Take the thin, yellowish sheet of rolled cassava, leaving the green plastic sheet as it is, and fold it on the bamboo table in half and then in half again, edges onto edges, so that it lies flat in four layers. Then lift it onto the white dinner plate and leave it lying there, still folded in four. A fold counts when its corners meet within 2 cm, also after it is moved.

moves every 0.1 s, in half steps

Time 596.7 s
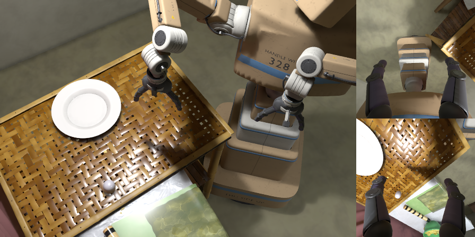C561 R492781421500600500597500477126t500426646i500574647e494698476 L595792409500600500403500523126t500575646i500426647e647713399

R502496502t500501500i500499500 L502498502t500499500i500501500
R501498492t500512500i500488500 L501500494t500488500i500512500
R501502478 L499502482
R501504467t500511499i500489499 L496502474t500489500i500511500
R500504468t500507499i500490499 L496502472t500493500i500510500
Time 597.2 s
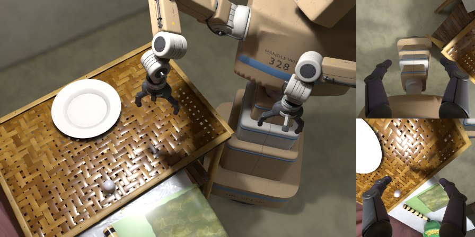C561 R492782416500600501597500476105t500439646i500560647e495698471 L594793404500600500403500523106t500561646i500439647e646714399

R501502478t500506500i500489500 L497502482t500494500i500511500e494512497
Rt500505500i500488500 L501500494t500495500i500511500
Rt500506500i500488500 Lt500494500i500511500
R503496504t500507500i500488500 Lt500493500i500511500
Rt500508500i500488500 Lt500493500i500511500
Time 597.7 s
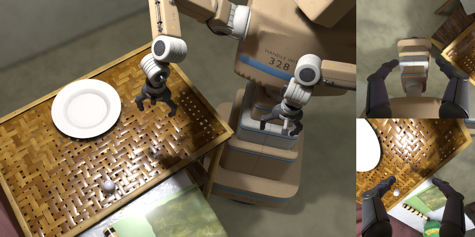C561 R492783414500600500597500477077t500449646i500543647e496698469 L593793402500600500403500523080t500552646i500455647e646715399

Rt500508500i500488500 Lt500492500i500511500
Rt500508500i500488500 Lt500492500i500512500
R505494503t500508500i500488500 L505496503t500492500i500512500
Rt500508500i500489500 L505496505t500492500i500505500
Rt500511500i500495500 Lt500489500i500506500
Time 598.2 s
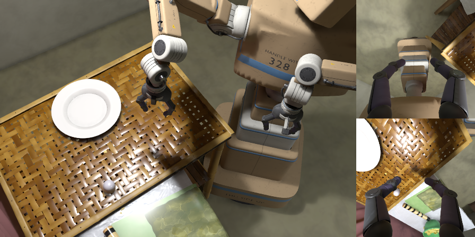C561 R492782414500600500597500477048t500461646i500526647e496698469 L594793403500600500403500524054t500539647i500469647e646715399

Rt500512500i500495500 Lt500488500
Rt500512500 Lt500497499i500507498
Rt500503499i500493498 Lt500486496i500523492
Rt500514496i500477492 Lt500493499i500508498
Rt500505499i500494498 L502498502t500497501i500495502
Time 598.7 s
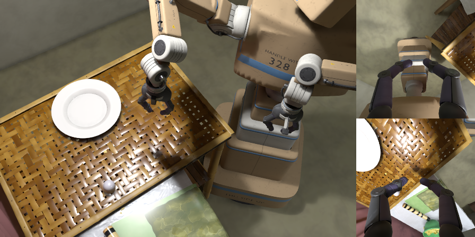C561 R492783414500600500597500477017t500478644i500512643e496698469 L593793403500600500403500523023t500524645i500485643e646715399

Rt500514496i500484494 L498502502500498502500
Rt500497502i500513504 L487510506505490507500t500503501
L469520508510480517500e502522486
L449528513517470524500e507532479
L434536519524458529500i500499500e508550471
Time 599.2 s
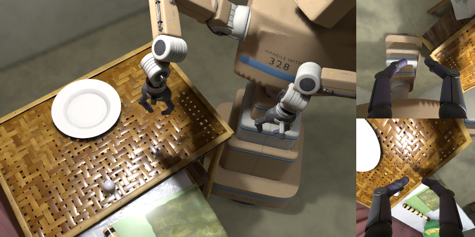C561 R492783414500600500597500477027t500477646i500521646e496698469 L584798405487599509401486505037t500528646i500474647e647719396

L420538523533446534500e511564466
L407536525544434538500e519574463
L398530522558420540500e523588464
L397520516570410539500e528600468
L402512506582404535500e527608474
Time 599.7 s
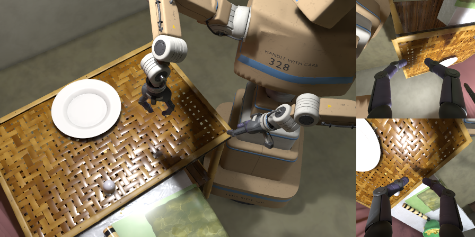C561 R492782414500600500597500476029t500477646i500523646e496699469 L557806410443577529432475431038t500528646i500473647e651740387

L410506490592400534500e534616483
L428504474601400530500e537618493
L449506457609402527500e539614503
L470512442611406527500e538610513
L490522431611410527500e539608521
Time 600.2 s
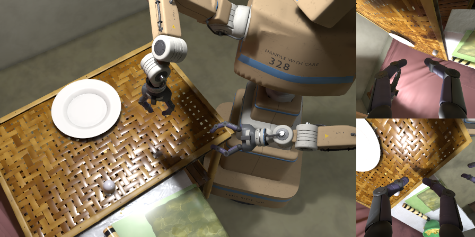C561 R492783414500600500597500477029t500477646i500523646e496698469 L540808400407535512509553415038t500528646i500473647e660768386

L512528428605420526500e538596527
L528538429599428527500e535586531
L538540438584438525500e531572532
L541542450572446522500e525560531
R502496502 L537534462555460519500e518544526
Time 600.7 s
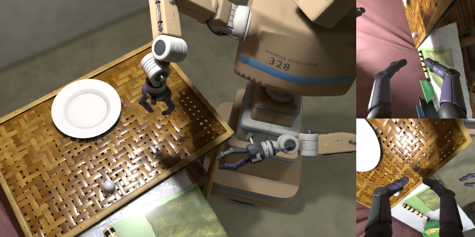C561 R492782414500600500597500477029t500477646i500523646e496698469 L548818382405519476521597491038t500528646i500473647e669788393

L531526473538470513500e513530518
L518512487519484507500e504516512
L508504497
L502500502500498502500
hold
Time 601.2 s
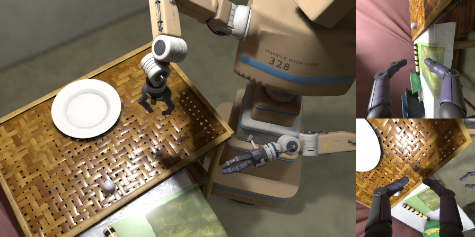C561 R492782414500600500597500477029t500477646i500523646e496698469 L551821379407517469516598506038t500528646i500473647e671793396

L502496502
hold
hold
L502494502
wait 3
R502496502
R500494502498502500500
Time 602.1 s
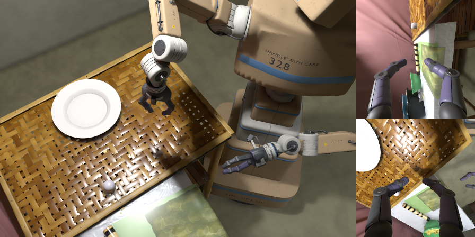C561 R492782414500600500597500477029t500477646i500523646e496698469 L551821379407517469516598505038t500528646i500473647e671793396

R494492501496504499500
R488492500492506497500
R484490498489508495500
R480486499485510496500e489506526
R473484498483514494500e490506532
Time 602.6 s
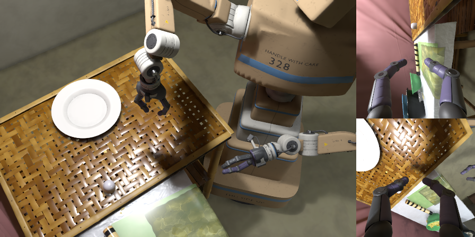C561 R488781413503600492595495471029t500477646i500523646e493700474 L551821379407517469516598505038t500528646i500473647e671793396

R467482497479516491500e485512538
R465482497476516489500e480520541
R461484497474518489500e476526546
R459484496472520488500e476532548
R457486494470520486500e474538548
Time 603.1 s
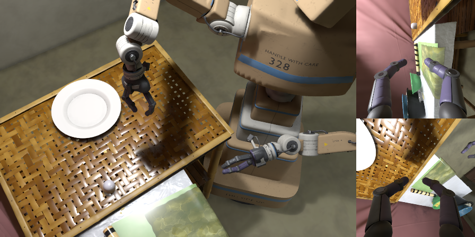C561 R477777411510595469588477459029t500477646i500523646e488705487 L551821379407517469516598505038t500528646i500473647e671793396

R456490492469520482500e474546548
R458494490467520480500e474556546
R460498485465520479500e474566542
R465500479465518479500e472572534
R471506470462516477500e473580526
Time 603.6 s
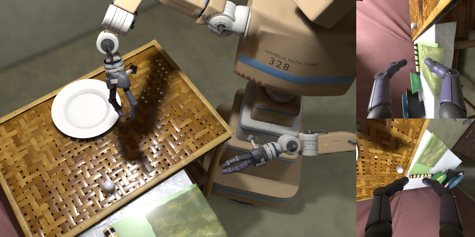C561 R466776406519578440573448456029t500477646i500523646e481721499 L551821379407517469516598505038t500528646i500473647e671793396

R480510458462514475500e476586514
R490510445462512473500e478592499
R500508431462508475500e479594483
R515504417464504475500e483590464
R533494402464500477500e489584447
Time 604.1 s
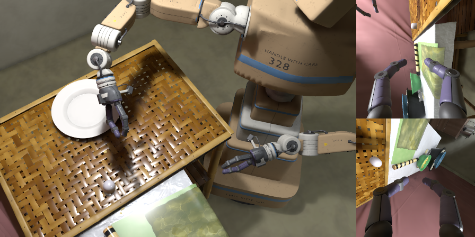C561 R464778389529547416553420473029t500477646i500523646e476744497 L551821379407517469516598505038t500528646i500473647e671793396

R547484390465498479500e490572431
R566470378467494480500e498558411
R588458366471492480500e503546393
R607454358484496476500e514526381
R625470353511506464500e526506369
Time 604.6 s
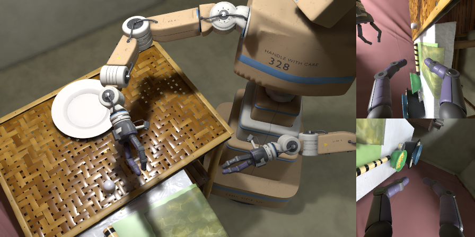C561 R483770355540518410535407497029t500477646i500523646e476758473 L551821379407517469516598505038t500528646i500473647e671793396

R632500364542524452500e538494367
R615532399564544451500e543480387
R581550444567558458500
R553550476558568468500
R530534498543574478500
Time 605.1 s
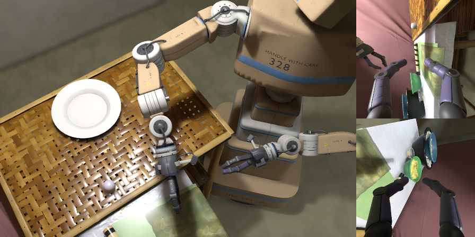C561 R509779331516548414486415450029t500477646i500523646e487754445 L551821379407517469516599505038t500528646i500473647e671793396

R511510507527578488500
R491482511508580499500e554472436
R474460514493582505500
R452448517479580509500
R427462524473578512500e551514459
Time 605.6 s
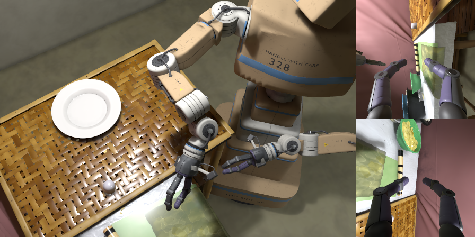C561 R503774333459551424451418471029t500477646i500523646e499748430 L551821379407517469516599505038t500528646i500473647e671793396

R397498541479580511500e542544468
R365554572495586507500e534566481
R348602608512592500500e525574492
R363618632523588491500e518560499
R392608638523582477500e512538500
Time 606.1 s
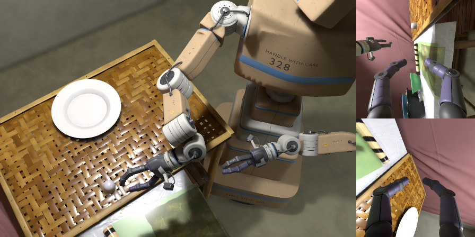C561 R467789355416548474448415512029t500477646i500523646e507763426 L551821379407517469517598505038t500528646i500473647e671793396

R434580616507578461500e508508497
R475552580483582448500e507482491
R508526541464584444500e506464487
R529504508457576454500
R537490491456570462500
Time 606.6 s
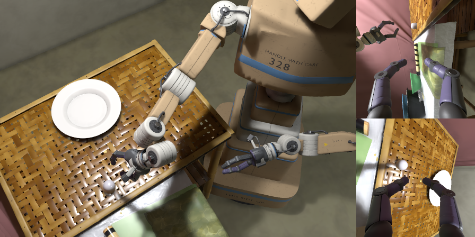C561 R462802371444582515443449565029t500477646i500523646e509758424 L551821379407517469516598505038t500528646i500473647e671793396

R538486485459566465500
R538484483465560469500e509468491
R538482481470558472500e509474493
R538480483474554473500e511476492
R538480485478550475500
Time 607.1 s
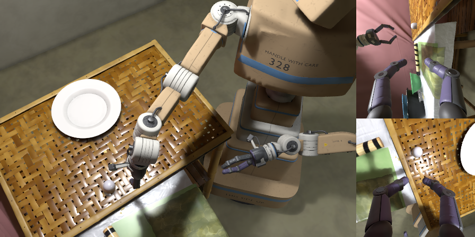C561 R472799365479597509482487597029t500477646i500523646e511750422 L551821379407517469516598505038t500528646i500473647e671793396

R537484489483546476500
R535484491485540478500
R535484493487536480500
R534486495489534481500
R530486498492528483500e508488497 Le498500498
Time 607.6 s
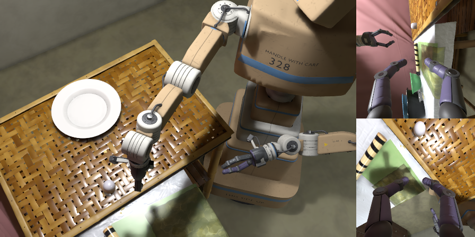C561 R481796361501600500518500598029t500477646i500523646e512745421 L551821379407517469516598505038t500528646i500473647e671793396

R528488500494524485500e507482495
R526488500496520488500e508482497 Le498496500
R523492503497516490500e502490500
R517494504497512492500e502492500 Le498500498
R513494506499508496500
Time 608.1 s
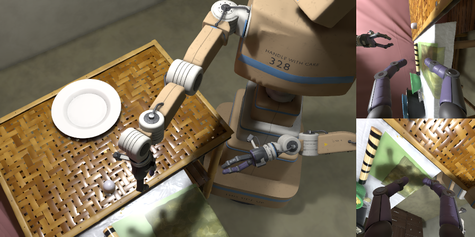C561 R486794359512599495535500594029t500477646i500523646e514741421 L551821379407517469516598505038t500528646i500473647e671792396

R511494507500506498500
hold
hold
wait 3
R505496507500498502500
R503494508499492504500
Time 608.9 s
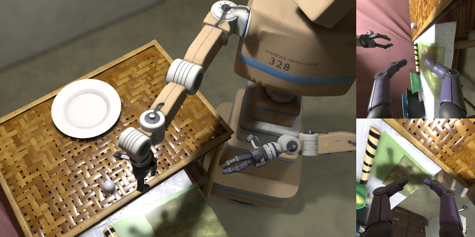C561 R486794359513599495537500593029t500477646i500523646e514741421 L551821379407517469516598505038t500528646i500473647e671792396

R501492506497484506500
R499488504497476508500
R498484502497470510500
R496480503496462515500e503504495
R494478501496454517500e507512495 Le500506498
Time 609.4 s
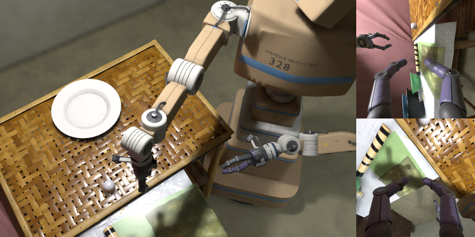C561 R484791358505600495513504599029t500477646i500523646e515741420 L551821379407517469516599505038t500528646i500473647e671793396

R494474499497448521500e507510495 Le500502502
R495468497499440524500
R497470496504432526500
R499466494506426527500
R501460492508420531500e511504494
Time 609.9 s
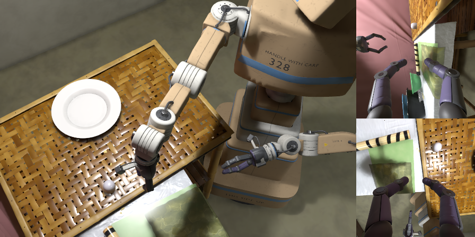C561 R481783355487599494455500589029t500477646i500523646e516743419 L551821379407517469516598505038t500528646i500473647e671793396

R505458491513414533500e519506491
R509456489519408536500
R512454486526404541500
R516452484530400544500
R520454481537400547500e513508494
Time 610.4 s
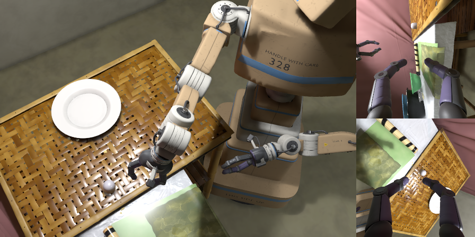C561 R482772350459591489410462522029t500477646i500523646e520746417 L551821379407517469516598505038t500528646i500473647e671793396

R521454475544396554500e513512494
R524456466551392563500e512516496
R524464458559390573500e502522500
R529478447569384585500e490532503
R537502432576380598500e481540511
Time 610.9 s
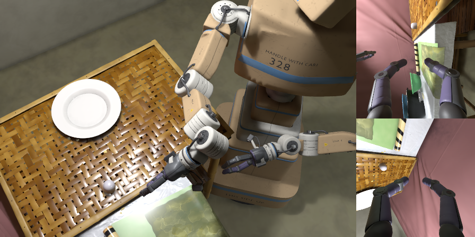C561 R487761339428563470478438424029t500477646i500523646e520752417 L551821379407517469516599505038t500528646i500473647e671793396

R550542424583376605500e464548519
R563580429586376607500e454542529
R571606444581380602500e444530536
R573608461575386588500e448502532
R571590476569392573500e453474525
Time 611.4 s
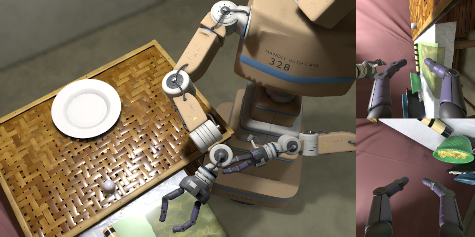C561 R504782320444534425582534454029t500477646i500523646e508760425 L551821379407517469516598505038t500528646i500473647e671793396

R560562494560406556500e466450515
R544542512557418547500e475432510
R523528531556432539500e484422504
R503516548555442531500e493416507
R483510565556454524500e497426508
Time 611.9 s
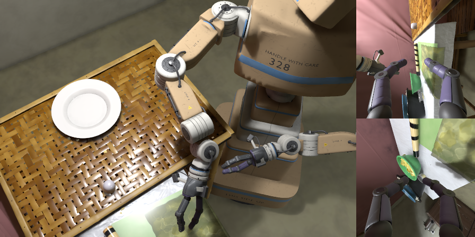C561 R515796325482561423560569540029t500477646i500523646e502743428 L551821379407517469516598505038t500528646i500473647e671793396

R470500577553466519500e501430510
R462496586551474515500e504434512
R456488587548482509500e506440513
R458480587543488504500e508444513
R462474586539494503500e508452513
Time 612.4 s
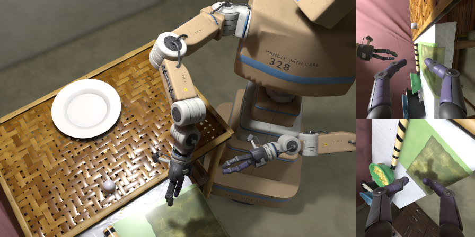C561 R504797348488587453538548579029t500477646i500523646e501726433 L551821379407517469516599505038t500528646i500473647e671793396

R469474579532498500500e508462511
R475472568528500498500e509468509
R480474557522502497500e509472507
R486476546518502496500e509478505
R493482535512502496500e508484501
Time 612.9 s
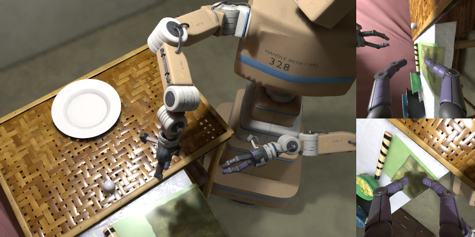C561 R497792366490596475538527588029t500477646i500523646e501718438 L551821379407517469516599505038t500528646i500473647e671793396

R497486521508502499500e510492497
R499492510
hold
R504496501
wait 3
R502498502 L502498502
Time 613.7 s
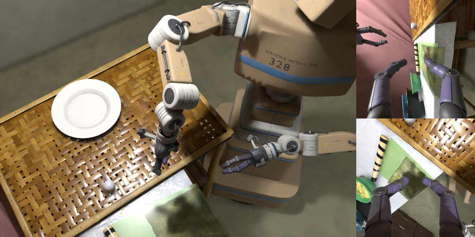C561 R496791369490597478539524589029t500477646i500523646e501716438 L551821379407517469516598505038t500528646i500473647e671793396

R502506502e499518494 L502506502e504524512
R502520502e495538491 L502520502e508556525
R503536504e495556491 L502536502e509576533
R503546504e493562491 L502544502500500500500e505580534
R502552502e492566489 L502552502e503580534
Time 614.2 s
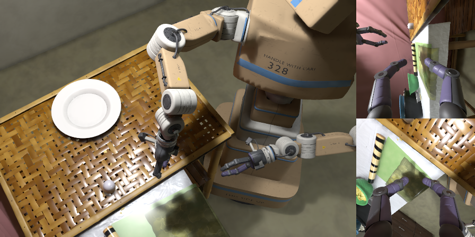C561 R496799369490597478539524589029t500477646i500523646e499726437 L551829379407518469517598506038t500528646i500473647e673807403

R502546502e495560491 L502546502e499568524
R503540504e497554492 L502540502e500560516
R505538503e497554492 L502536502e498558516
R504538501e499554490 L502538502e498558516
R502538502e499552490 L502538502e496556517
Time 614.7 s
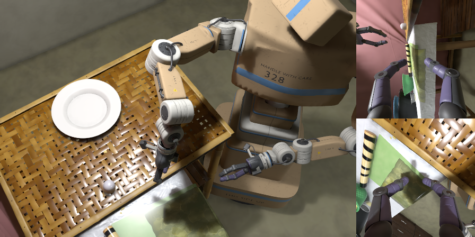C561 R496811369490597478539524589029t500477646i500523646e497741436 L551841379407518469517598506038t500528646i500473647e673825408

R503538504e499548492 L502538502e496556517
R503536504e499544494 L502536502e496556517
R502534502e499542494 L502536502e495558519
R502528502e501538494 L502528500e494556517
R502514502e503526495 L502514500e492544515
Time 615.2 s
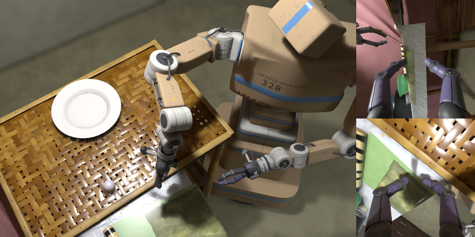C561 R496821369490597478539524589029t500477646i500523646e495753436 L551851379407518469517598506038t500528646i500473647e672840413

Le494522513
hold
hold
hold
hold
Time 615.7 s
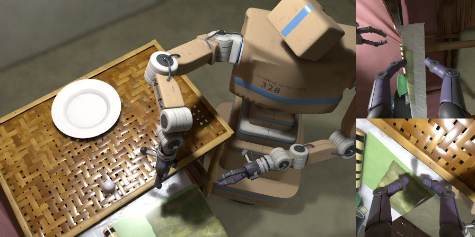C561 R496822369490597478539524589029t500477646i500523646e496754436 L551852379407517469517598505038t500528646i500473647e672843415

hold
Le503490477
Le505480461
Le504474457
L494496497500502502500e495474462
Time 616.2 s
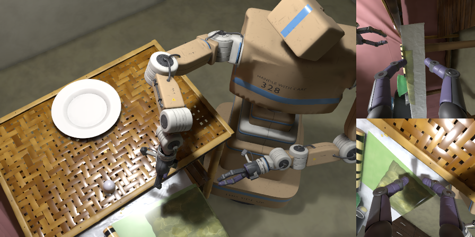C561 R496822369490597478539524589029t500477646i500523646e496754436 L551852379407517469516598506038t500528646i500473647e673840409

L474494487499504506500e472476474
L456492478497508508500e453478484
L448490473497508508500
L450490475497508508500
L457492482499506506500
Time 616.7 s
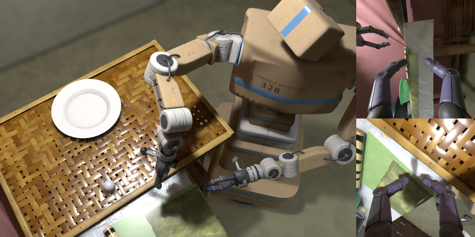C561 R496822369490597478539524589029t500477646i500523646e495754436 L539850373404510475509600503038t500528646i500473647e662834405

L466494487
L472496490
L477494491498500500500
L481490493
L488486498
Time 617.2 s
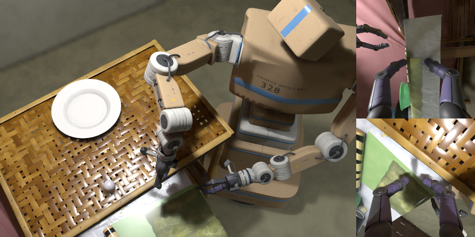C561 R496822369490597478539524589029t500477646i500523646e496754436 L531849370403509476509600502038t500528646i500473647e652829405

L496482501
L505478503
L511478505
L511478507
L513480506
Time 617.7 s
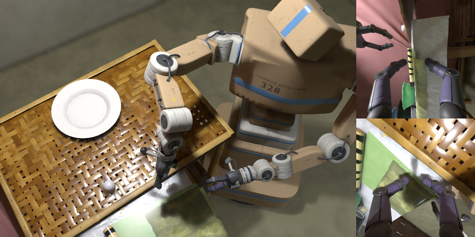C561 R496822369490597478539524589029t500477646i500523646e496754436 L532844371404509475509600502038t500528646i500473647e654829404

L511482509
hold
L504496501
hold
hold
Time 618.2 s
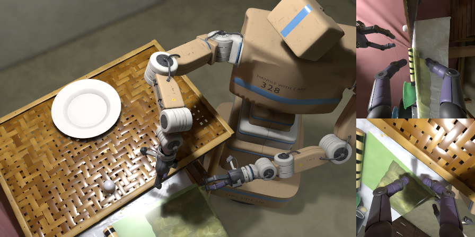C561 R496822369490597478539524589029t500477646i500523646e495754436 L533843371403509475509600502038t500528646i500473647e655830403

hold
hold
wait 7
Lt500499500i500502500
Lt500495500i500506500
hold
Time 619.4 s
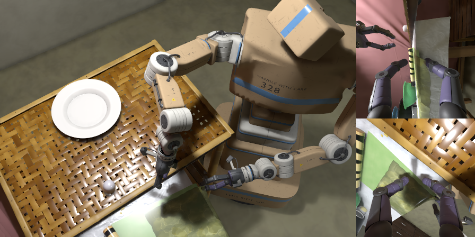C561 R496822369490597478539524589029t500477646i500523646e495754436 L533843371403509475509600502032t500525646i500476647e655830403

Lt500495500i500506500
Lt500495500i500506500
Lt500495500i500506500
Lt500495500i500506500
Lt500495500i500506500
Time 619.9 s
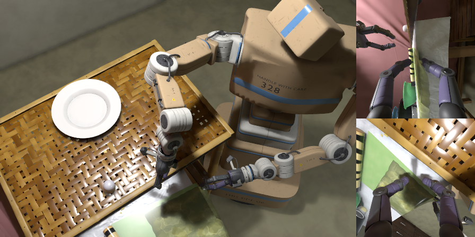C561 R496822369490597478539524589029t500477646i500523646e495754436 L533843371403509475509600502016t500517646i500484647e655830403

Lt500495500i500506500
Lt500495500i500506500
Lt500495500i500506500
Lt500495500i500506500
Lt500495500i500506500
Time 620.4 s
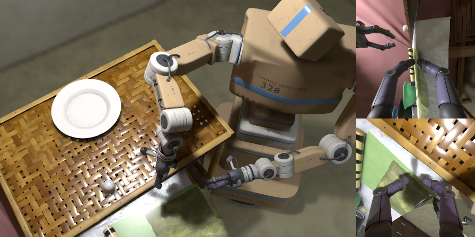C561 R496822369490597478539524589029t500477646i500523646e495754436 L533843371403509475509600502000t500510646i500493647e655830403

Lt500495500i500506500
Lt500494499i500507499
Lt500493499
Lt500490495i500514493
Lt500477487i500533479
Lt500467478i500546463
Lt500465475i500549458
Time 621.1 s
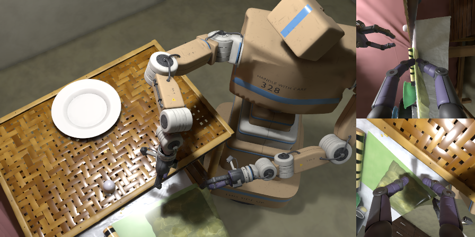C561 R496822369490597478539524589029t500477646i500523646e495754436 L533843371403509475509600502000t500507646i500494648e656830403

hold
Lt500467477
Li500547459
hold
hold
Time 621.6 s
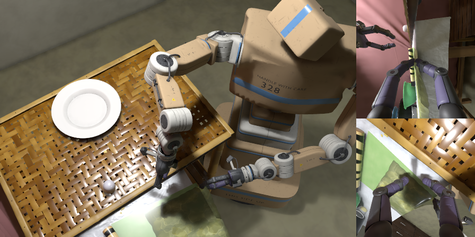C561 R496822369490597478539524589029t500477646i500523646e495754436 L533843371403509475509600502000t500505646i500495648e655830403

hold
hold
hold
hold
hold
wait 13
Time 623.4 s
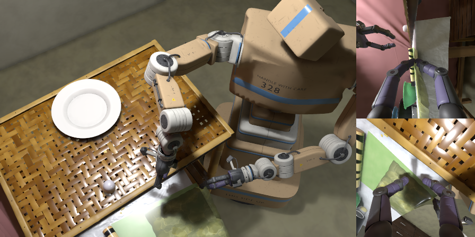C561 R496822369490597478539524589029t500477646i500523646e495754436 L533843371403509475509600502000t500505646i500495648e655830403

hold
hold
hold
hold
hold
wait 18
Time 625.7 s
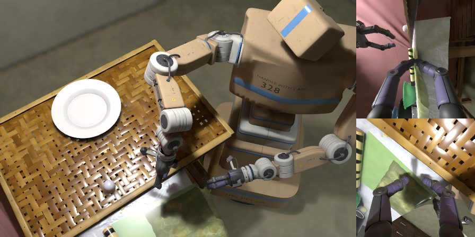C561 R496822369490597478539524589029t500477646i500523646e495754436 L533843371403509475509600502000t500505646i500495648e655830403

L510482513502500500500
L517470524506500497500
L525470535510498497500
L528478544512498498500e530512500
L531482550514498498500
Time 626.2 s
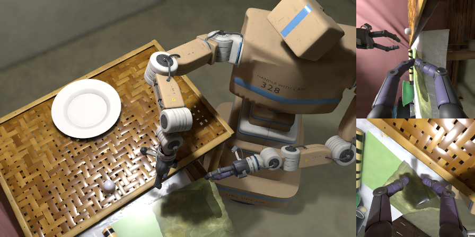C561 R496822369490597478539524589029t500477646i500523646e495754436 L539838379404513475511599510000t500505646i500495648e661832403

L533484550516498498500
L531486546516498498500
L528486541514500498500
L518490526508500501500
hold
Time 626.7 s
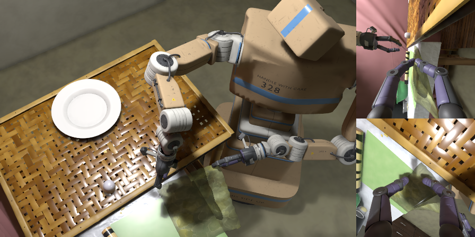C561 R496822369490597478539524589029t500477646i500523646e495754436 L545836389405517476512597521000t500505645i500495648e668836406

hold
L500496502500500500500
hold
hold
L502498500
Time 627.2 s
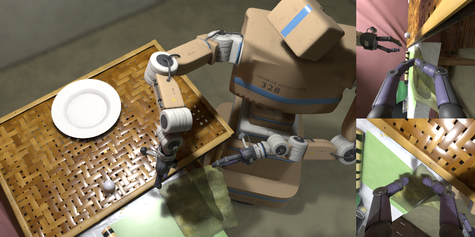C561 R496822369490597478539524589029t500477646i500523646e495754436 L545835389405517476512597521000t500505645i500495648e668837406

hold
hold
hold
hold
hold
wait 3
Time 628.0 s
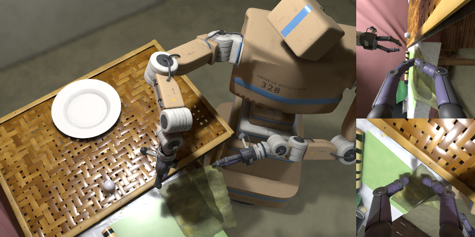C561 R496822369490597478539524589029t500477646i500523646e495754436 L545836389405517476512597521000t500505645i500495648e668836406

hold
hold
hold
hold
hold
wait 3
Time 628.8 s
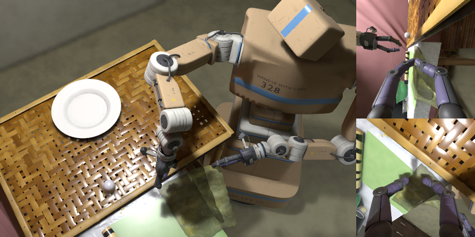C561 R496822369490597478539524589029t500477646i500523646e495754436 L545836389405517476512597521000t500505645i500495648e668836406

hold
hold
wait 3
L502496502
hold
hold
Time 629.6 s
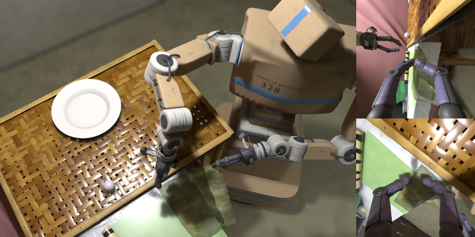C561 R496822369490597478539524589029t500477646i500523646e495754436 L545835389405517476512597521000t500505645i500495648e668836406

hold
hold
hold
hold
hold
hold
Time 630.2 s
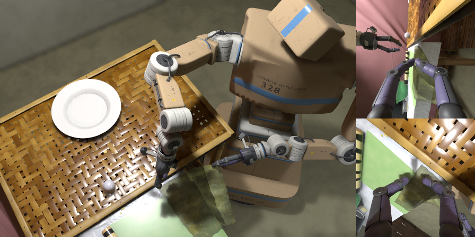C561 R496822369490597478539524589029t500477646i500523646e495754436 L545835389405517476512597521000t500505645i500495648e668836406

hold
hold
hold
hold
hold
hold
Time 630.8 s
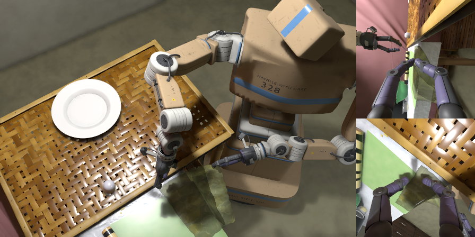C561 R496822369490597478539524589029t500477646i500523646e495754436 L545835389405517476512597521000t500505645i500495648e668836406

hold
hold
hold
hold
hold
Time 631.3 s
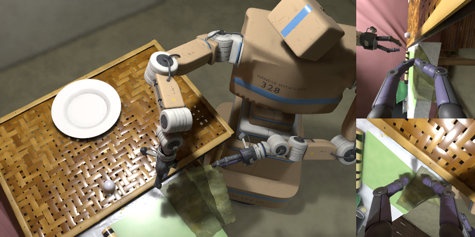C561 R496822369490597478539524589029t500477646i500523646e495754436 L545835389405517476512597521000t500505645i500494648e668836406

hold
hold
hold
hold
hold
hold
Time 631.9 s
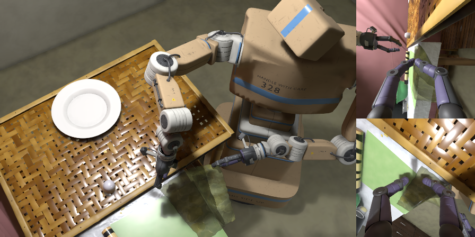C561 R496822369490597478539524589029t500477646i500523646e495754436 L545835389405517476512597521000t500505645i500494648e668836406

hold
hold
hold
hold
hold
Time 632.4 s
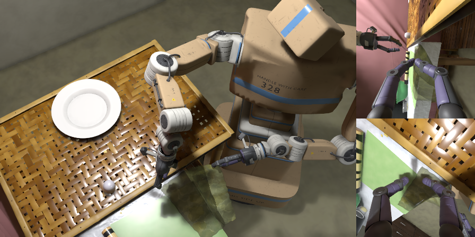C561 R496822369490597478539524589029t500477646i500523646e495754436 L545835389405517476512597521000t500505645i500494648e668837406

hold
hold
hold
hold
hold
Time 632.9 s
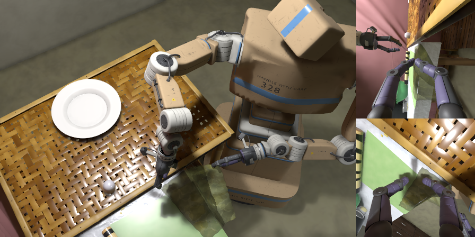C561 R496822369490597478539524589029t500477646i500523646e495754436 L545835389405517476512597521000t500505645i500494648e668837406

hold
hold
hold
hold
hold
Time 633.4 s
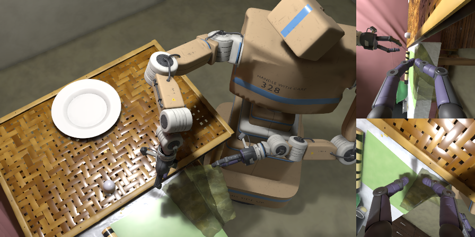C561 R496822369490597478539524589029t500477646i500523646e495754436 L545835389405517476512597521000t500505645i500494648e668837406

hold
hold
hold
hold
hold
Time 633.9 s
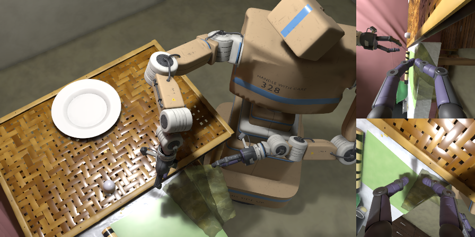C561 R496822369490597478539524589029t500477646i500523646e495754436 L545835389405517476512597521000t500505645i500494648e668836406

R506524501513494494500t500502500i500498500e526504470
R508550499527488490500t500504499i500494499e555508444
R506558497531486490500t500514495i500479492e577516427
R504550497527486490500t500505499i500492498e582530426
R504526499515492494500t500513496i500482493e561526449
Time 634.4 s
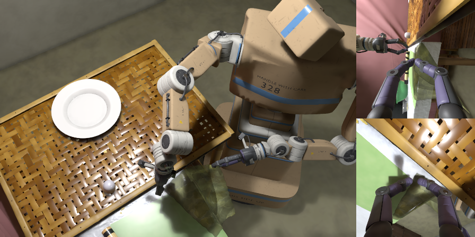C561 R497834369499600498531502595006t500487643i500509642e509757423 L545835389405517476512597521000t500505645i500494648e668837406

Rt500493503i500511504
R503498506500500500500
R503498504i500514505
hold
hold
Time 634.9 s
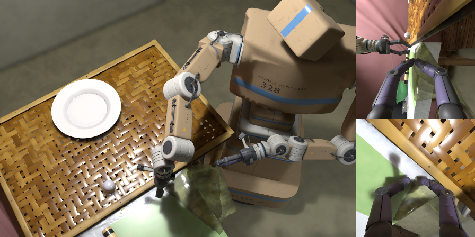C561 R497835368500600500530500595022t500480646i500519646e512758421 L545835389405517476512597521000t500505645i500494648e668837406

hold
hold
R503496506
R503496508
hold
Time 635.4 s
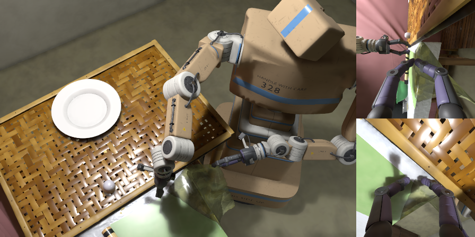C561 R497835368500600500530500595023t500480646i500520646e511758421 L545835389405517476512597521000t500505645i500494648e668837406

R505498505
hold
hold
hold
hold
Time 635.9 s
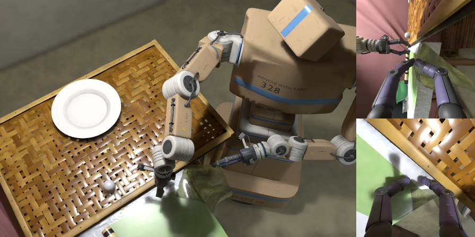C561 R497835369500600500530500595023t500480646i500520646e511758421 L545835389405517476512597521000t500505645i500494648e668837406

hold
hold
hold
hold
hold
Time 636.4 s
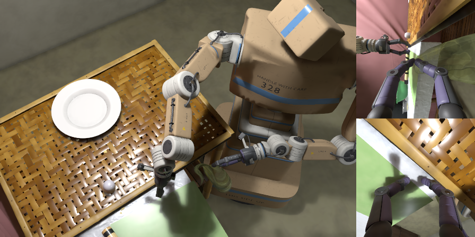C561 R497835369500600500530500595023t500480646i500520646e511758421 L545835389405517476512597521000t500505645i500494648e668837406

hold
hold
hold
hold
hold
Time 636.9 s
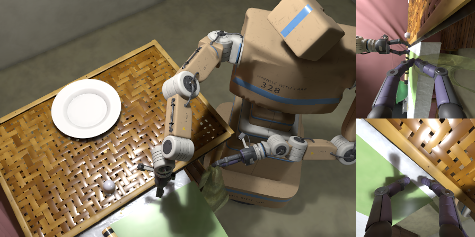C561 R497835369500600500530500595023t500480646i500520646e511758421 L545835389405517476512597521000t500505645i500494648e668837406

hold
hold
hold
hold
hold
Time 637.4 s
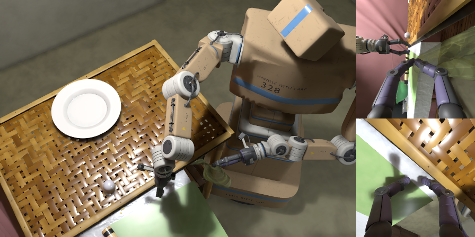C561 R497835369500600500530500595023t500480646i500520646e511758421 L545835389405517476512597521000t500505645i500494648e668837406

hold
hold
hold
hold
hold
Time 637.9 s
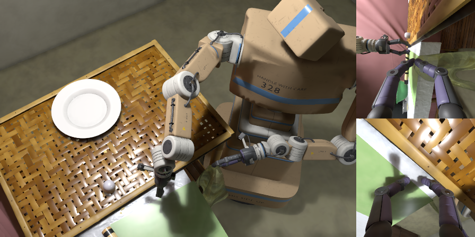C561 R497835369500600500530500595023t500480646i500520646e511758421 L545835389405517476512597521000t500505645i500494648e668837406

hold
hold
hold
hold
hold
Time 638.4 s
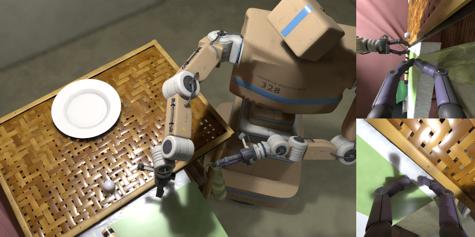C561 R497835369500600500530500595023t500480646i500520646e511758421 L545835389405517476512597521000t500505645i500494648e668837406

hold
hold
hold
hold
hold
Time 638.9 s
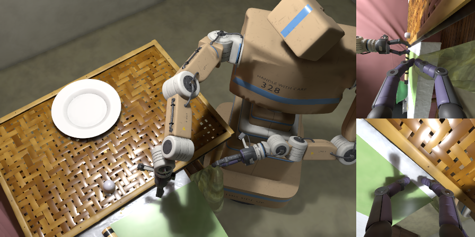C561 R497835369500600500530500595023t500480646i500520646e511758421 L545835389405517476512597521000t500505645i500494648e668836406

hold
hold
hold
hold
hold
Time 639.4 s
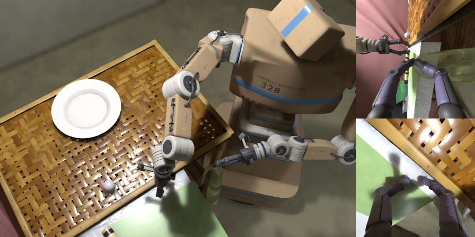C561 R497835369500600500530500595023t500480646i500520646e511758421 L545835389405517476512597521000t500505645i500494648e668837406

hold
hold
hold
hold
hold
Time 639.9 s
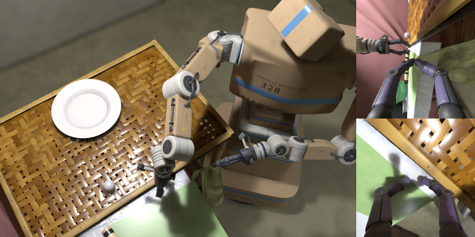C561 R497835369500600500530500595023t500480646i500520646e511758421 L545835389405517476512597521000t500505645i500494648e668837406

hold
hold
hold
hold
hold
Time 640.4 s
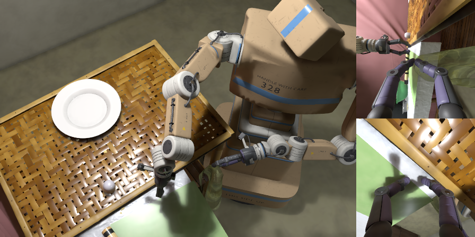C561 R497835369500600500530500595023t500480646i500520646e511758421 L545835389405517476512597521000t500505645i500494648e668837406

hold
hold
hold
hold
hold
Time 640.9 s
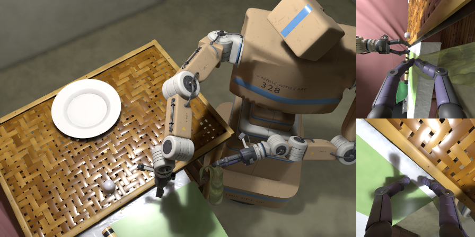C561 R497835369500600500530500595023t500480646i500520646e511758421 L545835389405517476512597521000t500505645i500494648e668837406

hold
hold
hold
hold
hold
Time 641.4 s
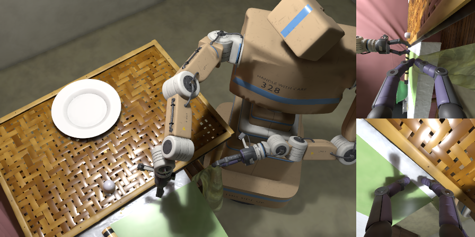C561 R497835369500600500530500595023t500480646i500520646e511758421 L545835389405517476512597521000t500505645i500494648e668837406

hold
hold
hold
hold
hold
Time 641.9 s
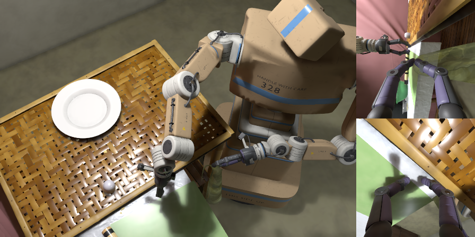C561 R497835369500600500530500595023t500480646i500520646e511758421 L545835389405517476512597521000t500505645i500494648e668837406

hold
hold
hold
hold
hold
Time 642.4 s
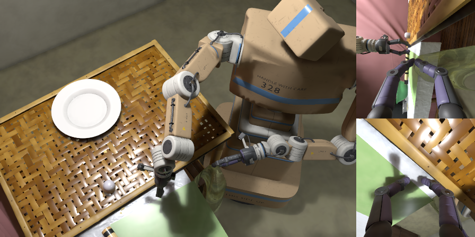C561 R497835369500600500530500595023t500480646i500520646e511758421 L545835389405517476512597521000t500505645i500494648e668836406

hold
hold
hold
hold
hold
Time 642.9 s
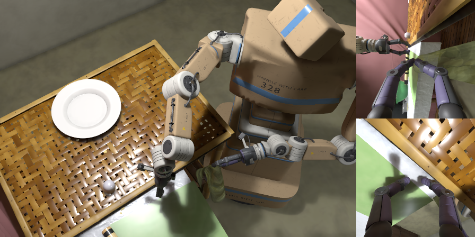C561 R497835369500600500530500595023t500480646i500520646e511758421 L545835389405517476512597521000t500505645i500494648e668837406

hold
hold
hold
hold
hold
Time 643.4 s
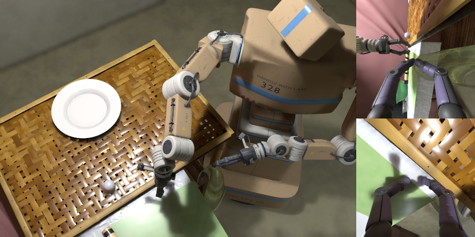C561 R497835369500600500530500595023t500480646i500520646e511758421 L545835389405517476512597521000t500505645i500494648e668837406

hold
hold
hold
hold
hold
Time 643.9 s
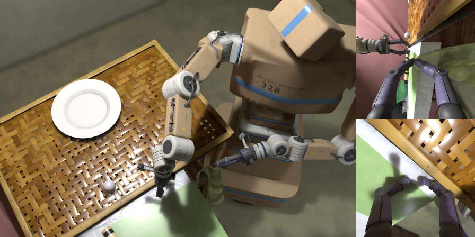C561 R497835369500600500530500595023t500480646i500520646e511758421 L545835389405517476512597521000t500505645i500494648e668837406

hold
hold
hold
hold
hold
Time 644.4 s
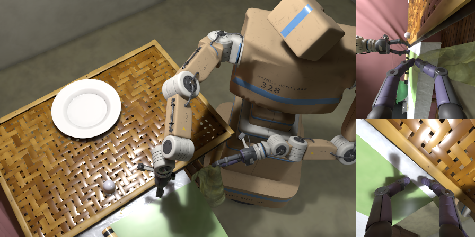C561 R497835369500600500530500595023t500480646i500520646e511758421 L545835389405517476512597521000t500505645i500495648e668837406

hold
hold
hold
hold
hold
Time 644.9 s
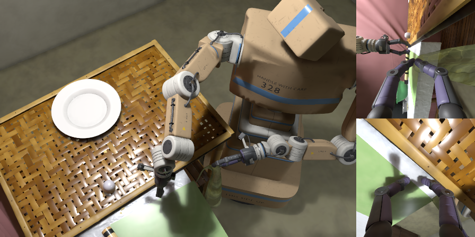C561 R497835369500600500530500595023t500480646i500520646e511758421 L545835389405517476512597521000t500505645i500494648e668837406

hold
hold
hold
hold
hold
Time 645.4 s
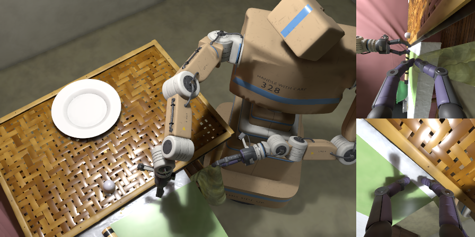C561 R497835369500600500530500595023t500480646i500520646e511758421 L545835389405517476512597521000t500505645i500495648e668837406

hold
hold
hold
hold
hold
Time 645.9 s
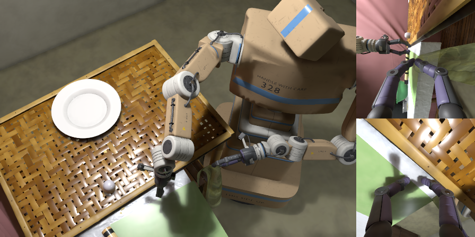C561 R497835369500600500530500595023t500480646i500520646e511758421 L545835389405517476512597521000t500505645i500495648e668837406

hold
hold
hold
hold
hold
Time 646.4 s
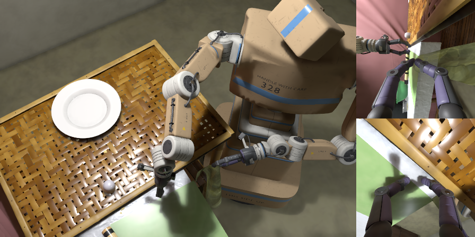C561 R497835369500600500530500595023t500480646i500520646e511758421 L545835389405517476512597521000t500505645i500494648e668837406

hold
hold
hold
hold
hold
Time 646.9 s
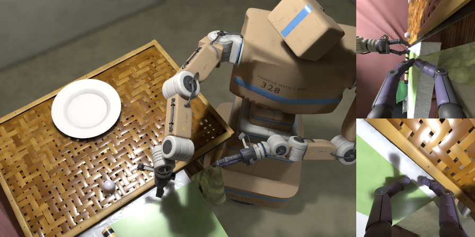C561 R497835369500600500530500595023t500480646i500520646e511758421 L545835389405517476512597521000t500505645i500494648e668837406

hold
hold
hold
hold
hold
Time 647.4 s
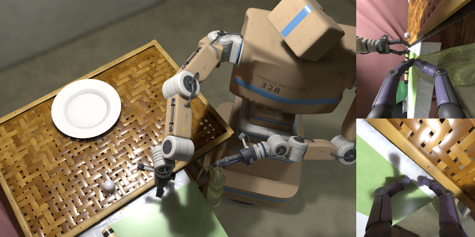C561 R497835369500600500530500595023t500480646i500520646e511758421 L545835389405517476512597521000t500505645i500494648e668837406

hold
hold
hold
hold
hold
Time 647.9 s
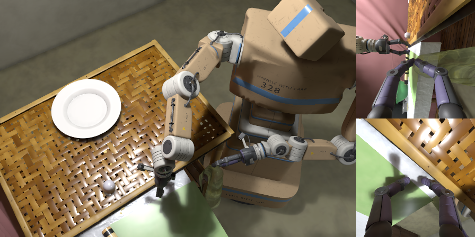C561 R497835369500600500530500595023t500480646i500520646e511758421 L545835389405517476512597521000t500505645i500494648e668837406

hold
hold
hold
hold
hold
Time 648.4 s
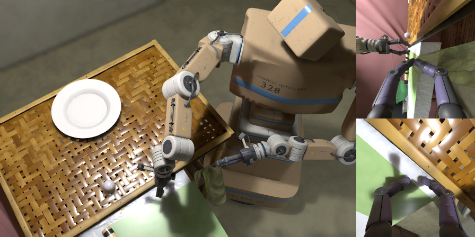C561 R497835369500600500530500595023t500480646i500520646e511758421 L545835389405517476512597521000t500505645i500494648e668837406

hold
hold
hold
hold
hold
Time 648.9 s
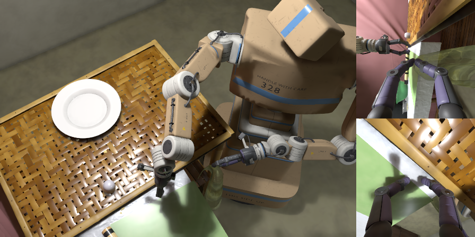C561 R497835369500600500530500595023t500480646i500520646e511758421 L545835389405517476512597521000t500505645i500494648e668837406

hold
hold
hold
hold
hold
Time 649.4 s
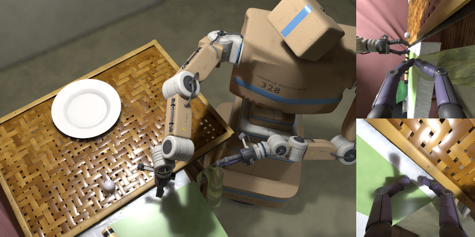C561 R497835369500600500530500595023t500480646i500520646e511758421 L545835389405517476512597521000t500505645i500494648e668836406

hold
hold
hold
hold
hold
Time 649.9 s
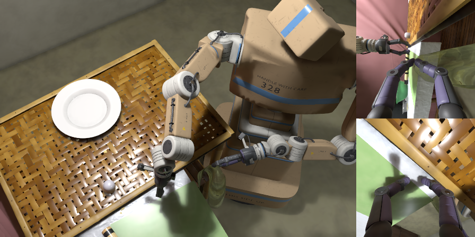C561 R497835369500600500530500595023t500480646i500520646e511758421 L545835389405517476512597521000t500505645i500494648e668837406

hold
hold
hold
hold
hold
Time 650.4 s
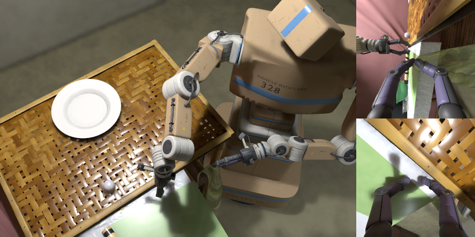C561 R497835369500600500530500595023t500480646i500520646e511758421 L545835389405517476512597521000t500505645i500494648e668837406

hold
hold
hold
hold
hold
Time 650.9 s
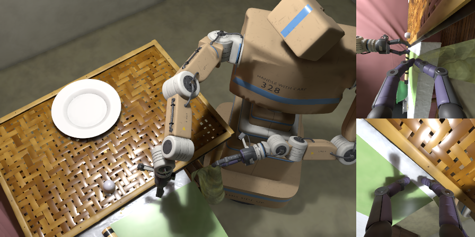C561 R497835369500600500530500595023t500480646i500520646e511758421 L545835389405517476512597521000t500505645i500494648e668837406

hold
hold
R503494504 L502494502
R503484504e507494495 L502486502e495496511
R503472504e510482497 L502472502e493488523
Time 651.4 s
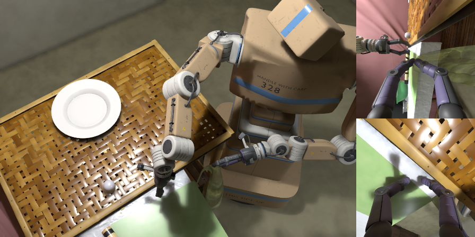C561 R497834369500600500530500595023t500480646i500520646e511757421 L545835389405517476512597521000t500505645i500494648e667836407

R505458505e514470496 L502458502e493474525
R505450505e515464494 L502450502e491466521
R503444504e519462493 L500444502e491462519
R503448504e517464494 L502448502e492462515
R503456504e514468496 L502454502e496460513
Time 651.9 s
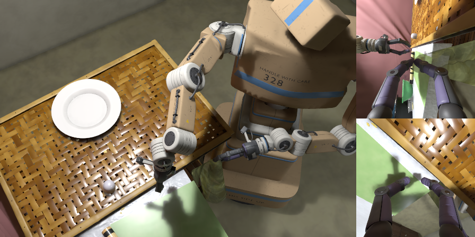C561 R497821369500600500530500595023t500480646i500520646e515746421 L545822389405517476512597521000t500504645i500494648e666828413

R505458503e512468496 L502456502e495460511
R503456504e512466496 L500456502e495458511
R503458506e510468497 L502458502e495460511
R505458503e510468497 L502458502e495460509
R505456503e510464497 L502454502e495458509
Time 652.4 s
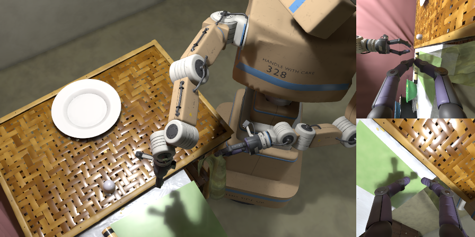C561 R497810368500600500530500595023t500480646i500520646e517735421 L544811389405517476512597521000t500504645i500494648e665818416

R503456506e508464499 L502454502e495458509
R503456506e508464499 L502456502e495460509
R505458503e508466499 L502458502e495462509
R505460503e508468499 L502460502e495462511
R503462504e506470497 L502462502e496462513
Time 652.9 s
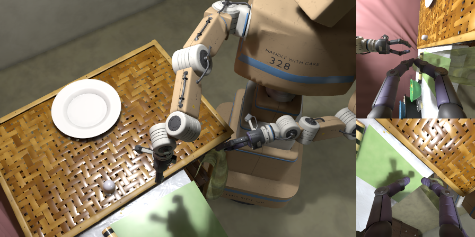C561 R497800369500600500530500595023t500480646i500520646e518724422 L544800389405517476512597521000t500504645i500494648e664808419

R503468504e505474495 L502468502e496462515
R505482505e505488495 L504480501e496474513
L502490502e495490509
hold
R503496504
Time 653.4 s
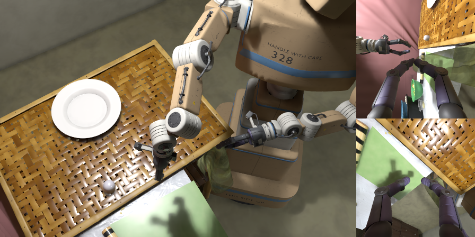C561 R497796369500600500530500595023t500480646i500520646e518720421 L544796389405518476512597521000t500504645i500494648e663803422

hold
hold
hold
hold
hold
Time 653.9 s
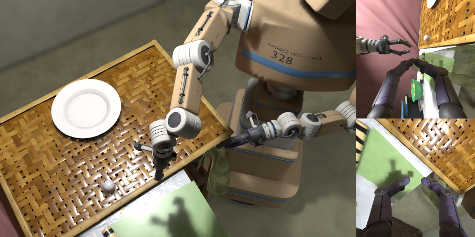C561 R497796368500600500530500595023t500480646i500520646e519720421 L544796389405517476512597521000t500504645i500494648e663803422

hold
hold
hold
R504500512497500496500t500496500i500504500 L504490501502500500500
R505502522497502492500t500492500i500508500 L504484501506500501500
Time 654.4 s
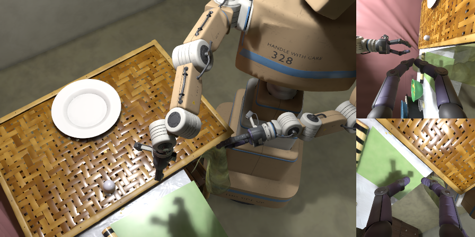C561 R497796369501600500530500595025t500479646i500520646e517720422 L545796389405517476512597522000t500504645i500494648e663803422

R506504529494504487500 L503476504510498503500e498492488
R507508537491504481500 L505468503513498504500e501490480
R509512547490504475500 L506458503515498506500e497490482
R511514553488506471500 L506452503519496507500e491492491
R513516563485506466500 L506442503525496509500e486488490
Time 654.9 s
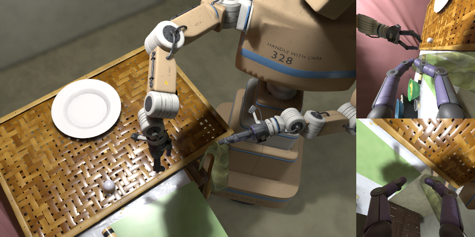C561 R499799378519598491534502594039t500472646i500528646e496720438 L545787389404517476507594535000t500504645i500494648e663801419

R514520571482508460500 L508436503527496508500e489482477
R515522575482508458500 L508434503527494508500e485482478
R515522575482508458500 L508436503529494508500e480484485
R515524575482508458500 L508432503530496510500e481478476
R514524573484508458500 L508434503528496510500e482474472
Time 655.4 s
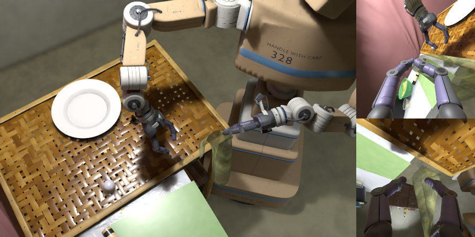C561 R502805395548584475541503591039t500472646i500528646e477733470 L547772390404516476499583556000t500504644i500494648e659797414

R513520563487506462500 L508444503523496509500e486472474
R512518555487506467500 L506450503521496507500e488472473
R508514545488504475500 L506458501519496505500e485478482
R507510537491504479500 L506466501515498504500i500549457
R506506527494502485500 L505474503510498503500
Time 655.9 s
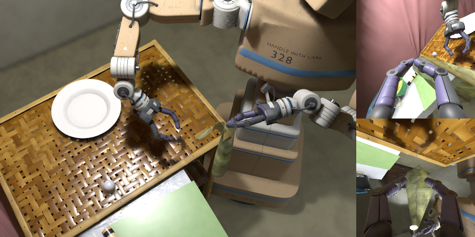C561 R505810410569562462547501588039t500472646i500528646e475741487 L548759390404514475492569572000t500504644i500494648e655791409

R505504520495502491500 L504482501506500503500
R504502512 L504490501504500501500
R505498505500500498500
L502496502
R502496500 L502496502
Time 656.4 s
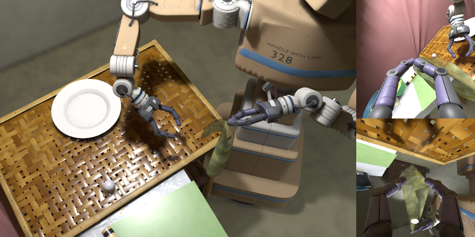C561 R506811412572557461548500588039t500472646i500528646e475742490 L548757390404514475491566575000t500504644i500494648e654790409

hold
hold
hold
hold
hold
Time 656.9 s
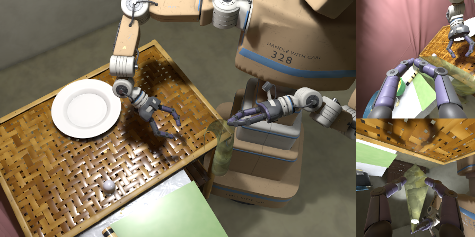C561 R506811412572557461548500588039t500472646i500528646e475742490 L548756390404514476491566574000t500503644i500494648e654790409

hold
hold
hold
hold
Lt500470479
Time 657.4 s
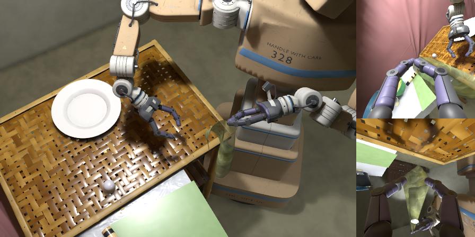C561 R506811412572557461548500588039t500472646i500528646e475742490 L548757390404514475491566574000t500503644i500494648e654790409

hold
hold
hold
hold
hold
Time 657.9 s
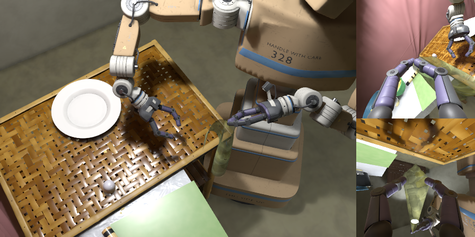C561 R506811412572557461548500588039t500472646i500528646e475742490 L548757390404514475491566574000t500503644i500494648e654790409

hold
hold
hold
hold
hold
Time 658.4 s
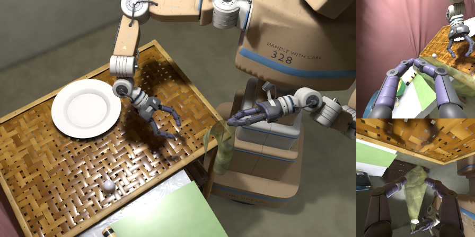C561 R506811412572557461548500588039t500472646i500528646e475742490 L548756390404514475491566574000t500503644i500494648e654790409

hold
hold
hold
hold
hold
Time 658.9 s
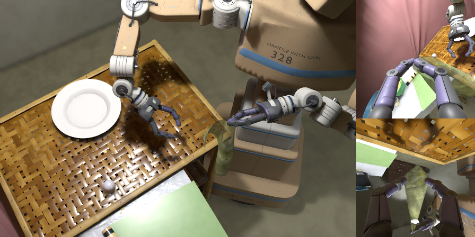C561 R506811412572557461548500588039t500472646i500528646e475742490 L548757390404514475491566574000t500503644i500494648e654790409

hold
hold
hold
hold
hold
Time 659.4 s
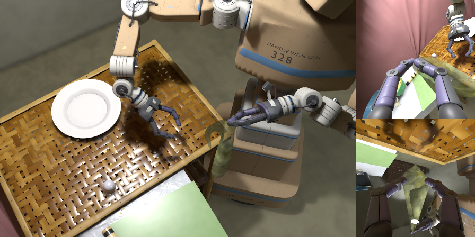C561 R506811412572557461548500588039t500472646i500528646e475742490 L548757390404514475491566574000t500503644i500494648e654790409

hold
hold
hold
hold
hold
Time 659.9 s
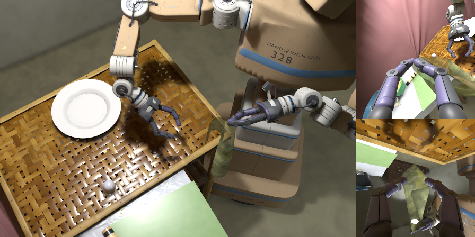C561 R506811412572557461548500588039t500472646i500528646e475742490 L548756390404514475491566574000t500503644i500494648e654790409

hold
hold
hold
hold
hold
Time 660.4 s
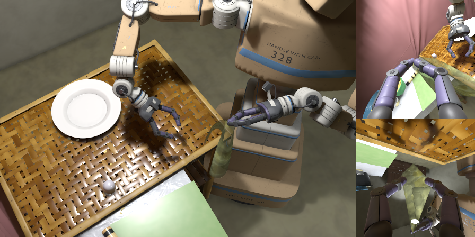C561 R506811412572557461548500588039t500472646i500528646e475742490 L548757390404514475491566574000t500503644i500494648e654790409

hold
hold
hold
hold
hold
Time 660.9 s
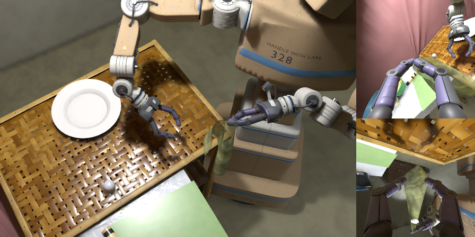C561 R506811412572557461548500588039t500472646i500528646e475742490 L548757390404514475491566574000t500503644i500494648e654790409

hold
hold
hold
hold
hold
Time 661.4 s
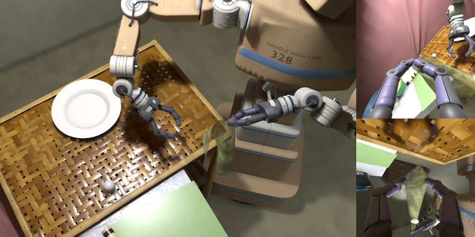C561 R506811412572557461548500588039t500472646i500528646e475742490 L548756390404514475491566574000t500503644i500494648e654790409

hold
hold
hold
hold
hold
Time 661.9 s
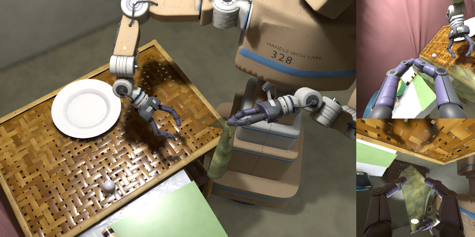C561 R506811412572557461548500588039t500472646i500528646e475742490 L548756390404514475491566574000t500503644i500494648e654790409

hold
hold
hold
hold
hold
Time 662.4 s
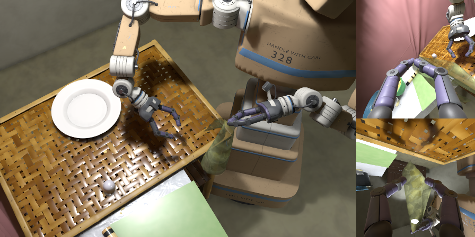C561 R506811412572557461548500588039t500472646i500528646e475742490 L548757390404514475491566574000t500503644i500494648e654790409

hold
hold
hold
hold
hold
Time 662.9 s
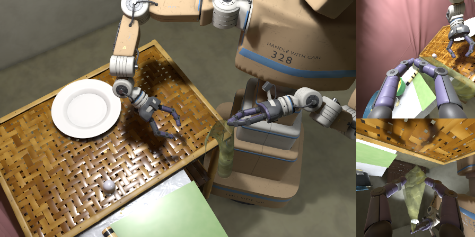C561 R506811412572557461548500588039t500472646i500528646e475742490 L548756390404514475491566574000t500503644i500494648e654790409

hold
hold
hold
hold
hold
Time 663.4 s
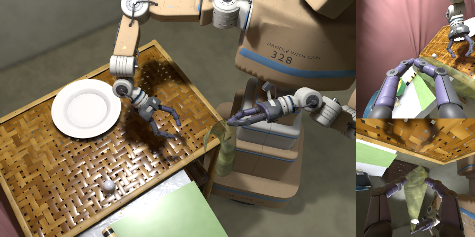C561 R506811412572557461548500588039t500472646i500528646e475742490 L548757390404514475491566574000t500503644i500494648e654790409

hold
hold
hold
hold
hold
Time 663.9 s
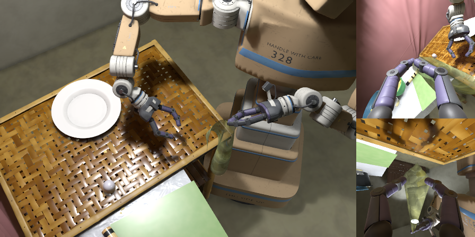C561 R506811412572557461548500588039t500472646i500528646e475742490 L548757390404514475491566574000t500503644i500494648e654790409

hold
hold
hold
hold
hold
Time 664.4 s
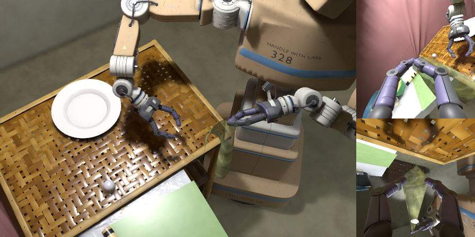C561 R506811412572557461548500588039t500472646i500528646e475742490 L548757390404514475491566575000t500503644i500494649e654790409

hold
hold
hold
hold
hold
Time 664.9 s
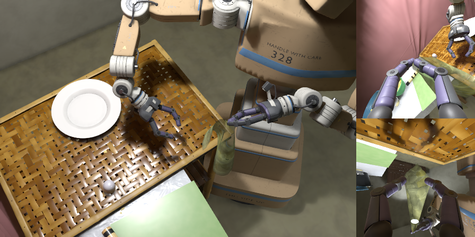C561 R506811412572557461548500588039t500472646i500528646e475742490 L548756390404514475491566574000t500503644i500494649e654790409

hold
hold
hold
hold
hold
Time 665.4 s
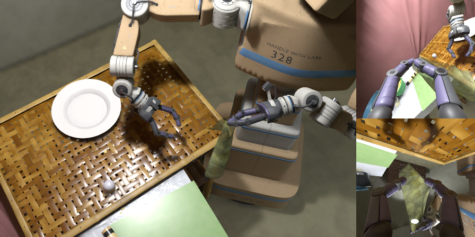C561 R506811412572557461548500588039t500472646i500528646e475742490 L548756390404514475491566574000t500503644i500494649e654790409

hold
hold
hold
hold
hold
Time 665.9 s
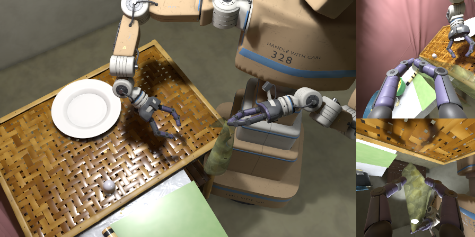C561 R506811412572557461548500588039t500472646i500528646e475742490 L548756390404514475491566574000t500503644i500493649e654790409

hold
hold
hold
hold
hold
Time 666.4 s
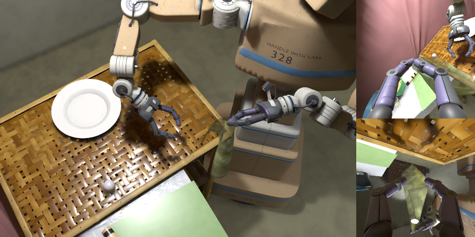C561 R506811412572557461548500588039t500472646i500528646e475742490 L548756390404514475491566574000t500503644i500493649e654790409

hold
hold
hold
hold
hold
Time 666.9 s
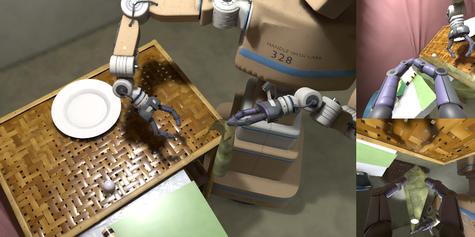C561 R506811412572557461548500588039t500472646i500528646e475742490 L548757390404514475491566575000t500503644i500493649e654790409

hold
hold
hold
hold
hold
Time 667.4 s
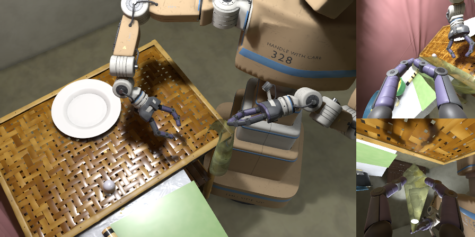C561 R506811412572557461548500588039t500472646i500528646e475742490 L548756390404514475491566575000t500503644i500493649e654790409

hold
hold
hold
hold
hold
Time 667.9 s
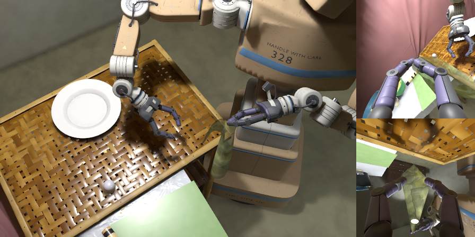C561 R506811412572557461548500588039t500472646i500528646e475742490 L548757390404514475491566575000t500503644i500493649e654790409

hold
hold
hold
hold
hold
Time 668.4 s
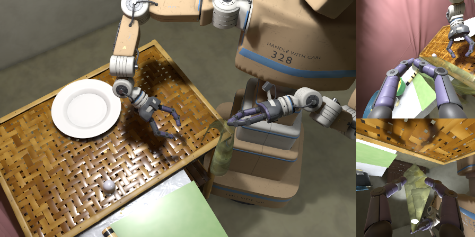C561 R506811412572557461548500588039t500472646i500528646e475742490 L548757390404514475491566575000t500503644i500493649e654790409

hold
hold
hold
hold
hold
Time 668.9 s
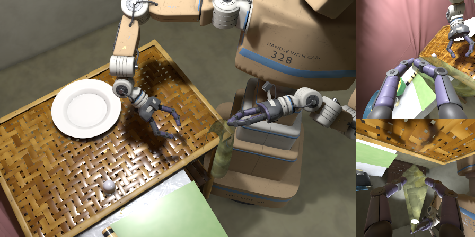C561 R506811412572557461548500588039t500472646i500528646e475742490 L548757390404514475491566575000t500503644i500493649e654790409

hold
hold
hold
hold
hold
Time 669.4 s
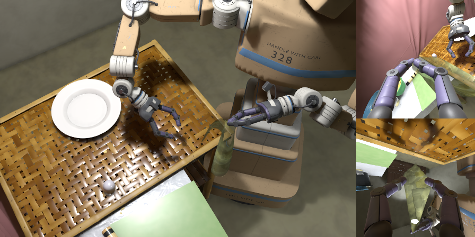C561 R506811412572557461548500588039t500472646i500528646e475742490 L548757390404514475491566575000t500503644i500493649e654790409

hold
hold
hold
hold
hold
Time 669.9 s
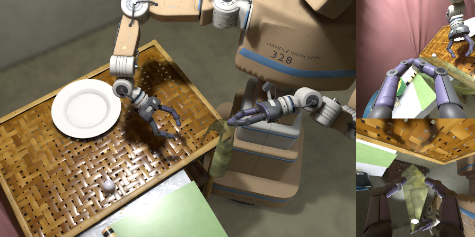C561 R506811412572557461548500588039t500472646i500528646e475742490 L548757390404514475491566575000t500503644i500493649e654790409

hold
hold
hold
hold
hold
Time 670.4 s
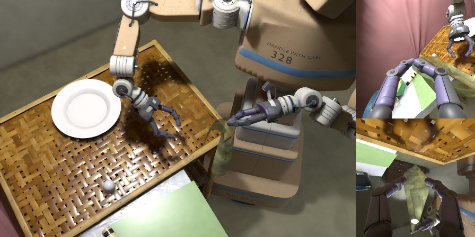C561 R506811412572557461548500588039t500472646i500528646e475742490 L548757390404514475491566575000t500503644i500493649e654790409

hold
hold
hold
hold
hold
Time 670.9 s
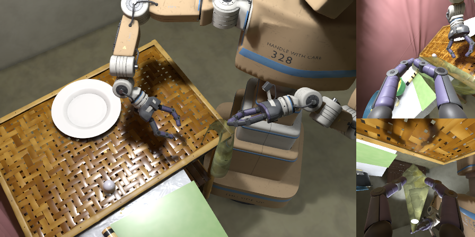C561 R506811412572557461548500588039t500472646i500528646e475742490 L548757390404514475491566575000t500503644i500493649e654790409

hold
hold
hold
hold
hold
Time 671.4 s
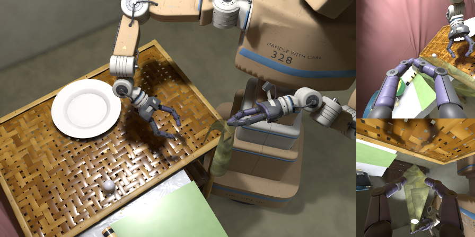C561 R506811412572557461548500588039t500472646i500528646e475742490 L548757390404514475491566575000t500503644i500493649e654790409

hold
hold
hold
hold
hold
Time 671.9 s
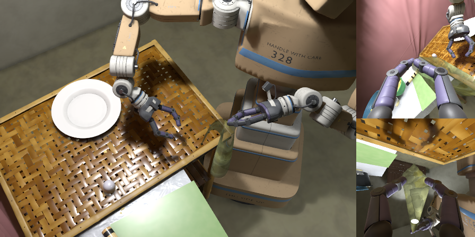C561 R506811412572557461548500588039t500472646i500528646e475742490 L548757390404514475491566575000t500503644i500493649e654790409

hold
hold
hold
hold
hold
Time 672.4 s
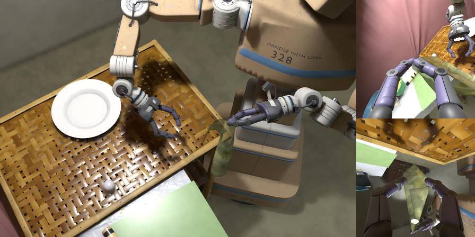C561 R506811412572557461548500588039t500472646i500528646e475742490 L548757390404514475491566575000t500503644i500493649e654790409

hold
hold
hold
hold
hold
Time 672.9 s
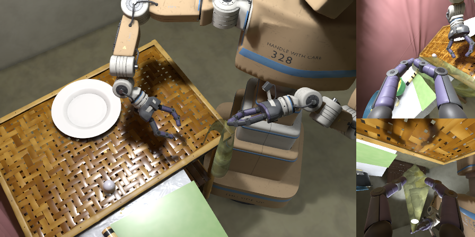C561 R506811412572557461548500588039t500472646i500528646e475742490 L548757390404514475491566575000t500503644i500493649e654790409

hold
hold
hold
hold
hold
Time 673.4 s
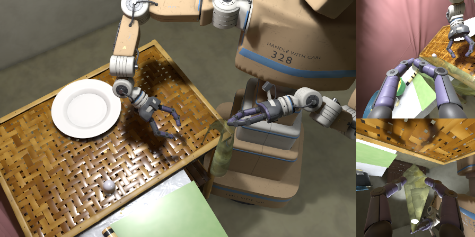C561 R506811412572557461548500588039t500472646i500528646e475742490 L548757390404514475491566575000t500503644i500493649e654790409

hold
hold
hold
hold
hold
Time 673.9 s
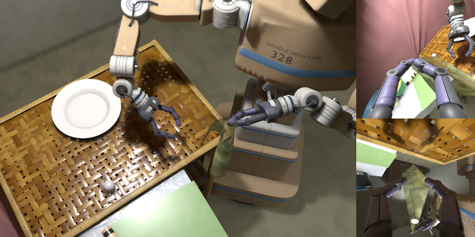C561 R506811412572557461548500588039t500472646i500528646e475742490 L548757390404514475491566575000t500503644i500493649e654790409

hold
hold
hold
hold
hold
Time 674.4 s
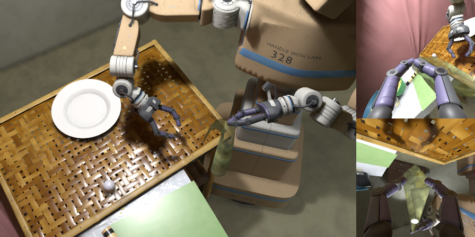C561 R506811412572557461548500588039t500472646i500528646e475742490 L548757390404514475491566575000t500503644i500493649e654790409

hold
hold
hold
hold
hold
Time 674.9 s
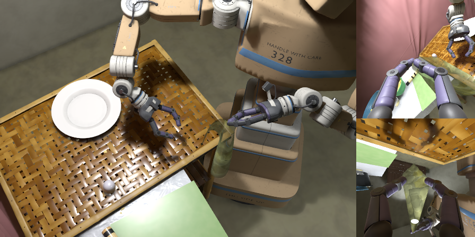C561 R506811412572557461548500588039t500472646i500528646e475742490 L548757390404514475491566575000t500503644i500493649e654790409

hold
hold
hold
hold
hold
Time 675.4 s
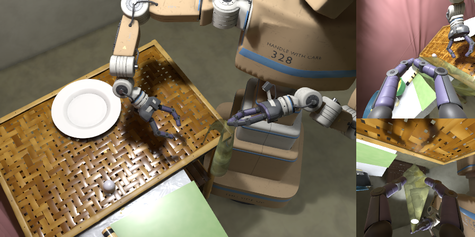C561 R506811412572557461548500588039t500472646i500528646e475742490 L548757390404514475491566575000t500503644i500493649e654790409

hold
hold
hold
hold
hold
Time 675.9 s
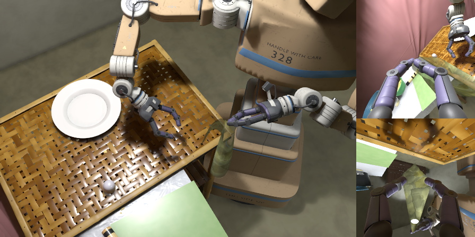C561 R506811412572557461548500588039t500472646i500528646e475742490 L548757390404514475491566575000t500503644i500493649e654790409

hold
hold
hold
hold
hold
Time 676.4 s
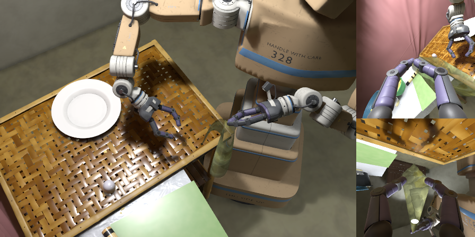C561 R506811412572557461548500588039t500472646i500528646e475742490 L548757390404514475491566575000t500503644i500493649e654790409

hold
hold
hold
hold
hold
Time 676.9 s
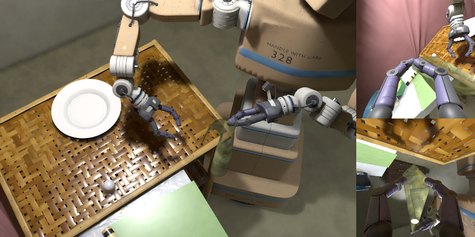C561 R506811412572557461548500588039t500472646i500528646e475742490 L548757390404514475491566575000t500503644i500493649e654790409

Rt500502500i500496500
R504496501t500512497i500482495 L504496501498502500500
R506496501500498500500t500506499i500492498 L505496503498504500500
R506494499500496498500t500516495i500478492 L505498503500504500500
R506494499500496498500t500495502i500508503 L504498501500506502500
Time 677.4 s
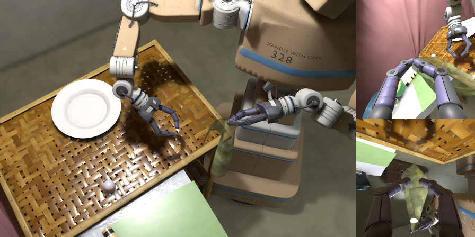C561 R506810412573557462546500589010t500484643i500511642e475742489 L548757390404514478493566574000t500503644i500493649e654790409

R506496499500496498500 L506496501500508502500
R508494499498494498500 L506496503500508500500
R508494499498494498500 L506496503500508500500
R510494499500492498500i500503500 L506496503500510500500
R510492499500492498500 L506496503500512500500
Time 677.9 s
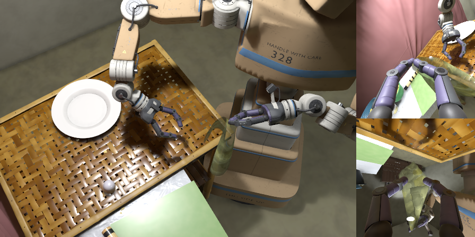C561 R508810411576555466542500591032t500475646i500524647e475742485 L549756391402514485498566575000t500502644i500493649e656788406

R510492497500492498500 L506498501500512500500
R512492498500492498500 L508498501500512500500
R512494498500492498500 L508496503500512500500
R510494499500492498500 L509496505500512500500
R510492497500492498500 L506496503500510500500t500471480
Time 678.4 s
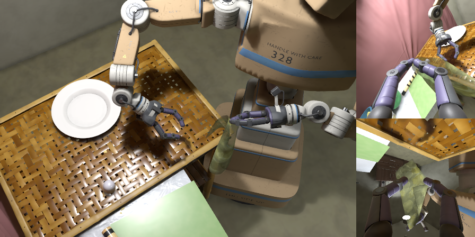C561 R510809410580553472534499594033t500475646i500525646e475741481 L550757391401514496507566575000t500502644i500493649e657786403

R510492497498492498500 L506496503498510500500
R510492499497492496500 L506496503498512500500
R510494499499492496500 L508498503500512500500
R512494498500492498500 L508496503500512502500
R512492496500492498500 L506496503500512502500
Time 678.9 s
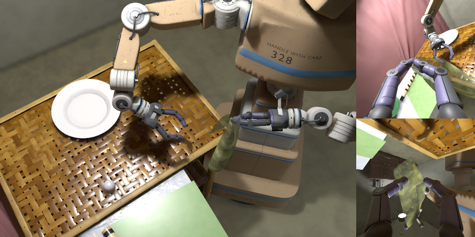C561 R512808410583551477527499596034t500475646i500525646e475741476 L552756392401514507514566573000t500502644i500493649e658784400

R512492496500490498500 L506496503500512500500
R510494499500492498500 L506498503500512500500
R512494498500492498500 L506498503500512500500
R510492499500492498500 L506496503500512500500
R510492499497492496500 L506496503500512500500
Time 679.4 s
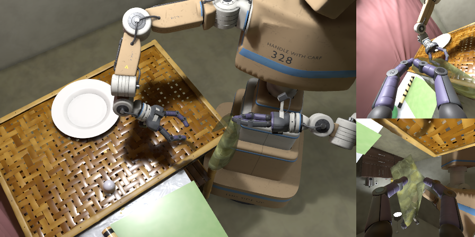C561 R514806409586549484519499598034t500475646i500525646e476741470 L553756392402514517522566572000t500502644i500493649e659781398

R510494499497492496500 L506498503500512500500
R512494498500492498500 L506498503498512500500
R512492496500492498500 L508496503498512500500
R512492496500492498500 L508496503500512500500
R510492499500492498500 L506498503500510500500
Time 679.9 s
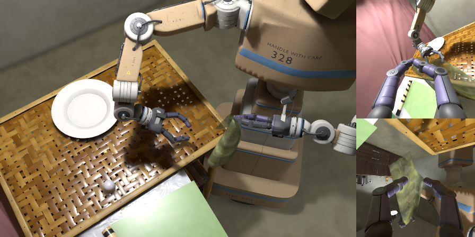C561 R517806408588547490512499599034t500475646i500525646e478740465 L554756393405514527529566569000t500502643i500493649e659777395

R512492498500490498500 L505498503500510500500
R512494498500492498500 L507498505500512500500
R512494498500492498500 L507496505500512500500
R510492499497492496500 L506496503500512500500
R510492499497492496500 L507496505500512500500
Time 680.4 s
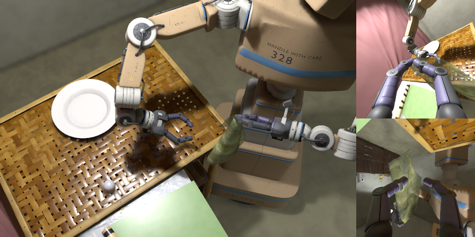C561 R519804407590544496504500600034t500475646i500525646e480739459 L555757393408514537537566565000t500502643i500493649e659773393

R510494499500492498500 L506496503500510500500e502478488
R510494499500494500500 L506496503500508500500e506478487
R508494499500496498500 L506496501500506500500e505480489
R508494501500496498500 L505496503500506500500e501484494
R506496501 L505498503500506500500
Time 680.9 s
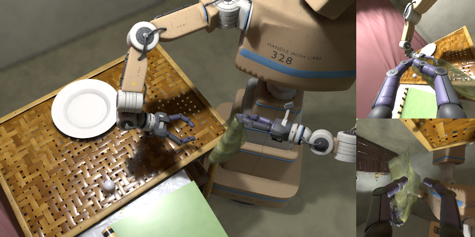C561 R520804406590543501499500600034t500475646i500525646e481739455 L555756394411514543541566563000t500502643i500493649e660769390

R506496501500498500500
R504496501500498500500
R504496501 L505496503500502502500
hold
hold
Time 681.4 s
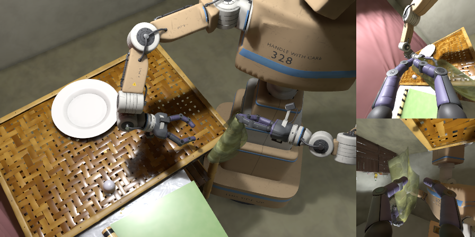C561 R521804406590543502498500600034t500475646i500525646e482739454 L556756394411513544541566563000t500502643i500493649e660768390

hold
hold
hold
R504496499 L505498503
hold
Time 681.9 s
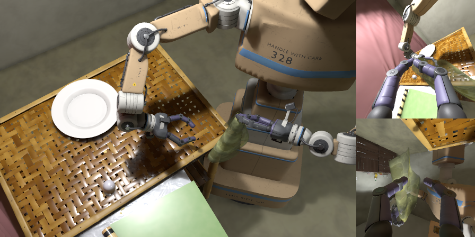C561 R521804406590543502498500600034t500475646i500525646e482739454 L556757394411513544541566563000t500502643i500493649e660768390

L503498504
L503498504
hold
hold
hold
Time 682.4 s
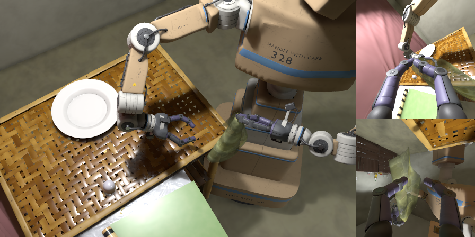C561 R521804406590543502498500600034t500475646i500525646e482739454 L556757394411513544541566563000t500502643i500493649e660768390

hold
hold
hold
hold
hold
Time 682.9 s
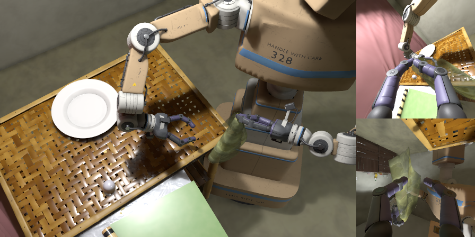C561 R521804406590543502498500600034t500475646i500525646e482739454 L556757394411513544541566563000t500502643i500493649e660768390

hold
hold
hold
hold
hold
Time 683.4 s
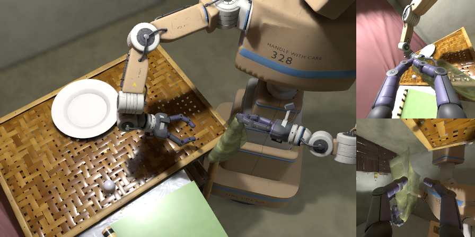C561 R521804406590543502498500600034t500475646i500525646e482739454 L556757394411513544541566563000t500502643i500493649e660768390

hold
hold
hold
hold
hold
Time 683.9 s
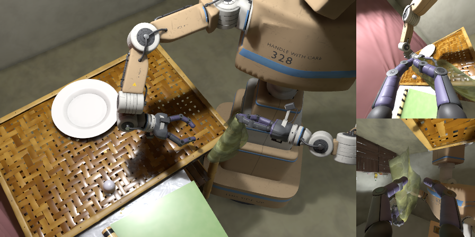C561 R521804406590543502498500600034t500475646i500525646e482739454 L556757394411513544541566563000t500502643i500493649e660768390

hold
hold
R519494518499510496500t500502500i500498500
R535492533499520494500t500504499i500495499
R542488543499524494500t500512496i500484495
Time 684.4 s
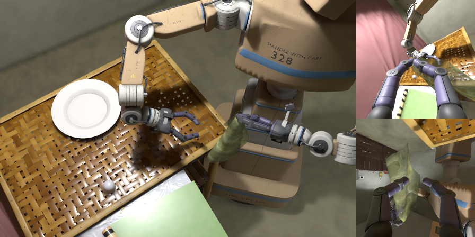C561 R525803410591540493507500600028t500478646i500522646e478741464 L556757394411513544541566563000t500502643i500493649e660768390

R544486538499524496500t500504499i500495499
R544488526499522496500t500497501i500503501
R547490518499520494500
R548492509497514494500
R545494506497510496500i500502501
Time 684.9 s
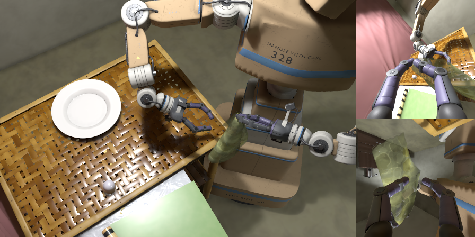C561 R537801415591536478523500597028t500477646i500522646e475745483 L556757394411513544541566563000t500502643i500493649e660768390

R543494502499508496500
R538494501499508496500
R524494501
R510496501
hold
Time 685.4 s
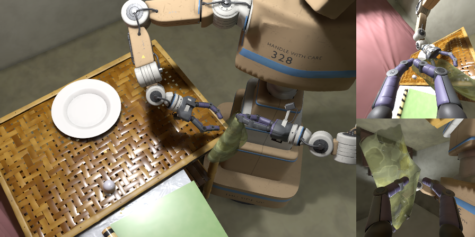C561 R543801414590535474527500596029t500477646i500523647e475746485 L556757394411513544541566563000t500502643i500493649e660768390

hold
hold
hold
hold
hold
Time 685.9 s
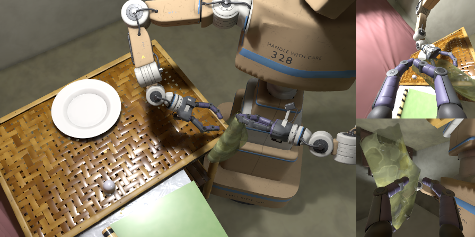C561 R543801414590534474527500596029t500477646i500522647e475746485 L556757394411513544541566563000t500502643i500493649e660768390

hold
hold
hold
hold
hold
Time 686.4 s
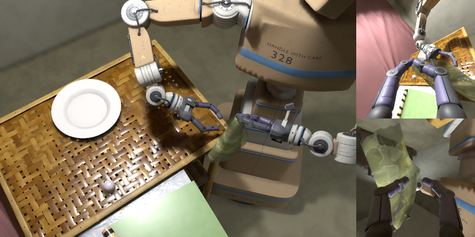C561 R543801414590534474527500596029t500477646i500522647e475746485 L556757394411513544541566563000t500502643i500493649e660768390

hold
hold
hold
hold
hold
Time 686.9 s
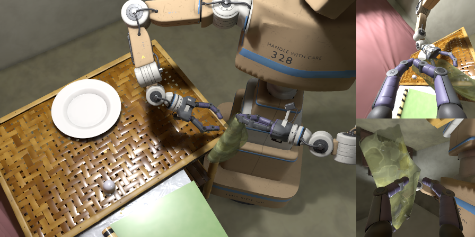C561 R543801414590534474527500596029t500477646i500522647e475746485 L556757394411513544541566563000t500502643i500493649e660768390

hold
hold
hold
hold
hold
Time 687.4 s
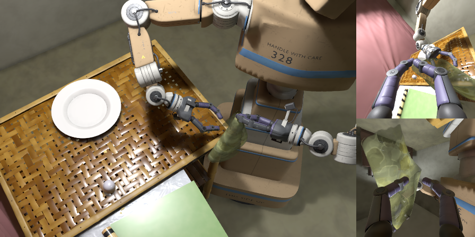C561 R543801414590534474527500596029t500477646i500522647e475746485 L556757394411513544541566563000t500502643i500493649e660768390

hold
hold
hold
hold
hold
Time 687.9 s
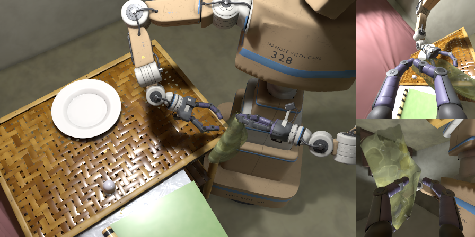C561 R543801414590534474527500596029t500477646i500522647e475746485 L556757394411513544541566563000t500502643i500493649e660768390

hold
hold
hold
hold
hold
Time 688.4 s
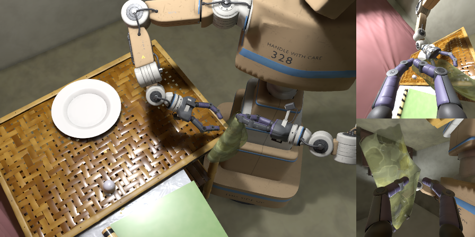C561 R543801414590534474527500596029t500477646i500522647e475746485 L556757394411513544541566563000t500502643i500493649e660768390

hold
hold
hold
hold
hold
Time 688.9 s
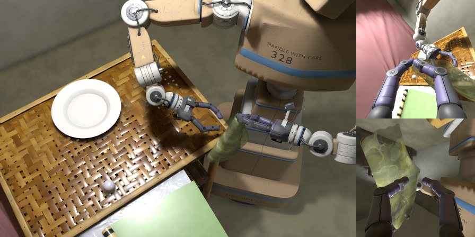C561 R543801414590534474527500596029t500477646i500522647e475746485 L556757394411513544541566563000t500502643i500493649e660768390

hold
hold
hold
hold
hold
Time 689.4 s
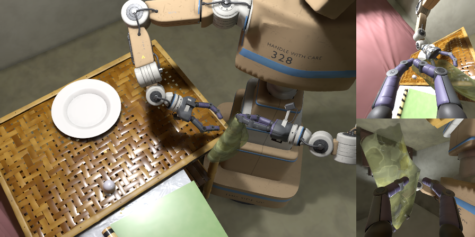C561 R543801414590534474527500596029t500477646i500522647e475746485 L556757394411513544541566563000t500502643i500493649e660768390

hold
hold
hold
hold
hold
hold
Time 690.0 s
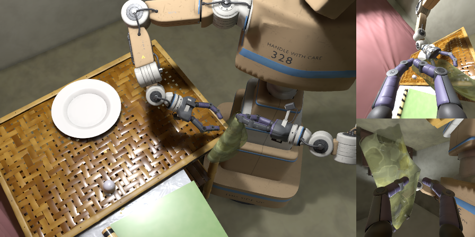C561 R543801414590534474527500596029t500477646i500522647e475746485 L556757394411513544541566563000t500502643i500493649e660768390

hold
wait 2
R512498498
R523498495
R527498494
R527500494
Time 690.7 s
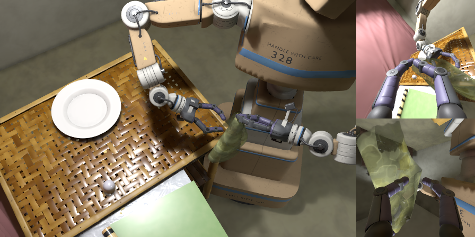C561 R547801413590534474527500596029t500477646i500522647e475747483 L556757394411513544541566563000t500502643i500493649e660768390

R527500494
R525498494
R516498498
hold
hold
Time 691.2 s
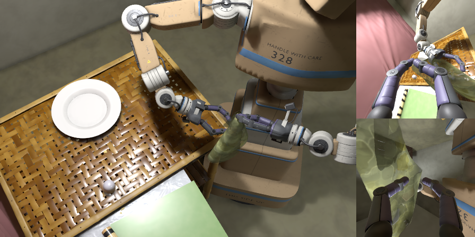C561 R551801412590534475527500596029t500477646i500522647e475748481 L556757394411513544541566563000t500502643i500493649e660768390

R502496502
hold
hold
hold
hold
Rt500505500i500495500
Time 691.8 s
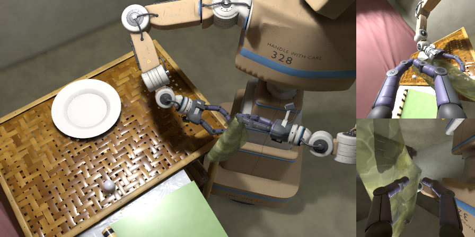C561 R551801412590534474527500596029t500477646i500522647e475748481 L556757394411513544541566563000t500502643i500493649e660768390

hold
Rt500505500i500495500
Rt500505500i500495500
Rt500505500i500495500
Rt500505500i500495500
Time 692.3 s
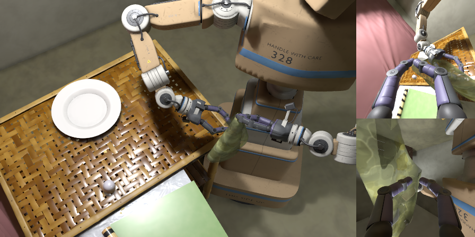C561 R551801412590534474527500596013t500485646i500515647e475748481 L556757394411513544541566563000t500502643i500493649e660768390

Rt500505500i500495500
Rt500505500i500495500
Rt500505500i500495500
Rt500505500i500495500
Rt500505500i500494500
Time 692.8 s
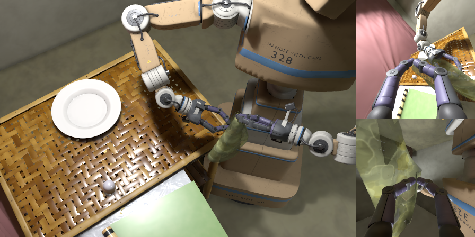C561 R551801412590534474527500596000t500492646i500509647e475748481 L556757394411513544541566563000t500502643i500493649e660768390

Rt500505500i500494500
Rt500506499i500493499
Rt500504498i500494497
Rt500518490i500473485
Rt500530481i500458470
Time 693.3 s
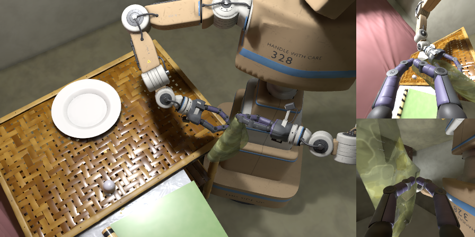C561 R551801412590534474527500596000t500493647i500508648e475748481 L556757394411513544541566563000t500502643i500493649e660768390

Rt500536475i500451459
hold
hold
hold
hold
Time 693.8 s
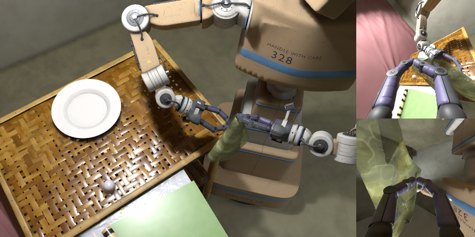C561 R551801412590534474527500596000t500493647i500508648e475748481 L556757394411513544541566563000t500502643i500493649e660768390

hold
hold
hold
hold
hold
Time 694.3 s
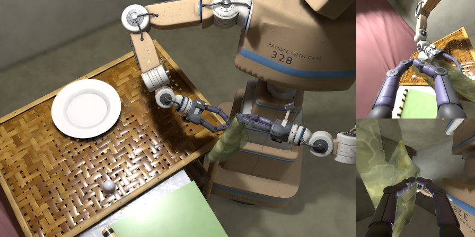C561 R551801412590534474527500596000t500493647i500508648e475748481 L556757394411513544541566563000t500502643i500493649e660768390

hold
hold
hold
hold
hold
hold
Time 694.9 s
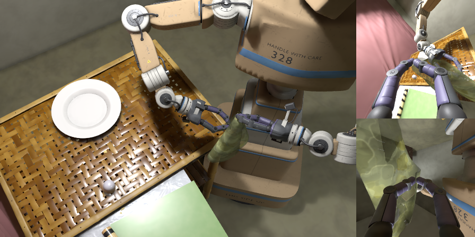C561 R551801412590534474527500596000t500493647i500508648e475748481 L556757394411513544541566563000t500502643i500493649e660768390

hold
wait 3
R496494503500502502500 L503496504
R489492508501502506500 L503496506
R480488513503504510500 L503496508498498500500
R470482516504504512500 L503496508
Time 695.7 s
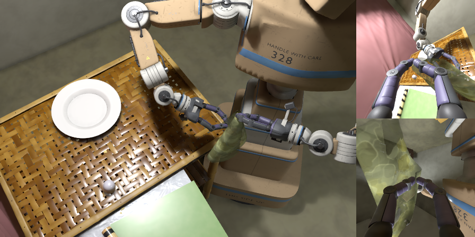C561 R548800413588538473529500596000t500493647i500508648e475746484 L556757395411514544541566562000t500502643i500493649e660769390

R461476522506506515500 L501494510500498500500
R453472525509508519500 L500494512500498500500
R446466532510508525500 L500496516500496500500
R439462537510510531500 L501498518500494500500
R437458539513510533500 L499500520500494502500
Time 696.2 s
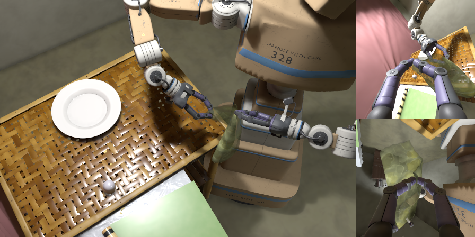C561 R536794419579554470535500593000t500493647i500508648e476740498 L555756397410514541539566564000t500502643i500493649e660772392

R439454541515510534500 L499502524500494502500
R441450543517510536500 L498508529500494502500
R448452544515510536500 L496510529500494502500
R464466533512508527500 L497508523500494500500
R481480521508504517500 L500506516500496500500
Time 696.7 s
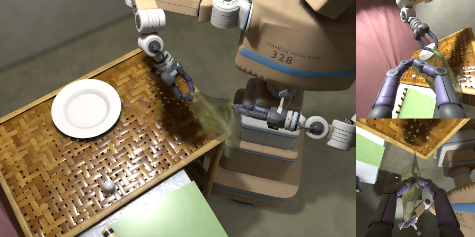C561 R518783430553580471546501589000t500493647i500508648e477738504 L553759404407513535535567566000t500502644i500493649e659779396

R490486514508502511500 L500506514
R492486513505500507500 L500504512500498502500
R492486513505500507500e499490496 L500504512
R492488515505502507500e501484504 L500506514500498500500
R492488515505504507500e503476510 L500504514500496500500
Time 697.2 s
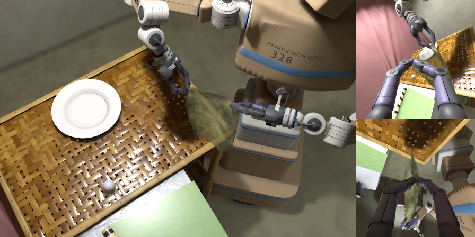C561 R515780434546585475548501588000t500493647i500508648e477735503 L552761407407513534533567567000t500502644i500493649e659782399

R492486513503504508500e508464513 L502502512
R487480522506502513500e508458511 L499510518500496502500
R475472540511504523500e515440518 L495524535500494502500
R468468549514508524500e524428529 L490534546500490502500
R472470548513508520500e530426530 L490534546500490502500
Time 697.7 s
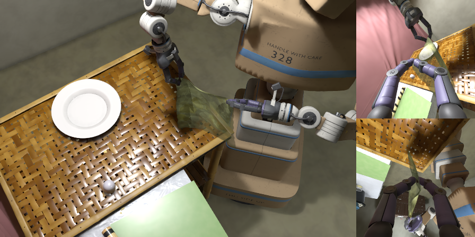C561 R508775442531593480552501585000t500493647i500508648e481721509 L551766414405511529529567569000t500502644i500493649e659790405

R478478544510506515500e534436529 L491530540500492502500
R483486535510504511500e532446526 L493526533500494500500
R487490526507504507500e527460518 L495520525500496500500
R493492519e520472513 L499514518500496500500
R498494512502500502500e512484510 L500508512
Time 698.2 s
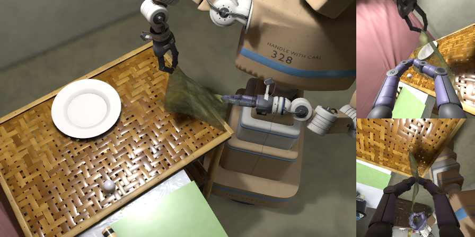C561 R503772450522596485555500583000t500493647i500508648e489708515 L548773421403511524525567570000t500502644i500493649e660797414

R501496506500500502500
L502500502
hold
hold
hold
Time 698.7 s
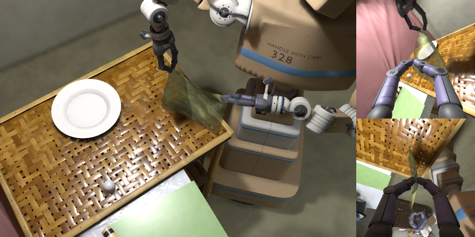C561 R503772451521597486555500583000t500493647i500508648e489708516 L548774422403511523525567570000t500502644i500493649e660797415

hold
hold
hold
hold
hold
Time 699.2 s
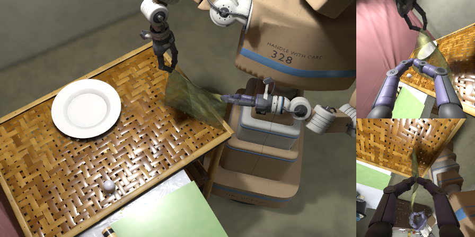C561 R503772451521597486555500583000t500493647i500508648e489708516 L548774422403511523525567570000t500502644i500493649e660797415

hold
hold
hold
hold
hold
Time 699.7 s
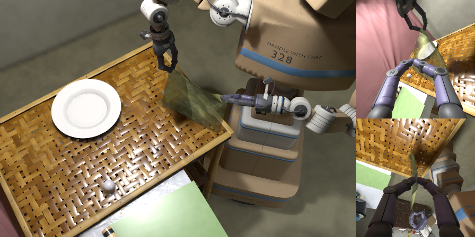C561 R503772451521597486555500583000t500493647i500508648e489708516 L548774422403511523525567570000t500502644i500493649e660797415

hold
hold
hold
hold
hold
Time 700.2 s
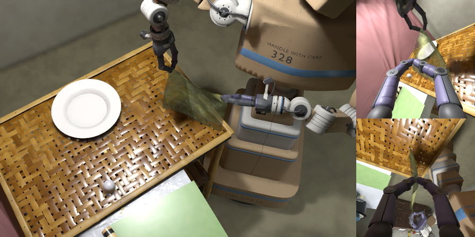C561 R503772451521597486555500583000t500493647i500508648e489708516 L548774422403511523525567570000t500502644i500493649e660797415

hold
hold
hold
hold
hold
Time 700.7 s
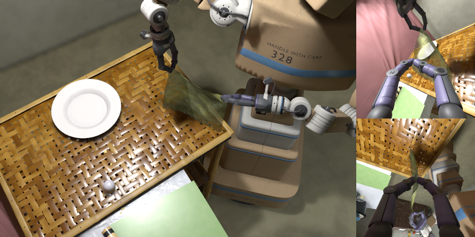C561 R503772451521597486555500583000t500493647i500508648e489708516 L548774422403511523525567570000t500502644i500493649e660797415

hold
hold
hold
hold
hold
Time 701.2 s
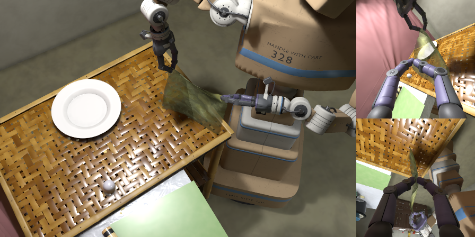C561 R503772451521597486555500583000t500493647i500508648e489708516 L548774422403511523525567570000t500502644i500493649e660797415

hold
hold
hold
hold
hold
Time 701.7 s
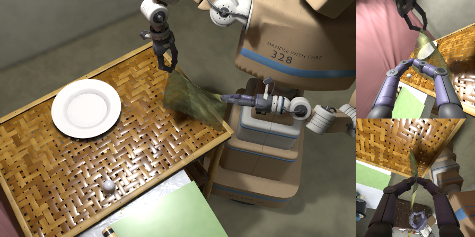C561 R503772451521597486555500583000t500493647i500508648e489708516 L548774422403511523525567570000t500502644i500493649e660797415

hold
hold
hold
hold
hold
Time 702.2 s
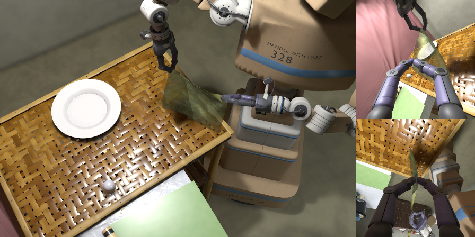C561 R503772451521597486555500583000t500493647i500508648e489708516 L548774422403511523525567570000t500502644i500493649e660797415

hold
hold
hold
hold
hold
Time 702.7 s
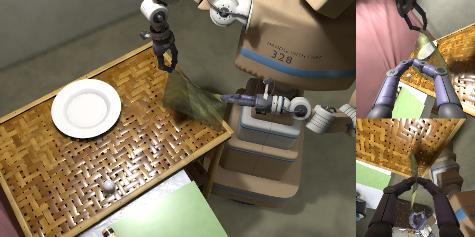C561 R503772451521597486555500583000t500493647i500508648e489708516 L548774422403511523525567570000t500502644i500493649e660797415

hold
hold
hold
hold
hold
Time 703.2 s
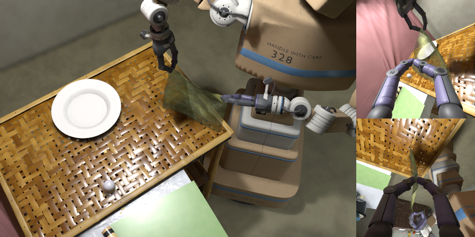C561 R503772451521597486555500583000t500493647i500508648e489708516 L548774422403511523525567570000t500502644i500493649e660797415

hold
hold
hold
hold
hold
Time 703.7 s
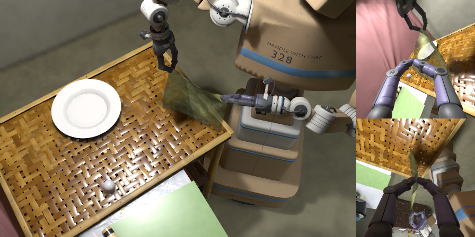C561 R503772451521597486555500583000t500493647i500508648e489708516 L548774422403511523525567570000t500502644i500493649e660797415

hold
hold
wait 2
Le514488474
Le529472445
L504496501500500502500e533460433
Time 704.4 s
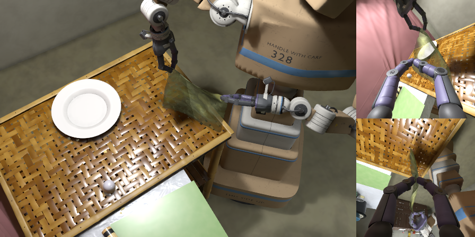C561 R503772451521597486555500583000t500493647i500508648e489708516 L548774422403511523525567570000t500502644i500493649e663795409

Le529452435
Le524444438
Le518440443
Le511436448
R502498502 L502500502e505446461
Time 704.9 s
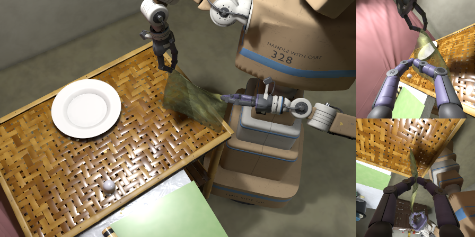C561 R503772451521597486555500583000t500493647i500508648e489708516 L548774422403510523524567570000t500502644i500493649e669780394

R502504502e502496500 L502502500e501472482
R500510502e504494499 L500506500
R500516500e502496498 L500510500
R497520496e499496494 L498514498
R495524493500500502500e498490488 L495518493
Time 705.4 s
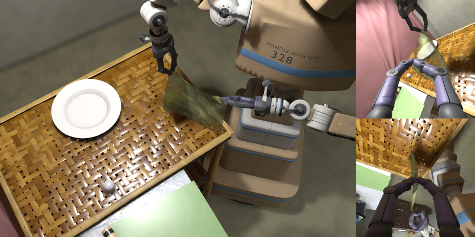C561 R502776450521597486555500583000t500493647i500508648e490707516 L547776421403510523524567570000t500502644i500493649e670777392

R490528487e495490480 L490522487
R487530482500500502500 L488524484
R484532476501500504500 L485528480
R482534472503500506500 L484530474
R479532467503500506500 L481532468
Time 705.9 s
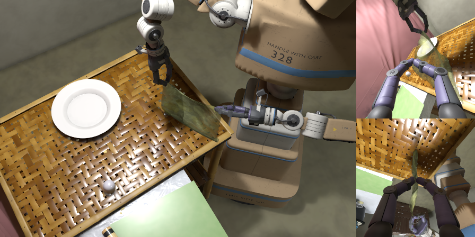C561 R498785445519597488555500583000t500493647i500508648e486707508 L543784416403510523524567570000t500502644i500493649e667779394

R479534463503500506500 L479536465
R476536461503502508500 L477538463
R476538459501502508500 L477542465
R476540459501500506500 L477544463
R477542463503500506500 L479544465
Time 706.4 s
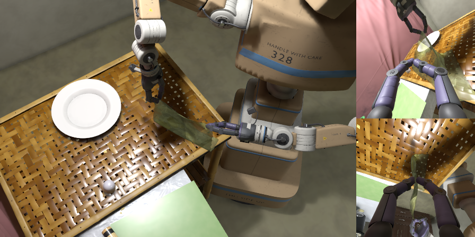C561 R491795435514599491555500583000t500493647i500508648e482709492 L537794407403510524524567570000t500502644i500493649e660780397

R477542465503500508500 L479544467
R481540468 L482542470
R484532472501500506500 L484534474
R487524480 L489526481
R492518485501500504500 L492518485
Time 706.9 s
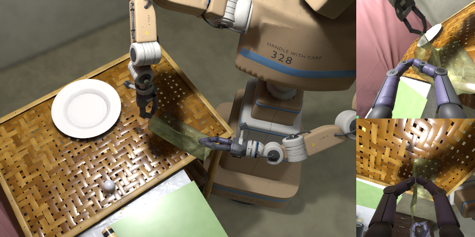C561 R485807425510599494555500583000t500493647i500508648e481710478 L531806398403510524524567570000t500502644i500493649e651779401

R495512491 L495512491500498498500
R497506494 L497506494
hold
hold
L504496501
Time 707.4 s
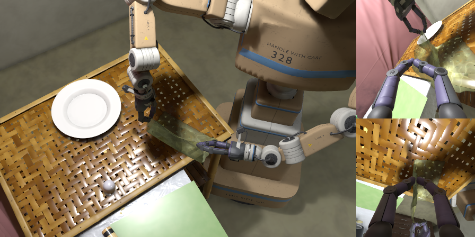C561 R484809423509599494555500583000t500493647i500508648e482710475 L530809396403511523524567571000t500502644i500493649e647779403

hold
hold
hold
R509504509497500505500 L510502511e505498495
R519514520493500509500 L519510520501500496500
R529526534490500516500 L529522530503498494500
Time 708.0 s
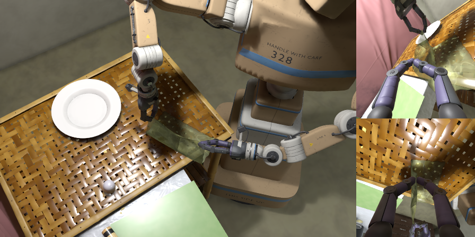C561 R486812426504599491555505583000t500493647i500508648e481711478 L532811398403513523525566571000t500502644i500493649e650779402

R536536543487500520500 L536530539505498491500
R539542545485500522500 L540534543505498489500
R539544545483500521500 L538536541504498487500
R536544541484500518500 L534538538505496489500
R529542536484500516500 L527536533505496491500
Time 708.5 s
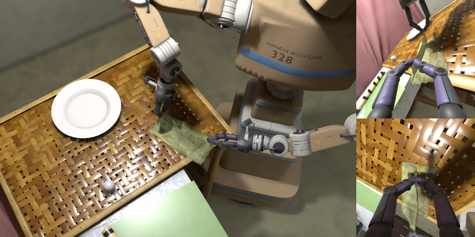C561 R495824436487596477552527581000t500493647i500508648e477721485 L541821409404521521529560575000t500502644i500493649e661786401

R525538531486500514500 L522536529505498491500
R520536529487500510500 L520536525505498491500
R518532526487500508500 L515532522503498494500
R517530522489500508500 L515528520503498494500
R515526518491500507500 L512524516503498494500
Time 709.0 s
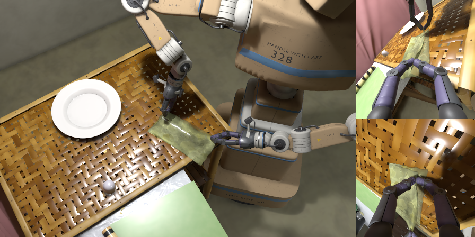C561 R499834443479592467549540577000t500493647i500508648e475737494 L545831415406527520532555577000t500502644i500493649e664791405

R510516515493500505500 L510516511
R503506508 L505508505
hold
L502496502
L502496502
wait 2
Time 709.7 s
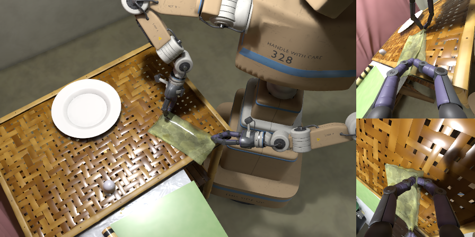C561 R500835444477591464549542576000t500493647i500508648e475736494 L546833415406528520532554578000t500502644i500493649e664792406

hold
R502498500 L502496500502498500500
hold
L502498500500500500500
hold
hold
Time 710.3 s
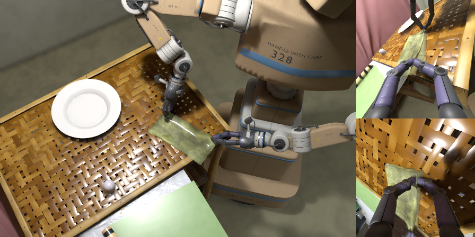C561 R500836444477591464549542576000t500493647i500508648e475736494 L546833415406527519532554578000t500502644i500493649e664792406

hold
R505496503t500532478i500455465 L503496504t500475483i500546462
Rt500515490i500475484 L505496503t500491494i500526482
Rt500494498i500502497 L505496503t500511501i500498495
R502498502t500486499i500512499 Lt500518503i500487498
Rt500485500i500515500 Lt500521504i500486498
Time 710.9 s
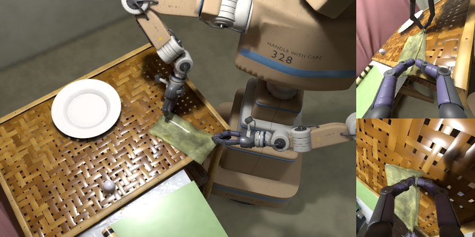C561 R500836444477591464549542576004t500488645i500509645e475736495 L546833416406528519532554578004t500510644i500491646e665792406

Rt500489501 Lt500513502i500487500
Rt500497501i500505501 Lt500504500i500495500
Rt500501500 Lt500499500
Ri500502501 Lt500498500
Ri500503501
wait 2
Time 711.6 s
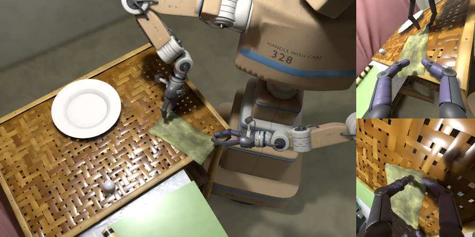C561 R500836444477591464549542576023t500479646i500519646e475736494 L546833416406528519532554578025t500521646i500479646e665792406

R501492506506500497500i500504501e500488484 L512492500e509494489
R503486510511500494500e499460452 L524486499
R507478507517500490500i500501500e510410396 L537482493
R508472501518500487500i500499500 L546478485
R505466495520500487500 L556472480
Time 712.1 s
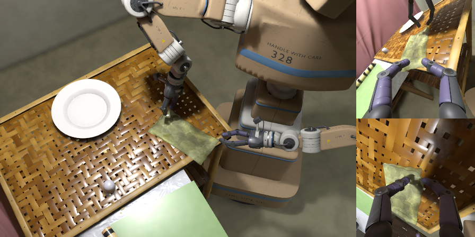C561 R501831445485596476552529581026t500479646i500521647e477722478 L554829413406528519532554578025t500521646i500479646e672790402

R501464494519500489500 L562470479498498500500
R499466492515500492500 L575470473494494503500
R501470490511500492500 L587470470493490505500
R503474490509500493500 L593470469493488505500e596482493
R502474488507500495500 L595470469493488505500
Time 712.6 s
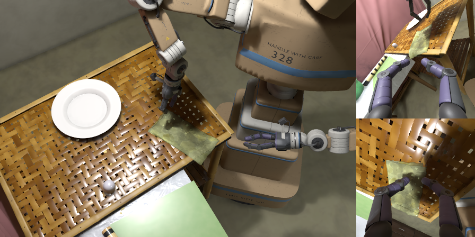C561 R501824443492599488553515583025t500479646i500521647e483708471 L576821405404527510524559577025t500521646i500479646e695787398

R500474488507500495500 L594470467491488505500
R502474488507500495500 L594470467491488505500
R503476490507500495500 L592470467493490505500
R502476488509500495500 L592472467492490503500
R504476487509498495500 L590472467490488503500e578458525
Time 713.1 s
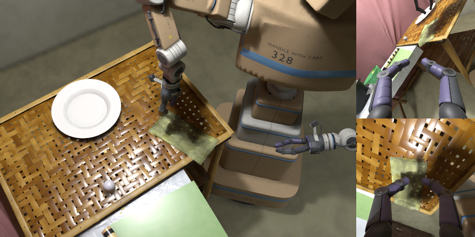C561 R502818439497600495554506584025t500479646i500521647e488701469 L601814395403524497514565574025t500521646i500479646e720779403

R503476490508500497500e509488493 L590472467491488505500e573456528
R503478492506500497500e502496500 L579474473493490505500
R503482494505500495500e500500502 L560480479495492505500
R501490496 L533488489
L512494496
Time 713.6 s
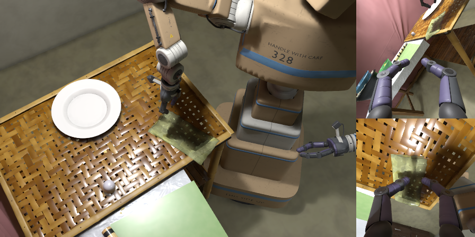C561 R502814437500600500554500584025t500479646i500521647e489700469 L616809390403521489507569572025t500521646i500479646e734770410

L500496500500500500500
hold
hold
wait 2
L500500502
R498498502
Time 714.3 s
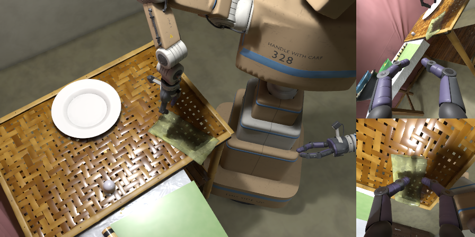C561 R502814437500600500554500584025t500479646i500521647e489700469 L616809389403521489507569572025t500521646i500479646e734770409

hold
hold
hold
R498526500
R494556497
R489574495
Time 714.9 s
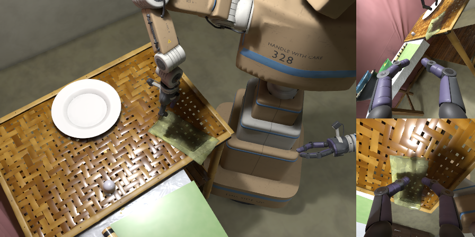C561 R501820437500600500554500584025t500479646i500521647e487704465 L616809389403521489507569572025t500521646i500479646e734770409

R489574495
R492562497
R496548499
R500534500
R502524502
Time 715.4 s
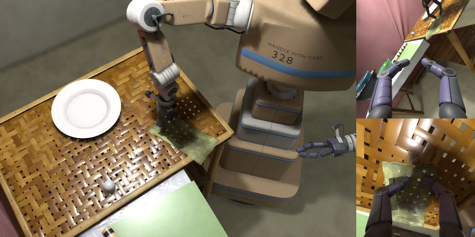C561 R499836436500600500554500584025t500479646i500521647e484717457 L616809389403521489507569572025t500521646i500479646e734770409

R500510502
L500498502
R500506502i500499500
Rt500505499i500492498
Rt500510497i500485495
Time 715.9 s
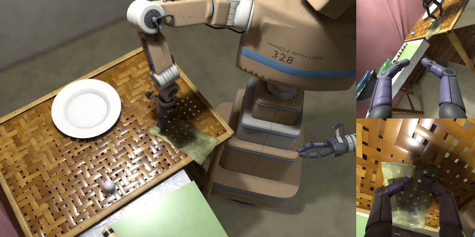C561 R499837435500600500554500584020t500481645i500518645e484718457 L616809389403521489507569572025t500521646i500479646e734770409

R498502500t500513496i500480493
R496500501t500509497i500487495
R496498501t500503500i500497500
R494496499t500500501i500502502
R492496499t500498502i500504503
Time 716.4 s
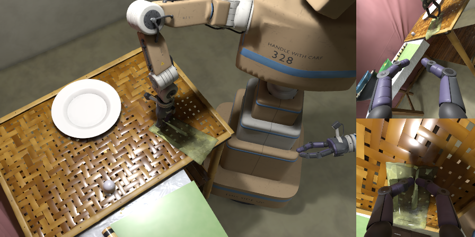C561 R498837435500600500554500584001t500490643i500507643e484718457 L616809389403521489507569572025t500521646i500479646e734770409

R492498499
R494498499i500503502
R494498499t500497502i500503502
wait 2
Ri500502501
hold
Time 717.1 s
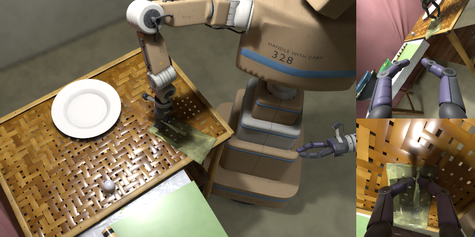C561 R496837434500600500554500584005t500489644i500510645e484718457 L616809389403521489507569572025t500521646i500479646e734770409

R500498502498500502500
R501496504483500510500
R503494506471500520500i500502501
R505490507465500523500
R505490507469500521500t500492501i500511502
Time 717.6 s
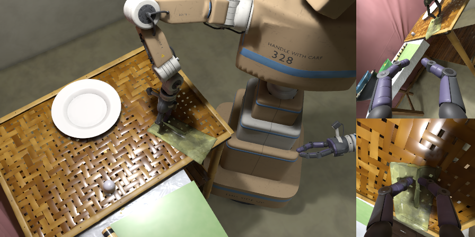C561 R496836434487597480552524582009t500486645i500512646e481719464 L616809390403521489507569572025t500521646i500479646e734770409

R505492503478500513500i500509501
hold
Rt500498500
hold
Ri500502500
hold
Ri500502500
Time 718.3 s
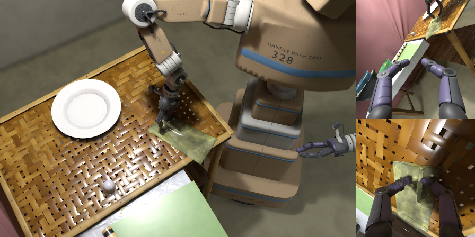C561 R497836434483595474551531580024t500479646i500520646e479722468 L616809389403521489507569572025t500521646i500479646e734770409

hold
R500494502502500500500t500494500i500509501
R502472500509500495500t500492500i500512501
R505444495517500490500i500509500
R513422490524500484500t500497500i500502500
R522414487530500482500
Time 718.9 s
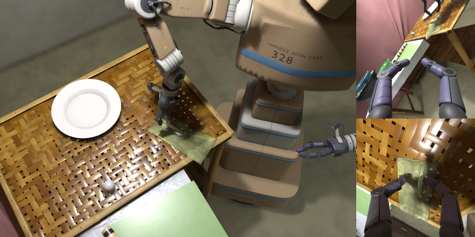C561 R498826433490598484553518583042t500471646i500530647e484710466 L616809389403521489507569572025t500521646i500479646e734770409

R524420486528500484500e537438487
R523436489522500487500e525462492
R513464494511500492500
hold
R500496500
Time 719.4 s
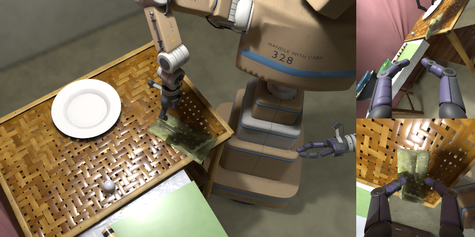C561 R502813431499600500554501584040t500471646i500528647e490700465 L616809389403521489507569572025t500521646i500479646e734770409

hold
hold
R505492495500496500500
R513476478500484500500e507496489
R524456458500470500500e508494487
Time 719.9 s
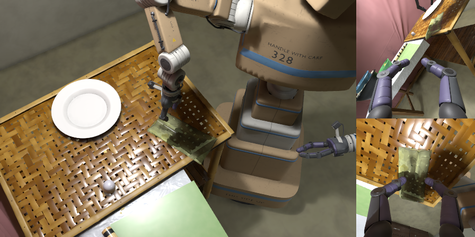C561 R503812430499600500551500586040t500471646i500528647e490700464 L616809389403521489507569572025t500521646i500479646e734770409

R535438447500460500500e514490482
R545430445500456500500e517488479
R544434457500462500500e517490479
R536448471500472498500e514492484
R520470487500484498500e509496489
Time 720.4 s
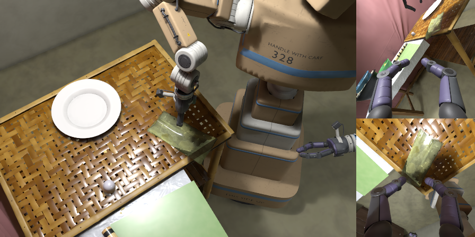C561 R513795417500600500518500598040t500471646i500528647e494697461 L616809389403521489507569572025t500521646i500479646e734770409

R508488497e503500494
Re501502496
hold
hold
hold
R496496503500502500500
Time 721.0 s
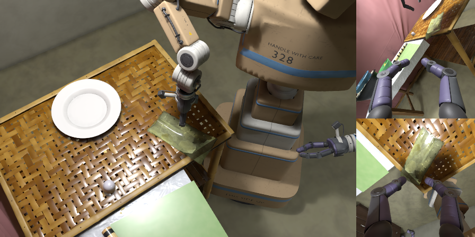C561 R514794416500600500515500599040t500471646i500528647e494696460 L616809389403521489507569572025t500521646i500479646e734770410

R490492503498504502500
R482486504496508503500
R477482507494512503500
R471478508492514503500e493494533
R465476511490518503500e493492539
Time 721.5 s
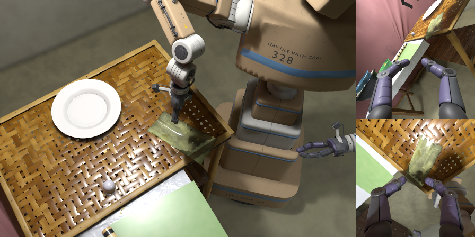C561 R508790417498600495525505597040t500471646i500528647e493696466 L616809390403521489507569572025t500521646i500479646e734770409

R461472512488520502500e490496546
R458470516488522502500e487498552
R456472520488524500500e488504556
R459472522486526498500e487510562
R463474523483528496500e487516564
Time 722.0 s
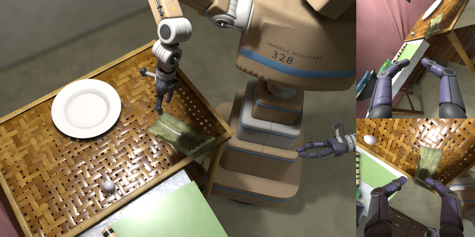C561 R497783421497599483545517588040t500471646i500528647e489697482 L616809390403521489507569572025t500521646i500479646e734770409

R467480525483528494500e487522564
R473484524485528492500
R481488521484526490500
R490494516484524488500
R499498510484520484500
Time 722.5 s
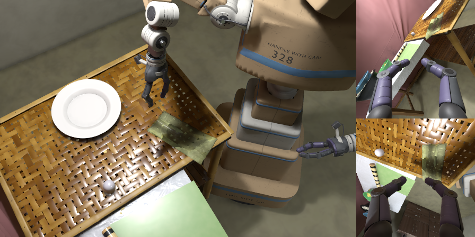C561 R491781425501595469567523571040t500471646i500528647e484707500 L616809390403521489507569572025t500521646i500479646e734770409

R508500503483516482500
R520502495483512482500
R531502488483508482500e484564514
R537500479486504484500e478570501
R544498472486500486500e479568483
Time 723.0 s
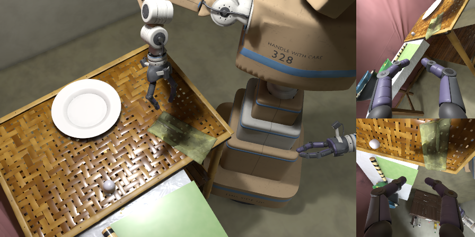C561 R498781421513588454576521562040t500471646i500528647e479724506 L616809390403521489507569572025t500521646i500479646e734770409

R554500466488494486500e481564466
R563506463492486485500e479558452
R569510462496480486500e485552439
R574516465501472490500e487540425 Le498498498
R577528471507466493500e493528418
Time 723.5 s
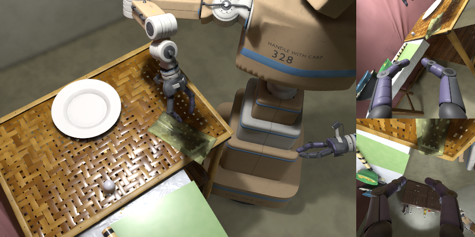C561 R516785411531584455566515574040t500471646i500528647e475738492 L616809389403521489507569572025t500521646i500479646e734770409

R572534478510462499500e498512415
R568536484512460502500e502500413
R557532492513464508500e509484418
R542528498512468512500e512478426
R530524500512468516500e516470429 Le500502502
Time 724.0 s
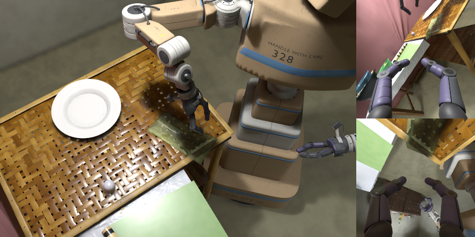C561 R531794408538590478537508593040t500471646i500528647e476737471 L616809389403521489507569572025t500521646i500479646e734770409

R516524502513470520500e521466430
R503520504512474525500e522460440
R493512505510478525500e524450452
R482510504510482525500e524452458
R474506504507484523500e526454466
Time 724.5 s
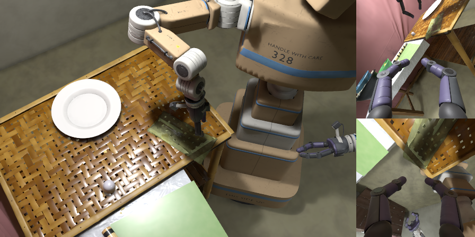C561 R529799409521598494515503599040t500471646i500528647e482726456 L616809389403521489507569572025t500521646i500479646e734771410

R472504504507488523500e522458473
R470500504507490521500e523460477
R470496502505492520500e522466481
R472494502502496516500e518470487
R480494503502498514500
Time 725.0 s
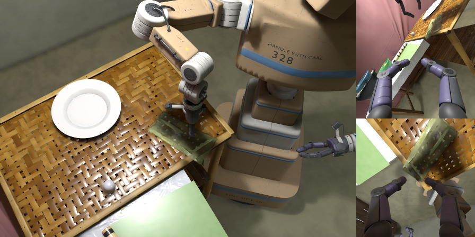C561 R521800410504600499508501600040t500471646i500528647e487716452 L616809389403521489507569572025t500521646i500479646e734771410

R484494502503498510500
R490494501503498506500
R496496503
hold
hold
R512510496509484505500t500498500i500502500e529482466
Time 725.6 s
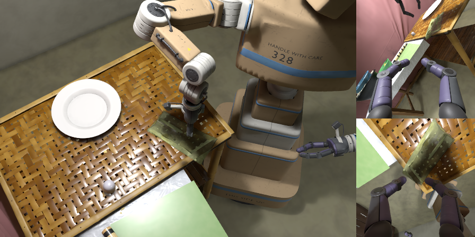C561 R519799410500600500506500600040t500471646i500528647e489715450 L616809389403521489507569572025t500521646i500479646e734771410

R523524491519466509500e559478431
R530534484528452514500e584492405
R536540483532446516500e607504396
R538540483534442515500e626506402
R538540483534440515500
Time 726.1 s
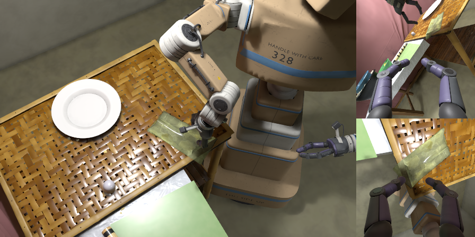C561 R526809406483596523466472590044t500470646i500530647e512712428 L616809389403521489507569572025t500521646i500479646e734771410

R538544485535440517500
R538546487535442517500
R533550487530450514500
R527556490524458511500
R514556496513474506500
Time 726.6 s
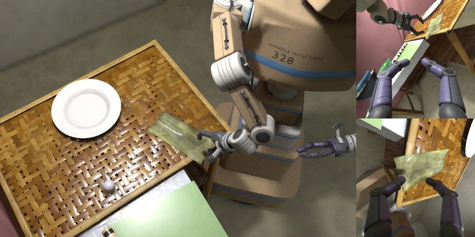C561 R535822402456582536436443552044t500469646i500530647e547728413 L617809389403521489507569572025t500521646i500479646e734771410

R504556499
R498552500
R498550502
R495538507
R490528512
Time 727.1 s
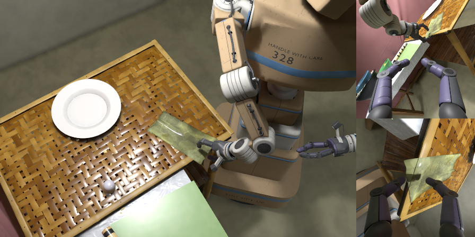C561 R535836402453581536435441548044t500469646i500530647e552740413 L616809389403521489507569572025t500521646i500479646e734771410

R486514516
R485504520
R490498514
hold
hold
hold
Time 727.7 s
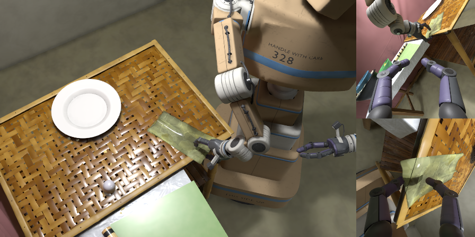C561 R533838404453581535435442549045t500469646i500530647e548740412 L616809389403521489507569572025t500521646i500479646e734771410

hold
R497498505t500501500
R495498505
Rt500502500
Rt500503499
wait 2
R499490504t500501500i500494500
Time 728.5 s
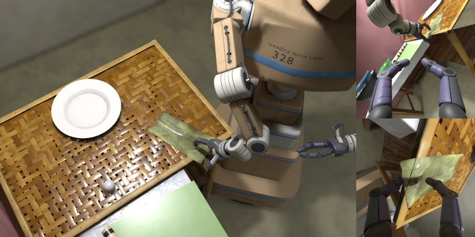C561 R532838405454581535435442549045t500468646i500530647e548740412 L616809389403521489507569572025t500521646i500479646e734771410

R500482502
R502480502t500501500
R502482502i500494500
R502486500i500494500
R502492500i500494500
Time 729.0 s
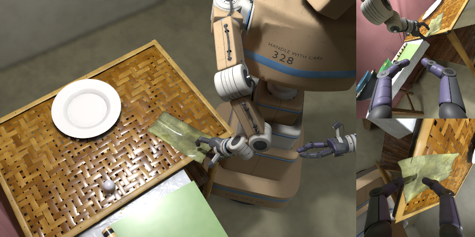C561 R533834404453581535435442549036t500468646i500521647e548737413 L616809389403521489507569572025t500521646i500479646e734771410

R502496500i500494500
R502496500i500494500
R502496500i500494500
R502496500i500494500
Ri500494500
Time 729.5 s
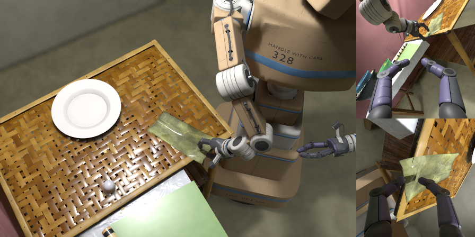C561 R534834403453581535435442549027t500468646i500513647e549737413 L616809389403521489507569572025t500521646i500479646e734771410

R500496500i500494500
R502496500i500494500
R502496500i500494500
R502496502i500494500
R500496502i500494500
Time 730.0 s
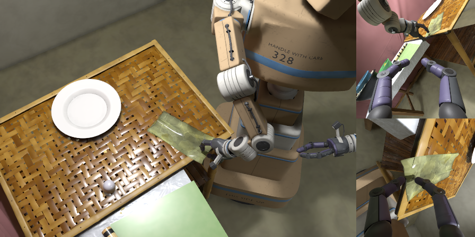C561 R535833403453581535435442548019t500469646i500504647e550737413 L616809389403521489507569572025t500521646i500479646e734771410

Rt500505499i500494497
Rt500517496i500480488
R500498502t500505500i500498500
Rt500503501
Rt500504500i500499500
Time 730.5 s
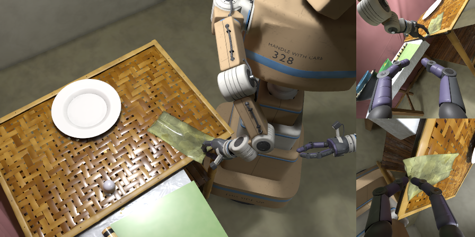C561 R535833403453581535435442548004t500477646i500498646e550737413 L616809389403521489507569572025t500521646i500479646e734771410

Rt500520493i500478484
Rt500531485i500463468
Rt500503500i500497499
Rt500515494i500480487
Rt500527486i500466471
R496496503t500532482i500462464
R495488505498500498500
R495478507497500496500
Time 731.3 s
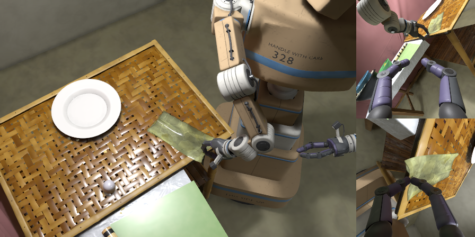C561 R535832403454582535435442549000t500482645i500496644e549736413 L616809389403521489507569572025t500521646i500479646e734771410

R493472507497500494500t500531483i500462465
R493472507495500495500
R493472507495500495500
R495474507497500494500
R495482505
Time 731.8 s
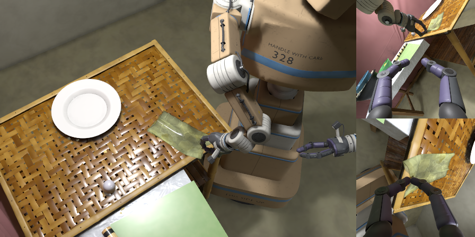C561 R533826404458585532432447551000t500482645i500496644e541728414 L616809389403521489507569572025t500521646i500479646e734771410

hold
hold
hold
hold
R491490507497500496500
R482480515493498491500
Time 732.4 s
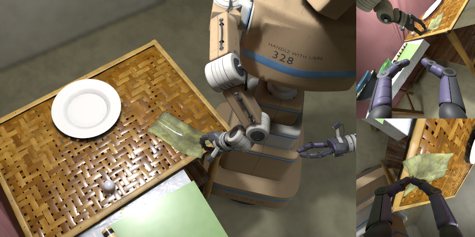C561 R533825404458585532431448551000t500482645i500496644e539726414 L616809389403521489507569572025t500521646i500479646e734771410

R467470523488496484500
R458464530485496478500
R448466536482498474500
R445472540480498473500e360476584
R441480543480496471500e357502603
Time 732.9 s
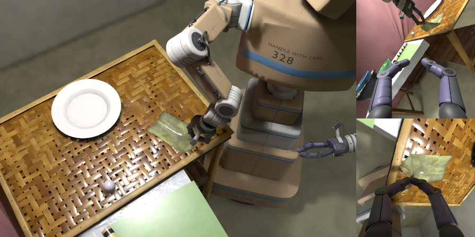C561 R522817411476596516421471555000t500481645i500496644e510714429 L616809389403521489507569572025t500521646i500479646e734771410

R437488543479496469500e362522622
R437500543479498467500e376540639
R437510543479498467500e396560650
R441520543479498469500e418578653
R443526540479498469500e444582649
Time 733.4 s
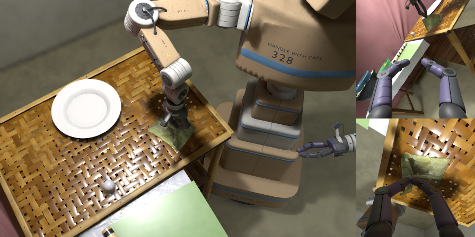C561 R506818421506600497416507554000t500481645i500495644e479727466 L616809390403521489507569572025t500521646i500479646e734771410

R445528538480500471500e468570634
R450530535482500474500e487556607
R458530532485500478500e499536577
R463530527485498480500
R469528523487500482500
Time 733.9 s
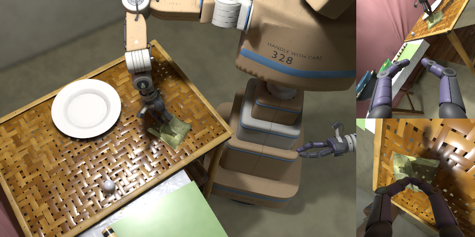C561 R494827429529594481421535551000t500481645i500495644e475740493 L616809389403521489507569572025t500521646i500479646e734771410

R473528520490500485500
R476526517490500487500
R478526519490500487500
R482520515493500491500
R488514512495500493500
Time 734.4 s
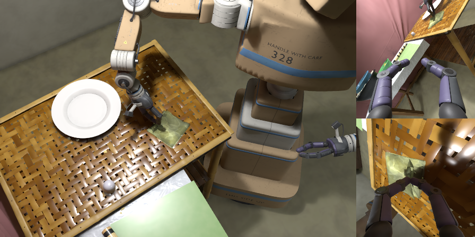C561 R487834434541587474426549547000t500481645i500495643e476743496 L616809390403521489507569572025t500521646i500479646e734771410

R495504505
hold
R502496502
hold
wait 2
R504496499
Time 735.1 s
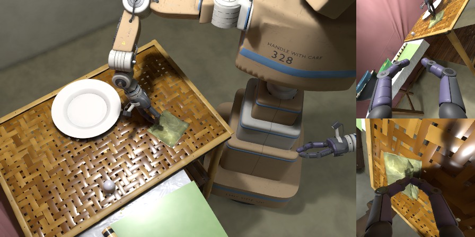C561 R486835434543586473427550547000t500481645i500495643e476743496 L616809389403521489507569572025t500521646i500479646e734771410

R506496499
hold
Ri500463466
hold
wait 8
R497504505495500493500
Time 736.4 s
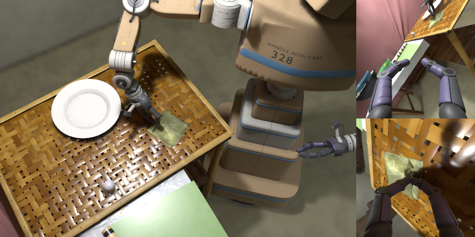C561 R487835434543586473427551546000t500481645i500495643e475743496 L616809389403521489507569572025t500521646i500479646e734771410

R491510507492500487500
R489512510490500483500
R489510510490500485500
R493504507
R499500504498500498500
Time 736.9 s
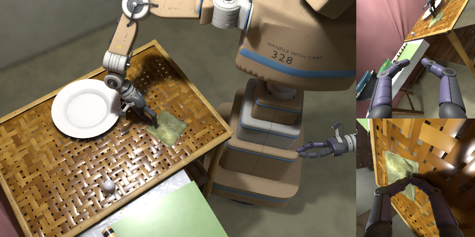C561 R484838435552579467434562542000t500481645i500495643e475744494 L616809390403521489507569572025t500521646i500479646e734771410

hold
hold
hold
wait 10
R502494502503500504500t500531483i500464467
R502490502503500508500t500522490i500478482
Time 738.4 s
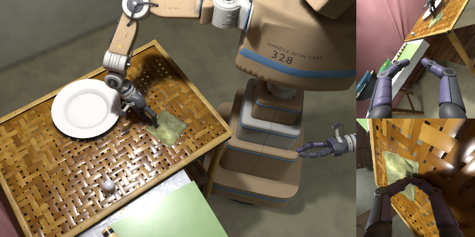C561 R484838435551580468433560543000t500481645i500495643e475744494 L616809389403521489507569572025t500521646i500479646e734771410

R504490499505500507500t500505498i500508499
R504490499505500507500t500494501i500528503
R504490499505500507500t500492502i500531504
R504490501505500509500t500490502i500527503
R504486501508500511500t500496501
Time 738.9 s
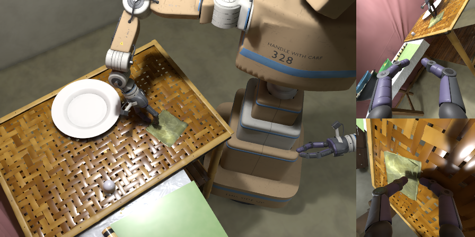C561 R485836435544585471428553545027t500474646i500518644e475743496 L616809389403521489507569572025t500521646i500479646e734771410

R500480502508498515500i500516503
R498464502512492525500t500501500i500513502
R502448500515484532500i500504501
R521450479513470535500i500497500
R540458454510458531500i500494500e491478421 Le500500500
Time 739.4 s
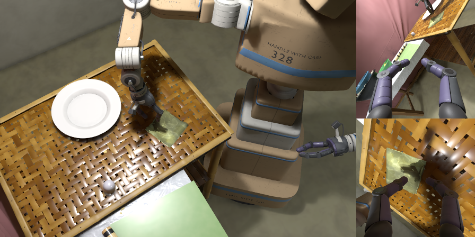C561 R486826432524596486411528536038t500474646i500529647e475741495 L616809390403521489507569572025t500521646i500479646e734771410

R554468440508452527500e494474400
R560476439507452523500
R560474435505450523500
R558478439505452522500
R553480446505458520500e535462392
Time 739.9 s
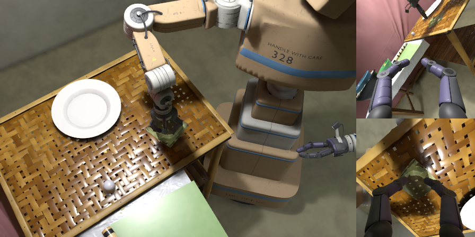C561 R499821418508600498400508498034t500474646i500526647e477734466 L616809389403521489507569572025t500521646i500479646e734771410

R542482456504466516500e538460410
R523486477501480510500
hold
hold
hold
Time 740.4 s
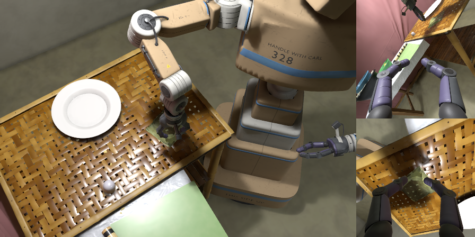C561 R505819412500600500402500482034t500474646i500525647e482729455 L616809390403521489507569572025t500521646i500479646e734771410

hold
R502498502
R499510504
R493534507500502500500
R489550510500504500500
R490558512500506500500
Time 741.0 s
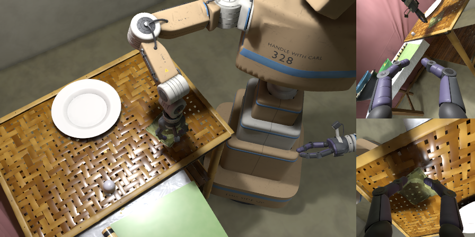C561 R504826412500600500401500483034t500474646i500525647e482732455 L616809389403521489507569572025t500521646i500479646e734771410

R491552509
R497538505
R501528504
R500524502
R500518502
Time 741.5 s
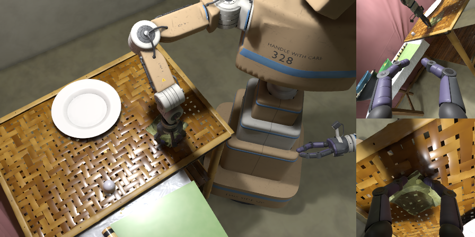C561 R502837413500600501401500485034t500474646i500525647e482738454 L616809389403521489507569572025t500521646i500479646e734771410

hold
hold
R502504502500500498500
hold
Rt500505500i500497501
hold
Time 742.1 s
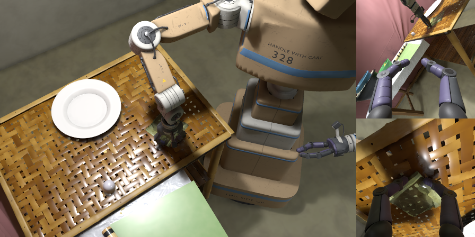C561 R502837413500600500401500485031t500477646i500525646e482738454 L616809389403521489507569572025t500521646i500479646e734771410

Rt500506500
Rt500506500i500502501
Rt500506500
Rt500506500
Rt500506499
Rt500507499
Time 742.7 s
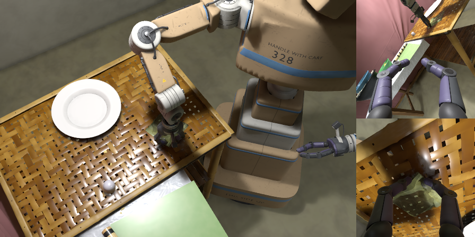C561 R503837413500600500401500485025t500484647i500526646e482738454 L616809389403521489507569572025t500521646i500479646e734771410

Rt500506499i500502501
Rt500505500i500502501
Rt500505500
Rt500505500
Rt500506499
Rt500506499
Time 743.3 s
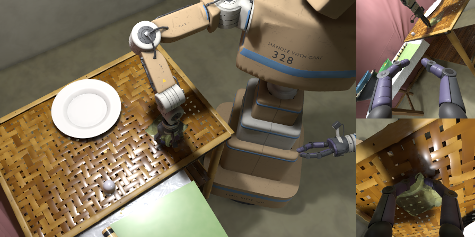C561 R503837413500600500401500485017t500492646i500526645e482738454 L616809389403521489507569572025t500521646i500479646e734771410

Rt500506499
Rt500505500i500502501
Rt500502500i500501501
Rt500512493i500482495
Rt500524484i500464485
Rt500530477i500454474
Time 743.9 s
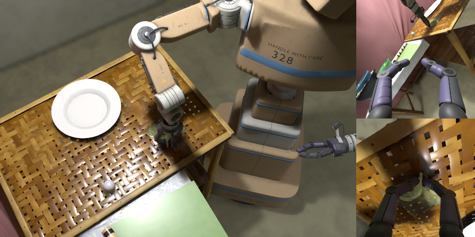C561 R502837413500600500401500485001t500502643i500520644e482738453 L616809389403521489507569572025t500521646i500479646e734771410

Rt500526481i500459477
hold
hold
R498494498498504498500
R493486493494510499500
R488478486490516499500
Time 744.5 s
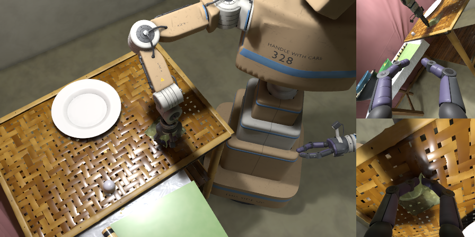C561 R502837412501600498401500488001t500502643i500519644e481738455 L616809389403521489507569572025t500521646i500479646e734771410

R485470482486522498500i500459476
R479466479482530499500t500527480
R471466480480538501500
R461468483476546503500
R454472486474554504500
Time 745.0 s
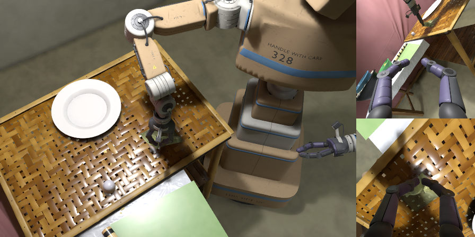C561 R493828406496598479403501524001t500502643i500519644e478737464 L616809389403521489507569572025t500521646i500479646e734771410

R449476493478558505500
R445482498482562504500
R442486502486564504500e497496508
R443490508490562503500
R441492512495562505500
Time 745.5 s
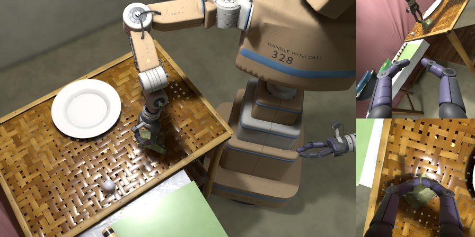C561 R477825406479594474431504572000t500502643i500519644e476737470 L616809389403521489507569572025t500521646i500479646e734771410

R442494516495560505500
R444494518495556505500
R445494522494554503500
R445492524495554505500
R445492528497552505500
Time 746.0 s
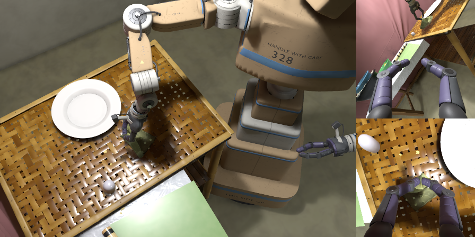C561 R461824411465592484475507597000t500502643i500519644e476737470 L616809390403521489507569572025t500521646i500479646e734771410

R450492529497548505500
R450492533497546505500
R448490536495542507500
R453488537495538507500
R453486539495536507500
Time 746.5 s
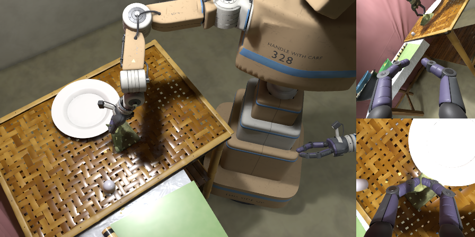C561 R447822420457590496515511598000t500502643i500519644e476738471 L616809390403521489507569572025t500521646i500479646e734771410

R455486537497532506500
R455484539497530505500
R455484539495530505500
R453486541495528507500e497496510
R456490543495524507500e498496512
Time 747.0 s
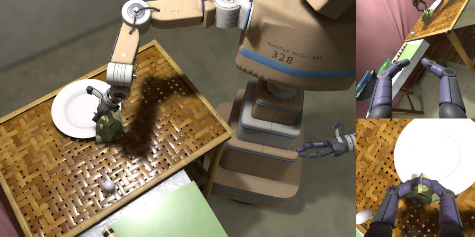C561 R434819431453588505540516590000t500502643i500519644e475738475 L616809389403521489507569572025t500521646i500479646e734771410

R456494543495520505500
R456498543494518503500
R457500542494516503500
R461504540492512503500
R465506537492510503500
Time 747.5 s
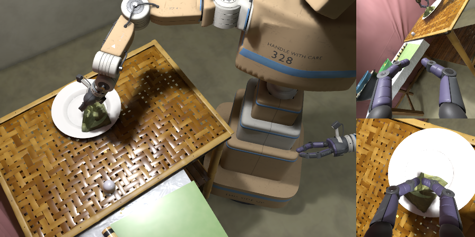C561 R422820442453588506552522582000t500502643i500519644e475739482 L616809389403521489507569572025t500521646i500479646e734771410

R467510535495508505500
R472514530495508505500
R476516528494506503500
R477518525496504501500
R477520525496504503500
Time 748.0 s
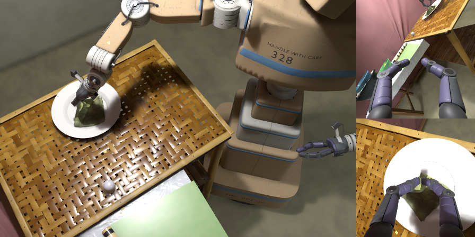C561 R414826449451587506556526578000t500502643i500519644e475741486 L616809390403521489507569572025t500521646i500479646e734771410

R477520525494504503500
R479518525494504503500
R481518525494502501500
R481520523496502501500
R482516519496502503500
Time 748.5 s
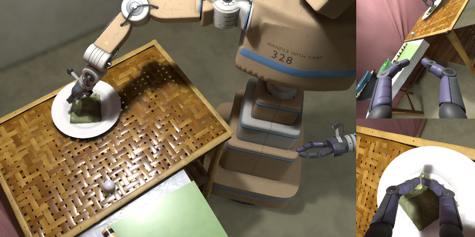C561 R408832455450587504558530575000t500502643i500519644e475743488 L616809390403521489507569572025t500521646i500479646e734771410

R488510514496502503500
hold
R501498504
hold
hold
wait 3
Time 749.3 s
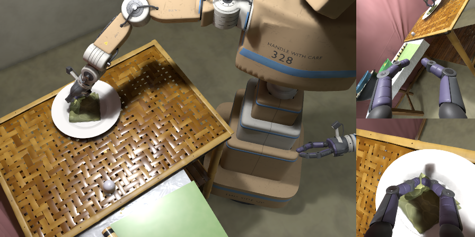C561 R407833456450586503559532575000t500502643i500519644e475744488 L616809389403521489507569572025t500521646i500479646e734771410

Re500512500
hold
Re503512504
hold
Re502510502
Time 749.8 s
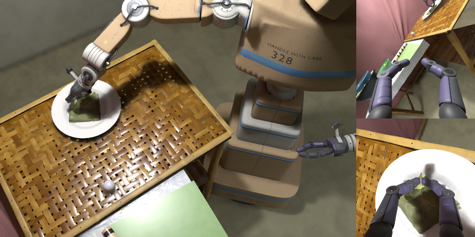C561 R407833456450586503558532575000t500502643i500519644e475746489 L616809390403521489507569572025t500521646i500479646e734771410

hold
R502498502e502508500
Re502512502
Re502514502
Re502516502
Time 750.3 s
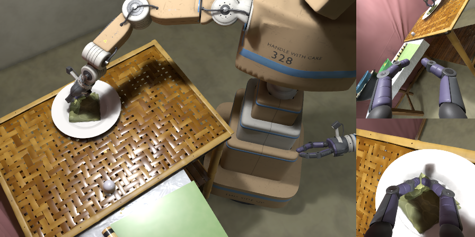C561 R407833456450586503559532575000t500502643i500519644e475748490 L616809389403521489507569572025t500521646i500479646e735771410

Re502516502
Re503518504
hold
Re505522505
hold
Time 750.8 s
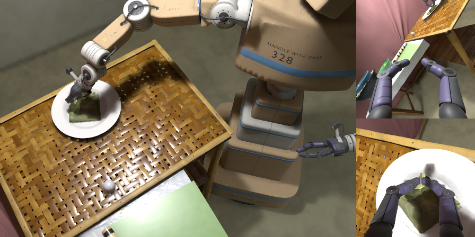C561 R407833456450586503559531575000t500502643i500519644e476752492 L616809389403521489507569572025t500521646i500479646e734771410

Re505524505
Re505526503
Rt500523483i500461478e505524503
R502496502t500506494i500476490
R502494502t500482502i500497500
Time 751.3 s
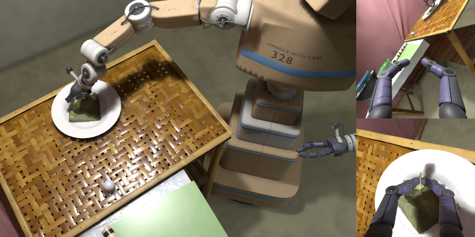C561 R407833456450586503559531575001t500500643i500517644e477756493 L616809390403521489507569572025t500521646i500479646e734771410

Rt500472503i500507503
R502494500t500472503i500512504
R502492500t500483501i500511503
Rt500496500
R504492501i500501500
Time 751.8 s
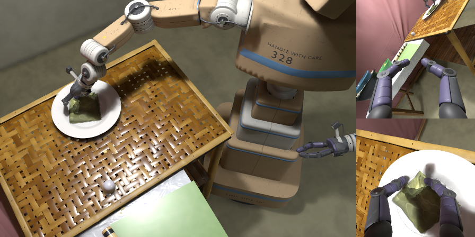C561 R406832456450586503559532575038t500472646i500526647e477756493 L616809389403521489507569572025t500521646i500479646e734771410

R504488501t500502500
R504480501
R508466501
R514450498
R527442494500498500500
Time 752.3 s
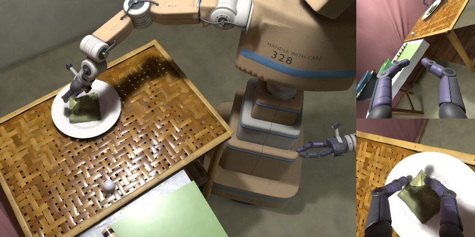C561 R408824455449586503558532575037t500473646i500526647e476751495 L616809390403521489507569572025t500521646i500479646e734771410

R548444483500494502500
R569454472503490504500
R586466468503486504500
R588472467503486504500
R588472467501486504500e501470490
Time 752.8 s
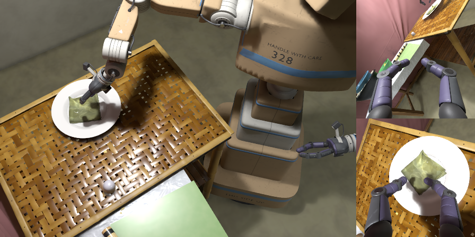C561 R428815447445584499549533581037t500473646i500526647e476733495 L616809389403521489507569572025t500521646i500479646e734771410

R584470466501486504500e503456475
R588470465503486504500e505440453
R584474464502488502500
R570478470500490502500
R552484479500492502500e510460456
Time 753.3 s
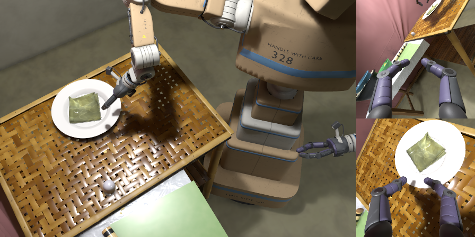C561 R448809438442582494538534586037t500473646i500526647e477721485 L616809389403521489507569572025t500521646i500479646e734771410

R525490490
hold
hold
hold
hold
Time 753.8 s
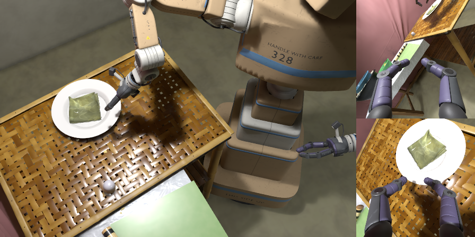C561 R450808437443582493537533587037t500473646i500526647e478718482 L616809390403521489507569572025t500521646i500479646e734771410

R502496502
hold
hold
hold
hold
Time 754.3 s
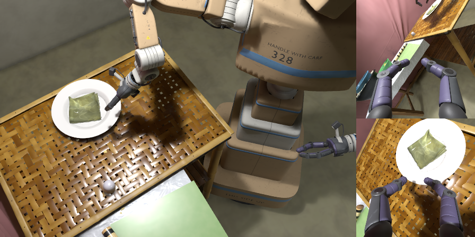C561 R450808437443582493537533587037t500473646i500526647e478718482 L616809389403521489507569572025t500521646i500479646e734771410

hold
hold
hold
hold
hold
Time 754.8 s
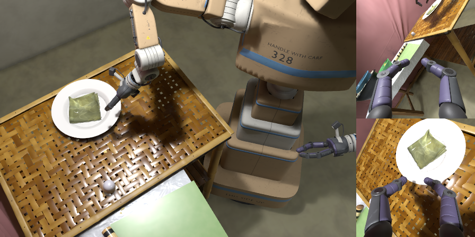C561 R450808437443582493537533587037t500473646i500526647e478718482 L616809389403521489507569572025t500521646i500479646e734771410

done
